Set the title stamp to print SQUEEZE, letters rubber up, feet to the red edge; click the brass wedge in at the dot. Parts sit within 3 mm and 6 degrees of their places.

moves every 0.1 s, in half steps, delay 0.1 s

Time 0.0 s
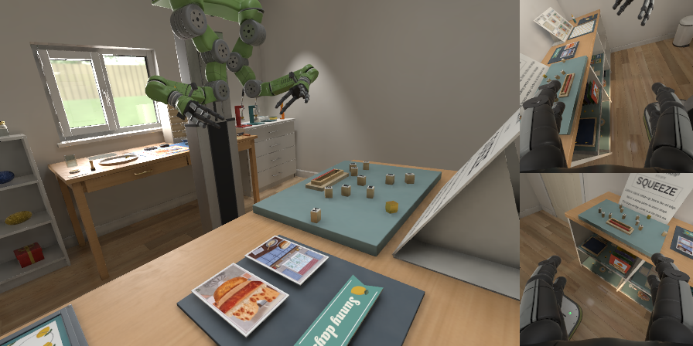C516 R455519495581554478482487402126t518426647i518574647m482574647r482426647e451490570 L536511551453551428432531566126t518574647i518426647m482426647r482574647e496489625

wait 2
Re500498500 Le502512500
Re500496500 Le504520499
hold
R498498502 L498498502
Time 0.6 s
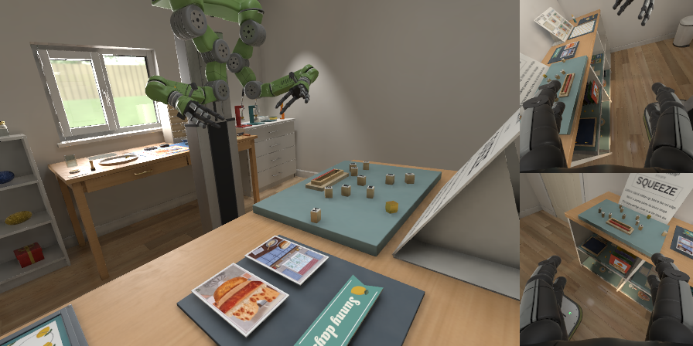C516 R455519495581554478482487402126t518426647i518574647m482574647r482426647e451489570 L536511550453551428432530566126t518574647i518426647m482426647r482574647e496492625

hold
R498500500
hold
hold
B501499500
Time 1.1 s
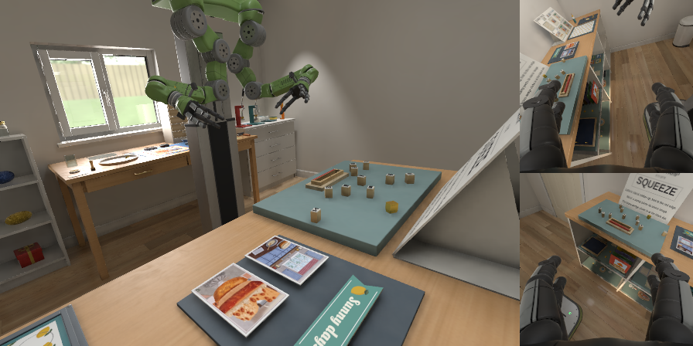C516 R455519495581554478482487402126t518426647i518574647m482574647r482426647e451489570 L536511551453551428432530566126t518574647i518426647m482426647r482574647e496492625

B505494499
B510486499
B516478498
B522471497
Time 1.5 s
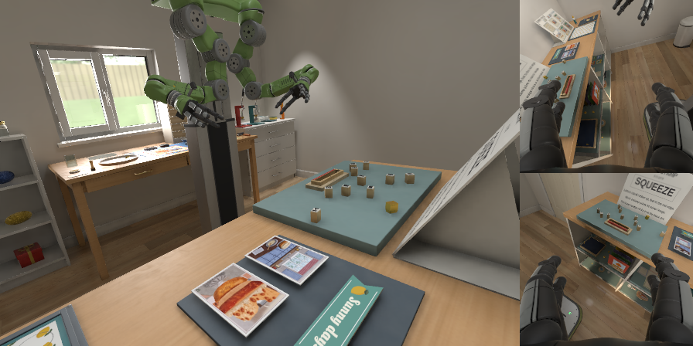C516 R455518492581554477482486403126t518426647i518574647m482574647r482426647e450489567 L536511547453551428432531566126t518574647i518426647m482426647r482574647e496492622

B527465496
B531459496
B534454496
B537451495
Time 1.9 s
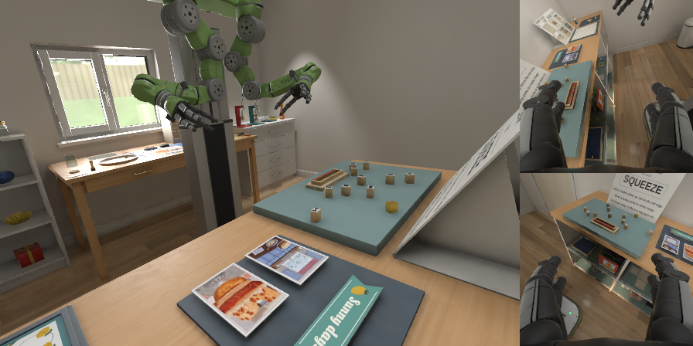C516 R452519470581554477481487403126t518426647i518574647m482574647r482426647e448489548 L534511524452551429433531567126t518574647i518426647m482426647r482574647e494492602

B539448495
B541446495
B541445495
B541446494
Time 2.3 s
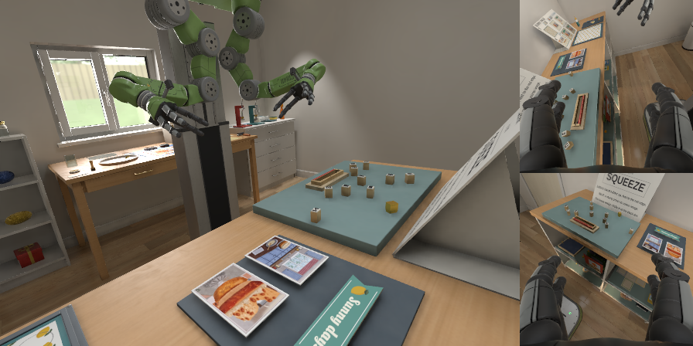C516 R448518442580554475479487403126t518426647i518574647m482574647r482426647e446489520 L530511495451551429434531568126t518574647i518426647m482426647r482574647e492492574

B540447495
B538450495
B535453496
B531459496
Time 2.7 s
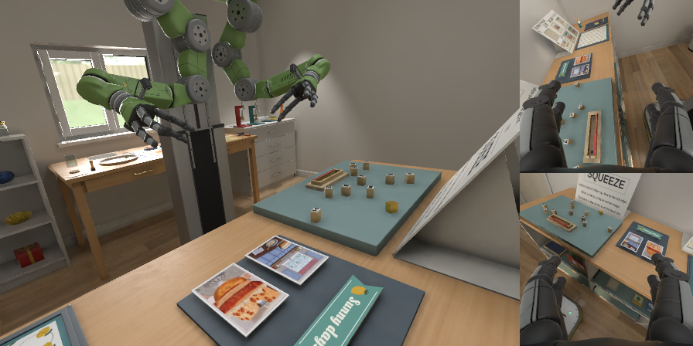C516 R443519412580554474478487403126t518426647i518574647m482574647r482426647e442489491 L526511464450551431435530570126t518574647i518426647m482426647r482574647e490492544

B527464496
B522470497
B517477498
L501498506 B512485499
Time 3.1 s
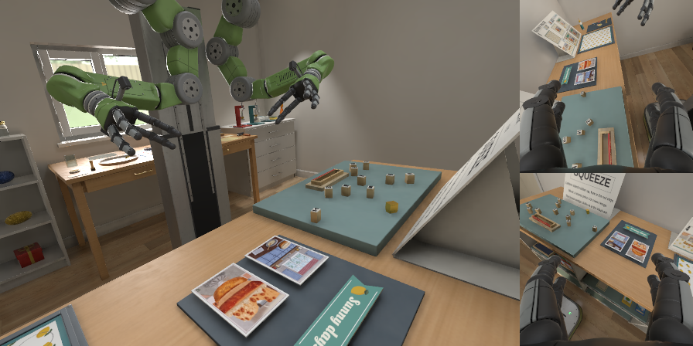C516 R440519396580554474477487404126t518426647i518574647m482574647r482426647e439489471 L523511446449551431436530570126t518574647i518426647m482426647r482574647e487492524

B506492499
hold
hold
hold
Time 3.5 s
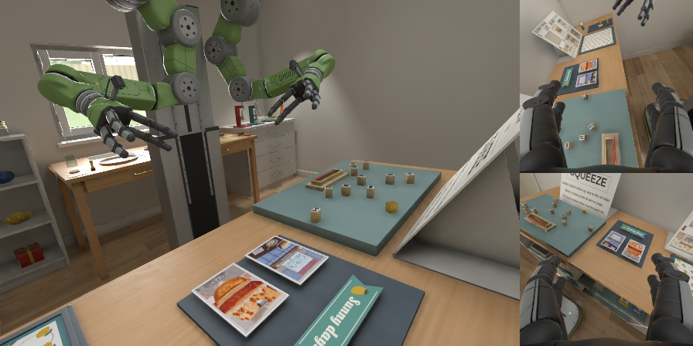C516 R439519391580554473477487404126t518426647i518574647m482574647r482426647e439489466 L523511441449551431436530570126t518574647i518426647m482426647r482574647e487492518

hold
hold
hold
R500506498 L500506498
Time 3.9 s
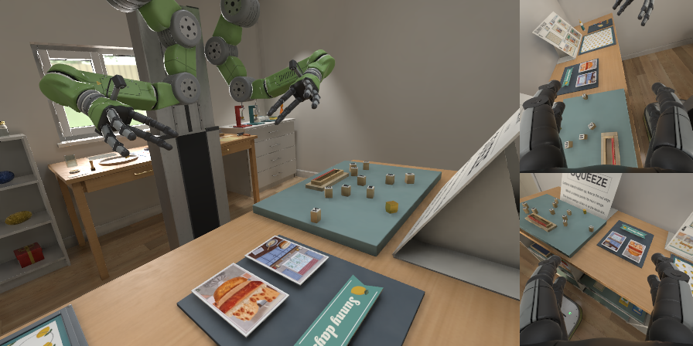C516 R439519391580554473477487404126t518426647i518574647m482574647r482426647e438489466 L523511442449551431436530570126t518574647i518426647m482426647r482574647e487492518

R500518502e500518500 L500518502e500518500
R499534504e500534500 L498534502e500534500
R498546502e500544500 L498546502e498542500
R500548500e500544500 L498548502e498544500
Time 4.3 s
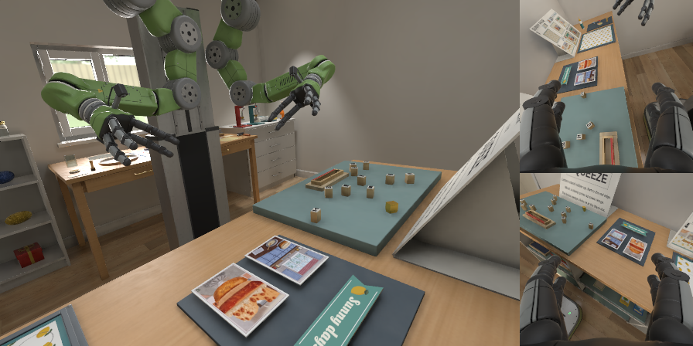C516 R439523391580554473477487404126t518426647i518574647m482574647r482426647e439493466 L523515442449551431436530570126t518574647i518426647m482426647r482574647e487496518

R500546500e500544500 L498546500e500546500
R500542500e500544500 L500542500e500544500
R498536500e500542500 L500534500e502542500
R498520500e500530500 L498520500e502530500
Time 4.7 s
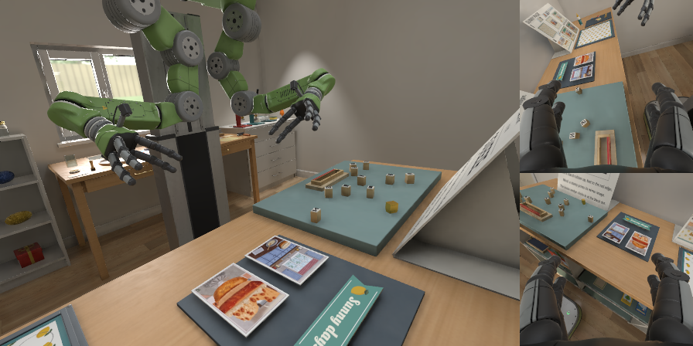C516 R439534391580554473477487404126t518426647i518574647m482574647r482426647e439503466 L523526442449551431436530570126t518574647i518426647m482426647r482574647e487505518

hold
hold
hold
hold
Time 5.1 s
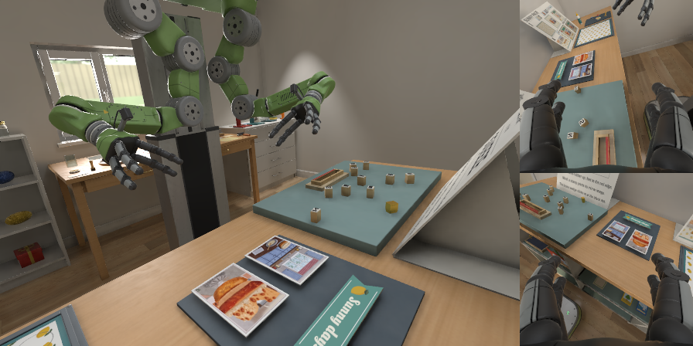C516 R439536391580554473477487404126t518426647i518574647m482574647r482426647e438507466 L523528442449551431436530570126t518574647i518426647m482426647r482574647e487509518

hold
R495500495 L500502500t500494500i500506500m500506500r500494500
R488500486 L502504498502498502500t500489500i500511500m500511500r500489500
R476500473 L503504495505496503500t500489500i500512500m500512500r500488500
R464500461 L503506491507494503500t500491500i500511500m500511500r500489500
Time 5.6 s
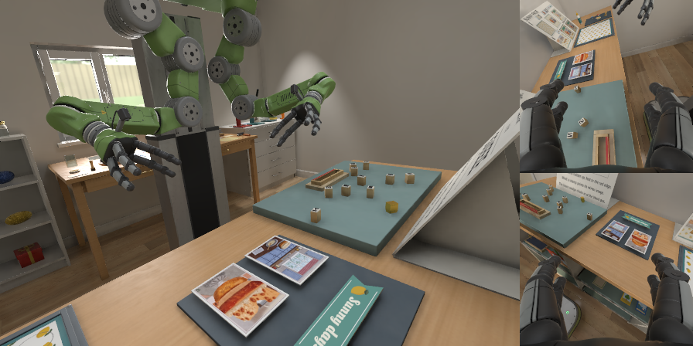C516 R438536390580554473477487404126t518426647i518574647m482574647r482426647e437507465 L523528441449551431435530570119t518568647i518433647m482433647r482567647e487509518

R456500450 L504510489509492503500t500494500i500511500m500511500r500489500
R451500443 L506512489509492505500t500495500i500511500m500511500r500489500
R448498441 L506512489511492504500t500495500i500511500m500511500r500489500
R449498443 L506512487511490504500t500493500i500511500m500511500r500489500
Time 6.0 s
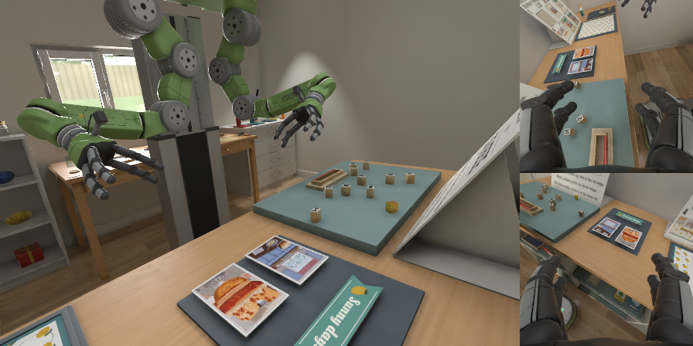C516 R430536381580554474477487404126t518426647i518574647m482574647r482426647e428509454 L524530439451554431431524569097t518558647i518445647m482445647r482555647e488510518

R454498450 L506512489509490505500t500492500i500511500m500511500r500489500
R461498457 L508512489509490505500t500491500i500512500m500512500r500488500
R471500470 L508514489510490502500t500491500i500512500m500512500r500488500
R483500482 L508514489510490502500t500491500i500512500m500512500r500488500
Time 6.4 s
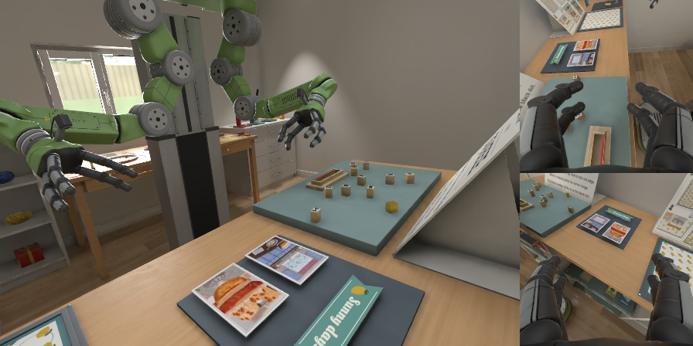C516 R419536367580554474477487403126t518426647i518574647m482574647r482426647e418509442 L526533436453557432425516565071t518548647i518460647m482460647r482540647e490510517

R493498493 L510514488511490504500t500492500i500512500m500512500r500488500
L510514488509490503500t500489500i500506500m500506500r500494500
L510514486509488503500t500488500i500506500m500506500r500494500
L510514486510488502500t500487500
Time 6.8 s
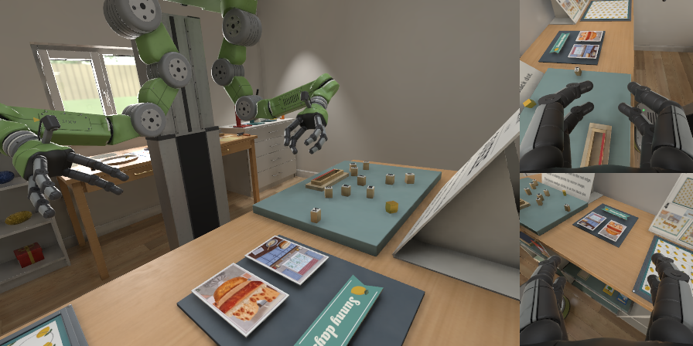C516 R417536365580554474477487404126t518426647i518574647m482574647r482426647e416509440 L528536433456561434421509561049t518538647i518473647m482473647r482527647e492510516

L510514486510488502500t500496499i500509498m500509498r500491498
L512516486510488500500t500488496i500520493m500520493r500480493
L512516486510486500500t500498500i500499500m500499500r500501500
L512514484508486501500
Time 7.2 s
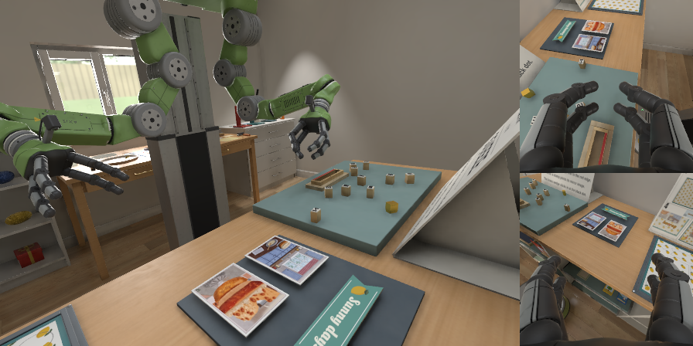C516 R417536365580554473477487404126t518426647i518574647m482574647r482426647e416509440 L530540430461565435416503554029t518525646i518480646m482480646r482520646e493511515

L512516484508486501500
L514516484510486498500
L514516484510486498500
L514516484510486498500
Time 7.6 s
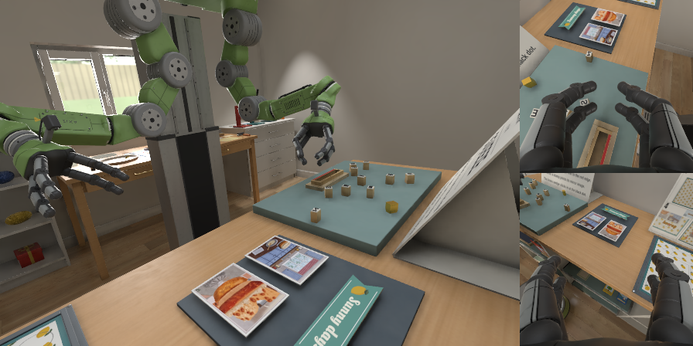C516 R417536365580554473477487404126t518426647i518574647m482574647r482426647e416509440 L533544426467570436411499545029t518523647i518478646m482478646r482522646e495511513

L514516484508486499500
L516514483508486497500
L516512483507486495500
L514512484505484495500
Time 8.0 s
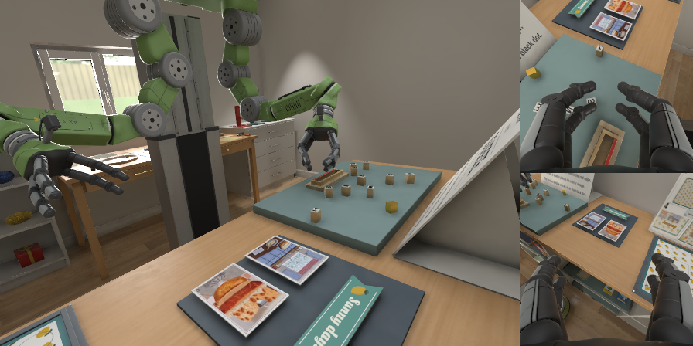C516 R417536365580554473477487404126t518426647i518574647m482574647r482426647e416509440 L537548421475575439406497535030t518523647i518477646m482477646r482523646e496511511

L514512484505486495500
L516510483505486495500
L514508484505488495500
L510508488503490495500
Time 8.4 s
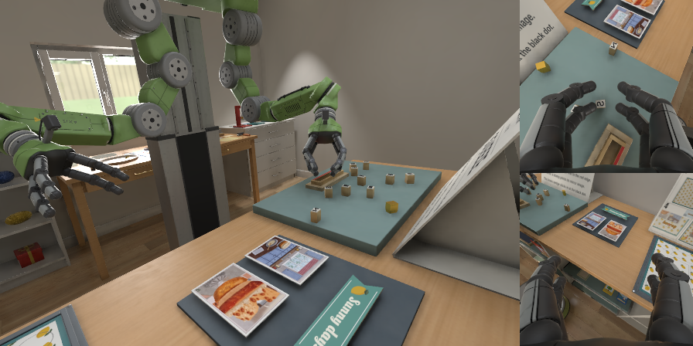C516 R417536365580554473477487404126t518426647i518574647m482574647r482426647e416509440 L540551418483578440403498526030t518523647i518477646m482477646r482523646e498512509

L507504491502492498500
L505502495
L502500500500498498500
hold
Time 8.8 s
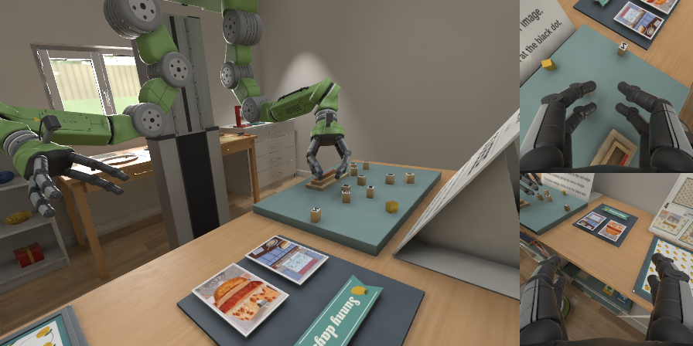C516 R417536365580554473477487404126t518426647i518574647m482574647r482426647e416509440 L543552415488580441402500519030t518523647i518477646m482477646r482523646e498512508

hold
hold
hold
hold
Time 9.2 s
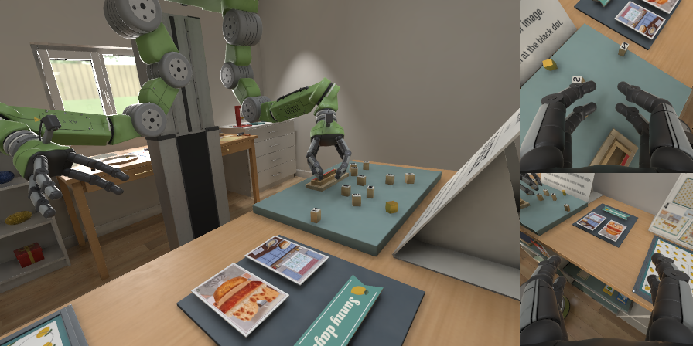C516 R417536365580554473477487404126t518426647i518574647m482574647r482426647e416509440 L543553415489580441402500518030t518523647i518477646m482477646r482523646e498512508

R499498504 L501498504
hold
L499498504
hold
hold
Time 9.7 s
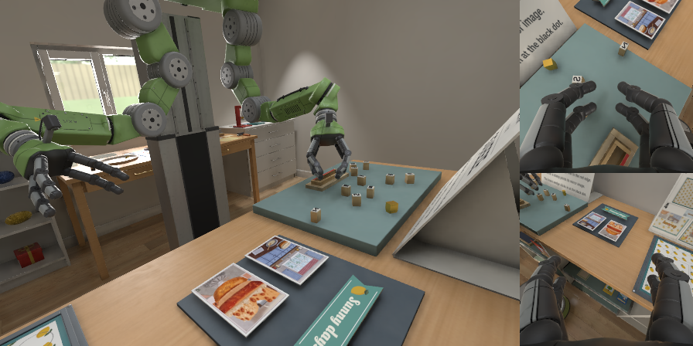C516 R417536365580554473477487404126t518426647i518574647m482574647r482426647e416509440 L543552415489580441402500518030t518523647i518477646m482477646r482523646e498512509

L502500500
L505500495498500500500
L519500481490502504500
L533500465484502504500
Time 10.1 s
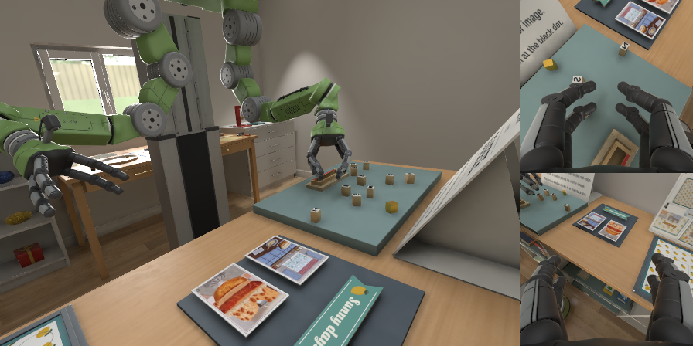C516 R417536365580554473477487404126t518426647i518574647m482574647r482426647e416509440 L543553414489580440402500518030t518523647i518477646m482477646r482523646e498512508

L547506448476502504500
L554512441474504504500
L543510453478504503500
L528506469486502502500
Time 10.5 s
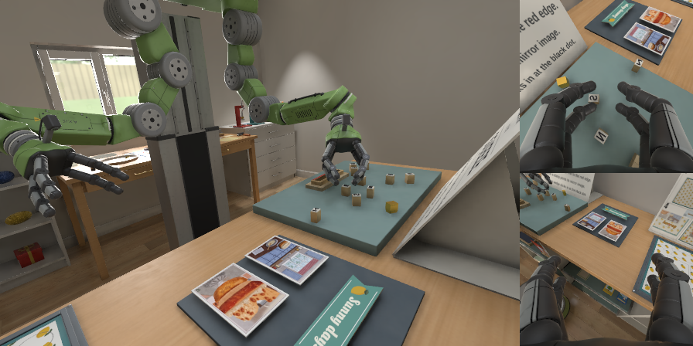C516 R417536365580554473477487404126t518426647i518574647m482574647r482426647e416509440 L551554405485571431402500520030t518523647i518477646m482477646r482523646e507512501

L512502488492500501500
L502498500
hold
hold
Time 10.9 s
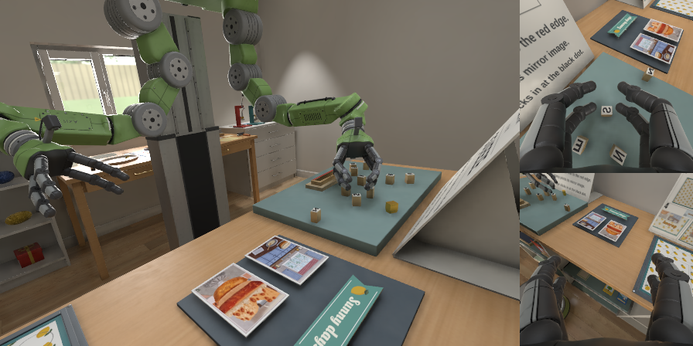C516 R417536365580554473477487404126t518426647i518574647m482574647r482426647e416509440 L556555399483564425403500522030t518523647i518477646m482477646r482523646e510511498

L500508502
L500516500
L498520502
L496520503
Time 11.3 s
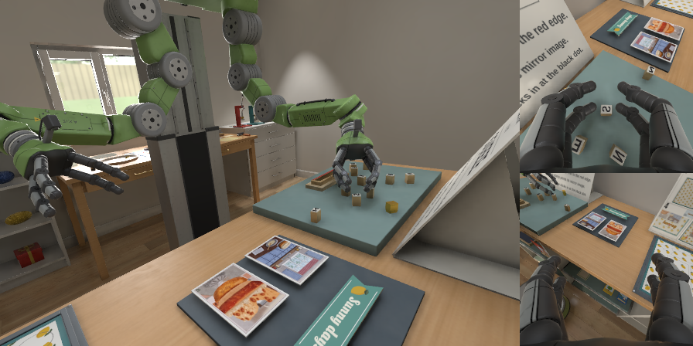C516 R417536365580554473477487404126t518426647i518574647m482574647r482426647e416509440 L556556399483564425402500522030t518523647i518477646m482477646r482523646e511512498

L498518502
L498514502t500497500i500503500m500503500r500497500
L500508502t500495500i500505500m500505500r500495500
L500504502t500495500
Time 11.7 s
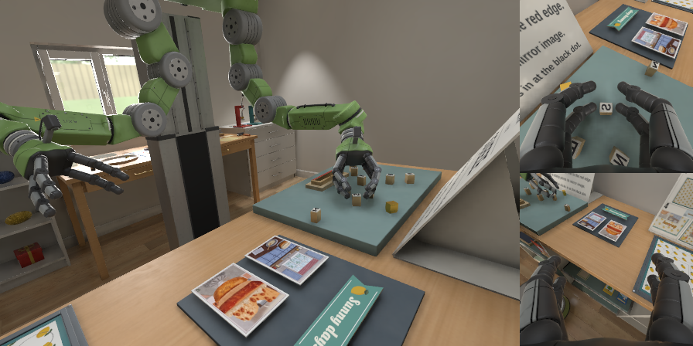C516 R417536365580554473477487404126t518426647i518574647m482574647r482426647e416509440 L556560399483564425403500522030t518523647i518477646m482477647r482523646e510512498

Lt500495500i500505500m500505500r500495500
Lt500495500i500505500m500505500r500495500
Lt500495500i500505500m500505500r500495500
Lt500495500i500505500m500500499r500500499
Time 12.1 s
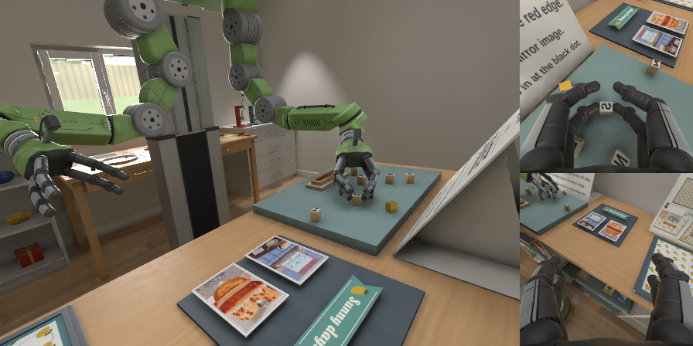C516 R417536365580554473477487404126t518426647i518574647m482574647r482426647e416509440 L556562399483564425402500522016t518516647i518484647m482483647r482517647e511512498

Lt500495500i500505500m500500499r500500499
Lt500495500i500505500
Lt500495500i500505500
Lt500495500i500505500m500500501r500500501
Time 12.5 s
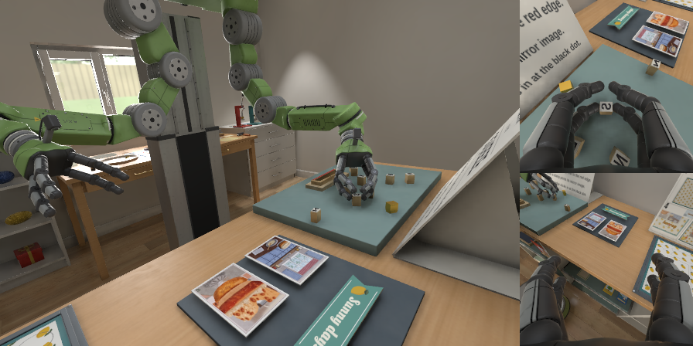C516 R417536365580554473477487404126t518426647i518574647m482574647r482426647e416509440 L556562399483564425402500522004t518509647i518490647m482483646r482517646e511512498

Lt500499500i500501500m500501500r500499500
L500496502t500497498i500505497m500506498r500494498
L499488504t500494496i500510495m500511496r500489496
L497478507500502500500t500492496i500512494m500513495r500487495
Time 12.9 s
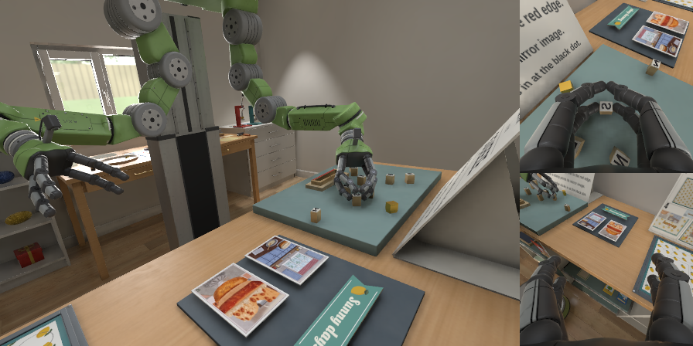C516 R417536365580554473477487404126t518426647i518574647m482574647r482426647e416509440 L556561399483564425402500522000t518506647i518493647m482483647r482517647e511512498

L493462519500506502500t500498499i500503499m500504499r500496499
L489452534501514504500
L484452551501522506500t500499499i500502499
L478460566504528510500
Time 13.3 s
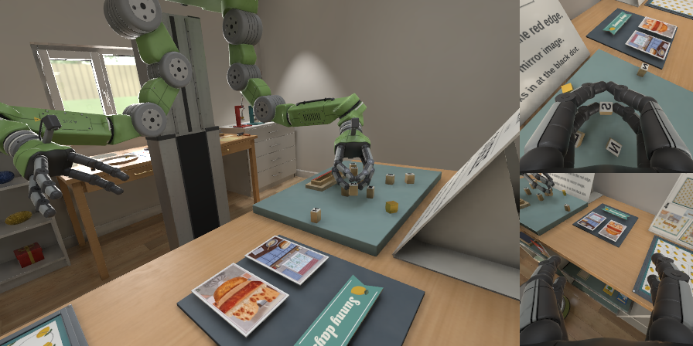C516 R417536365580554473477487404126t518426647i518574647m482574647r482426647e416509440 L554554403479564426404499527000t518506646i518493646m482484646r482516646e510512500

L475476577506534511500
L474490581506536511500
L472502581506536513500
L474506579506536511500i500503498
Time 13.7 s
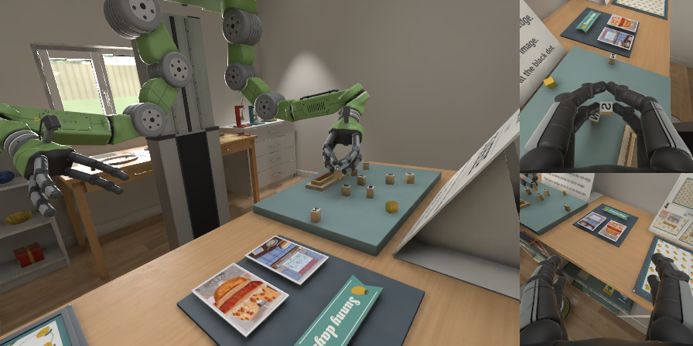C516 R417536365580554473477487404126t518426647i518574647m482574647r482426647e416509440 L550548416461564434411493545000t518506646i518493646m482484647r482516647e511509503

L475514573507534509500e514496502
L477522560507528509500i500503499
L484520543505520507500
L490514528503514504500t500498499
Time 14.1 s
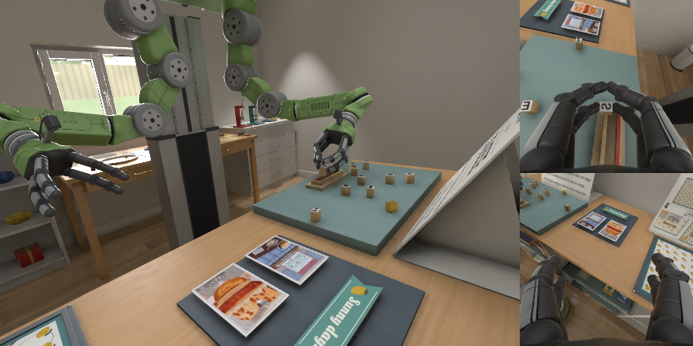C516 R417536365580554473477487404126t518426647i518574647m482574647r482426647e416509440 L543551434441564450426483565000t518506646i518493645m482484646r482516647e513508504

L494508515502508502500
hold
hold
hold
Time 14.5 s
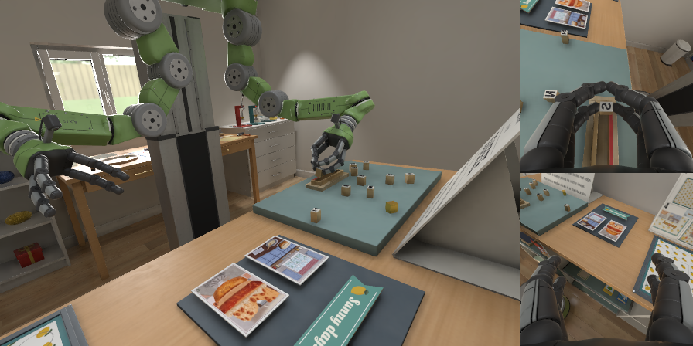C516 R417536365580554473477487404126t518426647i518574647m482574647r482426647e416509440 L542554438437563455431481570000t518506646i518493646m482484647r482516647e514508504

hold
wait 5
L498506500
L495512497
L495510497
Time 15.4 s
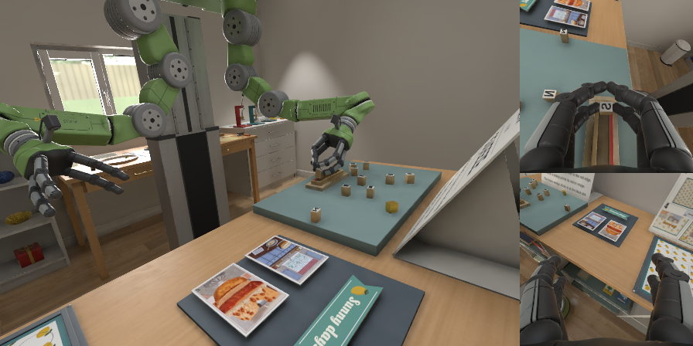C516 R417536365580554473477487404126t518426647i518574647m482574647r482426647e416509440 L542554437437563455431481570000t518506646i518493646m482484646r482516647e514508503

L500506498
L502502500
L502500500
L498500502495498497500
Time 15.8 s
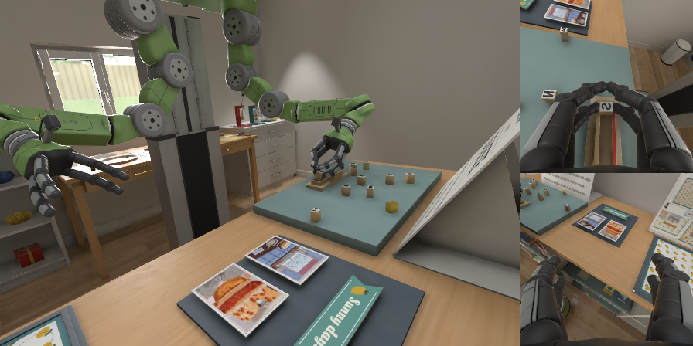C516 R417536365580554473477487404126t518426647i518574647m482574647r482426647e416509440 L541556437437563455431481570000t518506646i518493646m482484646r482516647e515508503

L497504505491498491500
L495506509484500490500
L494508511480500491500
L496510511479498495500
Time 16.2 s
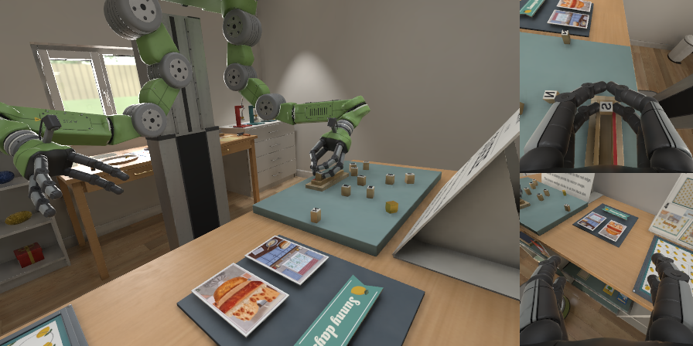C516 R417536365580554473477487404126t518426647i518574647m482574647r482426647e416509440 L541557437441562449430490571000t518506646i518493646m482484646r482517647e511510505

L495510509481500497500
L496506503488500498500
L496502499
L496500501
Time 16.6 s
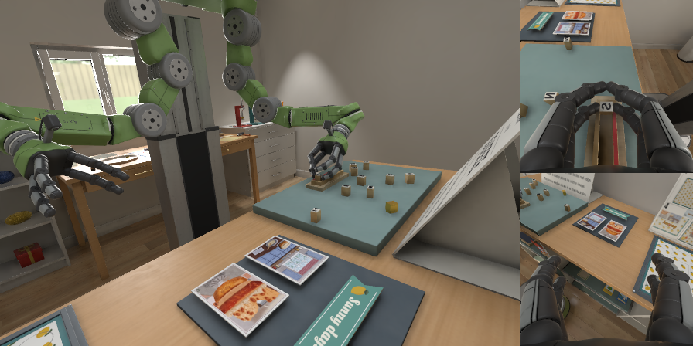C516 R417536365580554473477487404126t518426647i518574647m482574647r482426647e416509440 L540559438442558442429500571000t518506646i518493646m482484646r482517647e508513508

hold
hold
hold
hold
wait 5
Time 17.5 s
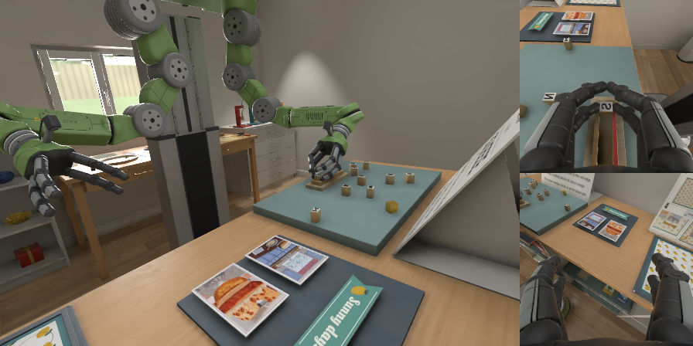C516 R417536365580554473477487404126t518426647i518574647m482574647r482426647e416509440 L540559438442558442429500571000t518506646i518493646m482484646r482517647e508513508

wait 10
L498500500
Lt500503500i500498500m500501499r500499499
L498498500t500511501i500489501m500496500r500504500
Lt500516501i500484501m500493500r500506500
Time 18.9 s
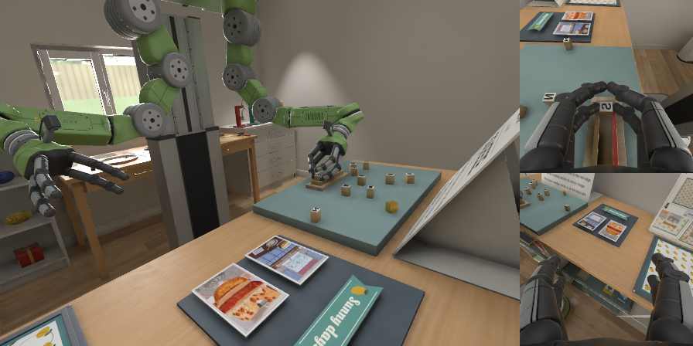C516 R417536365580554473477487404126t518426647i518574647m482574647r482426647e416509440 L540559438442558442429500571000t518508646i518492646m482483646r482517646e508513508

Lr500506500
L498496502
L500492502
L503484504
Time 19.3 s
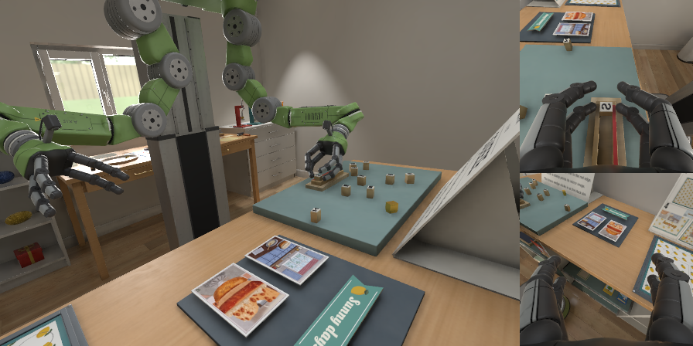C516 R417536365580554473477487404126t518426647i518574647m482574647r482426647e416509440 L540558438442558442429500571029t518523647i518478647m482477646r482523646e508513508

L507474503500498500500
L516468500500496500500
L538474496500490500500
L560484495500482500500
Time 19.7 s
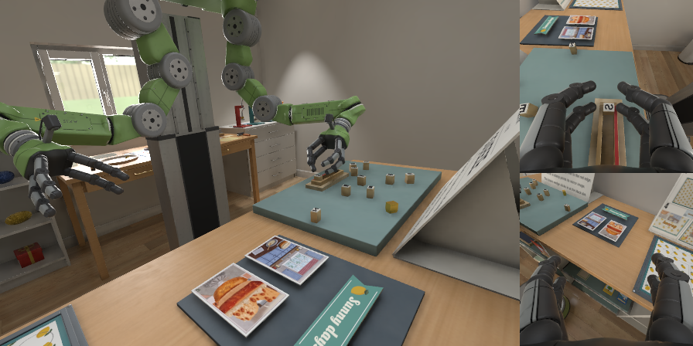C516 R417536365580554473477487404126t518426647i518574647m482574647r482426647e416509440 L543553438444558441428500569030t518523647i518477647m482477646r482524646e508512508

L582494493502476498500
L596498491504472497500
L602498490504470497500
L604498490503468495500
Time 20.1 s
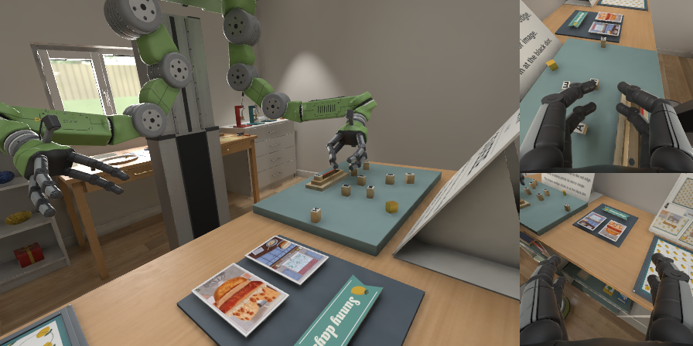C516 R417536365580554473477487404126t518426647i518574647m482574647r482426647e416509440 L559552435454559434418499557030t518523647i518477647m482477646r482524646e517510506

L604498490503468495500
L604500490504468497500
L604500490504468497500
L601502488505468495500
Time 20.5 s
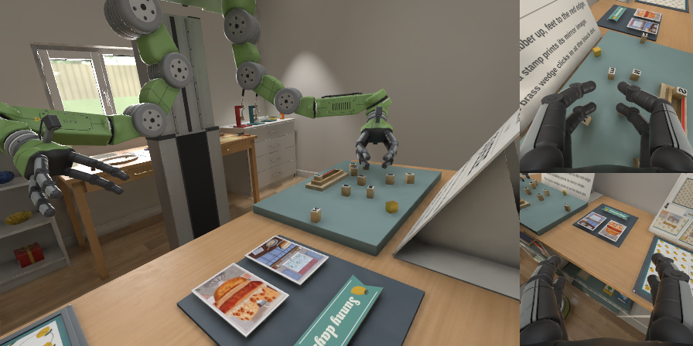C516 R417536365580554473477487404126t518426647i518574647m482574647r482426647e416509440 L585552432472561426406499535030t518523647i518477647m482477646r482524646e528506504

L594506490505472495500
L580512494504476497500
L556512495502480498500
L532510497502486498500
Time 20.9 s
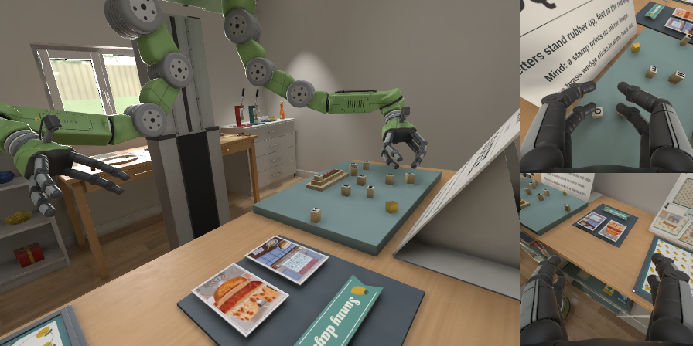C516 R417536365580554473477487404126t518426647i518574647m482574647r482426647e416509440 L603554430485563424402499519030t518523647i518477647m482477646r482524646e540501501

L512504500
hold
hold
L498500500
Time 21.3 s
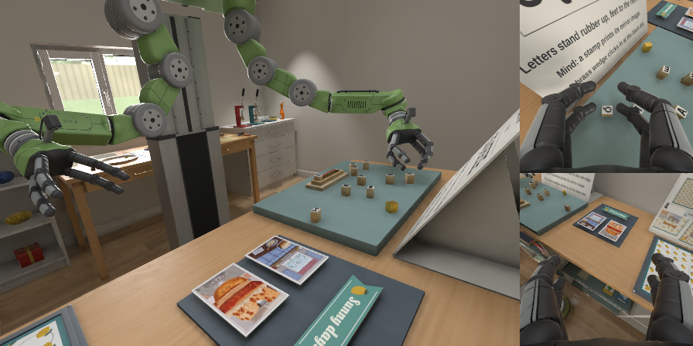C516 R417536365580554473477487404126t518426647i518574647m482574647r482426647e416509440 L608555430490564424401499513030t518523647i518477647m482477646r482524646e542500501

hold
L498506500
L496512501
L494518501
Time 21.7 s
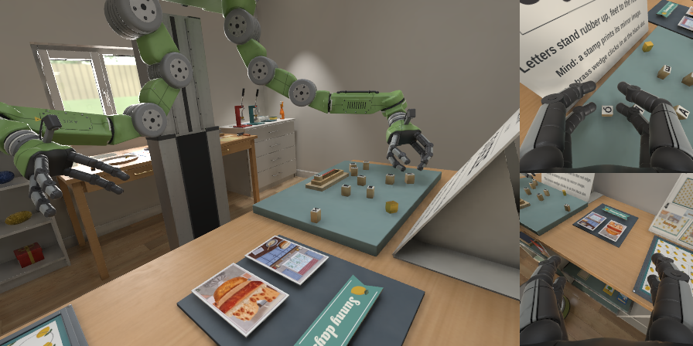C516 R417536365580554473477487404126t518426647i518574647m482574647r482426647e416509440 L607556429490564424401500513030t518523647i518477647m482477646r482524646e542500500

L496520501502500498500
L496518503
L498514502t500497500i500503500m500502500r500498500
L500508502t500495500i500505500m500505500r500495500
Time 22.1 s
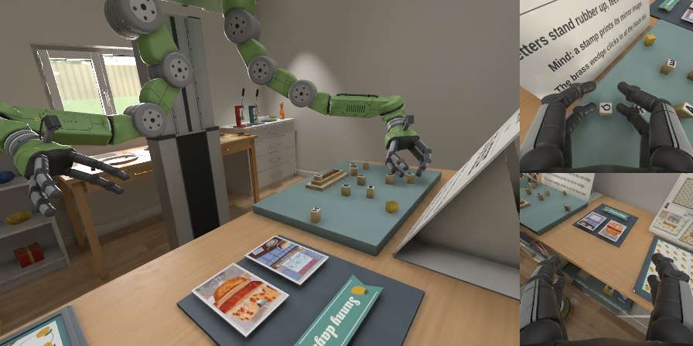C516 R417536365580554473477487404126t518426647i518574647m482574647r482426647e416509440 L607561429490565424401500513030t518523647i518477647m482477646r482524646e541501500

Lt500495500i500505500
L498500500t500495500i500505500m500505500r500495500
Lt500495500i500505500m500505500r500495500
Lt500495500i500505500m500505500r500496500
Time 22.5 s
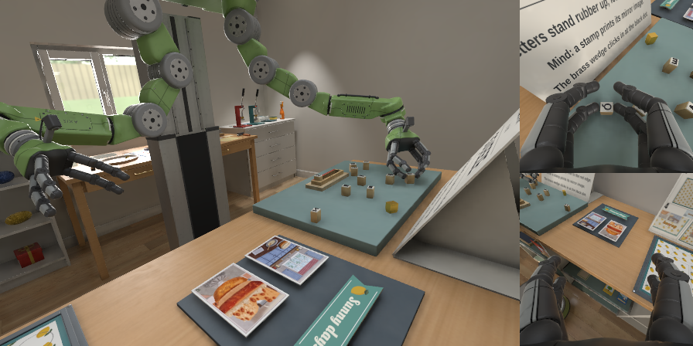C516 R417536365580554473477487404126t518426647i518574647m482574647r482426647e416509440 L607561429491565424401500513017t518516647i518483647m482482646r482518646e542501500

Lt500495500i500506500m500502500r500498500
Lt500495500i500506500m500499500r500501500
Lt500495500i500506500m500499500
Lt500495500i500506500
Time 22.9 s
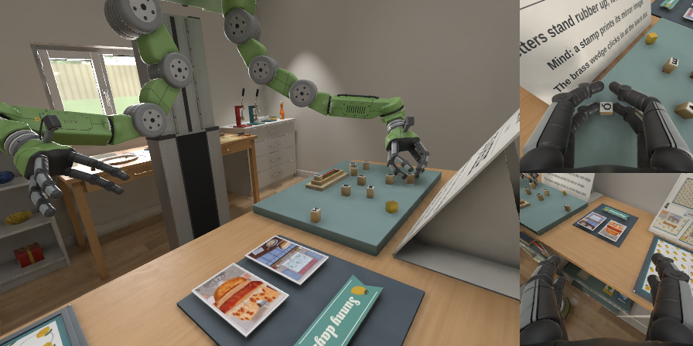C516 R417536365580554473477487404126t518426647i518574647m482574647r482426647e416509440 L607561429491565424401500513004t518510647i518490647m482483647r482518647e542501500

Lt500495500i500506500r500499500
Lt500497499i500505498m500507498r500493498
Lt500493497i500511495m500513496r500487496
Lt500497498i500506497m500508498r500492498
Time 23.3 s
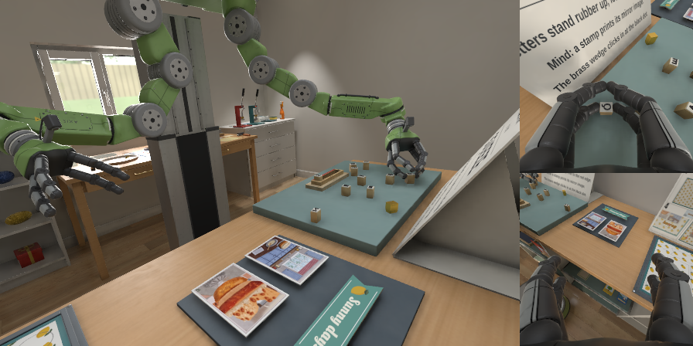C516 R417536365580554473477487404126t518426647i518574647m482574647r482426647e416509440 L607561429491565424401500513000t518506647i518494647m482484647r482517647e542501500

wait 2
L496488501r500493498
L494476503498498500500i500504498
L488462504494490499500
L481450507490480498500
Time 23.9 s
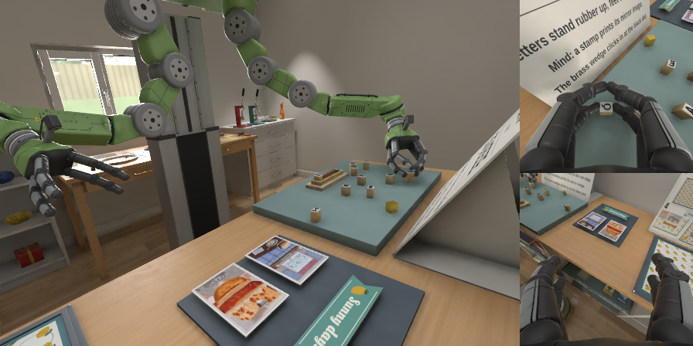C516 R417536365580554473477487404126t518426647i518574647m482574647r482426647e416509440 L607559429491564424401500512000t518507647i518494647m482484647r482516647e540501501

L471452509485474496500
L465460511481470497500
L463476512477468497500
L465492509477466497500
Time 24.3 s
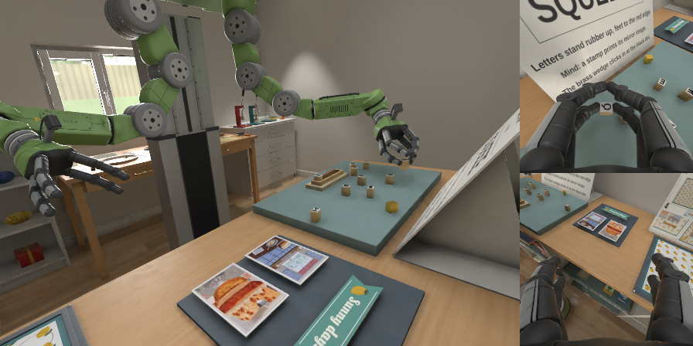C516 R417536365580554473477487404126t518426647i518574647m482574647r482426647e416509440 L602549431507557418400503493000t518506646i518494647m482484647r482516647e524509506

L465500509477466495500
L465500511475468496500t500498499
L463502512475468496500i500504498
L463502512475468496500
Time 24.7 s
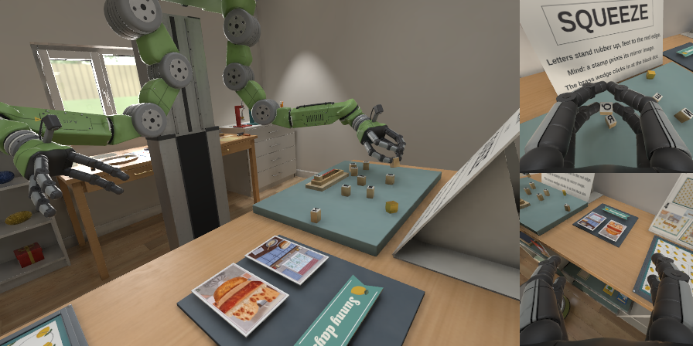C516 R417536365580554473477487404126t518426647i518574647m482574647r482426647e416509440 L595548433529542414405502469000t518507646i518494647m482484647r482516647e504516512

L463502512475468496500
L463504512475468498500
L465502511477466497500
L465502511479466497500
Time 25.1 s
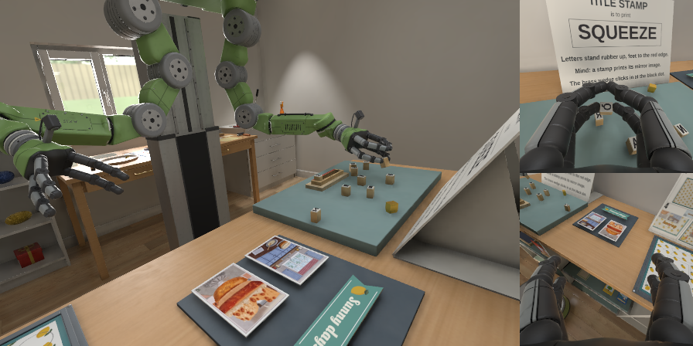C516 R417536365580554473477487404126t518426647i518574647m482574647r482426647e416509440 L588548435550527417415496448000t518507646i518494646m482484647r482516647e487518518

L463504510482464499500
L465504509484462500500
L465502507486462504500
L466498505491464507500
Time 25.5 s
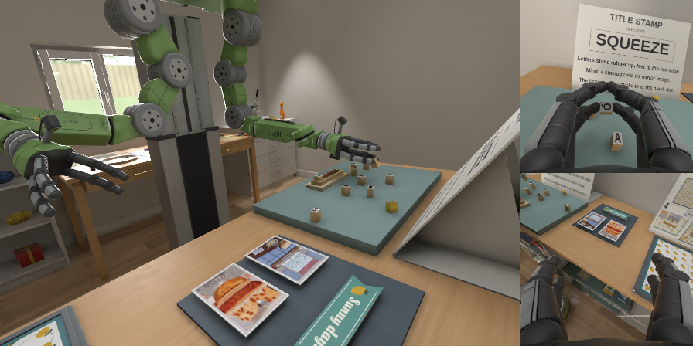C516 R417536365580554473477487404126t518426647i518574647m482574647r482426647e416509440 L581548437570516431432488428000t518507646i518494646m482484647r482516647e478518526

L466496505494464511500
L469498507496464513500
L469500507496464515500
L470500505497464517500
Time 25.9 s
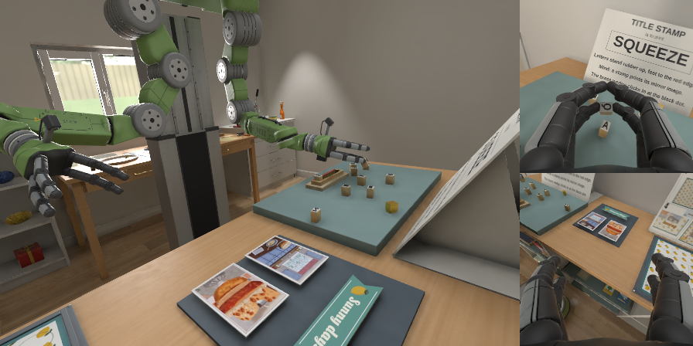C516 R417536365580554473477487404126t518426647i518574647m482574647r482426647e416509440 L574548439585519451454480413000t518507646i518494646m482484647r482516647e481513532

L472498504497464519500
L472498504497464521500
L470498505499466520500
L470496505499466520500
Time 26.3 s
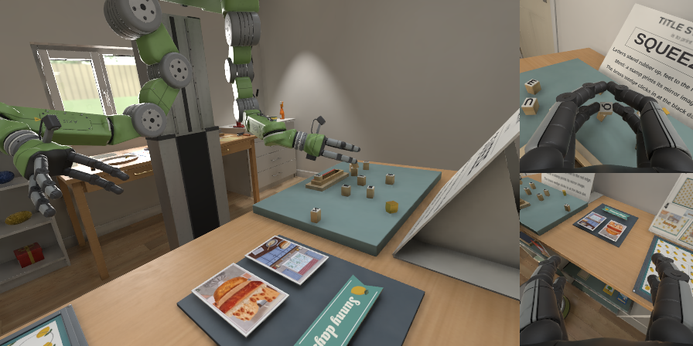C516 R417536365580554473477487404126t518426647i518574647m482574647r482426647e416509440 L568548440591529471478474406000t518507646i518494646m482484647r482516647e487512529

L472496504497464521500
L472496504497464519500
L472496504499464518500
L472498504499464518500i500503498
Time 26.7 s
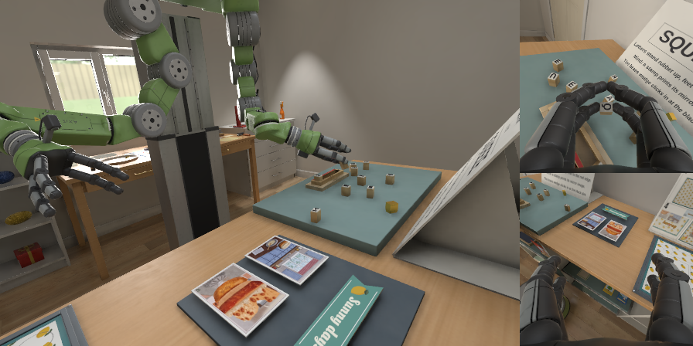C516 R417536365580554473477487404126t518426647i518574647m482574647r482426647e416509440 L561548442590542493506471404000t518507646i518494646m482484647r482516647e490512520

L474496504498462516500
L475496506498462516500
L475498506498462516500
L475502506500462514500
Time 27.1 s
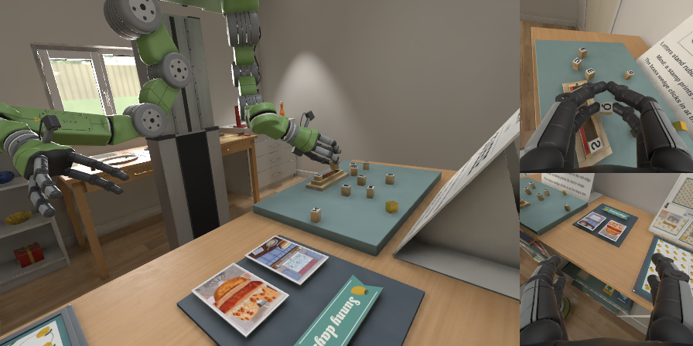C516 R417536365580554473477487404126t518426647i518574647m482574647r482426647e416509440 L553549444581555519538474411000t518507646i518493646m482484647r482516647e492509508

L475512506502462512500
L476518504502464510500
L483516505501472508500
L488510504501482506500
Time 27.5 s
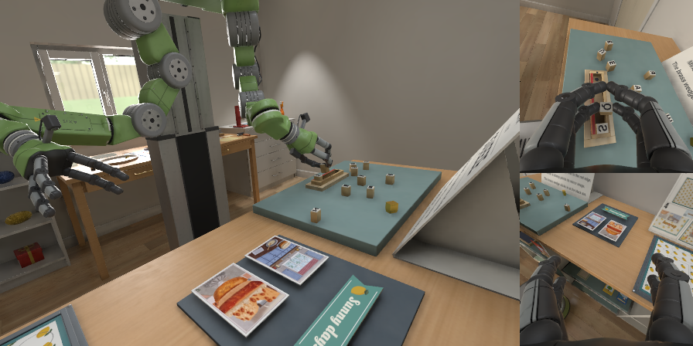C516 R417536365580554473477487404126t518426647i518574647m482574647r482426647e416509440 L547551445570561537560478423000t518507646i518493646m482484647r482516647e493506496

L494506503
hold
hold
hold
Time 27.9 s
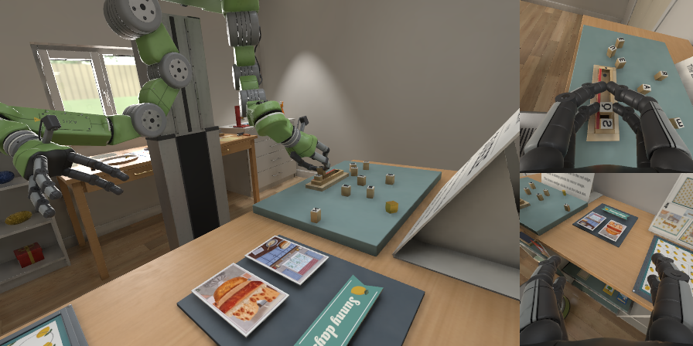C516 R417536365580554473477487404126t518426647i518574647m482574647r482426647e416509440 L545554445563563545569481430000t518507646i518493646m482484647r482516647e494505493

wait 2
L503500504
hold
L503500504i500504499
hold
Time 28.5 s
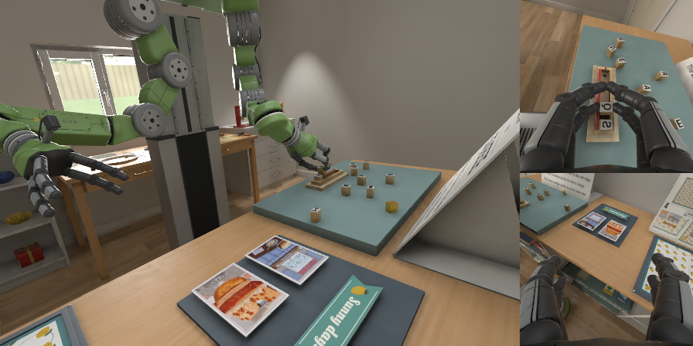C516 R417536365580554473477487404126t518426647i518574647m482574647r482426647e416509440 L545554446563563545569481430000t518507646i518493646m482484647r482516647e494505493

hold
L496504499498498500500i500504498
L493510495
L495510497
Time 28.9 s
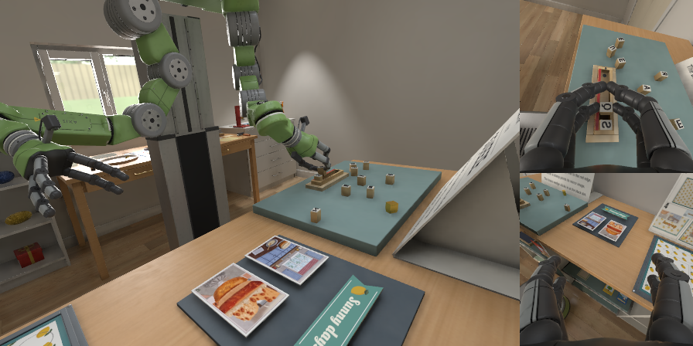C516 R417536365580554473477487404126t518426647i518574647m482574647r482426647e416509440 L545554445563563545569481430000t518507646i518494646m482484647r482516647e494505493

L498506502
L499502504
L497500507500500502500
L499502504503500506500
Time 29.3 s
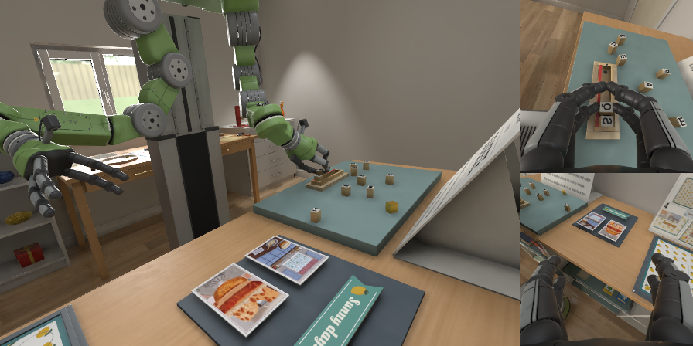C516 R417536365580554473477487404126t518426647i518574647m482574647r482426647e416509440 L544556445563563545570481431000t518507646i518494646m482484647r482516647e494506492

L504504499507500509500
L508506497508500515500
L508508499507500519500
L508508499505502521500
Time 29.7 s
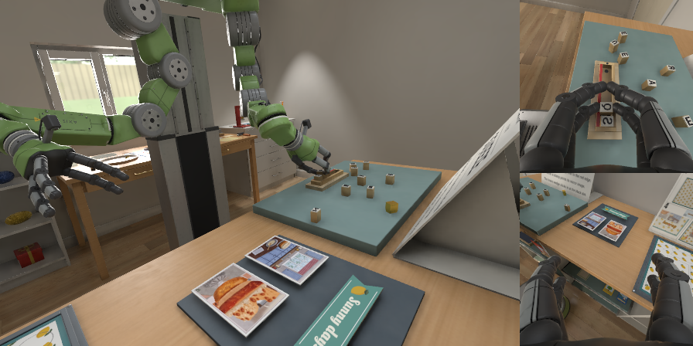C516 R417536365580554473477487404126t518426647i518574647m482574647r482426647e416509440 L545557444558566548571489430000t518507646i518494646m482484647r482516647e495505490

L506508499503502520500
L502504498500500512500
L498502500
hold
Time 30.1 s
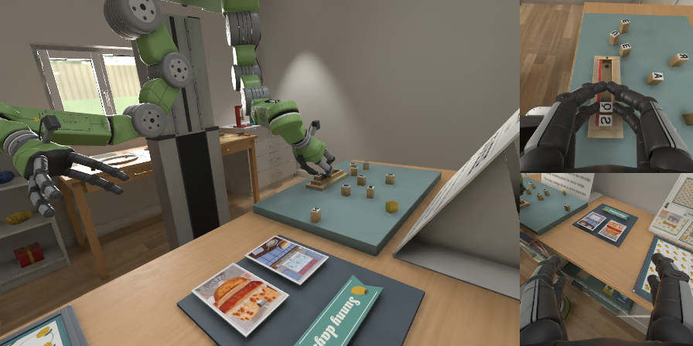C516 R417536365580554473477487404126t518426647i518574647m482574647r482426647e416509440 L546559444550571550571500429000t518507646i518494646m482484647r482516647e498504487

hold
L500500502
hold
hold
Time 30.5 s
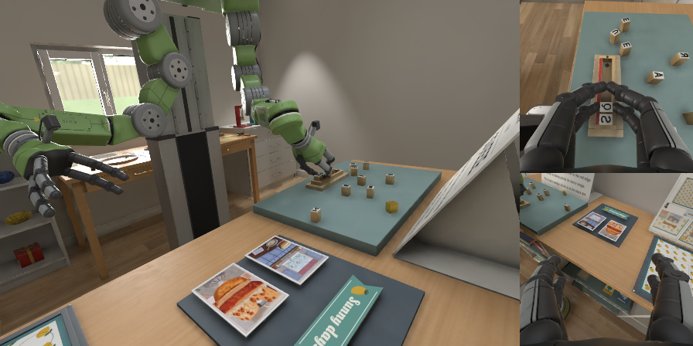C516 R417536365580554473477487404126t518426647i518574647m482574647r482426647e416509440 L545559443549571550571500430000t518507646i518494646m482484647r482516647e498504487

L498500500t500503499i500498499m500504498r500496498
Lt500512500i500489500m500497499r500502499
Lt500517501i500483501m500493500r500506500
Lt500513501i500485501m500493500r500507500
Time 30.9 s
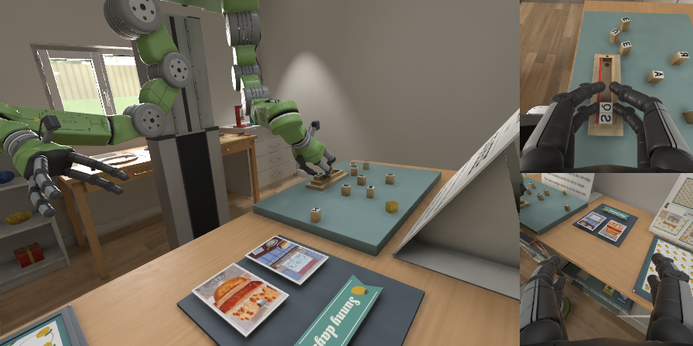C516 R417536365580554473477487404126t518426647i518574647m482574647r482426647e416509440 L545559443549571550571500430004t518511646i518491645m482483647r482517646e498504487

Lm500494500r500507500
L501496504m500498500r500503500
L503490504i500499500
L505484507500498500500t500499500r500499500
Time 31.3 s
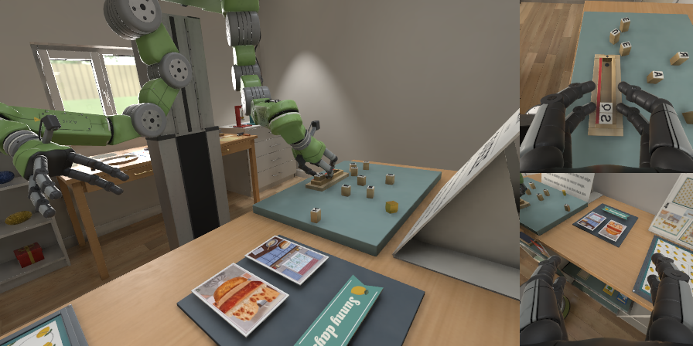C516 R417536365580554473477487404126t518426647i518574647m482574647r482426647e416509440 L545558443549571550571500430032t518524647i518476647m482477647r482524646e498503487

L512476514500492500500i500501500
L524470523500486500500
L537474533500476500500
L549484543502468498500
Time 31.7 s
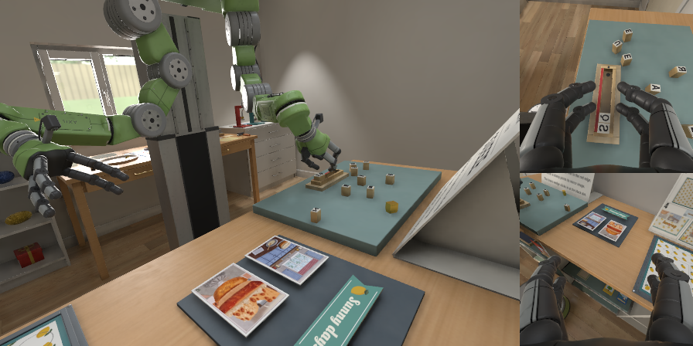C516 R417536365580554473477487404126t518426647i518574647m482574647r482426647e416509440 L549553446545572553576500435030t518523647i518477647m482477647r482523646e499501487

L556494548502464498500
L558498550502464500500
L558498550502464500500e544478485
Re500504500 L556498550502462500500e548474486
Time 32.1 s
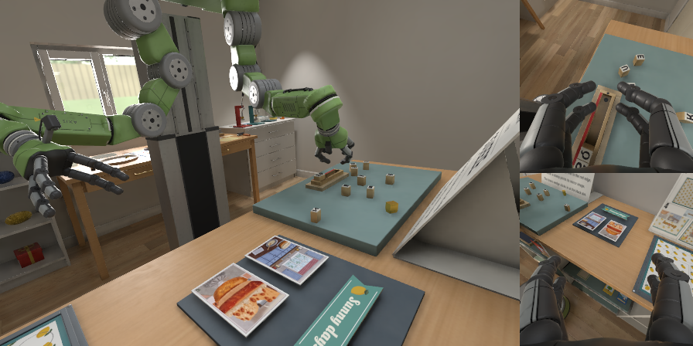C516 R417536365580554473477487404126t518426647i518574647m482574647r482426647e416509440 L561552457529571564591500458030t518523647i518477646m482477647r482523646e506498485

L557500552502462498500e551478488
L556502550502464498500e555480489
L551506545500468500500e553484490
L544512538500472500500e547492493
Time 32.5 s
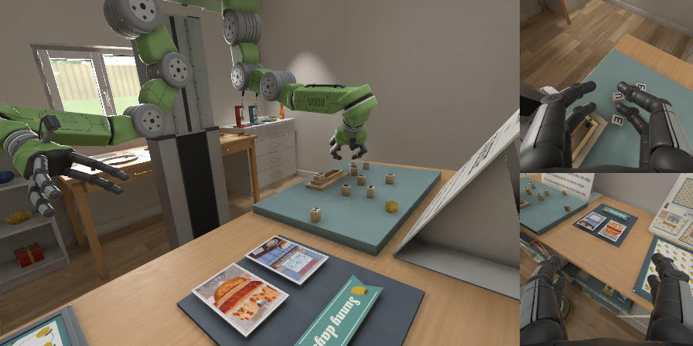C516 R417536365580554473477487404126t518426647i518574647m482574647r482426647e416510440 L573552468510569571599500486030t518523647i518477646m482477647r482523646e518493482

L531512530500480498500
L519506517500490498500
L507502509500496500500
hold
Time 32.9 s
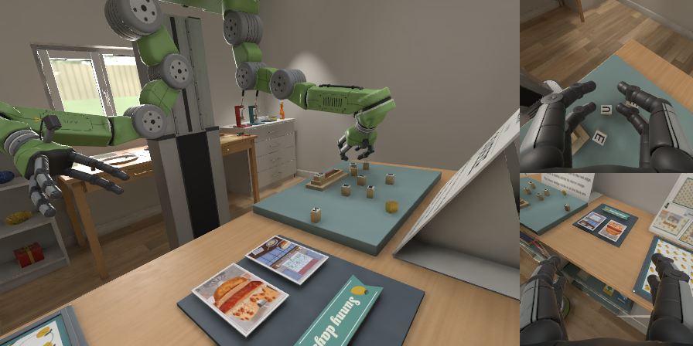C516 R417536365580554473477487404126t518426647i518574647m482574647r482426647e416510440 L579555473501569572600500499030t518523647i518477646m482477647r482523646e526492481

hold
hold
hold
hold
L500506500
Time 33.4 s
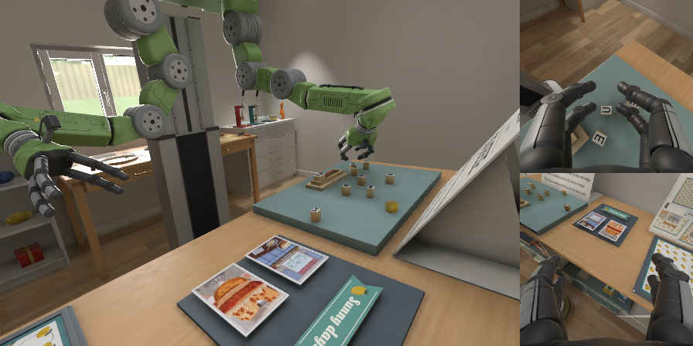C516 R417536365580554473477487404126t518426647i518574647m482574647r482426647e416510440 L579555473501569572600500499030t518523647i518477646m482477647r482523646e526492481

L500514500
L498520500498498498500
L498522502
L500518502
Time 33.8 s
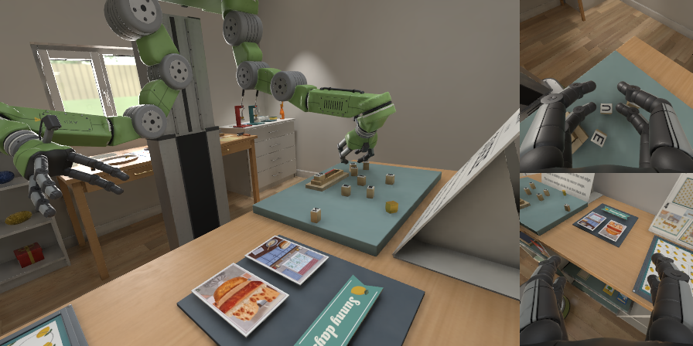C516 R417536365580554473477487404126t518426647i518574647m482574647r482426647e416510440 L579558472500570572600500500030t518523647i518477646m482477647r482523646e526494481

L500514502t500497500i500503500m500503500r500498500
L500508502t500495500i500505500m500505500r500496500
L498506502t500494500m500505500r500496500
Lt500495500i500505500m500505500r500496500
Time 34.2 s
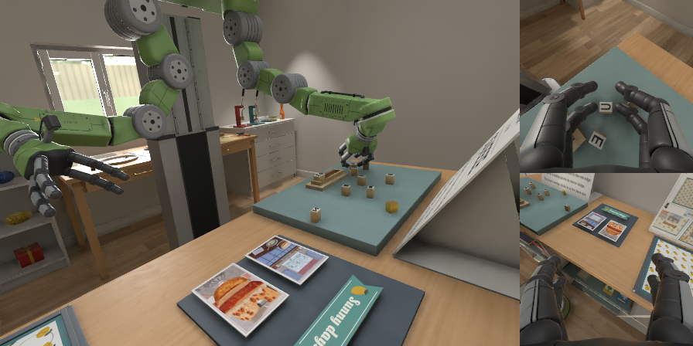C516 R417536365580554473477487404126t518426647i518574647m482574647r482426647e416510440 L579561473500570572600500500025t518520647i518479647m482479647r482521646e527496480

Lt500495500i500505500m500505500r500496500
Lt500495500i500505500m500505500r500496500
Lt500495500i500505500m500502500r500495500
Lt500495500i500505500m500500499r500501500
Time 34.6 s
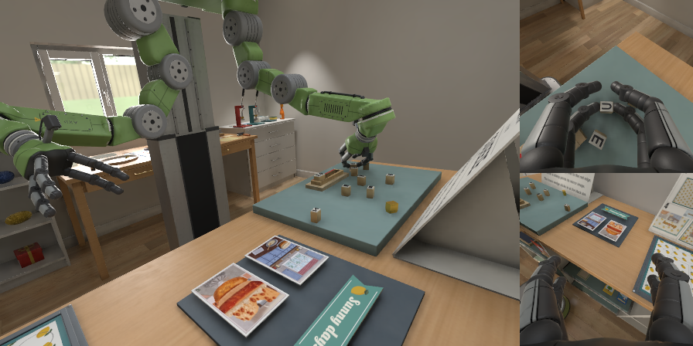C516 R417536365580554473477487404126t518426647i518574647m482574647r482426647e416510440 L579562472500570572600500500012t518513647i518485647m482484647r482518647e527496480

Lt500495500i500505500m500500499r500501500
Lt500495500i500505500
Lt500496500i500505500
Lt500497500i500505500
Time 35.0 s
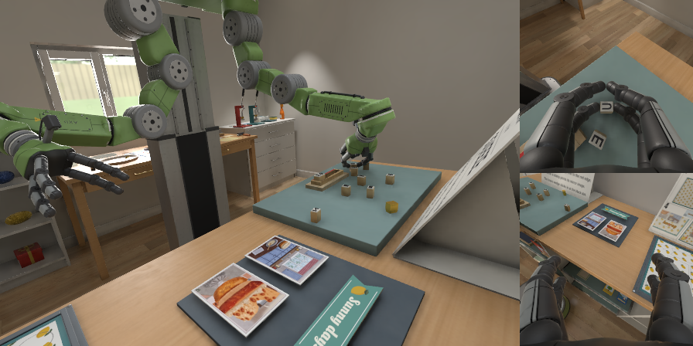C516 R417536365580554473477487404126t518426647i518574647m482574647r482426647e416510440 L579562472500570572600500500000t518507647i518491647m482483647r482518647e527496480

Lt500497498i500505498m500505499r500494498
L498498502m500505498r500493498
Lt500497498i500504497r500494498
hold
hold
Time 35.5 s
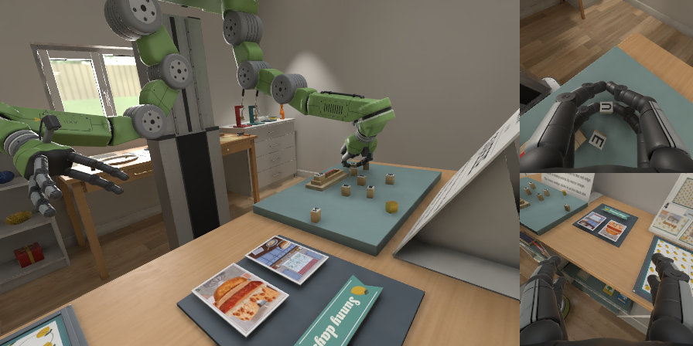C516 R417536365580554473477487404126t518426647i518574647m482574647r482426647e416510440 L579561472501570572600500500000t518506646i518493647m482484646r482517646e526496481

L498488502500502500500
L500476500500504500500
L503464493496510499500
L506452489493518495500
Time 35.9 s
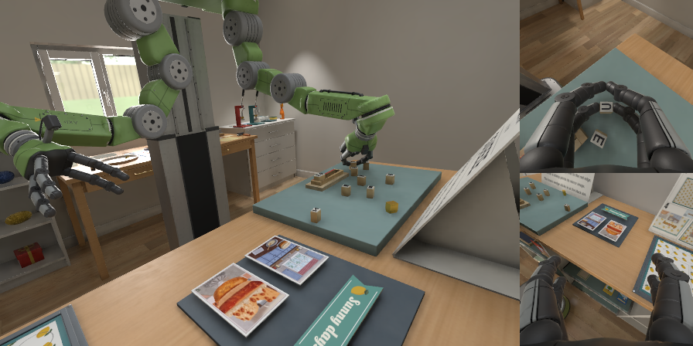C516 R417536365580554473477487404126t518426647i518574647m482574647r482426647e416510440 L579559472502570571600500498000t518506646i518493646m482484646r482517646e526495481

L509452482491526491500
L515462477488532490500
L516478473488534490500
L518494473490536489500
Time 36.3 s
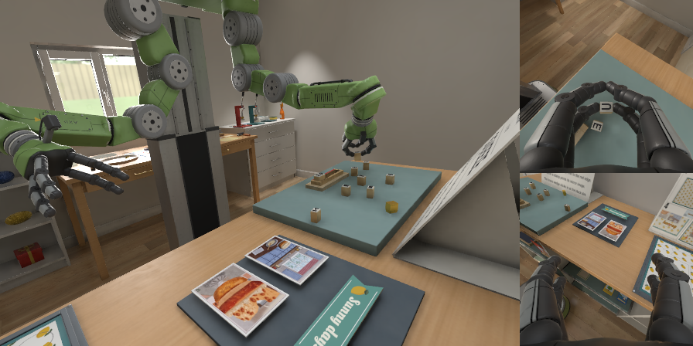C516 R417536365580554473477487404126t518426647i518574647m482574647r482426647e416510440 L581551469516574566598494483000t518506646i518493646m482484646r482517646e519495485

L518500473492536489500
L516500475494532489500
L510500484495520493500
L501500496497508496500
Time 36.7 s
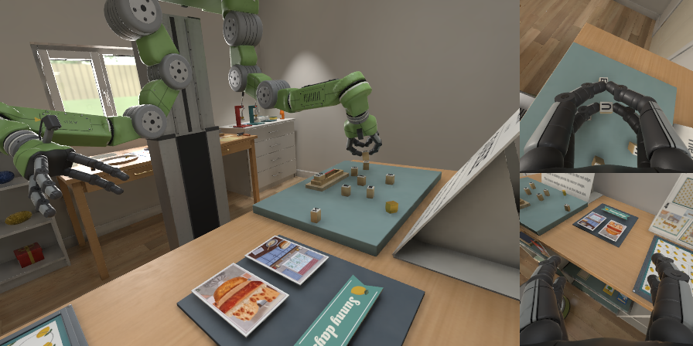C516 R417536365580554473477487404126t518426647i518574647m482574647r482426647e416510440 L586549461539576552589484456000t518506646i518493646m482484646r482517646e513500489

hold
hold
L511500490497514494500
L521500477496528486500
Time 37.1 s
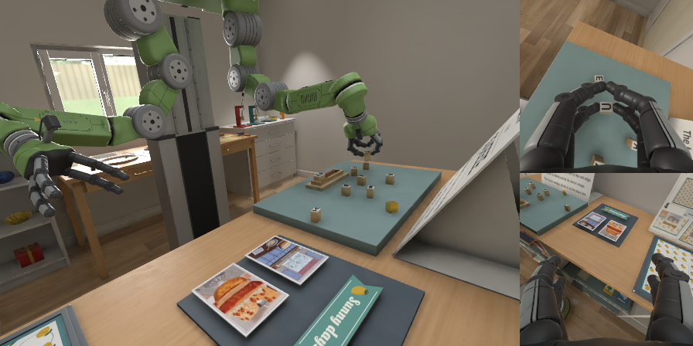C516 R417536365580554473477487404126t518426647i518574647m482574647r482426647e416510440 L587549460542576550587482453000t518506646i518493646m482484646r482517646e512501490

L522500472496534484500
L518500473495536483500
L516500473497536482500i500503499
L514500476499536482500
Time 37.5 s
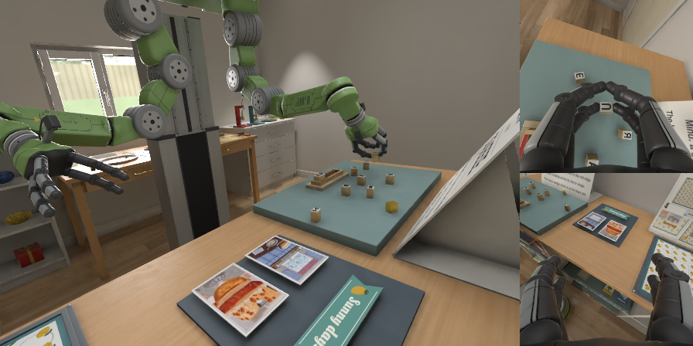C516 R417536365580554473477487404126t518426647i518574647m482574647r482426647e416510440 L591549454560571536571472436000t518506646i518493646m482484646r482517646e508505493

L514500476499534480500t500498499
L516500475499534480500
L514502476501534480500
L510500476501532478500
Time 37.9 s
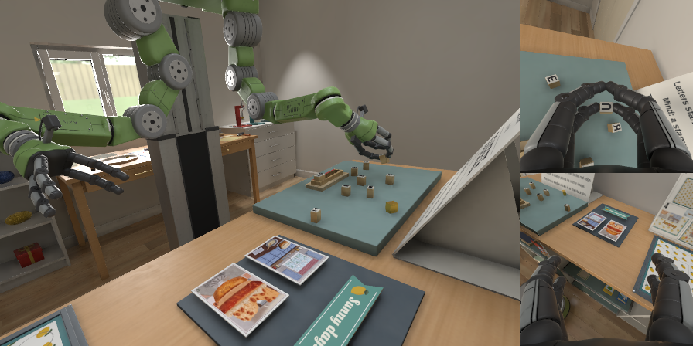C516 R417536365580554473477487404126t518426647i518574647m482574647r482426647e416510440 L595549448575563521552465422000t518506646i518492646m482484646r482517646e503509499

L508500476501532478500
L509500478501534478500
L509500480502534475500t500497499i500504498
L507500483502532475500
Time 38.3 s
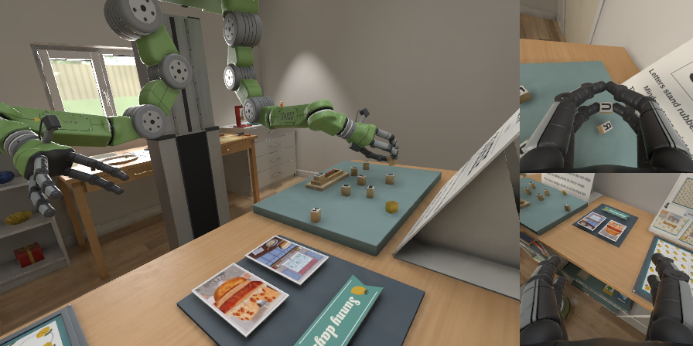C516 R417536365580554473477487404126t518426647i518574647m482574647r482426647e416510440 L598549441587549500522460411000t518506646i518492646m482484646r482517646e499512505

L507500483500532476500
L506502485502532475500
L502502486502532475500t500498499
L502500488503532477500
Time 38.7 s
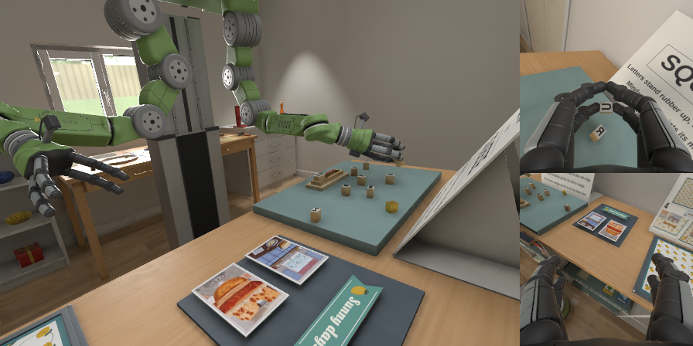C516 R417536365580554473477487404126t518426647i518574647m482574647r482426647e416510440 L600549437592535482497460409000t518505646i518492646m482484646r482517646e496515510

L500500490503532479500
L498500490501534480500
L496498490501534480500i500503499
L497498492503534483500
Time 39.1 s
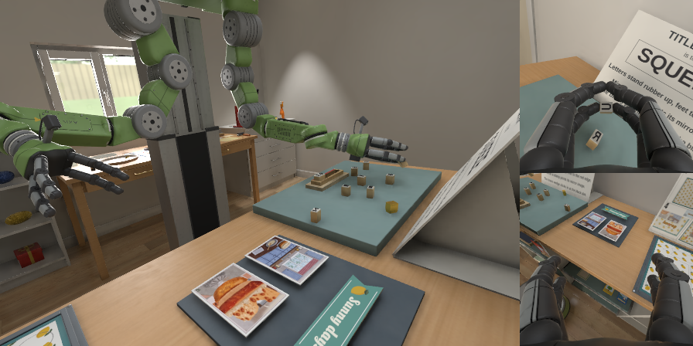C516 R417536365580554473477487404126t518426647i518574647m482574647r482426647e416510440 L600548432589519458466465413000t518505646i518493646m482484646r482517646e493518514

L495500493506536487500
L493500495508536489500
L491498495509536491500
L491496495511536492500
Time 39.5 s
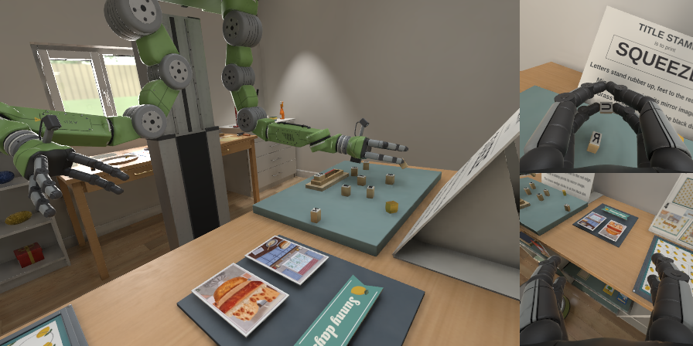C516 R417536365580554473477487404126t518426647i518574647m482574647r482426647e416510440 L598549430576513437441474424000t518505646i518492646m482484646r482517646e491522516

L490496498513536494500
L486496498516536498500
L484496498518536499500t500497499i500504499
L482498501518534499500
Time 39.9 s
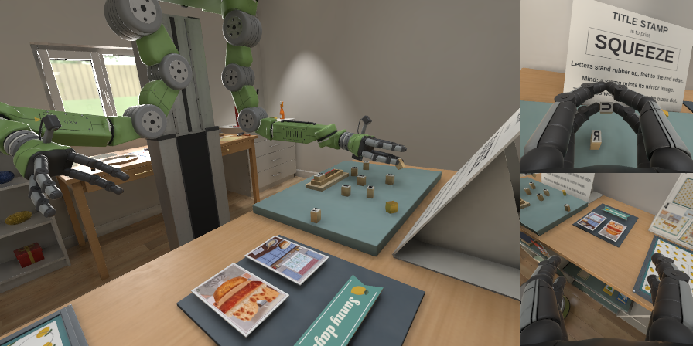C516 R417536365580554473477487404126t518426647i518574647m482574647r482426647e416510440 L596548429560516422424483438000t518505646i518492646m482484646r482517646e493521515

L482498501520534499500i500504498
L480496501520534501500
L476496502520532501500t500498499
L474496504522532501500
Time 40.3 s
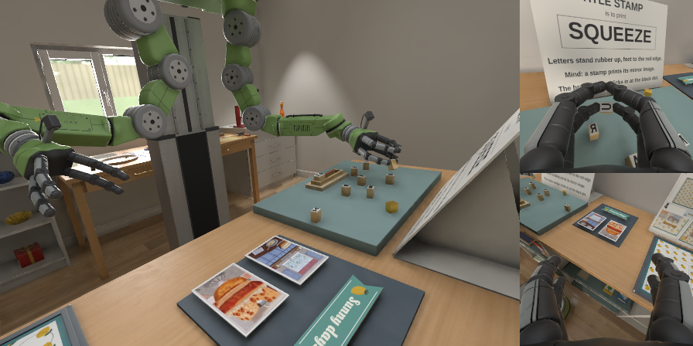C516 R417536365580554473477487404126t518426647i518574647m482574647r482426647e416510440 L590548428536530412409491460000t518505646i518492646m482484646r482517646e497520514

L473494506522534501500
L471496507520534501500
L469496507520534499500
L467496507520534499500
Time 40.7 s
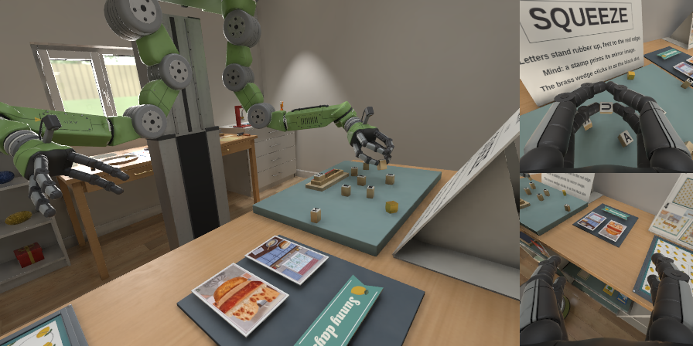C516 R417536365580554473477487404126t518426647i518574647m482574647r482426647e416510440 L585548429518542411402496479000t518505646i518492646m482484646r482517646e502518512

L463496510518534501500
L461496510516536502500
L461496510516536502500
L459496512516536502500
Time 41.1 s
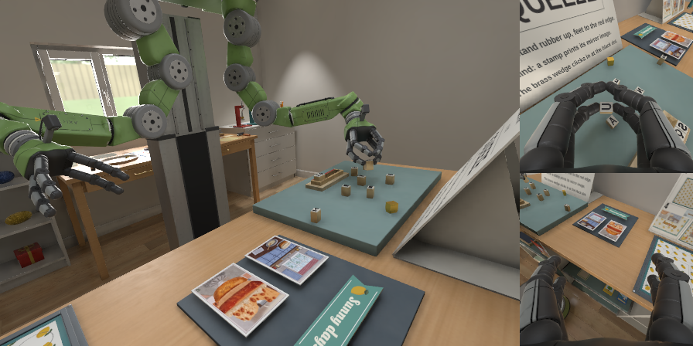C516 R417536365580554473477487404126t518426647i518574647m482574647r482426647e416510440 L577549431497555417400497502000t518505646i518492646m482484646r482517646e507516510

L457496513514538502500
L455498513515538504500
L453496513513538504500
L454496515511538506500
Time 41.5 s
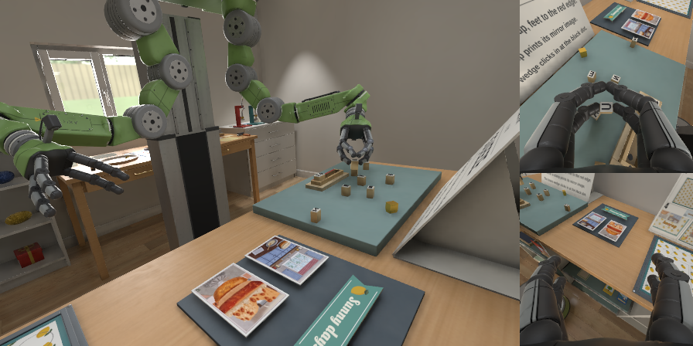C516 R417536365580554473477487404126t518426647i518574647m482574647r482426647e416510440 L568549435475564428404495528000t518505646i518492646m482484646r482517646e512513508

L454498517511538506500
L452504518509538507500i500503499
L450512518507538509500
L454518515505536509500
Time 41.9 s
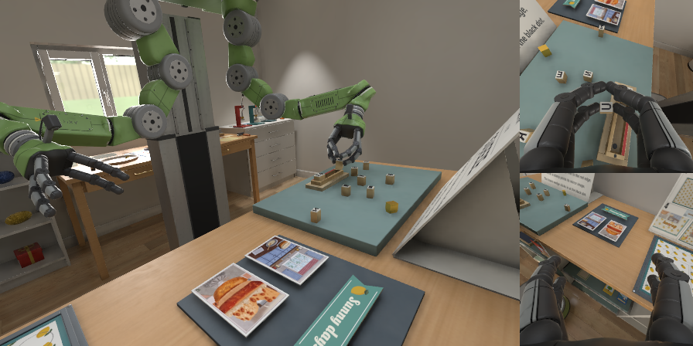C516 R417536365580554473477487404126t518426647i518574647m482574647r482426647e416510440 L556550440453569445417487555000t518505646i518492646m482484646r482517646e515510506

L465518511503528508500
L477512508503518504500
L488504504
L494500503
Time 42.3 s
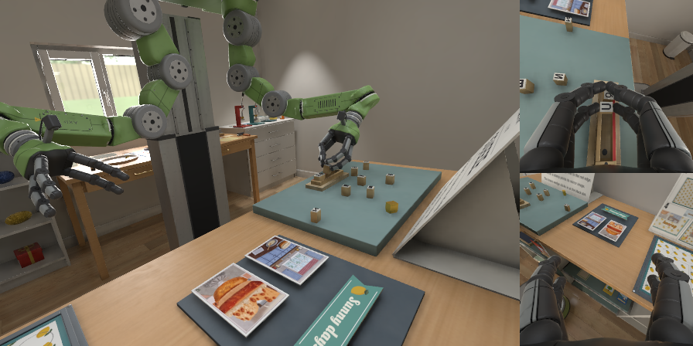C516 R417536365580554473477487404126t518426647i518574647m482574647r482426647e416510440 L548553443440569459431481570000t518505646i518492646m482484646r482517646e517508503

hold
hold
L494506499500500502500
L489512496
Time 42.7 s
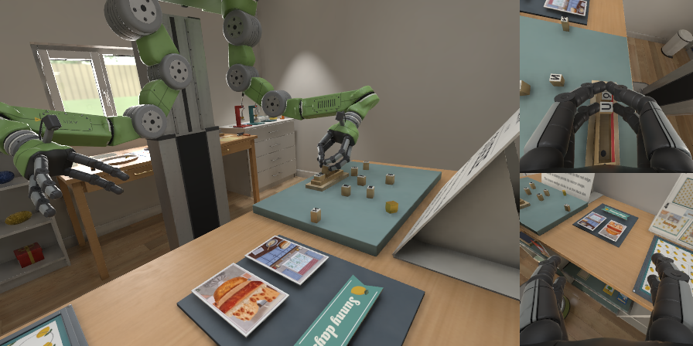C516 R417536365580554473477487404126t518426647i518574647m482574647r482426647e416510440 L548553443440569460431481570000t518505646i518492646m482484646r482517646e517508503

L493510497
L498504498500500500500
L500502500
L502500500
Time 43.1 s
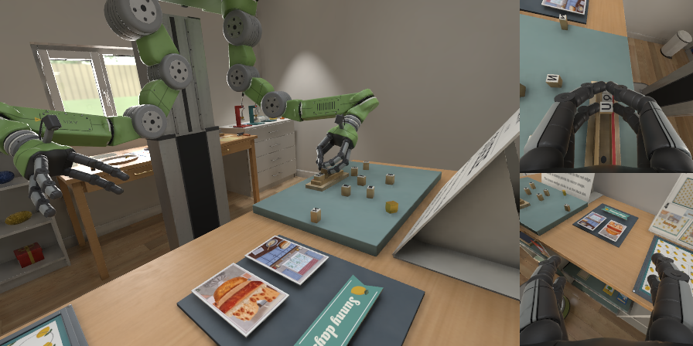C516 R417536365580554473477487404126t518426647i518574647m482574647r482426647e416510440 L547556442439568460432480570000t518505646i518492646m482484646r482517646e517509503

L500502502495500497500
L497504505491500491500
L495506509486500490500t500497499i500504499
L494508511480500491500i500504498
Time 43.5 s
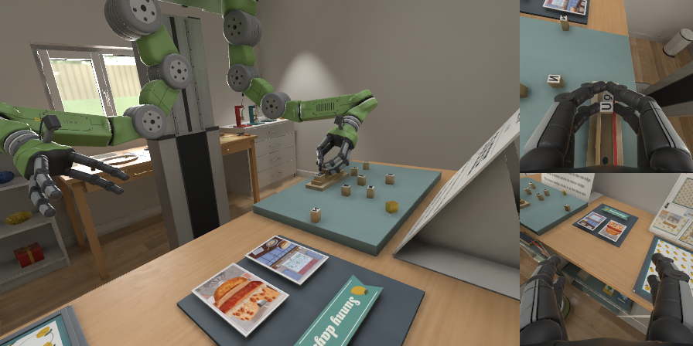C516 R417536365580554473477487404126t518426647i518574647m482574647r482426647e416510440 L547556442441569458431484571000t518505646i518492646m482484646r482517646e515510504

L494510511479498495500
L495510509481498497500
L497506505488500498500t500498498
L496502501t500498499
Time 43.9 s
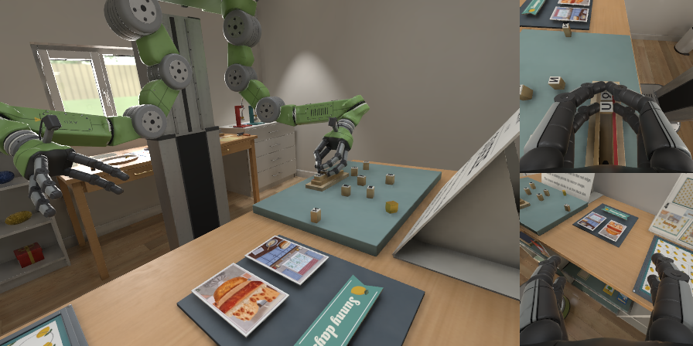C516 R417536365580554473477487404126t518426647i518574647m482574647r482426647e416510440 L546558443444564448430498572000t518505646i518492646m482484646r482517646e511513508

L496500499t500498499
hold
hold
hold
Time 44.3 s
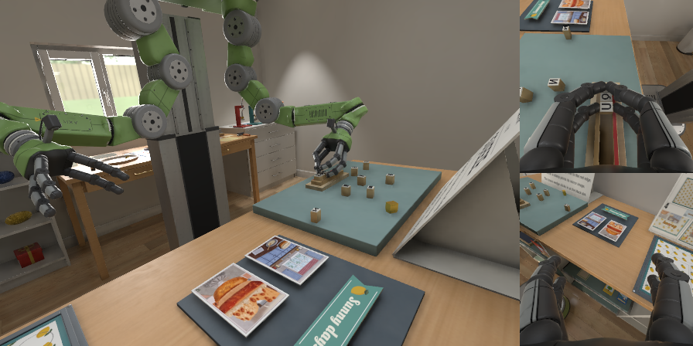C516 R417536365580554473477487404126t518426647i518574647m482574647r482426647e416510440 L545559443444564447431499572000t518505646i518492646m482484646r482517646e510514508

Lt500500499i500502499m500503499r500496499
L498498500t500507500i500494500m500499500r500500499
Lt500515501i500487501m500494501r500505500
Lt500516501i500485501m500493501r500506500
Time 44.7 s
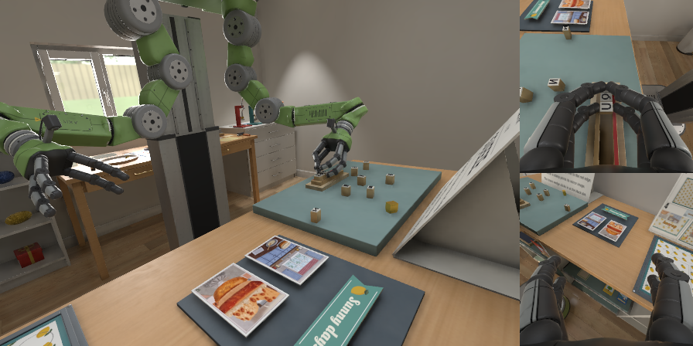C516 R417536365580554473477487404126t518426647i518574647m482574647r482426647e416510440 L545559443444564447431499572000t518508646i518492646m482484646r482517646e510514508

Lr500506501
L500496502m500497500r500503500
L501492504r500501500
L505484505500498500500
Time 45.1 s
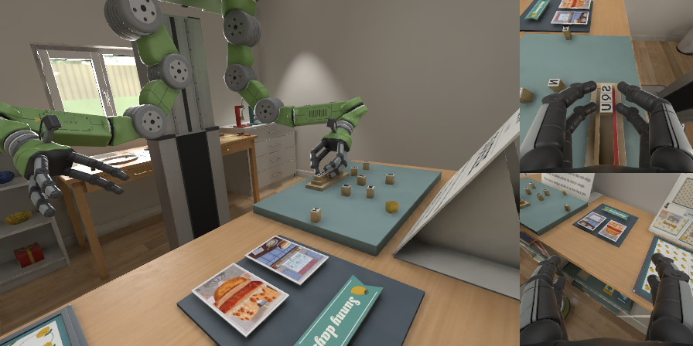C516 R417536365580554473477487404126t518426647i518574647m482574647r482426647e416510440 L545558443444564447431499572030t518523647i518477647m482477647r482523647e510514508

L518474511500494500500
L531468517500490500500
L549474527500484500500
L564486535500478500500
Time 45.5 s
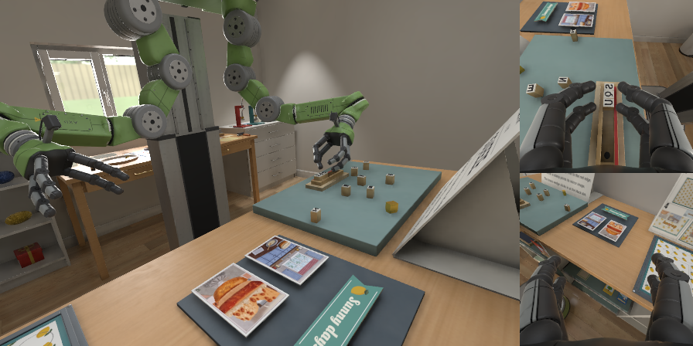C516 R417536365580554473477487404126t518426647i518574647m482574647r482426647e416510440 L549553445447564444427499569031t518523647i518477647m482477647r482523646e511512508

L575496539500474500500
L577502539500474500500
L570508536500476498500
L558512532502478498500
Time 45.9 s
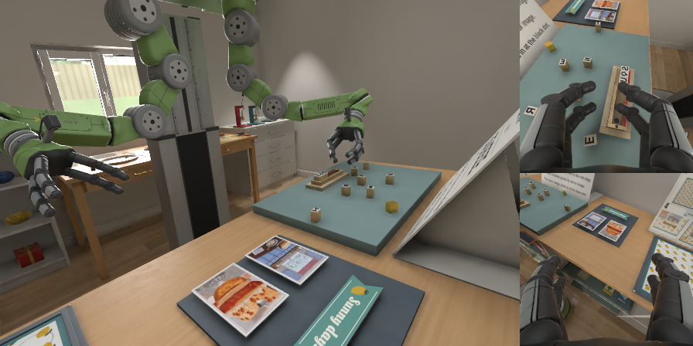C516 R417536365580554473477487404126t518426647i518574647m482574647r482426647e416510440 L563552451456563437418499557031t518523647i518477647m482477647r482523646e517511510

L540512522502484498500
L524508514500490498500
L511504508
hold
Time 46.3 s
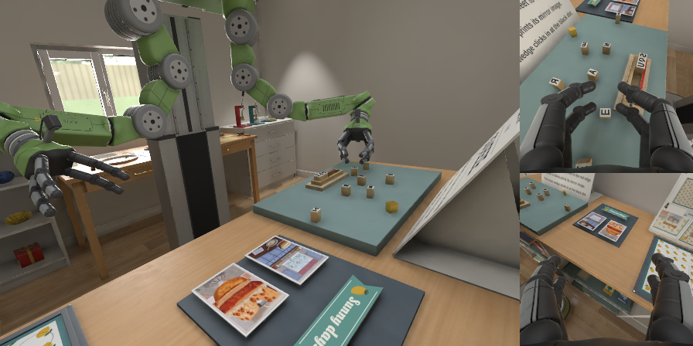C516 R417536365580554473477487404126t518426647i518574647m482574647r482426647e416510440 L575555457466564431410499544031t518523647i518477647m482477647r482523646e521511512

hold
hold
hold
L496506501
L496512501
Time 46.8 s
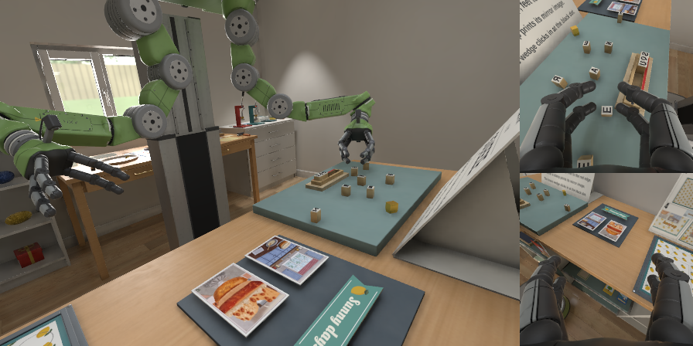C516 R417536365580554473477487404126t518426647i518574647m482574647r482426647e416510440 L576555457466564431410500544031t518523647i518477647m482477647r482523646e521511512

L496518501502500498500
L496520501
L498520502
L500514502t500497500i500503500m500503500r500498500
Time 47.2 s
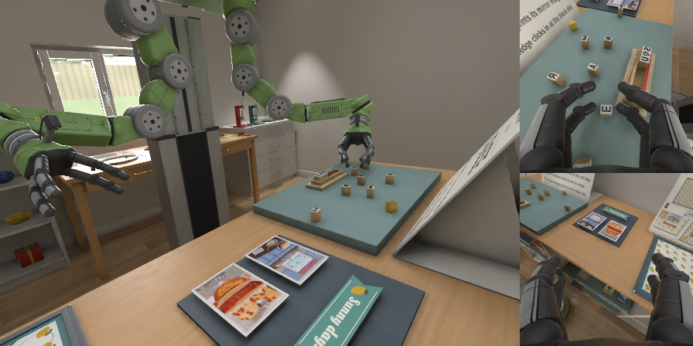C516 R417536365580554473477487404126t518426647i518574647m482574647r482426647e416510440 L575559457467565431410500544031t518523647i518477647m482477647r482523646e520512512

L498508502t500494500i500505500m500505500r500495500
L498504500i500505500m500505500
Lt500494500i500505500m500505500r500495500
Lt500494500i500505500m500505500r500495500
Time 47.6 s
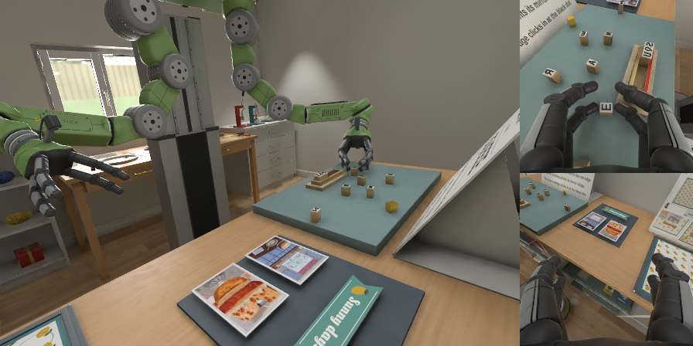C516 R417536365580554473477487404126t518426647i518574647m482574647r482426647e416510440 L575561457467565431410500544022t518518647i518481647m482481647r482520646e520512512

Lt500494500i500505500m500505500r500495500
Lt500494500i500505500m500501500r500501500
Lt500494500i500505500r500501500
Lt500494500i500505500
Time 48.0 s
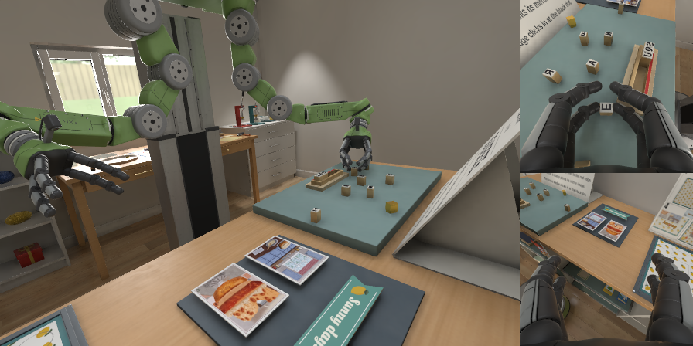C516 R417536365580554473477487404126t518426647i518574647m482574647r482426647e416510440 L575561457467565431410500544009t518511647i518486647m482483647r482517647e520512512

Lt500495500i500505500
Li500505500
L498496502m500502499r500498499
L500488502500498500500t500496498i500506497m500507498r500493498
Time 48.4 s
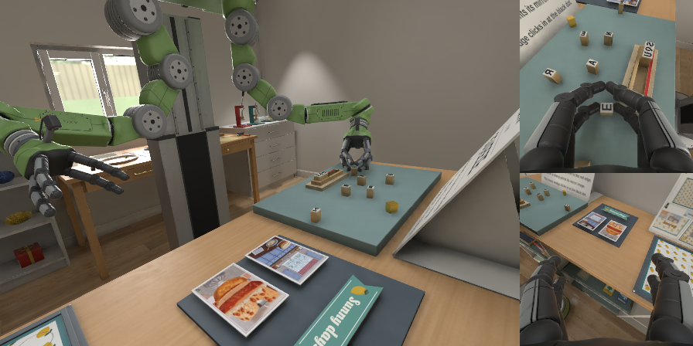C516 R417536365580554473477487404126t518426647i518574647m482574647r482426647e416510440 L575561457467565431410500544000t518505647i518491647m482483647r482518647e520512512

L502478500498496500500i500505497
L505462493496490499500m500506498e486504502
L508452485494480499500e476508504
L513452478490472498500e466510505
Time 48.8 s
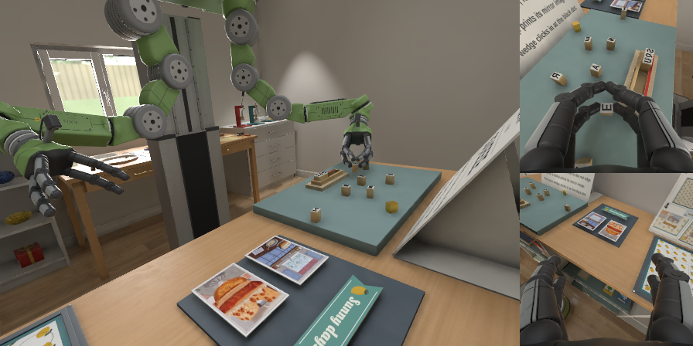C516 R417536365580554473477487404126t518426647i518574647m482574647r482426647e416510440 L576557456470564429408501540000t518504647i518492647m482485647r482517647e519512512

L514462474488466498500
L516478473486464498500
L516492473483464497500
L516500475481464497500
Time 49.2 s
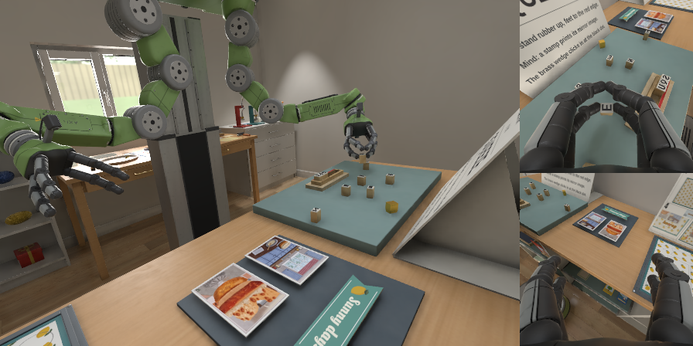C516 R417536365580554473477487404126t518426647i518574647m482574647r482426647e416511440 L579549451486559421402504520000t518504647i518492647m482485647r482517647e511515513

L515502477482466499500i500504498
L513502478482466499500
L511500478479464497500
L507502481479464497500t500498498
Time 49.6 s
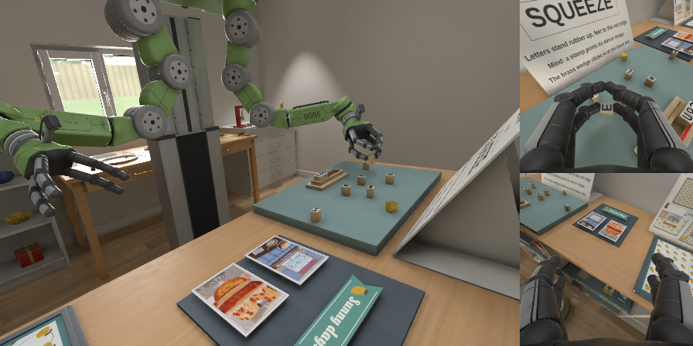C516 R417536365580554473477487404126t518426647i518574647m482574647r482426647e416511440 L584548444511547412401506491000t518504647i518492646m482485647r482517647e502518514

L505502481479466497500
L505502483478466499500
L504504485478466499500
L500504488479466497500
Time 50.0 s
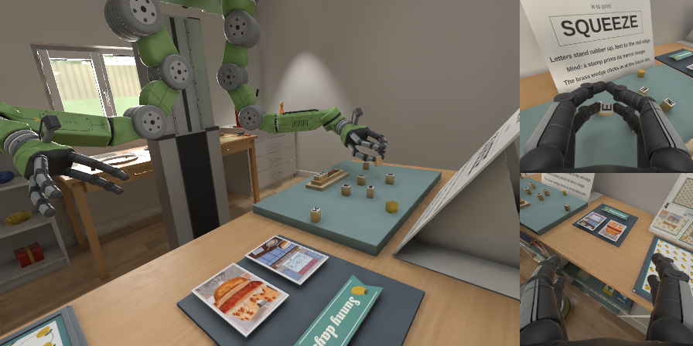C516 R417536365580554473477487404126t518426647i518574647m482574647r482426647e416511440 L587548440534533412406503465000t518505646i518492646m482485647r482517647e492520516

L498504488479466497500
L494502489480466499500
L493504491482464501500
L491504493484464500500
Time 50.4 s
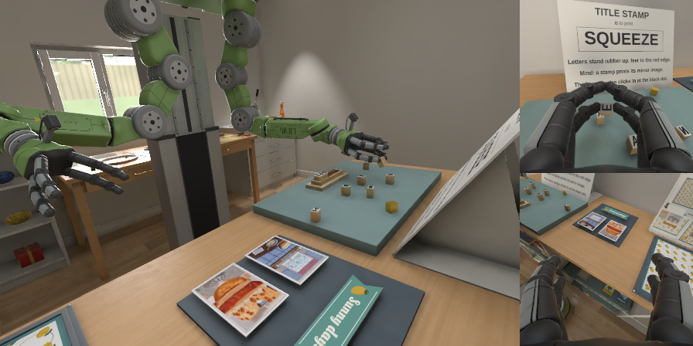C516 R417536365580554473477487404126t518426647i518574647m482574647r482426647e416511440 L587548437556520419418497443000t518505646i518492646m482485647r482517647e484521520

L489502494486464502500
L485504494489462506500
L485500496491462507500
L484496498492462511500
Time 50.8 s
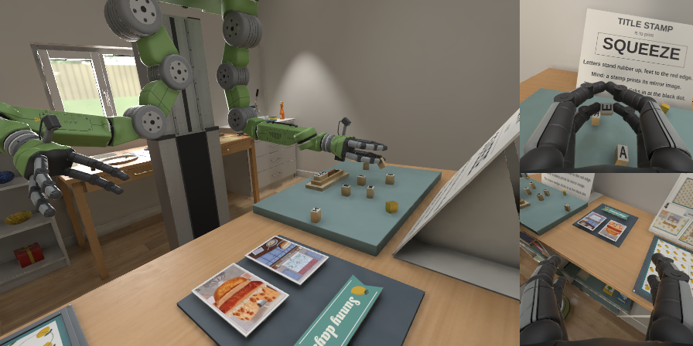C516 R417536365580554473477487404126t518426647i518574647m482574647r482426647e416511440 L585548435575514436437488423000t518505646i518492646m482485647r482517647e482520524

L482498501494464513500
L480500503497464517500
L481498505497464519500
L477498506497466519500
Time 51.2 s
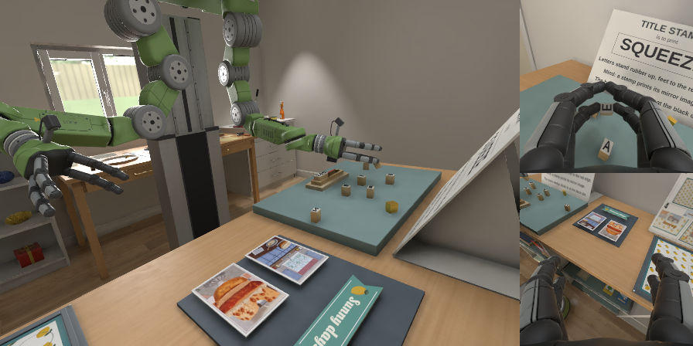C516 R417536365580554473477487404126t518426647i518574647m482574647r482426647e416511440 L582548436588519457461479410000t518505646i518492646m482485647r482517647e485515524

L475498508497466521500
L475498510497466521500
L473498510499466520500
L470498513499466520500
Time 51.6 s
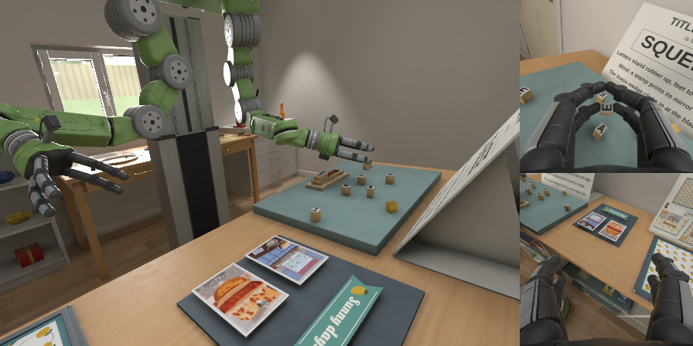C516 R417536365580554473477487404126t518426647i518574647m482574647r482426647e416511440 L577548437592530477485474405000t518505646i518492646m482485647r482517647e489514520

L468496515497464521500
L466496517497464521500
L466496517497464519500
L467496519498464516500
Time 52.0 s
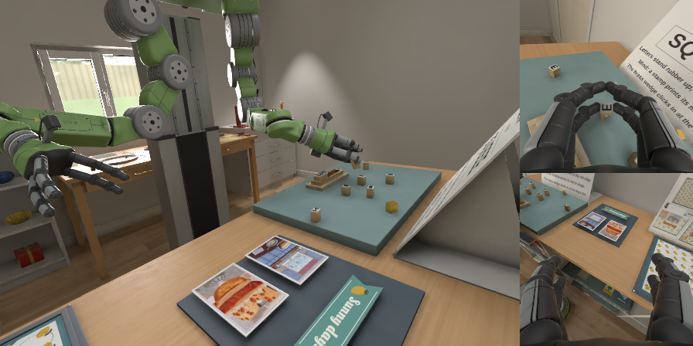C516 R417536365580554473477487404126t518426647i518574647m482574647r482426647e416511440 L569548441589546502517473405000t518505646i518492646m482485647r482517647e492512513

L465498520498464516500
L463500522498462516500i500503498
L463502522500462514500
L463512522500462514500i500503499
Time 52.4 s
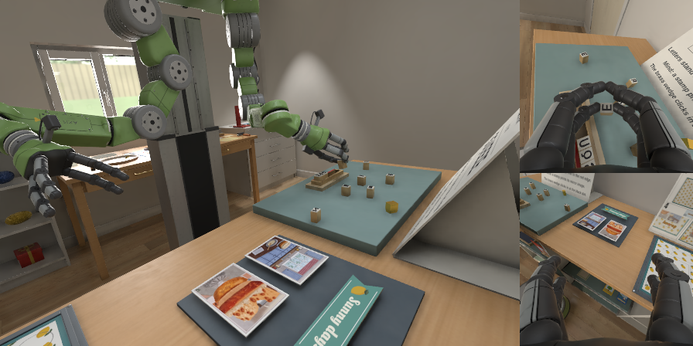C516 R417536365580554473477487404126t518426647i518574647m482574647r482426647e416511440 L561549445581555521540475412000t518505646i518492646m482485647r482517647e493509506

L465518522500464512500t500498499
L474516518501472508500
L486512512501482506500
L493506507501490504500
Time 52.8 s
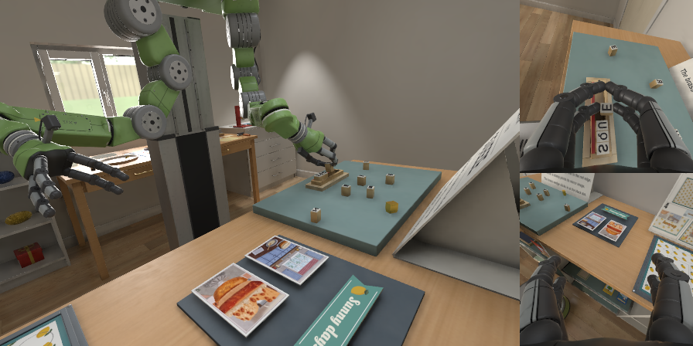C516 R417536365580554473477487404126t518426647i518574647m482574647r482426647e416511440 L552552450566562541565480427000t518505646i518492646m482485647r482517647e494507500

hold
hold
hold
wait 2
L503500504
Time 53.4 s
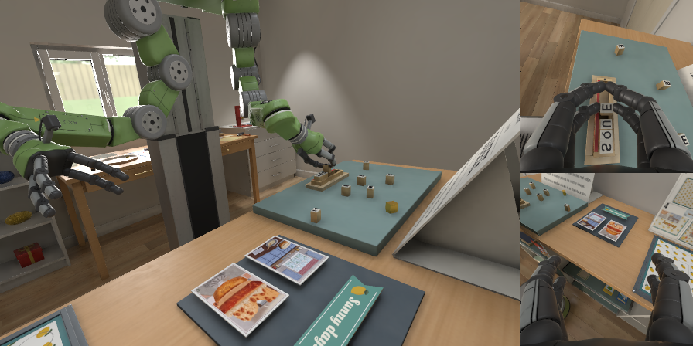C516 R417536365580554473477487404126t518426647i518574647m482574647r482426647e416511440 L551553451563563545568481429000t518505646i518492646m482485647r482517647e495506498

hold
hold
L500498502
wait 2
L496508501
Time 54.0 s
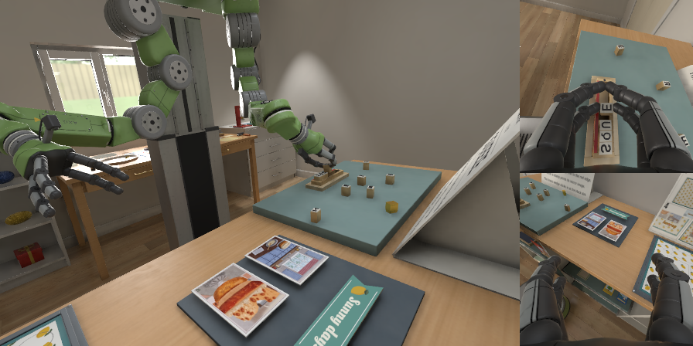C516 R417536365580554473477487404126t518426647i518574647m482574647r482426647e416511440 L551553451563563545568481429000t518505646i518492646m482485647r482517647e495506498

L494514499500502498500t500497499
L496510499
L496506503
L497502505
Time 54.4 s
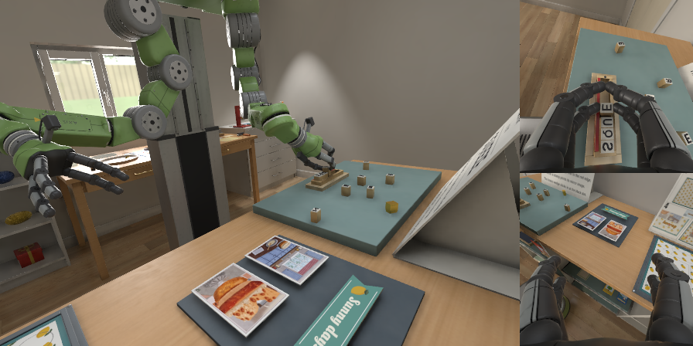C516 R417536365580554473477487404126t518426647i518574647m482574647r482426647e416511440 L550555450564563544568481429000t518505646i518492646m482485647r482517647e495507498

L497500505500500502500
L500502502503500506500
L504504499507500509500
L506508499508500515500
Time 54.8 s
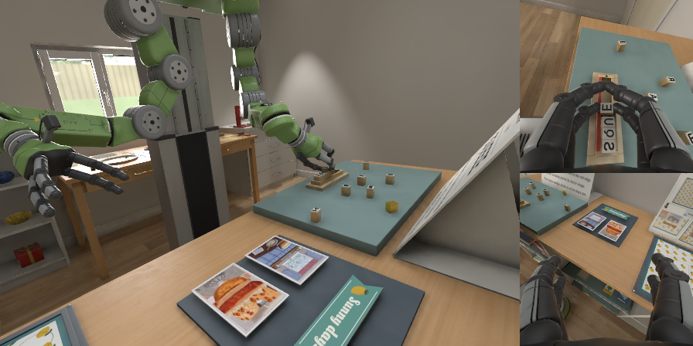C516 R417536365580554473477487404126t518426647i518574647m482574647r482426647e416511440 L550556451563564545568484429000t518505646i518492646m482485646r482517647e495507498

L508508499507500519500
L508508499505502521500
L506508497503502520500
L502506498500500512500
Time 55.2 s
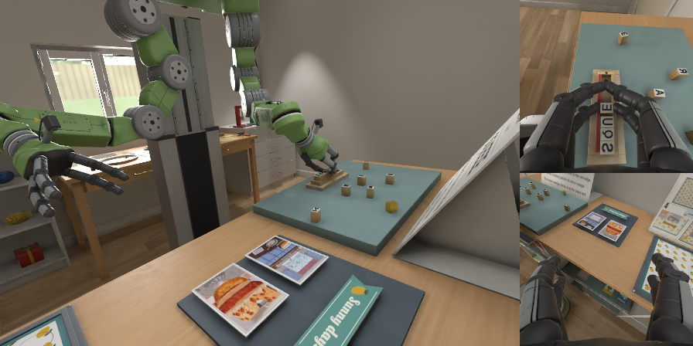C516 R417536365580554473477487404126t518426647i518574647m482574647r482426647e416511440 L551558450555568548569496428000t518505646i518492646m482485646r482517647e497505494

Lt500498499
L498500500
hold
hold
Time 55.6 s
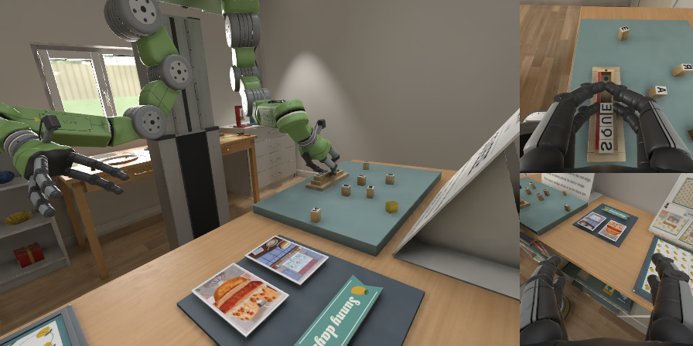C516 R417536365580554473477487404126t518426647i518574647m482574647r482426647e416511440 L551559449551571548569500428000t518505646i518492646m482485646r482517647e498505492

hold
L498500502t500500499i500502499m500504499r500496499
L498500500t500508500i500495500m500499499r500500499
Lt500516501i500487501m500494500r500504500
Lt500517501i500485501m500493500r500506500
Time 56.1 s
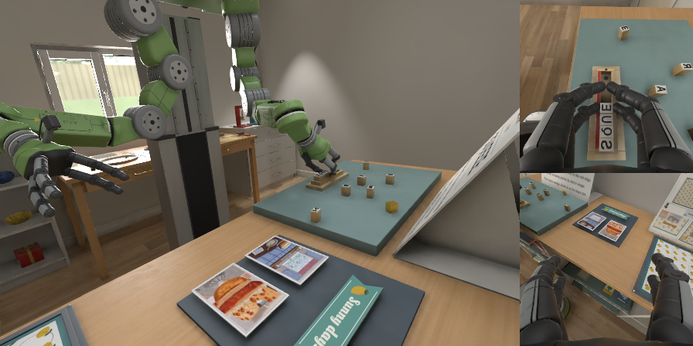C516 R417536365580554473477487404126t518426647i518574647m482574647r482426647e416511440 L551559449551571548569500428004t518510646i518490646m482483646r482517646e498505492

Lm500493500r500506500
L501496504t500504500i500495500m500496500r500505500
L501490504m500499500r500502500
L503484504
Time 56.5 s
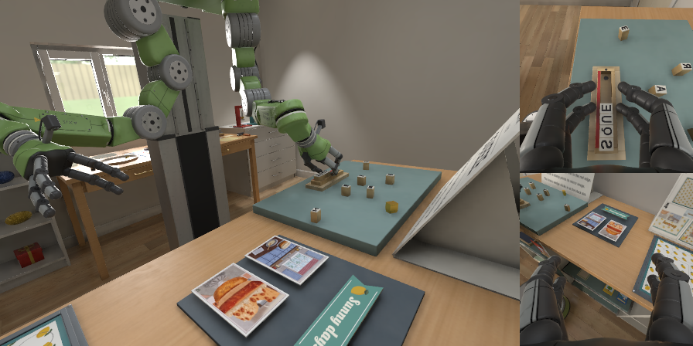C516 R417536365580554473477487404126t518426647i518574647m482574647r482426647e416511440 L551559449551571548569500428030t518524647i518477647m482477646r482523646e498505492

L504476499500504500500
L505468495500508500500r500499500
L508474485502518498500
L512486476502528498500
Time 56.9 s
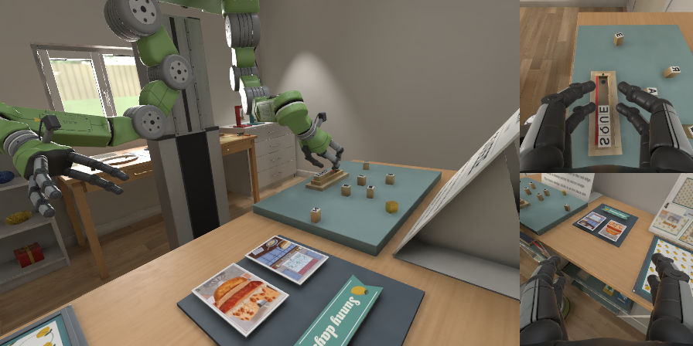C516 R417536365580554473477487404126t518426647i518574647m482574647r482426647e416511440 L552553448553571546565500424031t518524647i518477647m482477646r482523646e498503493

L518496471502534498500
L519498469502538498500
L519498467500538498500
L517500467500538498500
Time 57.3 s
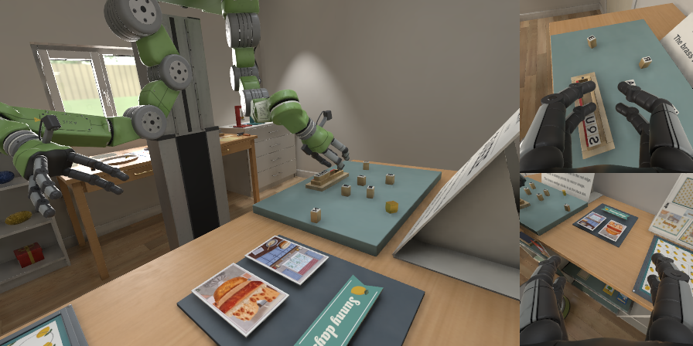C516 R417536365580554473477487404126t518426647i518574647m482574647r482426647e416511440 L556552440564569532544501410031t518524647i518477647m482477646r482523646e497505495

L517500469500538498500
L519500469500538498500
L519500467499538496500
L517500467499538496500
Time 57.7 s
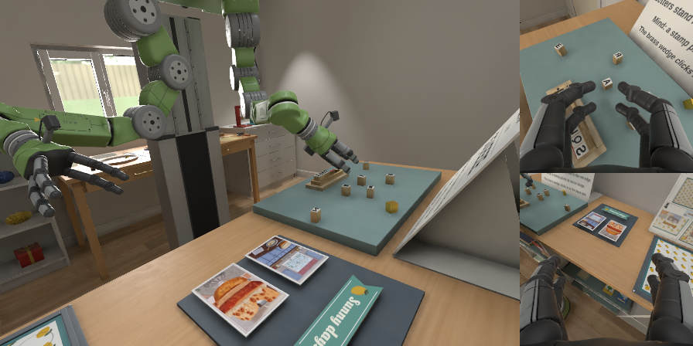C516 R417536365580554473477487404126t518426647i518574647m482574647r482426647e416511440 L561552432572568513518501402031t518524647i518477647m482477646r482523646e496507498

L519500469498540498500
L519498469498538498500
L519498469497538496500
L517500469497538496500
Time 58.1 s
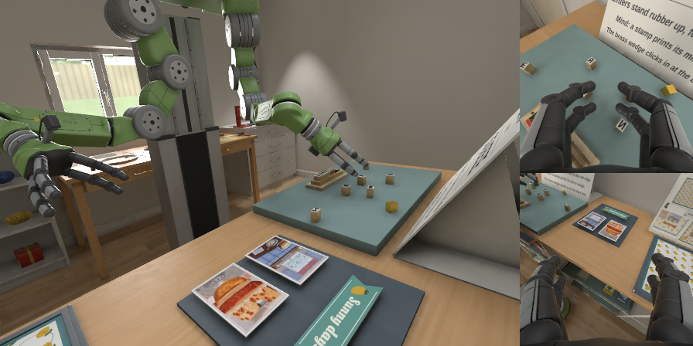C516 R417536365580554473477487404126t518426647i518574647m482574647r482426647e416511440 L564552425574567495493501400031t518524647i518477647m482477646r482523646e495509502

L519502469498538498500
L519502469498540498500
L518508471498538498500
L516512473498536498500
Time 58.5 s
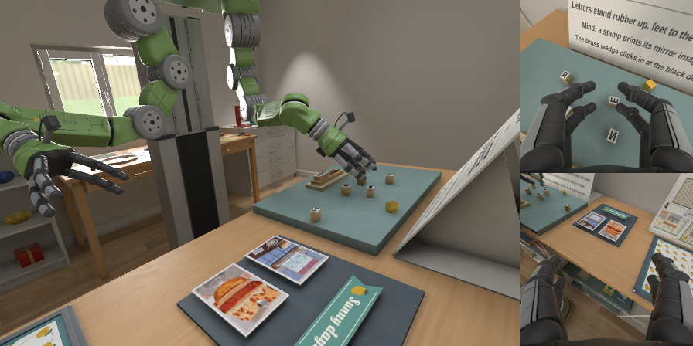C516 R417536365580554473477487404126t518426647i518574647m482574647r482426647e416511440 L568552416571566474465501406031t518524647i518477647m482477646r482523646e495510504

L515512479498528498500
L510508488498518498500
L503504495
hold
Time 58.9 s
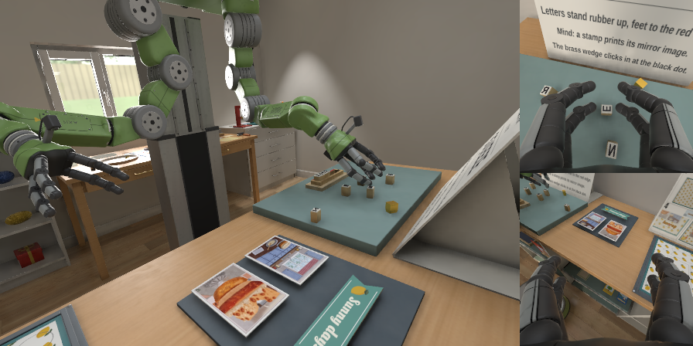C516 R417536365580554473477487404126t518426647i518574647m482574647r482426647e416511440 L571555411565565459446501416031t518524647i518477647m482477646r482523646e496511505

hold
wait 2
L502506502
L502514502
L502518502
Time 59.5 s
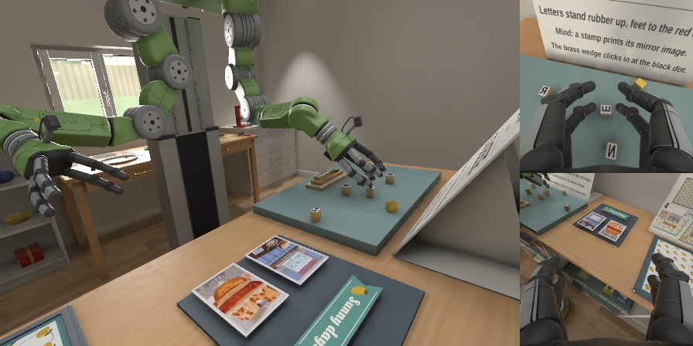C516 R417536365580554473477487404126t518426647i518574647m482574647r482426647e416511440 L571555411564565459446500416031t518524647i518477647m482477646r482523646e496511505

L500520502
L500518502
L500514502t500497500i500503500m500502500r500498500
L500508502t500495500i500505500m500505500r500496500
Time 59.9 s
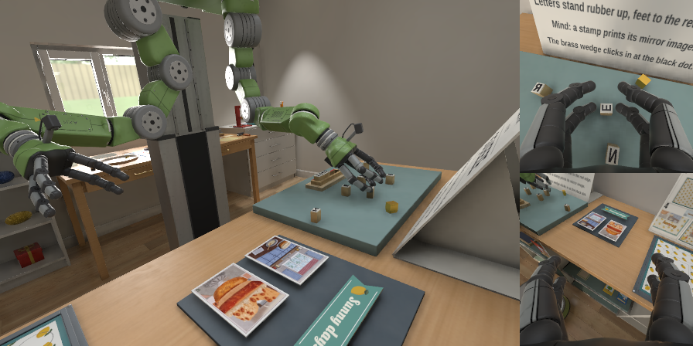C516 R417536365580554473477487404126t518426647i518574647m482574647r482426647e416511440 L572559410564565459446500416031t518524647i518477647m482477646r482523646e497512505

L500504502t500495500i500505500r500496500
Lt500495500i500505500m500505500r500496500
Lt500495500i500505500m500505500r500496500
Lt500495500i500506500m500505500r500496500
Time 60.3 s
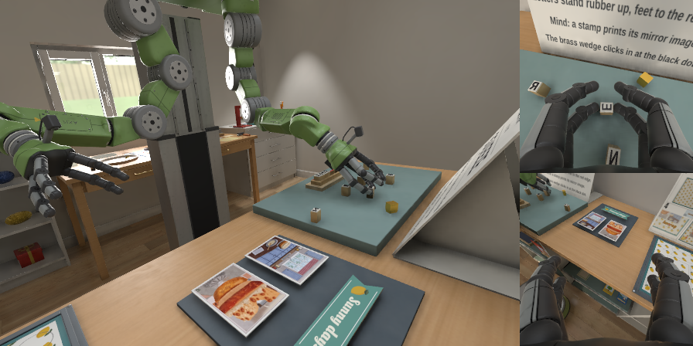C516 R417536365580554473477487404126t518426647i518574647m482574647r482426647e416511440 L572561410564565459446500416020t518518647i518482647m482482646r482519646e497512505

Lt500495500i500506500m500505500r500499500
Lt500495500i500506500m500499500r500501500
Lt500495500i500506500
Lt500495500i500506500
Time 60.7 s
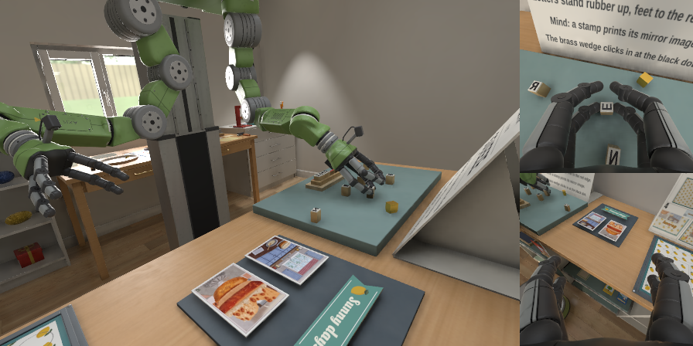C516 R417536365580554473477487404126t518426647i518574647m482574647r482426647e416511440 L572561410564565459446500416006t518511647i518489647m482484647r482518647e497512505

Lt500495500i500506500r500499500
Lt500498499i500504498m500505499r500495499
Lt500494497i500509495m500512496r500489496
L498498502t500499500i500502499m500501500r500499500
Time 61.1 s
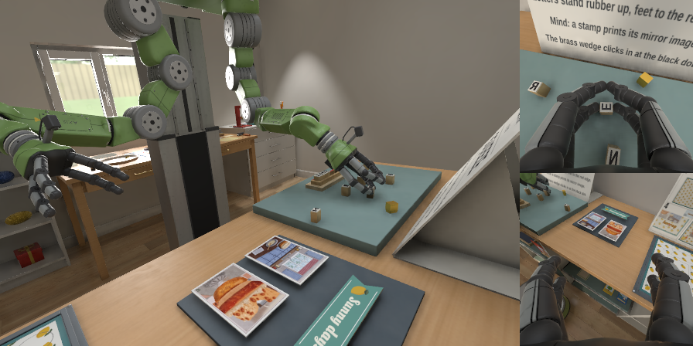C516 R417536365580554473477487404126t518426647i518574647m482574647r482426647e416511440 L572561410564565459446500416000t518507647i518493647m482483647r482518647e497512505

Lt500496499i500506498m500504499r500495499
Lm500505498r500495498
Lm500505498
Lt500496498r500495498
hold
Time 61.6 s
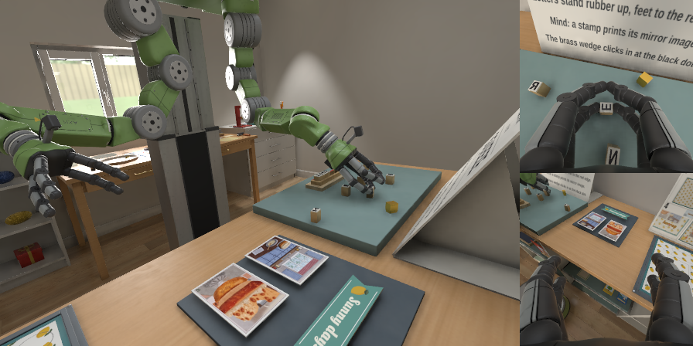C516 R417536365580554473477487404126t518426647i518574647m482574647r482426647e416511440 L571561410564565459446500416000t518506647i518494647m482484647r482517646e497512505

L498494502
L499484504500498500500t500497498
L496470511498492500500
L493456519498484500500
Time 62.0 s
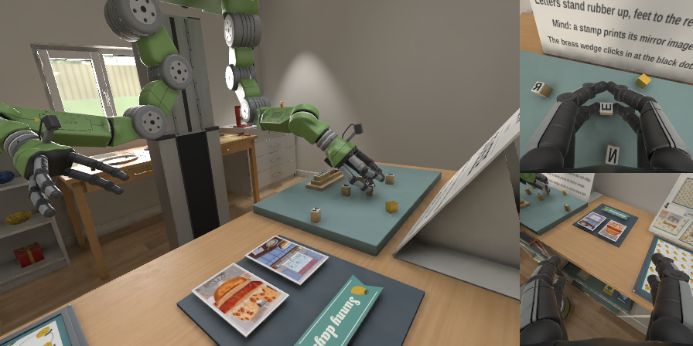C516 R417536365580554473477487404126t518426647i518574647m482574647r482426647e416511440 L571559411565564460447500415000t518506646i518494647m482484647r482517646e497512505

L488452528496474501500
L485456537496466501500i500505498
L484468541496462501500
L484484543494460501500
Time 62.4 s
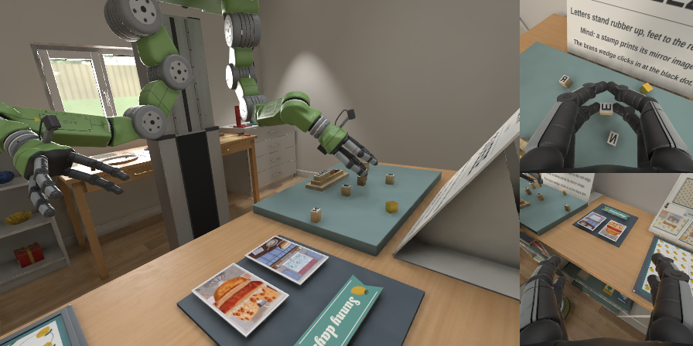C516 R417536365580554473477487404126t518426647i518574647m482574647r482426647e416511440 L569550416571564469462497407000t518507646i518494647m482484646r482517646e495511507

L482496543494460501500
L482500543496460501500t500497499
L484500543496460501500
L484500541496462501500
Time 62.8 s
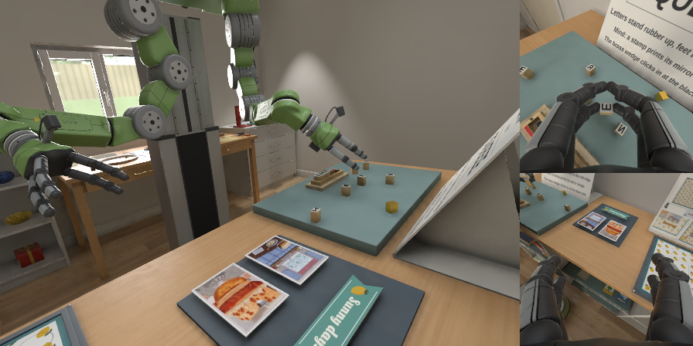C516 R417536365580554473477487404126t518426647i518574647m482574647r482426647e416511440 L565548427577564490494492400000t518507646i518494647m482484646r482517646e494510507

L482500541496460499500i500504498
L480500542496460499500
L482500541496460499500
L482500541496460499500
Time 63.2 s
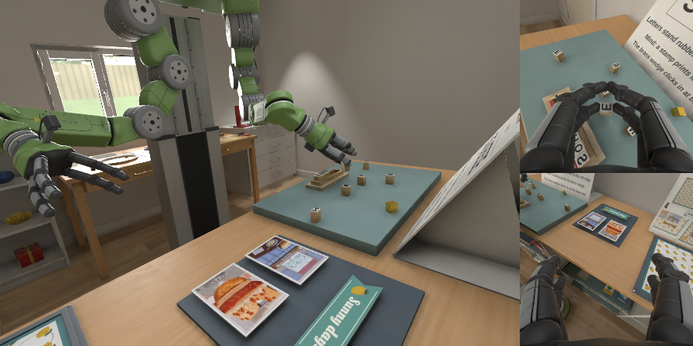C516 R417536365580554473477487404126t518426647i518574647m482574647r482426647e416511440 L561548436577563510522488403000t518507647i518494647m482484646r482517646e494510505

L482500543496460499500
L482500543496460499500t500498498
L482500541496462499500
L482504541496462499500
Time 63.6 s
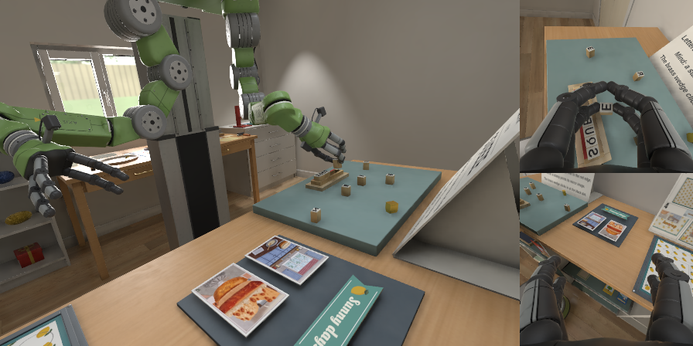C516 R417536365580554473477487404126t518426647i518574647m482574647r482426647e416511440 L557548446572563529549484414000t518507646i518494646m482484646r482517646e494508503

L484510539498464498500
L486518530498470498500
L491522522498480498500
L498518512500490498500
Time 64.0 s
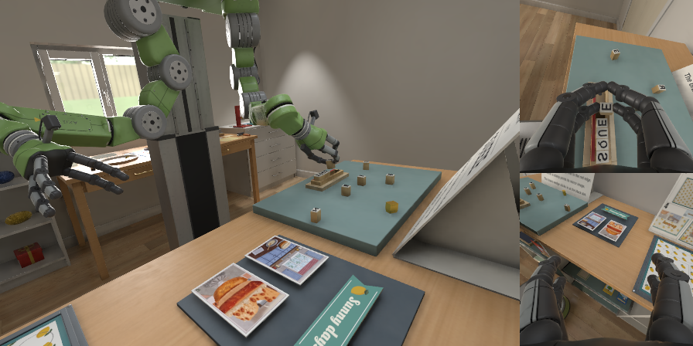C516 R417536365580554473477487404126t518426647i518574647m482574647r482426647e416511440 L554551452565563542566481427000t518507646i518495646m482484646r482517646e495507501

L501510506
hold
hold
hold
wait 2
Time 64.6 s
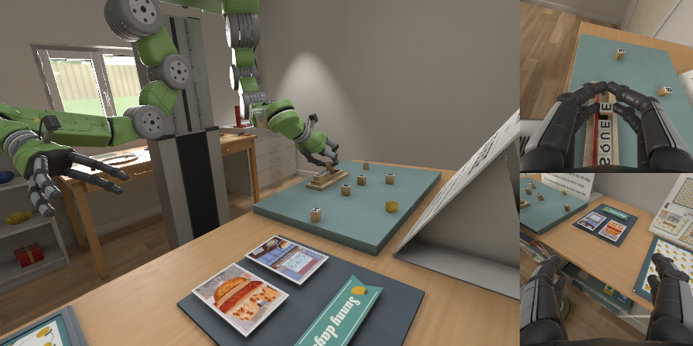C516 R417536365580554473477487404126t518426647i518574647m482574647r482426647e416511440 L554553454564563545569481430000t518507646i518495646m482484646r482517646e495508500

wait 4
L496506499500498502500
L493512497
L496510499
L498506500
L497502505
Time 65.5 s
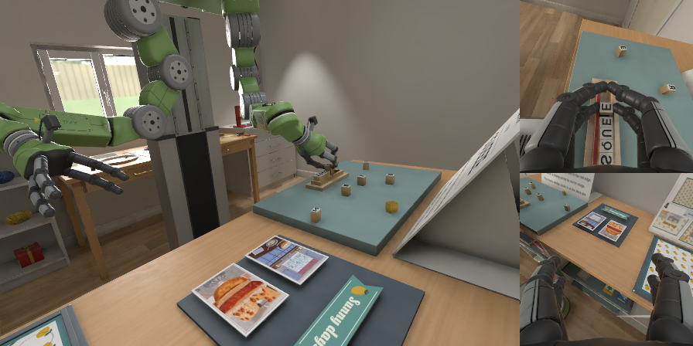C516 R417536365580554473477487404126t518426647i518574647m482574647r482426647e416511440 L553555453563563546569482430000t518507646i518495646m482484646r482517646e495508499

hold
L500502502503500506500i500503498
L504504499507500509500
L506506497508500515500
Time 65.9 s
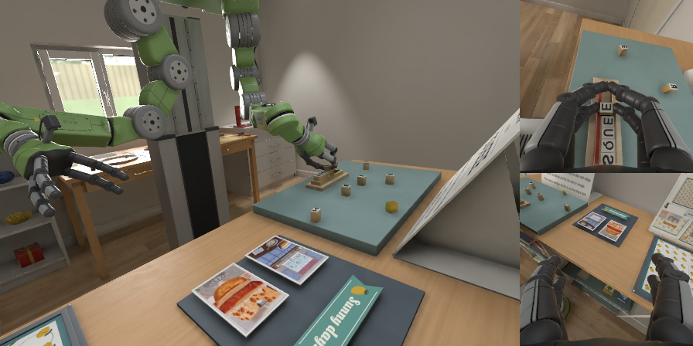C516 R417536365580554473477487404126t518426647i518574647m482574647r482426647e416511440 L553556453562564546570483430000t518507646i518495646m482484646r482517646e495508499

L508508497507500519500
L508508499505502521500
L508508499501502520500
L502506498500500512500
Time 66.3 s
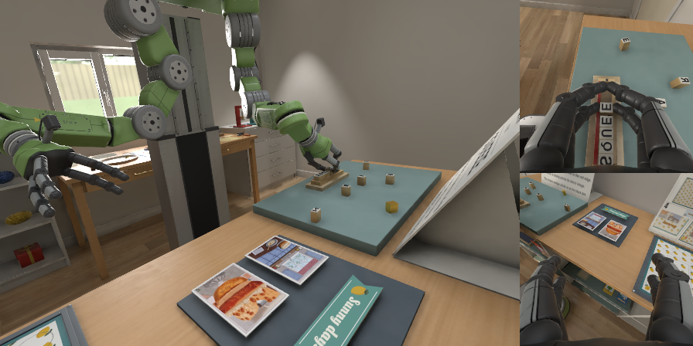C516 R417536365580554473477487404126t518426647i518574647m482574647r482426647e416511440 L554558452553568550571497429000t518507646i518494646m482484646r482517646e498507495

L498502498
hold
hold
hold
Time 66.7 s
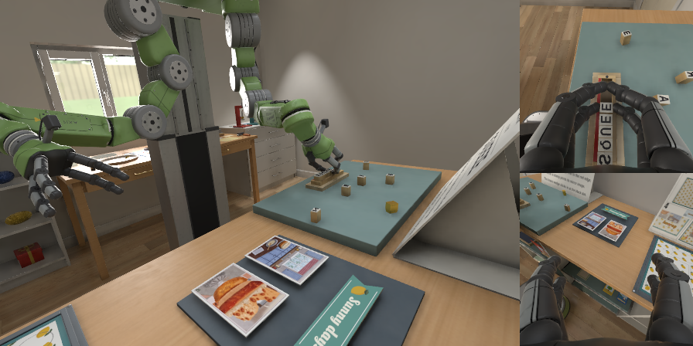C516 R417536365580554473477487404126t518426647i518574647m482574647r482426647e416511440 L554559452549571550571501429000t518507646i518494646m482484646r482517646e499506493

hold
hold
hold
hold
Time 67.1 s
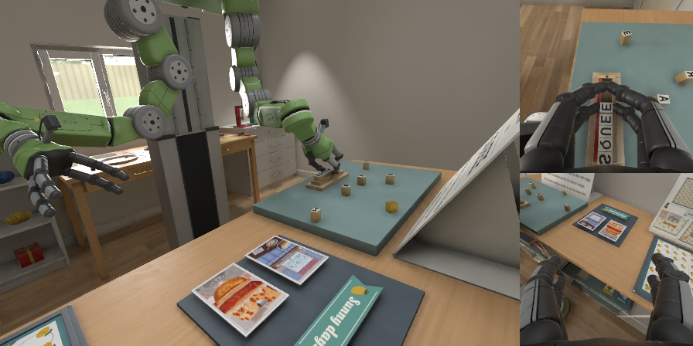C516 R417536365580554473477487404126t518426647i518574647m482574647r482426647e416511440 L554559452550571550571500429000t518507646i518494646m482484646r482517646e499506493

hold
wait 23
L498500500
Lt500501500i500500499m500503499r500497499
Lt500509501i500491501m500498500r500501500
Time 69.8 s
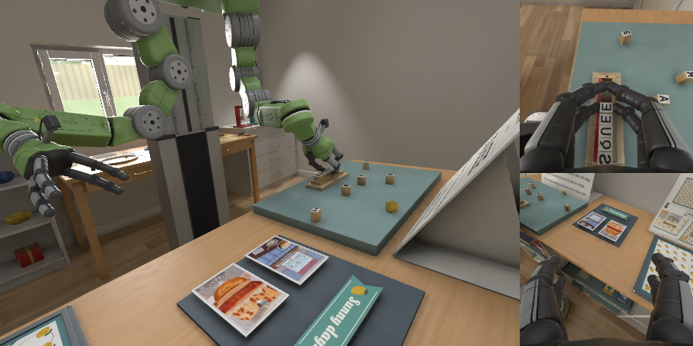C516 R417536365580554473477487404126t518426647i518574647m482574647r482426647e416511440 L554559452550571550571500429000t518507646i518494646m482484646r482517646e499506493

L498498502t500516501i500482501m500494500r500505500
Lt500515500i500482501m500493500r500506500
L500496502t500509500i500489500
L503492504t500503500
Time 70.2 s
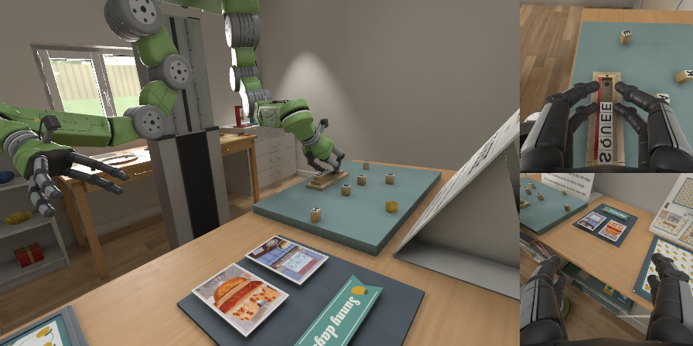C516 R417536365580554473477487404126t518426647i518574647m482574647r482426647e416511440 L554559451550571550571500429026t518522647i518480647m482479647r482521646e499506493

L501484504i500499500
L498474498500504500500t500499500
L496468488500508500500
L488476474500518498500i500501500
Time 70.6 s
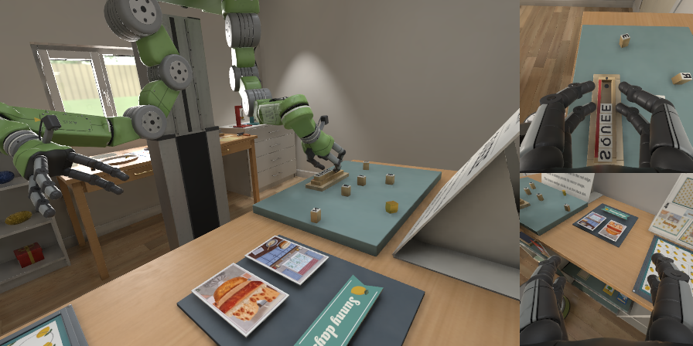C516 R417536365580554473477487404126t518426647i518574647m482574647r482426647e416511440 L554555451550571549570500428033t518525646i518476646m482477647r482523646e498505493

L484486460502528498500t500499500
L480494450502534498500
L477498445502536498500
L475500445500536498500
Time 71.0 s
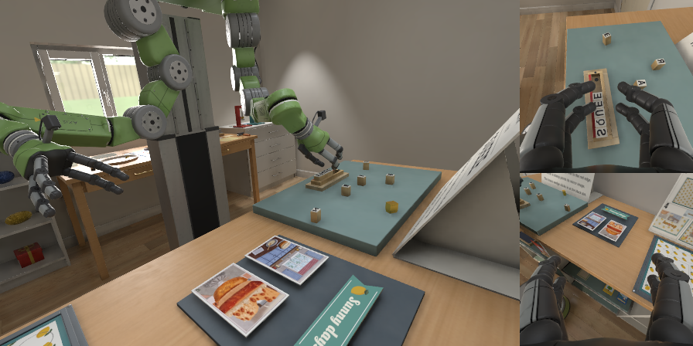C516 R417536365580554473477487404126t518426647i518574647m482574647r482426647e416511440 L551552442559570540555500417031t518523646i518476646m482477647r482523646e496505493

L477500445500538498500
L477498445500538498500
L477500445500538498500
L477500445498536498500
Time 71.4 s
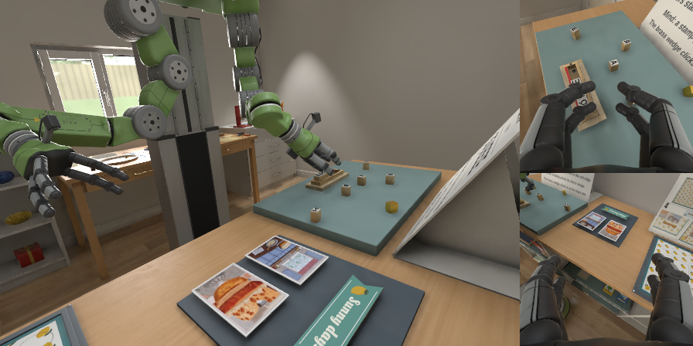C516 R417536365580554473477487404126t518426647i518574647m482574647r482426647e416511440 L546552429569568522530501405030t518523646i518477646m482477647r482523646e494506492

L477498445498536498500
L477498445498538498500
L478500447500538498500
L478500447500538498500
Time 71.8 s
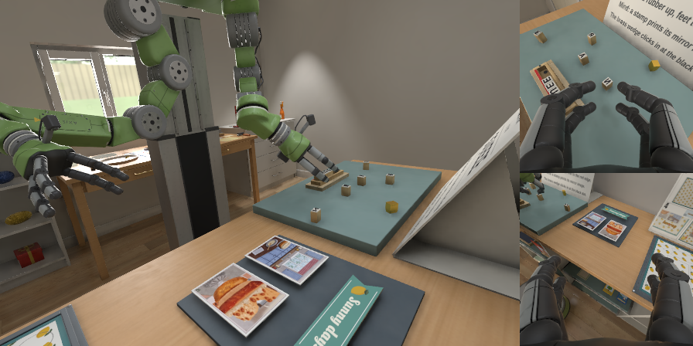C516 R417536365580554473477487404126t518426647i518574647m482574647r482426647e416511440 L541552417574567505507500400030t518523646i518477646m482477647r482523646e492507491

L480498446498538498500
L480498446498538500500
L478498447498538500500
L477500445496538499500
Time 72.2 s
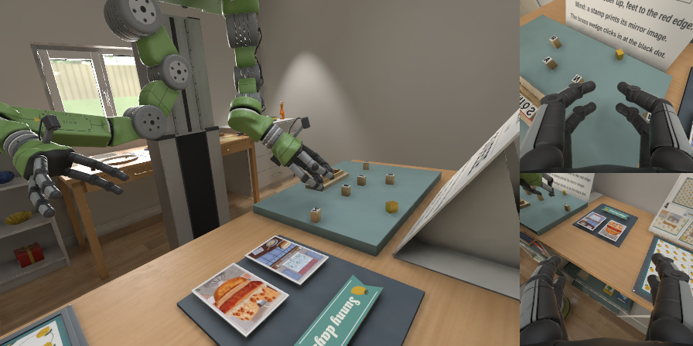C516 R417536365580554473477487404126t518426647i518574647m482574647r482426647e416511440 L536552403573566482475501403030t518523646i518477646m482477647r482523646e491508491

L479502445496538499500
L480506446498538498500
L480512452498536498500
L484512464498526500500
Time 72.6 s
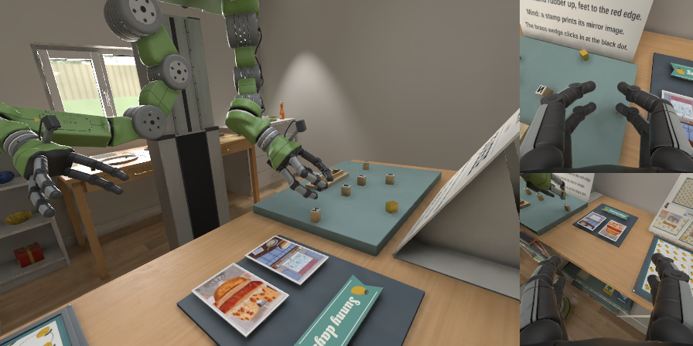C516 R417536365580554473477487404126t518426647i518574647m482574647r482426647e416511440 L531552391567565464453500412030t518523646i518477646m482477647r482523646e490509491

L491508479498516500500
L497504492498510500500
hold
hold
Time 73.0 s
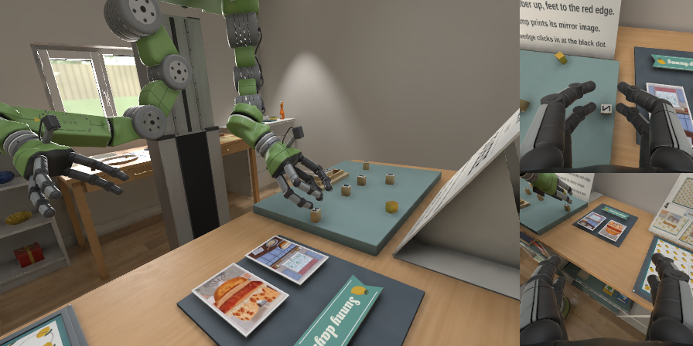C516 R417536365580554473477487404126t518426647i518574647m482574647r482426647e416511440 L528555383560564453438500422030t518523646i518477646m482477647r482523646e491510490

hold
L502506502
L502514502
L502520502
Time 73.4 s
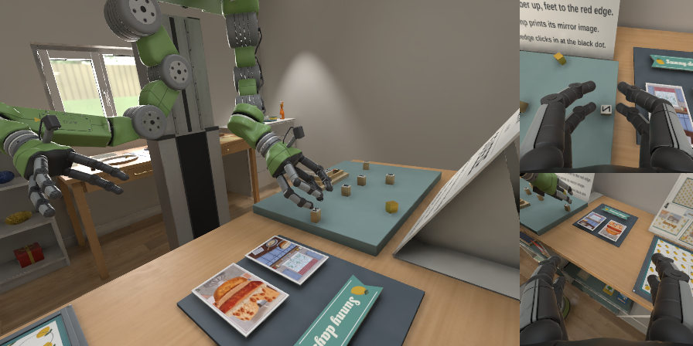C516 R417536365580554473477487404126t518426647i518574647m482574647r482426647e416511440 L528555383560564452437500422030t518523646i518477646m482477647r482523646e491510490

L502522502
L502518502
L500514502t500498500i500502500m500503500r500498500
L498510502t500496500i500505500m500505500r500496500
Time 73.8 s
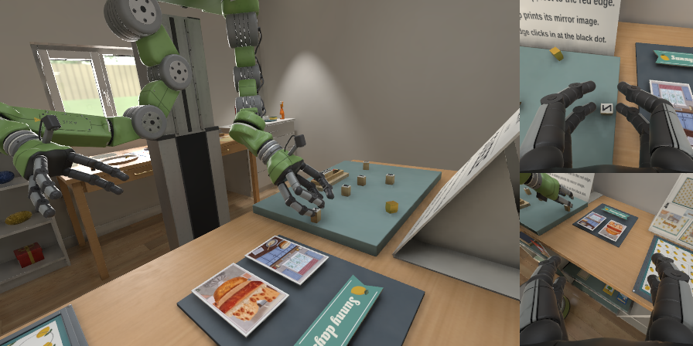C516 R417536365580554473477487404126t518426647i518574647m482574647r482426647e416511440 L529560383560564452437500422030t518523646i518477646m482477647r482523646e491511490

Lt500496500m500505500r500496500
L500500502t500496500i500505500m500505500r500496500
Lt500496500i500505500m500505500r500496500
Lt500496500i500505500m500505500r500496500
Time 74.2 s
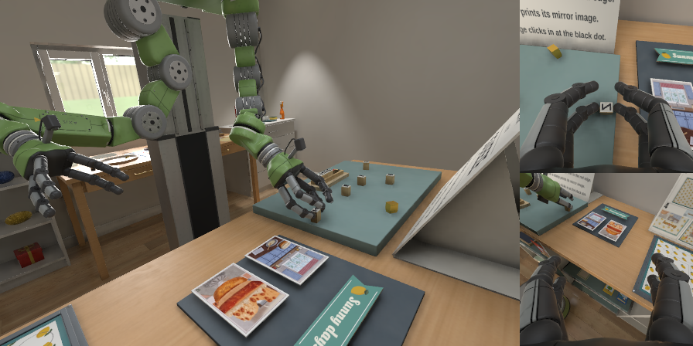C516 R417536365580554473477487404126t518426647i518574647m482574647r482426647e416511440 L529561383560564452437500422021t518518646i518481646m482482647r482519646e491511490

Lt500496500i500505500m500505500r500495500
Lt500496500i500505500m500500499r500501500
Lt500496500i500505500m500500499
Lt500496500i500505500
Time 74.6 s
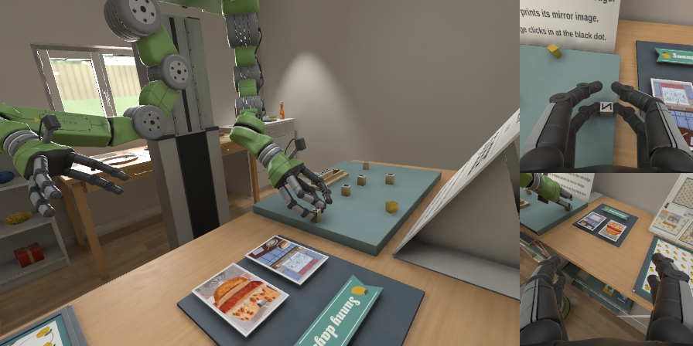C516 R417536365580554473477487404126t518426647i518574647m482574647r482426647e416511440 L529561383560564452437500422010t518513646i518487647m482484647r482518647e491511490

Lt500496500i500505500
Lt500496500i500505500r500499500
Lt500496500i500504500
Lt500499500i500502500m500501500r500498500
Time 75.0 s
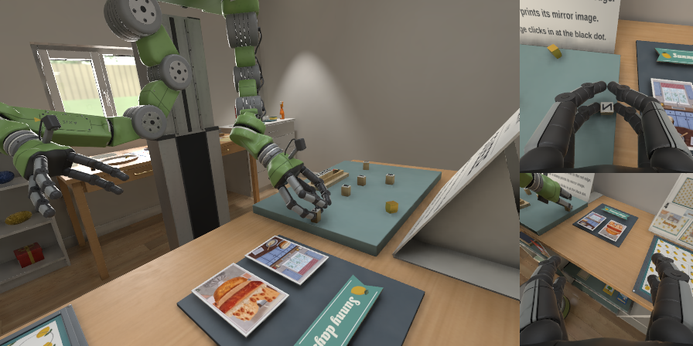C516 R417536365580554473477487404126t518426647i518574647m482574647r482426647e416511440 L529561383560564452437500422000t518508646i518493647m482484646r482519647e491511490

Lt500497498i500506497m500507498r500493498
L504492497t500494497i500511494m500512496r500488496
L510482488t500492496i500513493m500513495r500486495
L526468470495504495500t500498499i500503498m500504498r500496498
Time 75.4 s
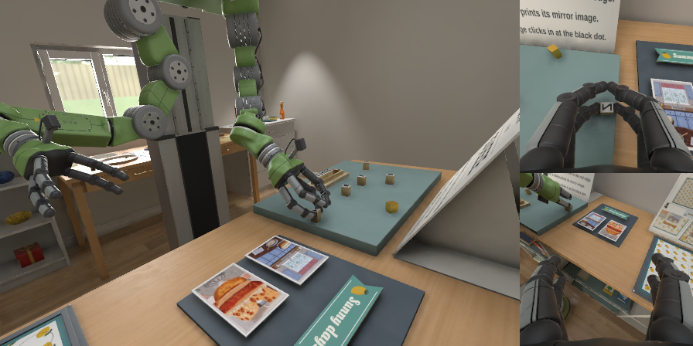C516 R417536365580554473477487404126t518426647i518574647m482574647r482426647e416511440 L529561383560564452437500422000t518507646i518494647m482485646r482517647e491511489

L545454449488510490500
L556450445482514487500
L558456457477516483500t500499499m500504499
R501498504 L555472473475518480500
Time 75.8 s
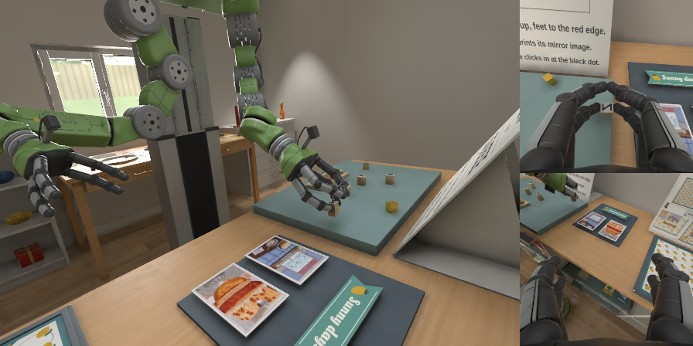C516 R417536365580554473477487404126t518426647i518574647m482574647r482426647e416511440 L537552372560557444433499426000t518507646i518494646m482485646r482518646e493509484

L547486489474520478500
L539496504474520478500t500498499
L533500515475522480500
L530502524477524481500
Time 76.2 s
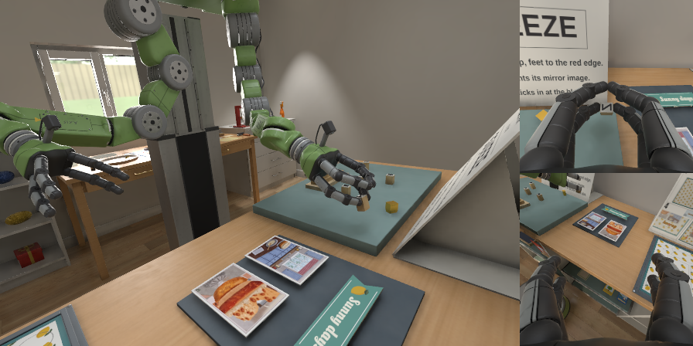C516 R417536365580554473477487404126t518426647i518574647m482574647r482426647e416511440 L548548368559536427423497436000t518508646i518495646m482485646r482517646e496513488

L527502530477526481500
L522504537482530487500
L521502543489534492500
L522498549493536493500e511486531
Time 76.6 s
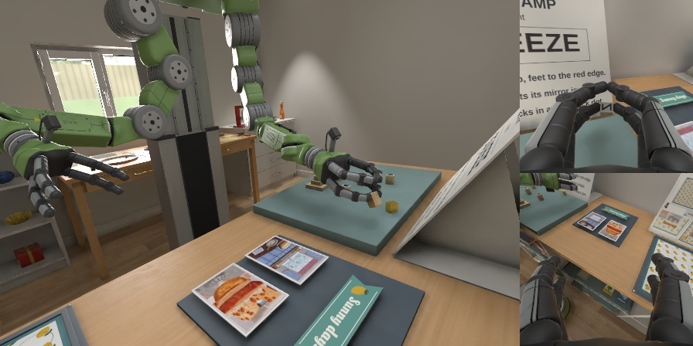C516 R417536365580554473477487404126t518426647i518574647m482574647r482426647e416511440 L554548373546517413412499453000t518508646i518495646m482485646r482517646e498519497

L518494552497536496500
L514496554504536499500
L513498555508536501500
L511498557514534500500
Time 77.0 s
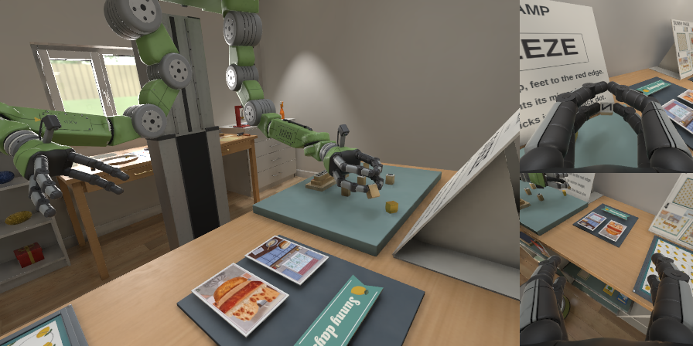C516 R417536365580554473477487404126t518426647i518574647m482574647r482426647e416510440 L557548383522515404402501478000t518508646i518495646m482485646r482517646e500514503

L509498561516534502500
L508498564516532502500
L506496566518532499500
L504496568520532499500
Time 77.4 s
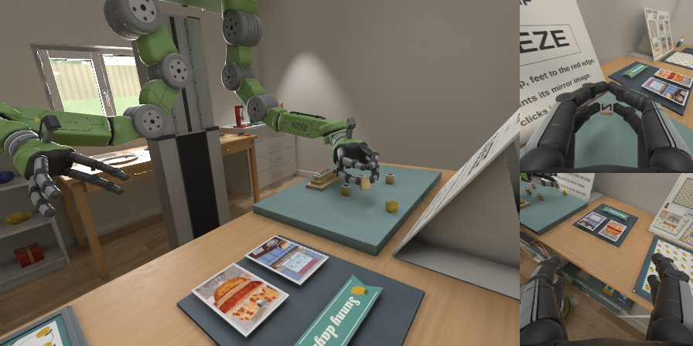C516 R417536365580554473477487404126t518426647i518574647m482574647r482426647e416510440 L558548396498526404400501503000t518508646i518495646m482485646r482517646e504510505

L503496568520532501500
L501496569520532501500
L501496571520532499500
L499496573520532499500
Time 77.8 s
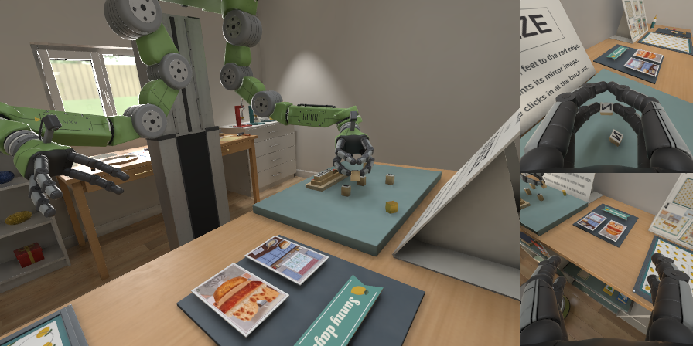C516 R417536365580554473477487404126t518426647i518574647m482574647r482426647e416510440 L558548411476540412403499526000t518508646i518495646m482485646r482517646e509507506

L497496573520532501500
L497496575520534501500
L497496575518534501500
L497496573518534501500
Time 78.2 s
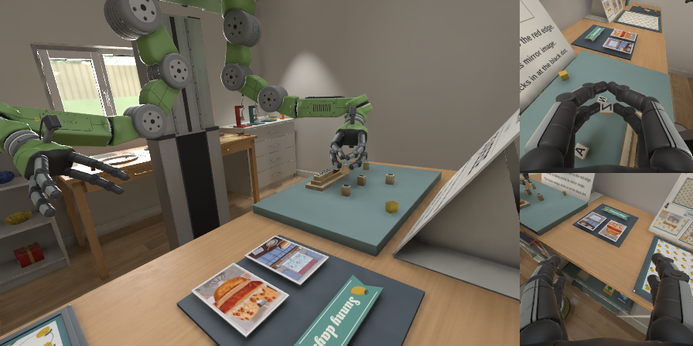C516 R417536365580554473477487404126t518426647i518574647m482574647r482426647e416510440 L558548426460551424410495544000t518508646i518495646m482485646r482517646e515503506

L495496574518534501500
L497498569517532503500
L496502563515528504500
Re500502500 L497508545510522502500e527470494
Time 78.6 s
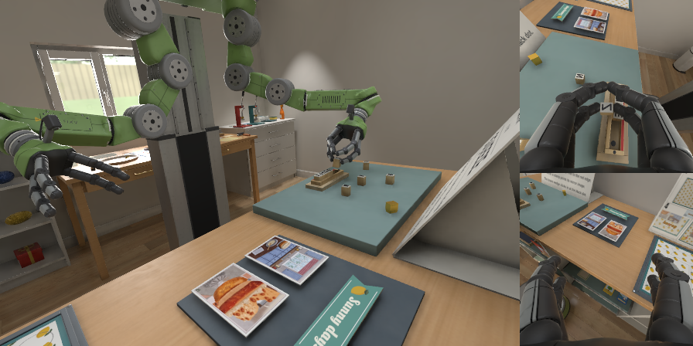C516 R417536365580554473477487404126t518426647i518574647m482574647r482426647e416510440 L557549445442561446425486564000t518508646i518495646m482485646r482517646e522497505

L497516523506514501500
L497518509
L498516502
L498510500
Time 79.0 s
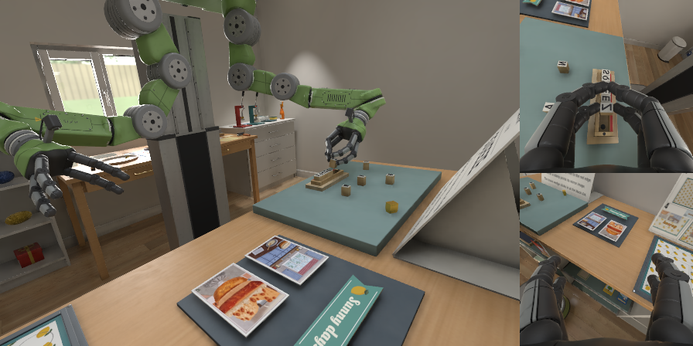C516 R417536365580554473477487404126t518426647i518574647m482574647r482426647e416510440 L556552452436563456432481571000t518508646i518495646m482485646r482517646e526494504

hold
hold
hold
hold
hold
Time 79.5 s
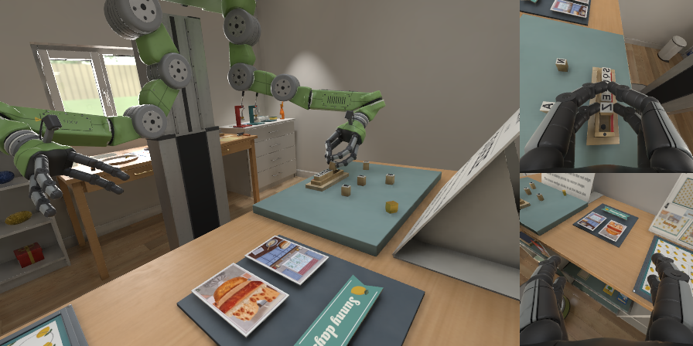C516 R417536365580554473477487404126t518426647i518574647m482574647r482426647e416510440 L556553451436563456432481571000t518508646i518495646m482485646r482517646e526494504

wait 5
L496506499500498500500
L491512495502496500500
L493510497
L498504498
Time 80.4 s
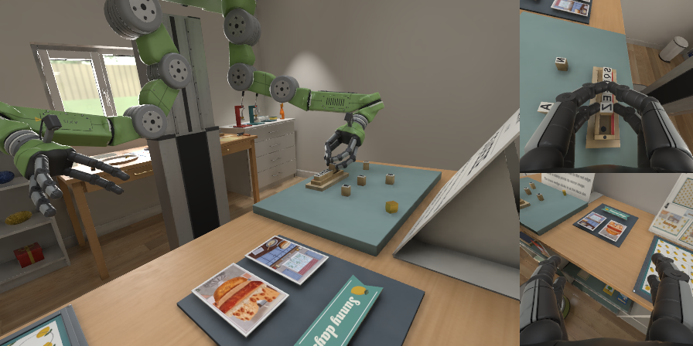C516 R417536365580554473477487404126t518426647i518574647m482574647r482426647e416510440 L555555451436563455431481570000t518508646i518495646m482485646r482517646e525495504

L502502500
L502502500
L500502502495500495500
L497502505491500491500
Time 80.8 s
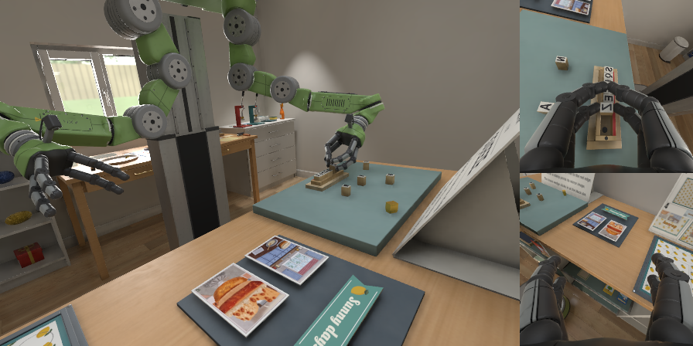C516 R417536365580554473477487404126t518426647i518574647m482574647r482426647e416510440 L556556450437563455431480570000t518508646i518495646m482485646r482517646e526496504

L493506509484500490500
L494508511480500491500
L493510509479498495500
L495508509479498497500
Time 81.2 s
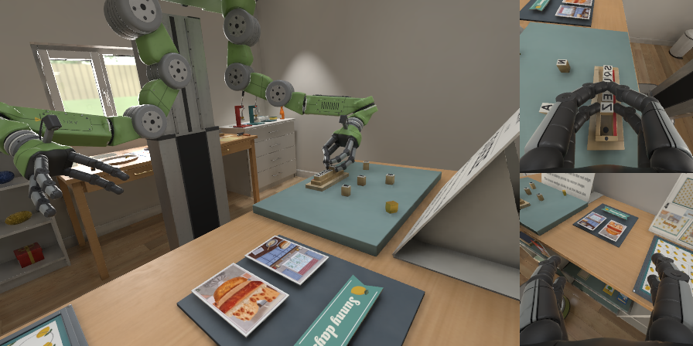C516 R417536365580554473477487404126t518426647i518574647m482574647r482426647e416510440 L555557452441561447430494571000t518508646i518495646m482485646r482518646e521499507

L496506503
L496504501496500501500
L496500499
hold
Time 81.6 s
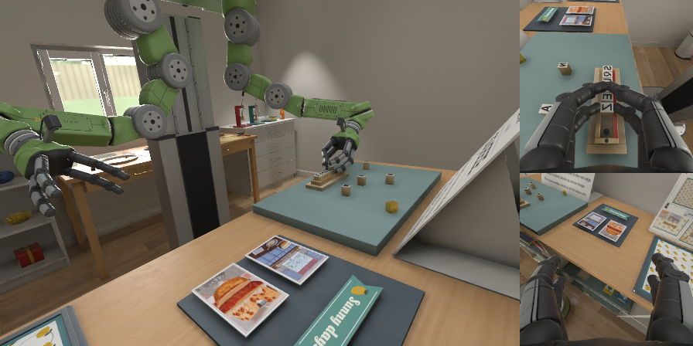C516 R417536365580554473477487404126t518426647i518574647m482574647r482426647e416510440 L554559452442557443430500571000t518508646i518495646m482485646r482518646e520501508

hold
hold
hold
hold
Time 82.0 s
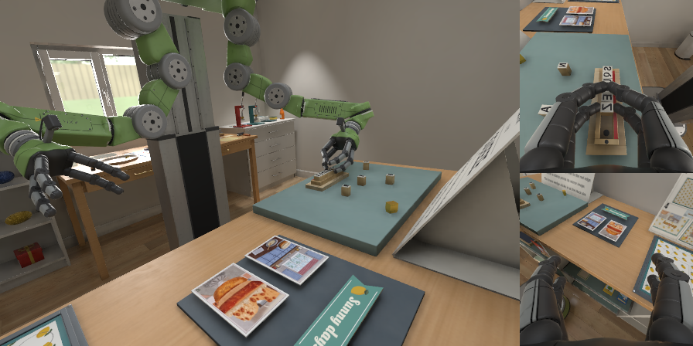C516 R417536365580554473477487404126t518426647i518574647m482574647r482426647e416510440 L554558452442557443430500571000t518508646i518495646m482485646r482518646e520501508

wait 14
Lt500499500i500502499m500503499r500496499
L496500501t500506501i500494501m500499500r500500499
Lt500513501i500485501m500494500r500504500
L498498500t500514501i500483501m500493501r500505501
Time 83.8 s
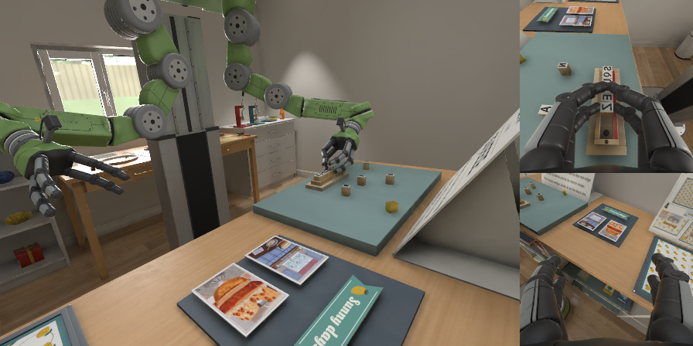C516 R417536365580554473477487404126t518426647i518574647m482574647r482426647e416510440 L554559451442557443430500571000t518509646i518493646m482484646r482518646e519501508

Lt500509500m500494500r500505501
L500496502i500494500
L501490504r500501500
L501484504
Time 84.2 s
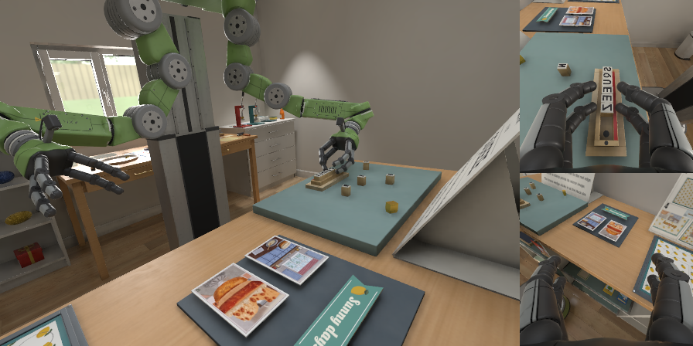C516 R417536365580554473477487404126t518426647i518574647m482574647r482426647e416510440 L554558451442557443430500571028t518522647i518478647m482478647r482523647e519501508

L505474505500498500500
L514468510500496498500
L531474519502490498500
L549486531502484498500
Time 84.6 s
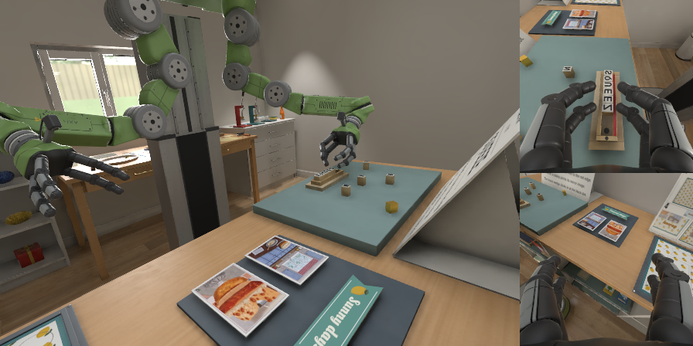C516 R417536365580554473477487404126t518426647i518574647m482574647r482426647e416510440 L556553452443558442429500570030t518523647i518477647m482477646r482523647e519499509

L567494540504478497500
L580498548506474497500
L585500552506474497500
L585500550505474495500e535502519
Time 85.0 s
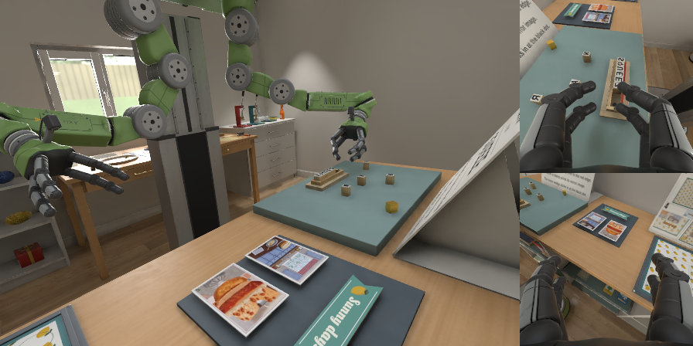C516 R417536365580554473477487404126t518426647i518574647m482574647r482426647e416510440 L570552460454560435418500558030t518523647i518477647m482477646r482523647e525497512

L576506545505474495500
L565512539505478495500
L547510527504484497500
L527508518502490498500
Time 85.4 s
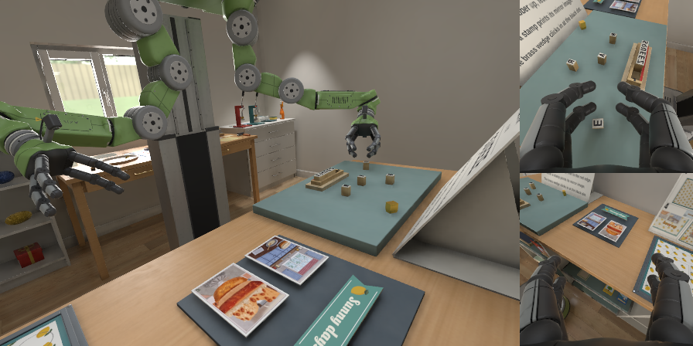C516 R417536365580554473477487404126t518426647i518574647m482574647r482426647e416511440 L587553470467563430409500542030t518523647i518477647m482477646r482523647e532497516

L511504508502494498500
hold
hold
hold
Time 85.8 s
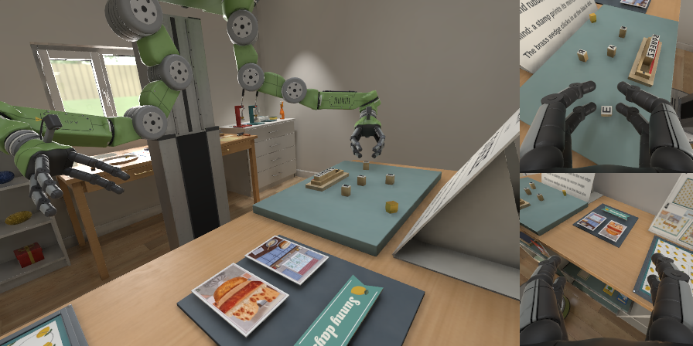C516 R417536365580554473477487404126t518426647i518574647m482574647r482426647e416511440 L591555472471564429407500538030t518523647i518477647m482477646r482523647e534497517

hold
L498500500
hold
hold
L498498500
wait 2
L498506500
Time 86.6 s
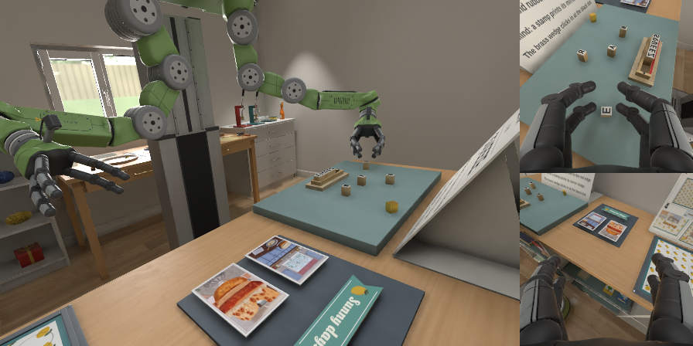C516 R417536365580554473477487404126t518426647i518574647m482574647r482426647e416511440 L591555472471564429407500538030t518523647i518477647m482477646r482523647e534498517

L498514500
L498520502
L498520502
L498520500
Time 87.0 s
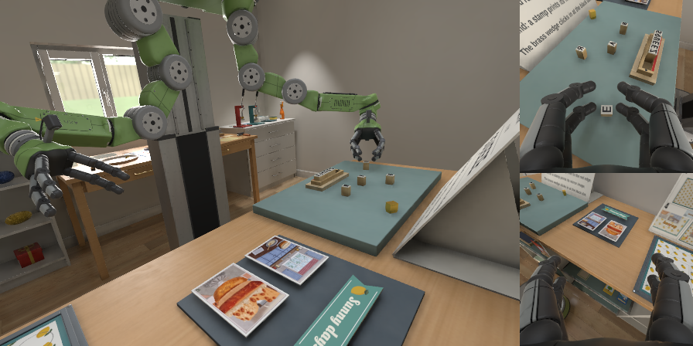C516 R417536365580554473477487404126t518426647i518574647m482574647r482426647e416511440 L591558472471564429407500538030t518523647i518477647m482477646r482523647e535498516

L498514500t500497500i500503500m500502500r500497500
L498508502t500495500i500505500m500505500r500495500
L498504502t500495500i500505500r500495500
Lt500495500i500505500m500505500r500495500
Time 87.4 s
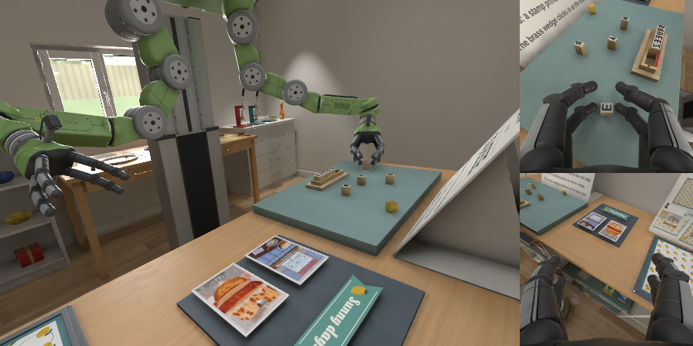C516 R417536365580554473477487404126t518426647i518574647m482574647r482426647e416511440 L591561472471564429407500538023t518519647i518480647m482480646r482520647e535499517

Lt500495500i500505500m500505500r500495500
Lt500495500i500505500m500505500r500495500
Lt500495500i500505500m500499500r500499500
Lt500495500i500505500m500499500
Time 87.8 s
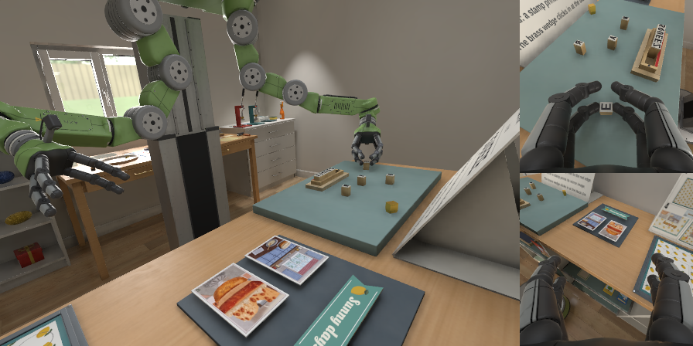C516 R417536365580554473477487404126t518426647i518574647m482574647r482426647e416511440 L591561472471564429407500538011t518513647i518486647m482483647r482517647e535500517

Lt500495500i500505500r500500499
Lt500495500i500505500
Lt500495500i500505500
Lt500499500i500501500m500502500r500499500
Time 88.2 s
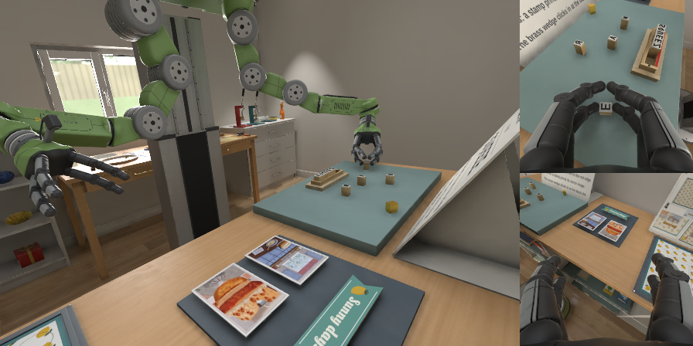C516 R417536365580554473477487404126t518426647i518574647m482574647r482426647e416511440 L591561472471564429407500538000t518507647i518491647m482482647r482517647e535500517

L498496500t500497498i500506497m500507498r500493498
L498488500t500494496i500510494m500512495r500488496
L500478498498496500500t500492496i500513494m500514495r500486495
L507462493498488498500t500498499i500503498m500505498r500495498
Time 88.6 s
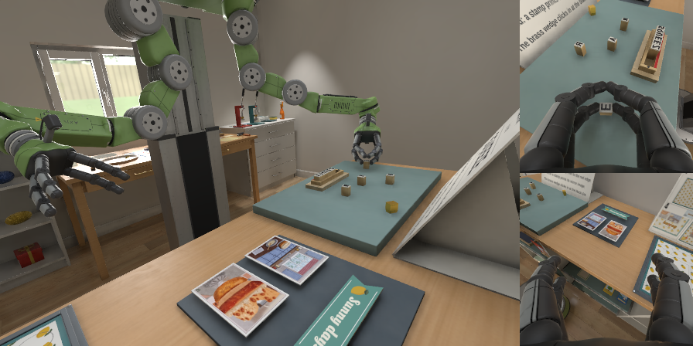C516 R417536365580554473477487404126t518426647i518574647m482574647r482426647e416511440 L591560471471564429407500537000t518505646i518494646m482484646r482516646e535499516

L512452486495480497500i500503499m500504499
L519452477491472495500t500499499i500502499
L524460470489466496500
L527476467487464496500
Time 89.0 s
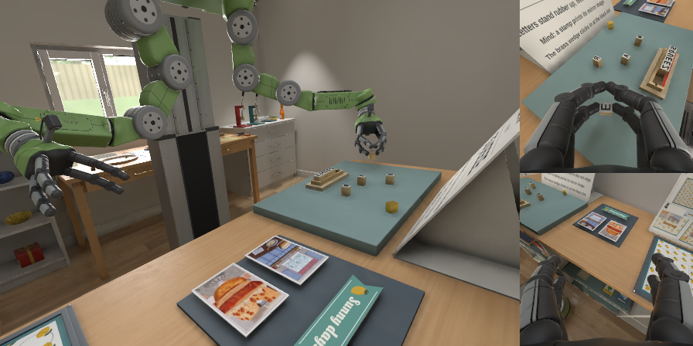C516 R417536365580554473477487404126t518426647i518574647m482574647r482426647e416511440 L595550467486562423402504521000t518506646i518493646m482483647r482516646e529499516

L527492467487464496500
L528500469485464496500
L528500469485464496500i500503499
L526500470483464497500
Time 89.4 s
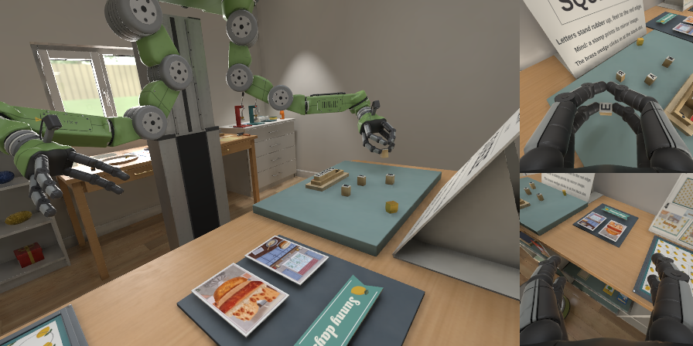C516 R417536365580554473477487404126t518426647i518574647m482574647r482426647e416511440 L602548460509554416400507494000t518506646i518493646m482483647r482516646e521503516

L524502470483464495500
L522502472481466495500
L522502472481466495500
L518502473481466497500
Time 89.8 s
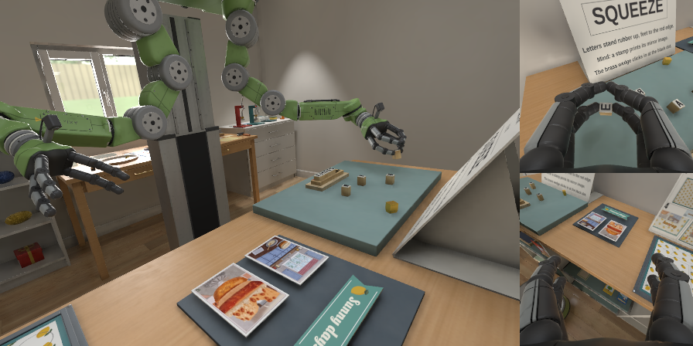C516 R417536365580554473477487404126t518426647i518574647m482574647r482426647e416511440 L608548454529544415405507471000t518506646i518493646m482483647r482516646e514507514

L516500475481466495500
L512502476479466495500
L509502478479466495500
L503504481481464497500
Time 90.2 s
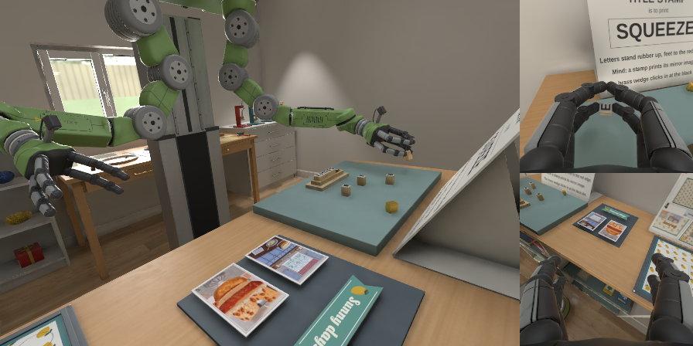C516 R417536365580554473477487404126t518426647i518574647m482574647r482426647e416511440 L613548447553530421417502445000t518506646i518493646m482483647r482516646e507511513

L502504484481464497500
L498502484483464497500
L494502485486464498500
L488502488486464500500
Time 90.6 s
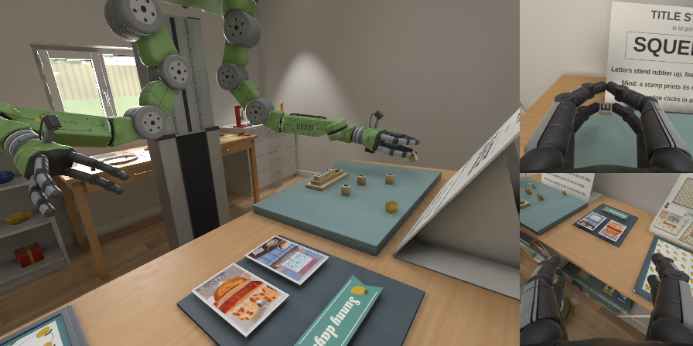C516 R417536365580554473477487404126t518426647i518574647m482574647r482426647e416511440 L614548443573519435434495425000t518506646i518493646m482483647r482516646e500514513

L484502490486464502500
L483502493489464506500
L481498495491464509500
L475498498494464511500
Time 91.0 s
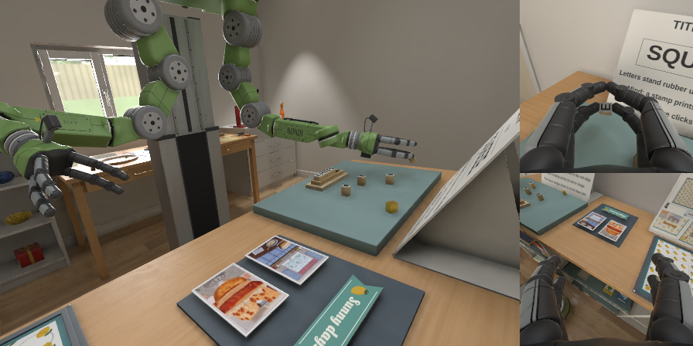C516 R417536365580554473477487404126t518426647i518574647m482574647r482426647e416511440 L612548442586516452454487412000t518506646i518493646m482483647r482516646e496517513

L470498501494464515500
L466498503495464517500
L464498506495466519500
L461498508495466519500
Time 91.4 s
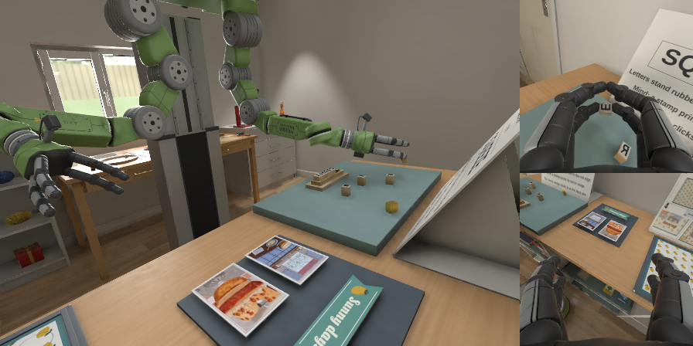C516 R417536365580554473477487404126t518426647i518574647m482574647r482426647e416511440 L605548442594525478483479404000t518506646i518493646m482483647r482516646e495514512

L457498511495466519500
L452496514495466519500
L448496516495466521500
L444498519495466521500
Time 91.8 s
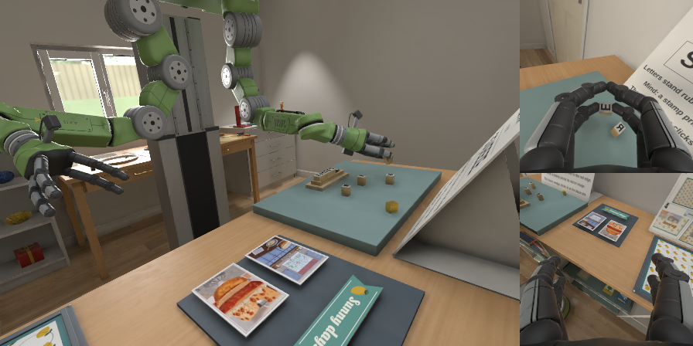C516 R417536365580554473477487404126t518426647i518574647m482574647r482426647e416511440 L594548445592539500510474404000t518506646i518493646m482483647r482516646e495511510

L443498521495466519500
L441498523497466519500
L437498526497464517500
L435500526497464517500
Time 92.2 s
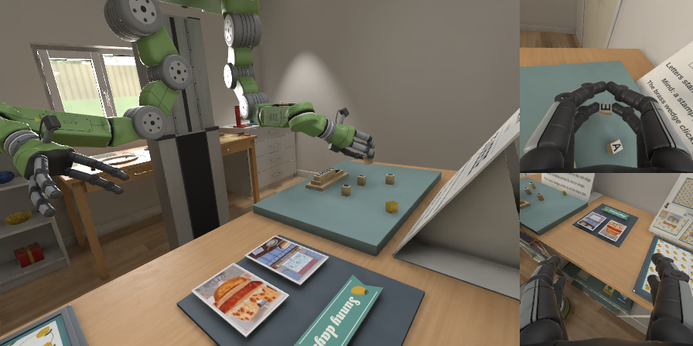C516 R417536365580554473477487404126t518426647i518574647m482574647r482426647e416511440 L583548449585550517534474409000t518506646i518493646m482483647r482516646e495509507

L434504529498464516500
L434510529498462514500
L435518526500464512500
L451518522500472510500
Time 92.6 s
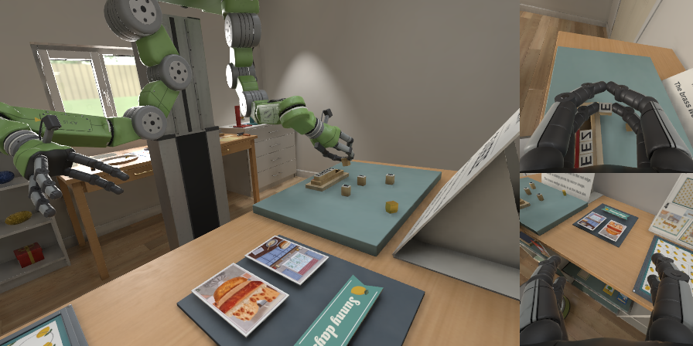C516 R417536365580554473477487404126t518426647i518574647m482574647r482426647e416511440 L566551456569561539562478424000t518506646i518493646m482483647r482516646e495506504

L470512515499482506500
L487506510501490504500
hold
hold
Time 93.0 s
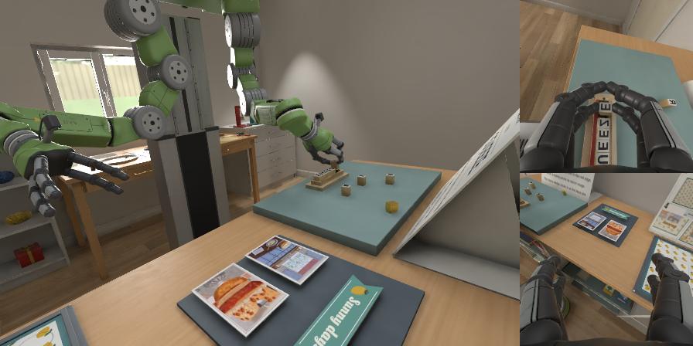C516 R417536365580554473477487404126t518426647i518574647m482574647r482426647e416511440 L559553459562563546570481432000t518506646i518493646m482483647r482516646e495505503

hold
hold
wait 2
L503498504
hold
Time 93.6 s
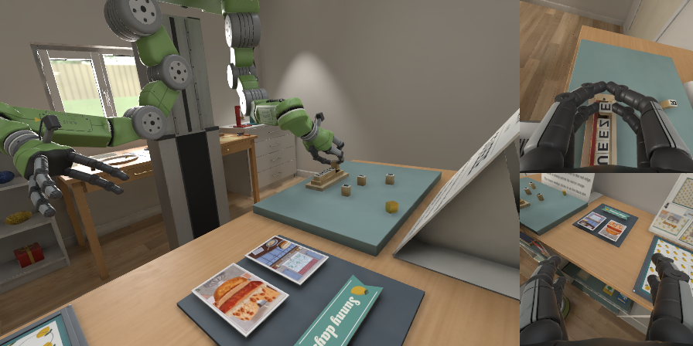C516 R417536365580554473477487404126t518426647i518574647m482574647r482426647e416511440 L560553459562563546571481432000t518506646i518493646m482483647r482516646e496505502

hold
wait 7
L496508501
L494514499
L494512501
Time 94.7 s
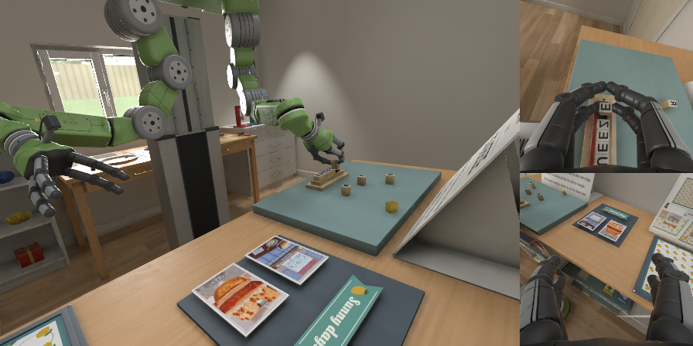C516 R417536365580554473477487404126t518426647i518574647m482574647r482426647e416511440 L560553459562563546571481432000t518506646i518493646m482483647r482516646e496505502

L496506503
L497502505
hold
L500502502503500504500
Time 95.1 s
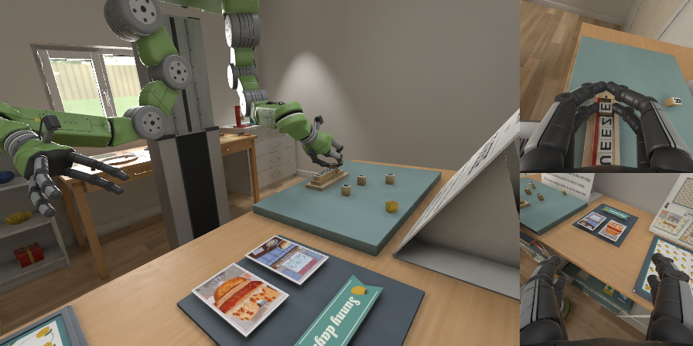C516 R417536365580554473477487404126t518426647i518574647m482574647r482426647e416511440 L559556459562563546571481432000t518506646i518493646m482483647r482516646e495506502

L504504499507500509500
L508508497508502515500
L510508496507502519500
L508510499505500521500
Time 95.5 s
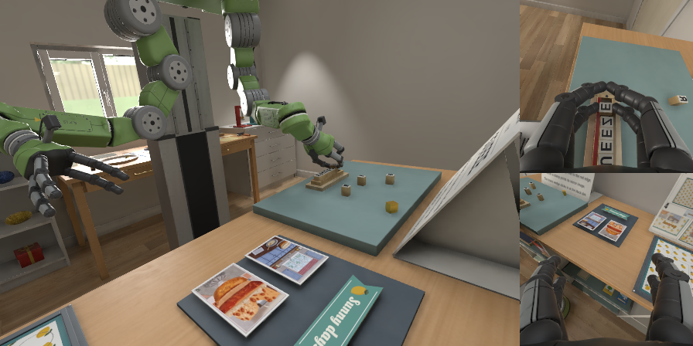C516 R417536365580554473477487404126t518426647i518574647m482574647r482426647e416511440 L559557458558565549571488431000t518506646i518493646m482483647r482516646e497505500

L506508499503500520500
L502504498
L498502498499500504500
hold
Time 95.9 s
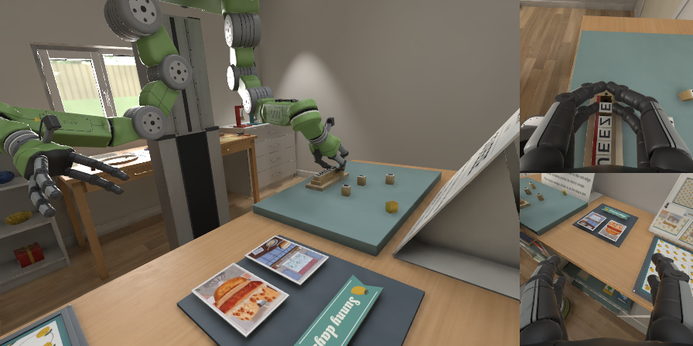C516 R417536365580554473477487404126t518426647i518574647m482574647r482426647e416511440 L560559458550570551572500430000t518506646i518493646m482483647r482516646e499504496

hold
hold
hold
hold
hold
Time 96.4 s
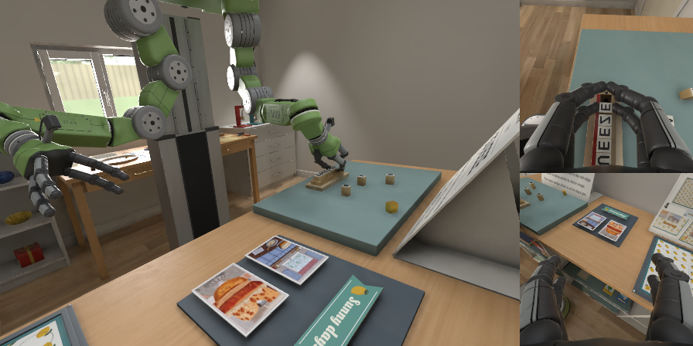C516 R417536365580554473477487404126t518426647i518574647m482574647r482426647e416511440 L560559457549571551572500430000t518506646i518493646m482483647r482516646e499504496

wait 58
L498500500t500499500i500502499m500504499r500497499
Lt500506500i500495500m500500499r500501499
Lt500514501i500487501m500495500r500506500
Lt500515501i500485501m500494500r500507501
Lm500493501r500506501
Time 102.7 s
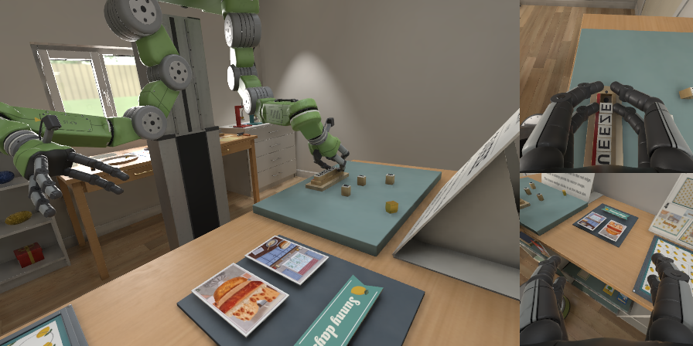C516 R417536365580554473477487404126t518426647i518574647m482574647r482426647e416511440 L560559457549571551572500430015t518516647i518485646m482482646r482519646e499504496

L500496502i500494500
L500490502m500498500r500501500
L501484504
L500476502500504498500m500501500
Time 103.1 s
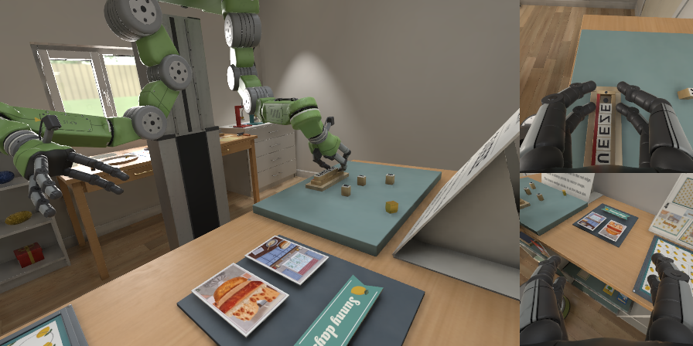C516 R417536365580554473477487404126t518426647i518574647m482574647r482426647e416511440 L560558457549571551572500430029t518523647i518477647m482476647r482523647e499503496

L501470496498508498500
L502474486495518495500
L503486477493528493500
L504494473491532491500
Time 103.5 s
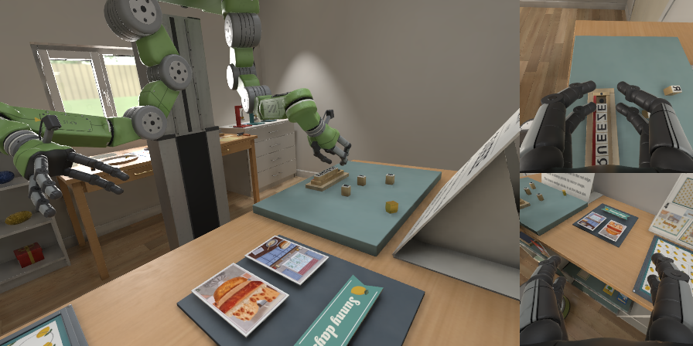C516 R417536365580554473477487404126t518426647i518574647m482574647r482426647e416511440 L560553455554571546567497425030t518523647i518477647m482477647r482523647e498502498

L504498473490534489500
L502500473492536487500
L502500473492536485500
L502502473492536485500
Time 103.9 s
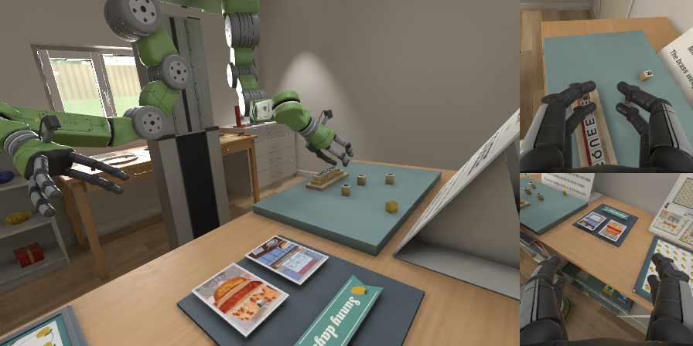C516 R417536365580554473477487404126t518426647i518574647m482574647r482426647e416511440 L562552447570568523542487410030t518523647i518477647m482477647r482523647e494506505

L500502476493534483500
L500500476493534483500
L500500476493534483500
L498502476493534481500
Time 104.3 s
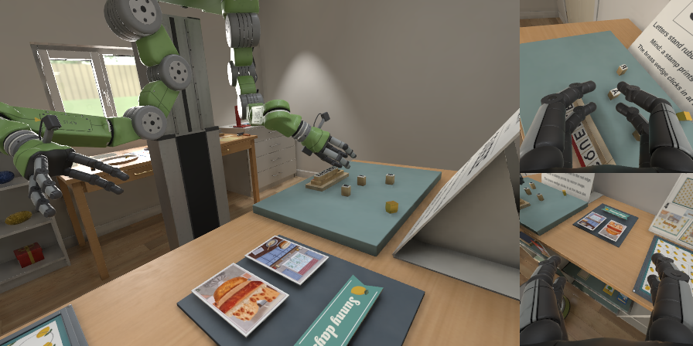C516 R417536365580554473477487404126t518426647i518574647m482574647r482426647e416511440 L562552441580560503519480404030t518523647i518477647m482477647r482523647e491509514

L499502478493534481500
L499502478495534479500
L499502480495534479500
L499502480495534479500
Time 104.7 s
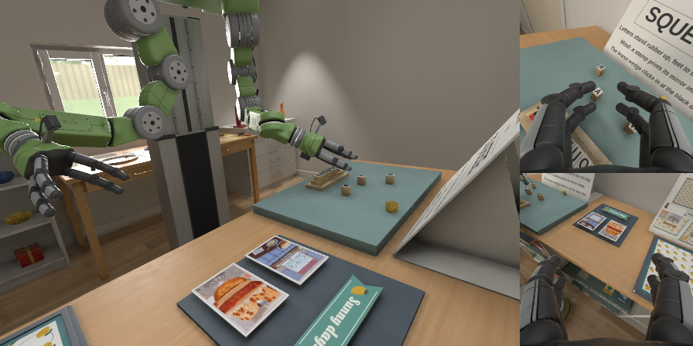C516 R417536365580554473477487404126t518426647i518574647m482574647r482426647e416511440 L562552434586546477488475404030t518523647i518477647m482477647r482523647e489511521

L501500480493532479500
L499502480495532479500
L499502478495532479500
L501502478495534479500
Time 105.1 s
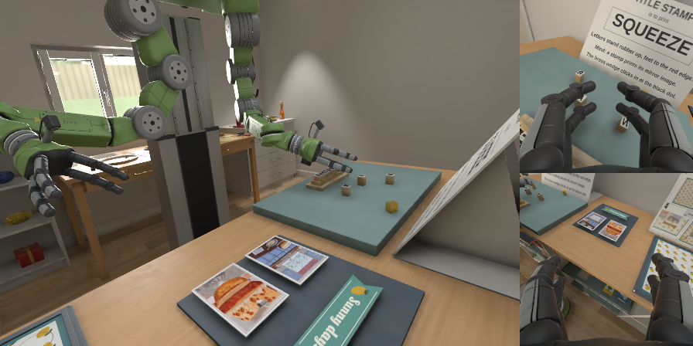C516 R417536365580554473477487404126t518426647i518574647m482574647r482426647e416511440 L561551428584531455461475411030t518523647i518477647m482477647r482523647e487513528

L503502477495534481500
L503502477495536483500
L504500475498536484500
L506500473500536488500
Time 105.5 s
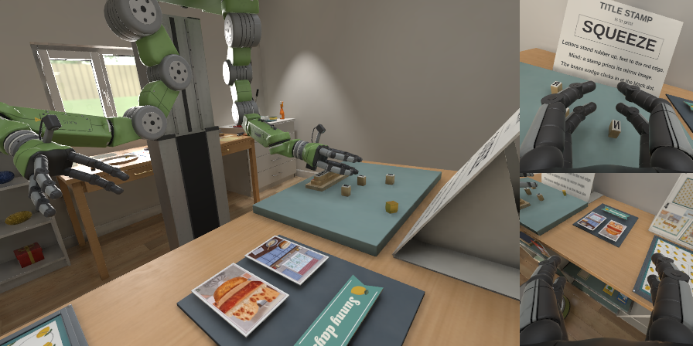C516 R417536365580554473477487404126t518426647i518574647m482574647r482426647e416511440 L561552422573519434437480425030t518523647i518477647m482477647r482523647e485515530

L508500470502538490500
L511500468507538493500
L515498463514536498500
L516496459520532501500
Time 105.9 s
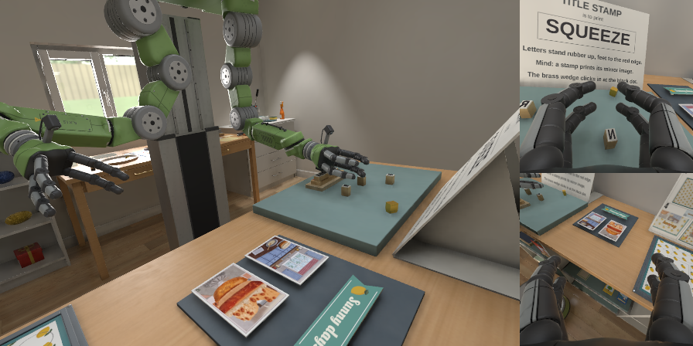C516 R417536365580554473477487404126t518426647i518574647m482574647r482426647e416511440 L562552416556517419420486442030t518523647i518477647m482477647r482523647e483520527

L516496457527528504500e539474451
Re500500500 L517496453531526505500e546476446
L520498448533524505500
L522500444533522505500
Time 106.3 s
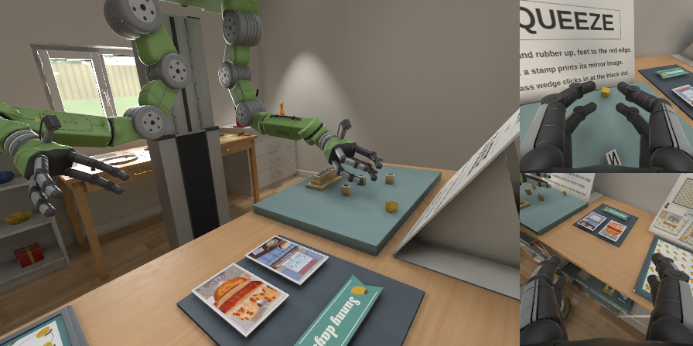C516 R417536365580554473477487404126t518426647i518574647m482574647r482426647e416511440 L565551405536533413409494459030t518523647i518477647m482477647r482523647e491516516

L526502443533520505500
L526508443531520505500
L524514444529520504500
L518514457523516503500
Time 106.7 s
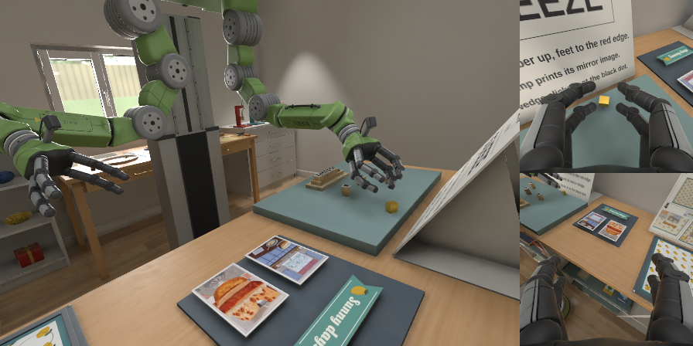C516 R417536365580554473477487404126t518426647i518574647m482574647r482426647e416511440 L570553393522554419404499473030t518523647i518477647m482477647r482523647e505510501

L510510474516510502500
L504504489508506501500
hold
hold
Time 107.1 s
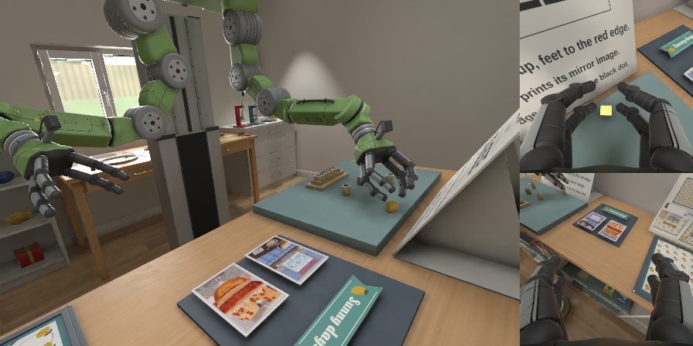C516 R417536365580554473477487404126t518426647i518574647m482574647r482426647e416511440 L572557386514564425402501482030t518523647i518477647m482477647r482523647e513506491

L498496502
hold
L500506502
L502512502500498502500
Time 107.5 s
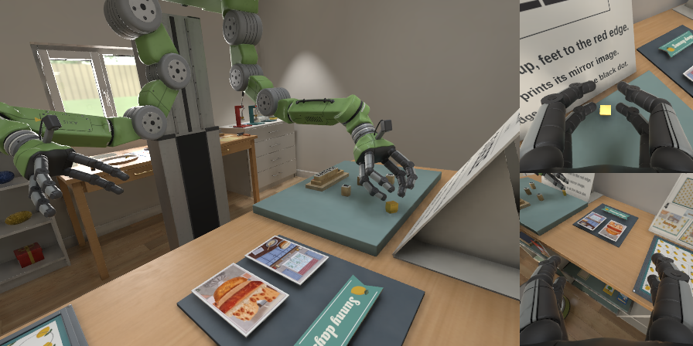C516 R417536365580554473477487404126t518426647i518574647m482574647r482426647e416511440 L572556386514564425402500482030t518523647i518477647m482477647r482523647e513506491

L502516502
L500516502500498500500
L499516504
L499514504t500496500i500503500m500503500r500497500
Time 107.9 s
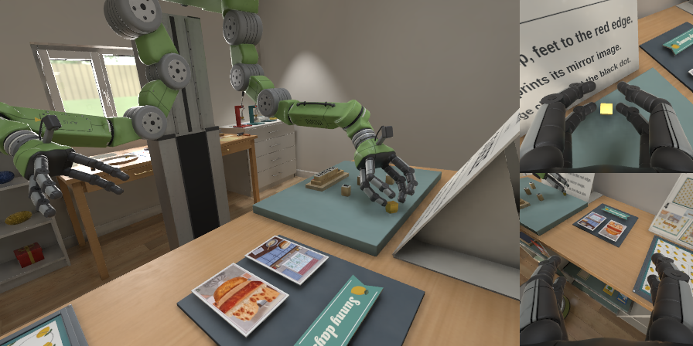C516 R417536365580554473477487404126t518426647i518574647m482574647r482426647e416511440 L573560386514565425402500481030t518523647i518477647m482477647r482523647e514506490

L500510502t500494500i500505500m500506500r500495500
Lt500494500i500505500r500495500
Lt500494500i500505500m500506500r500495500
Lt500494500i500505500m500506500r500495500
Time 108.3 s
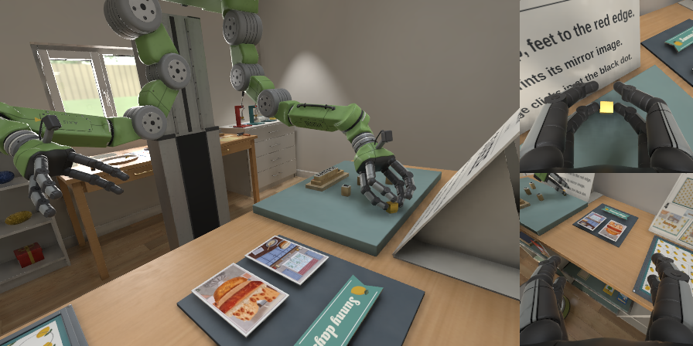C516 R417536365580554473477487404126t518426647i518574647m482574647r482426647e416511440 L573562386514565425402500481020t518517647i518481647m482482647r482519647e514506490

Lt500494500i500505500m500506500r500494500
Lt500494500i500505500m500501500r500499500
Lt500494500i500505500m500500499r500500499
Lt500494500i500505500
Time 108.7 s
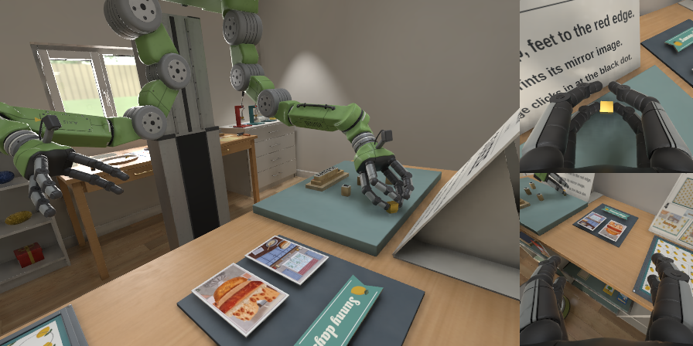C516 R417536365580554473477487404126t518426647i518574647m482574647r482426647e416511440 L573562386515565425402500481005t518509647i518487647m482484648r482518648e514506490

Li500505500m500501499
Li500505500
Lt500498499
L499488504498500500500t500495498i500506497m500507498r500493498
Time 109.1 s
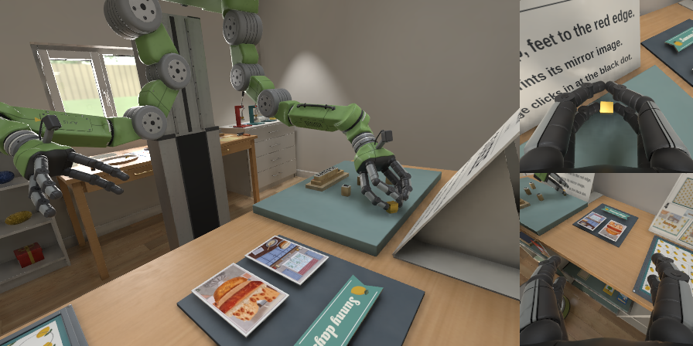C516 R417536365580554473477487404126t518426647i518574647m482574647r482426647e416511440 L573562386515565425402500481000t518505647i518491647m482484647r482518647e514506490

L498476510498502500500i500505497r500494498
L495460533498510502500t500495498i500505497r500494498
L492448556499520504500
L492450576499530506500
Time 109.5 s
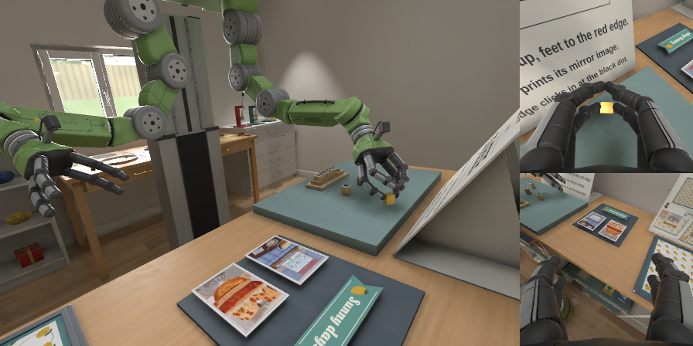C516 R417536365580554473477487404126t518426647i518574647m482574647r482426647e416511440 L572558389512564424401499484000t518504647i518491647m482485647r482517647e513506493

L489458589499536506500
L488474595501538508500i500505498
L488488595501540508500t500497498
L488496595501540508500
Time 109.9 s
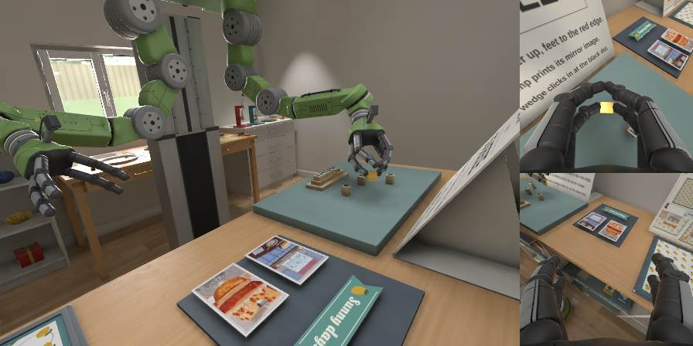C516 R417536365580554473477487404126t518426647i518574647m482574647r482426647e416511440 L569549409488564424401494511000t518503647i518491647m482485647r482517647e513506500

L486500595501540508500
L486500595504540510500
L486500595504540510500
L486500595503540508500
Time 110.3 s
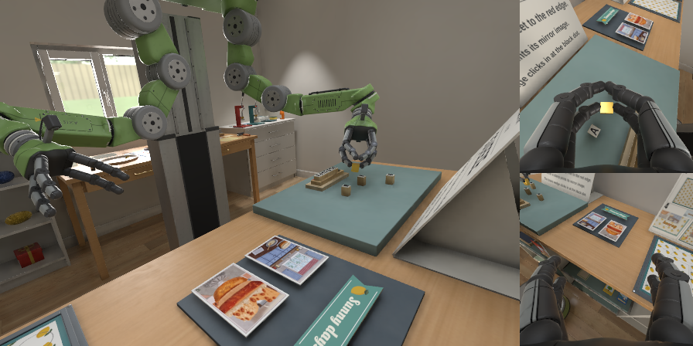C516 R417536365580554473477487404126t518426647i518574647m482574647r482426647e416511440 L566549430464564432408489538000t518504646i518491647m482485647r482517647e517503504

L486500595505540507500i500504498
L486498591507538507500
L487500583505534505500
L489504560505526503500
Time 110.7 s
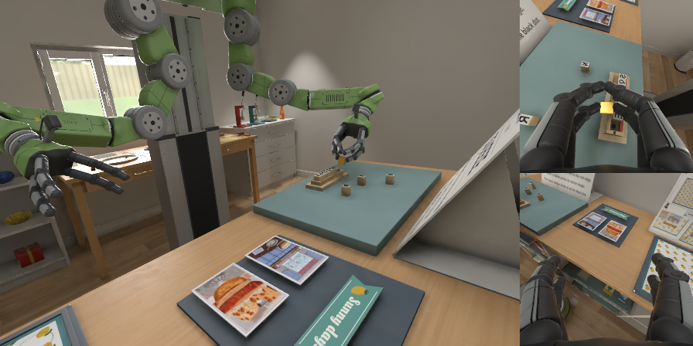C516 R417536365580554473477487404126t518426647i518574647m482574647r482426647e416511440 L563549448446564445420484558000t518504646i518491646m482485647r482517647e524498506

L494508537505518503500t500498498
Re500502500 L497516519e516488498
L499524506e510500498
L498522502t500497499e504506497
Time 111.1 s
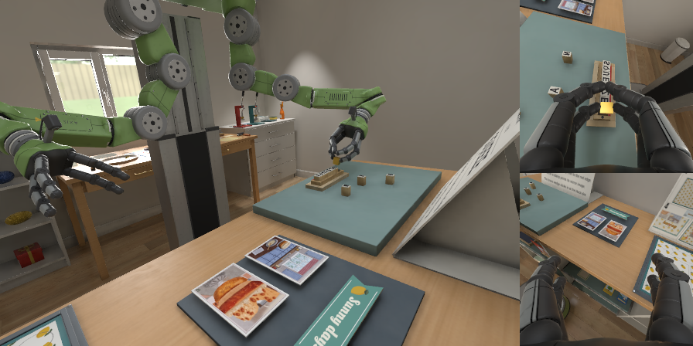C516 R417536365580554473477487404126t518426647i518574647m482574647r482426647e416511440 L561552457438563454429481568000t518504646i518491646m482485647r482517647e527495506

L498514502
Re500490500 L500504500e502504500
hold
L498500502
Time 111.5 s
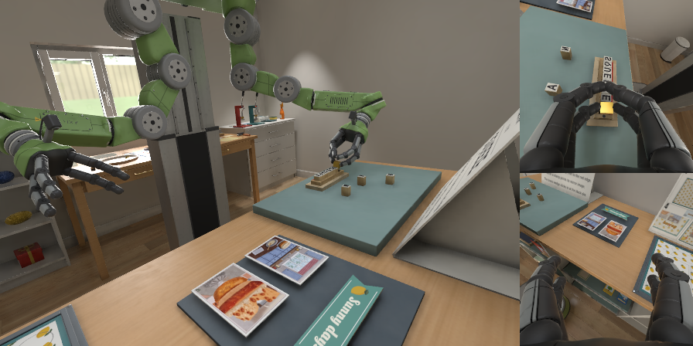C516 R417536365580554473477487404126t518426647i518574647m482574647r482426647e416511440 L561554457438563454430481568000t518504646i518491646m482485647r482517647e528496506

hold
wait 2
L498498500
L496498501t500498499
hold
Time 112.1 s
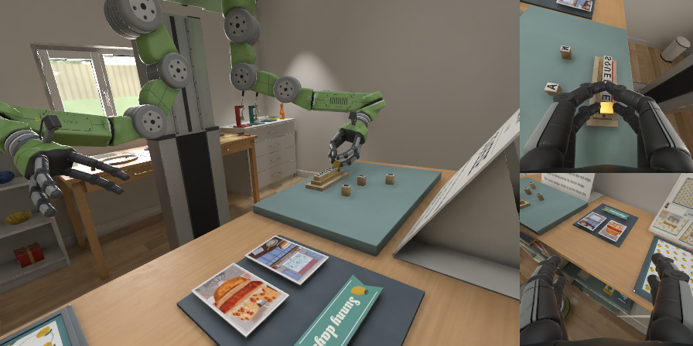C516 R417536365580554473477487404126t518426647i518574647m482574647r482426647e416510440 L561555457438563454429481568000t518504646i518491646m482485647r482517647e528496506

hold
hold
L500504498
L499508496500500498500
L499508496
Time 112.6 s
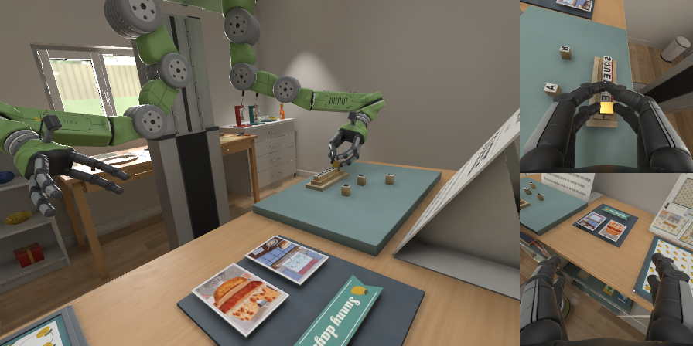C516 R417536365580554473477487404126t518426647i518574647m482574647r482426647e416510440 L561555457438563454429481568000t518504646i518491646m482485647r482517647e528496506

hold
L500500500
L502500498i500503499
L498502500495500497500
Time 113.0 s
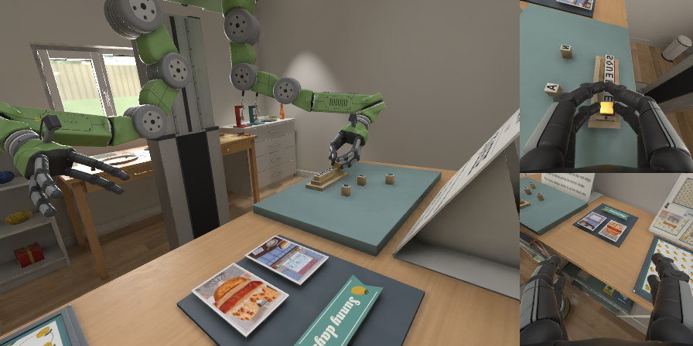C516 R417536365580554473477487404126t518426647i518574647m482574647r482426647e416510440 L561556456438564454429481568000t518504646i518491646m482485647r482517647e528497506

L497504505491500491500
L493506507488500488500
L493506507486500486500
L493506507486500486500
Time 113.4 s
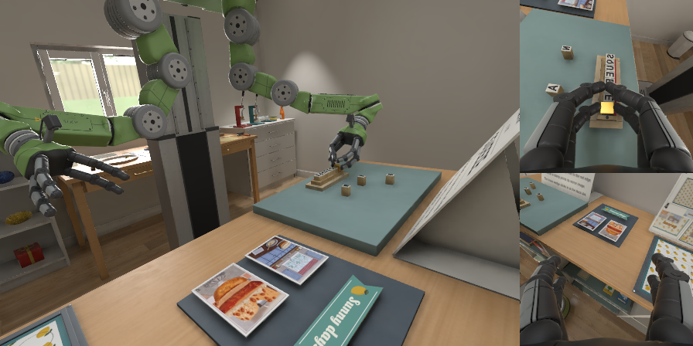C516 R417536365580554473477487404126t518426647i518574647m482574647r482426647e416510440 L561557456441564451429487569000t518504646i518491646m482485647r482518647e525499507

L495506507488500488500
hold
hold
L498498500
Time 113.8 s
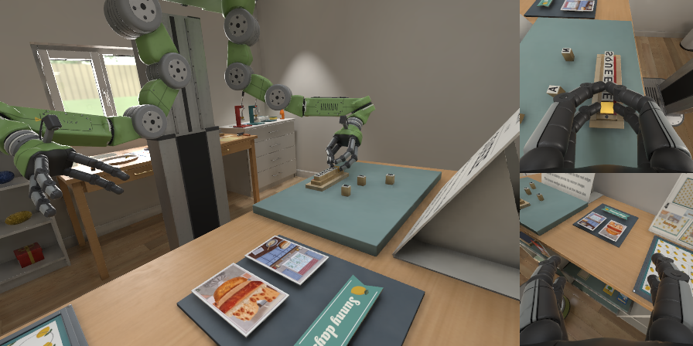C516 R417536365580554473477487404126t518426647i518574647m482574647r482426647e416510440 L560559457447565445428500570000t518504646i518491646m482485647r482518647e520502509

hold
hold
L501500504
Lt500503500i500499500m500502499r500496499
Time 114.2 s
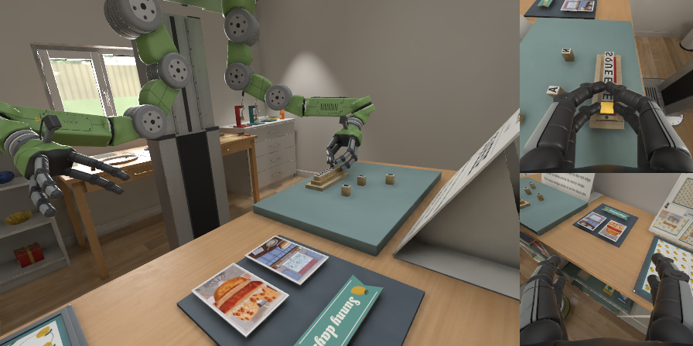C516 R417536365580554473477487404126t518426647i518574647m482574647r482426647e416510440 L560559457447565445428500570000t518504646i518491646m482485647r482518647e520502509

Lt500512500i500491500m500497499r500501499
Lt500518501i500486501m500493500r500504500
Lt500515500r500504500
L498496502i500493500
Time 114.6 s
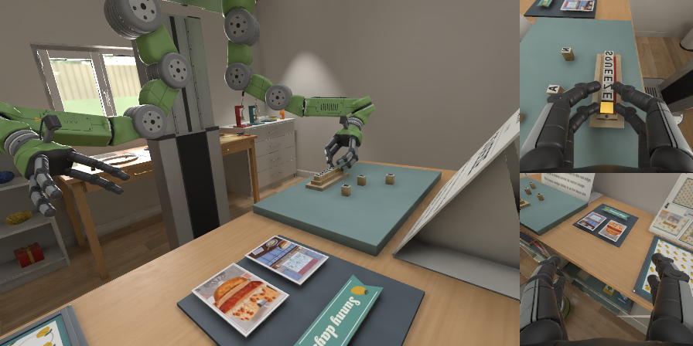C516 R417536365580554473477487404126t518426647i518574647m482574647r482426647e416510440 L560559457447565445428500570015t518516646i518484646m482482646r482519646e520502510

L498490502t500502500
L498484502t500498500i500504500m500503500r500497500
L500482502t500496500m500505500r500495500
L499486504t500496500i500505500m500505500
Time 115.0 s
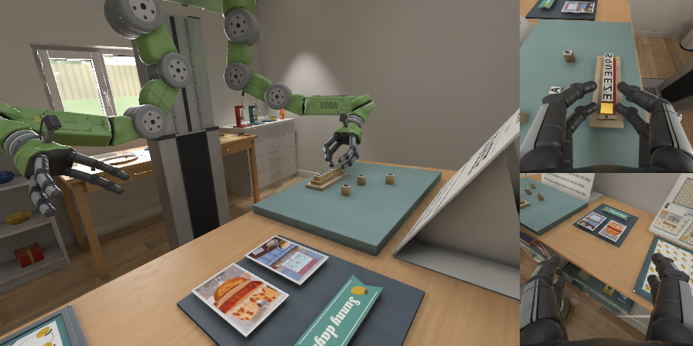C516 R417536365580554473477487404126t518426647i518574647m482574647r482426647e416510440 L560557457447565445428500570027t518522646i518479647m482480647r482520647e520502510

L499490504t500496500i500506500m500505500r500495500
L498494502t500496500i500506500m500505500r500495500
Lt500496500i500506500m500505500r500495500
Lt500496500i500506500m500505500r500495500
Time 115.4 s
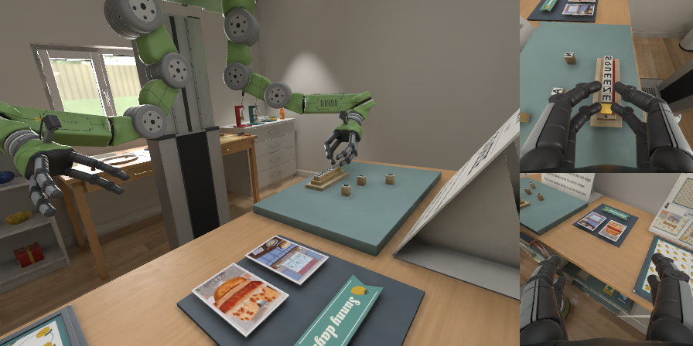C516 R417536365580554473477487404126t518426647i518574647m482574647r482426647e416510440 L560555458447565445428500570014t518517646i518486647m482486647r482514647e519501510

Lt500496500i500506500m500505500r500495500
L500500502t500496500i500506500m500505500r500495500
L500502502t500496500i500506499m500506500r500495500
L498504500t500496501r500495500
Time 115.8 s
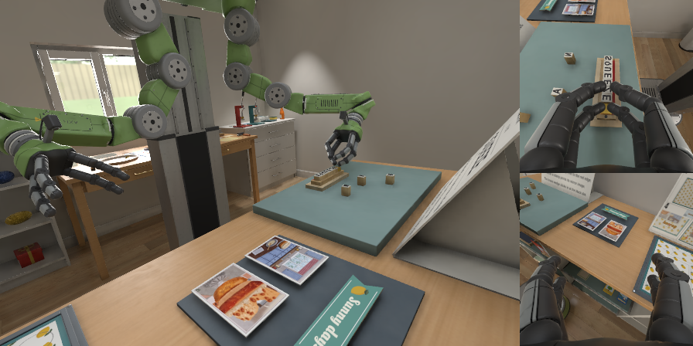C516 R417536365580554473477487404126t518426647i518574647m482574647r482426647e416510440 L560555458447565445428500570002t518511646i518493647m482492647r482509647e520501510

L498506500t500496500i500502500
L498506502t500495500
L498508502t500497498i500505498m500506497r500494497
L498510502t500494497i500510495m500511495r500489495
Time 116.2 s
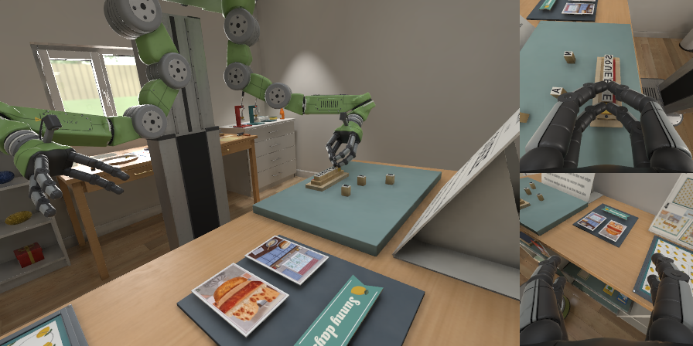C516 R417536365580554473477487404126t518426647i518574647m482574647r482426647e416510440 L560556457447565445428500570000t518508647i518494647m482493648r482507647e520501510

L498512502t500496498i500507497m500508497r500492497
L500514502
L500516502
L498518502
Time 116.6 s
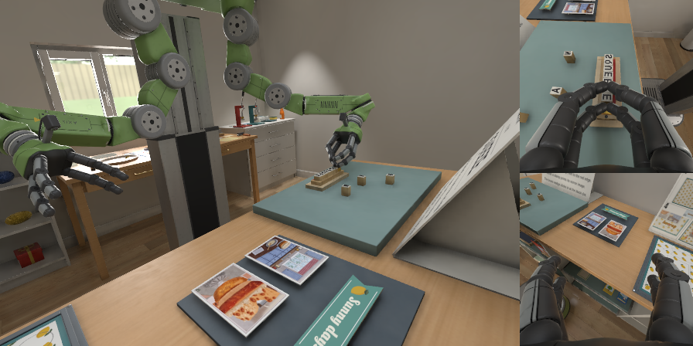C516 R416536365580554473477487404126t518426647i518574647m482574647r482426647e416510440 L560556457447565445428501569000t518508647i518495647m482495647r482507647e520501510

Lm500506497
Lt500497498m500505497
Lr500493497
Li500505498
hold
L500514502m500505498r500493498
L501510504t500497499
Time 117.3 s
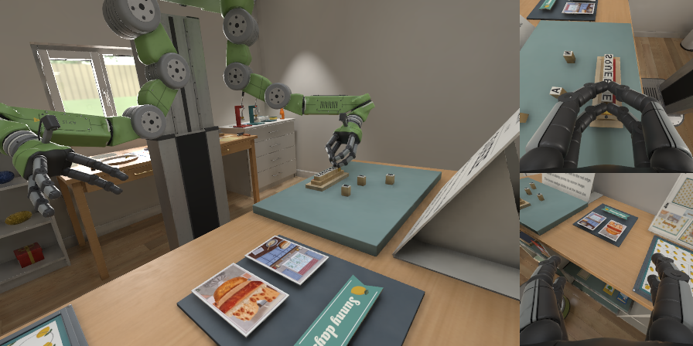C516 R416536365580554473477487404126t518426647i518574647m482574647r482426647e416510440 L560557457447565445428501569000t518508646i518495647m482495646r482507646e520501510

L501502504
L501490504i500504498m500504498r500494498
L505478507t500505500i500495500m500496500r500504500
L510466513t500520501i500478501m500479501r500521501
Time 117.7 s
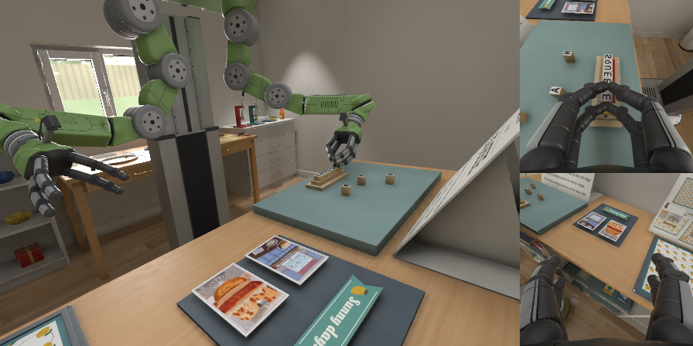C516 R417536365580554473477487404126t518426647i518574647m482574647r482426647e416511440 L560556458447565445428500570000t518508646i518495647m482494646r482506646e520501510

L513462518t500526500i500468500m500469500r500531500
L518462524t500523500i500472500m500473500r500527500
L520464523
L522466523
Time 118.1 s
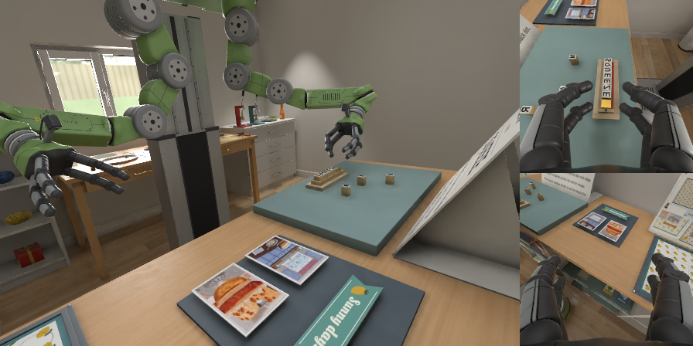C516 R417536365580554473477487404126t518426647i518574647m482574647r482426647e416510440 L563548461447565445428500569049t518533647i518468647m482468647r482533647e522496511

L519472521i500498500r500502500
L517478520
L510486515t500499500m500501500r500499500
L505492509
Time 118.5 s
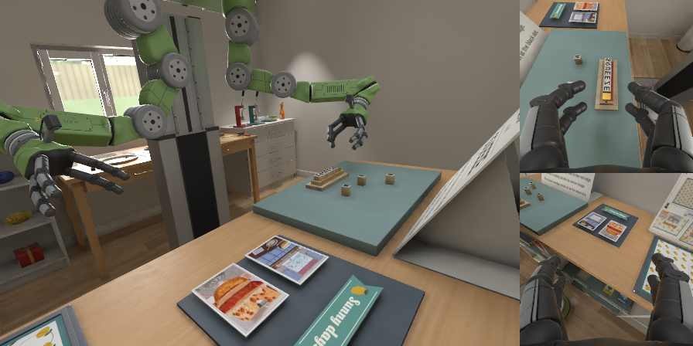C516 R417536365580554473477487404126t518426647i518574647m482574647r482426647e416510440 L568542466447565445428500569060t518538647i518462647m482462647r482539647e526491511

hold
hold
hold
hold
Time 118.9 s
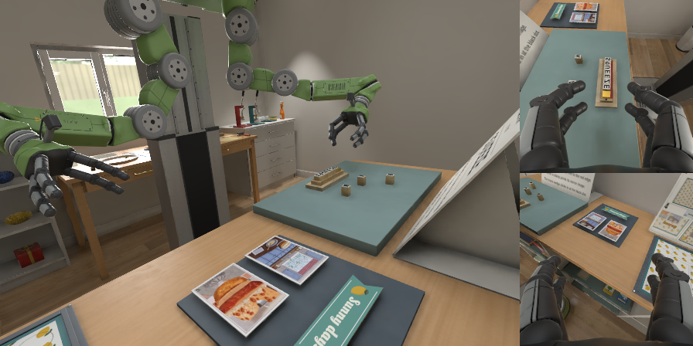C516 R417536365580554473477487404126t518426647i518574647m482574647r482426647e416510440 L569541467447565445428500570060t518538647i518462647m482462647r482538647e527490512

hold
hold
hold
hold
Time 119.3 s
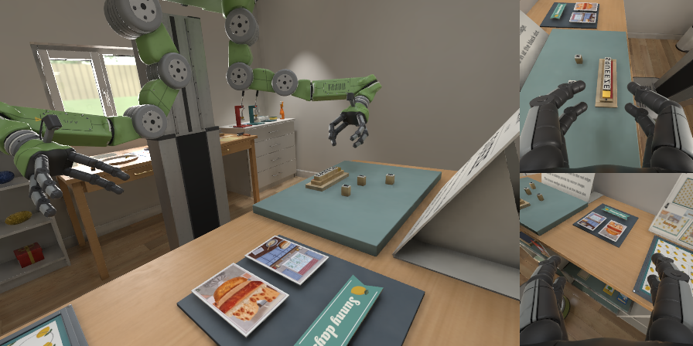C516 R417536365580554473477487404126t518426647i518574647m482574647r482426647e416510440 L569541467447565445428500570060t518538647i518462647m482462647r482538647e526490512

hold
hold
hold
hold
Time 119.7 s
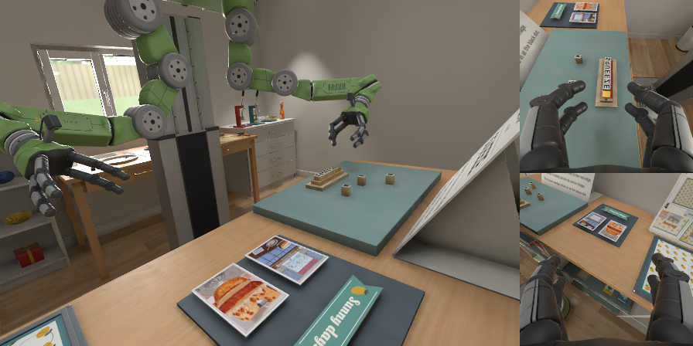C516 R417536365580554473477487404126t518426647i518574647m482574647r482426647e416510440 L569541467447565445428500570060t518538647i518462647m482462647r482538647e527490512

done
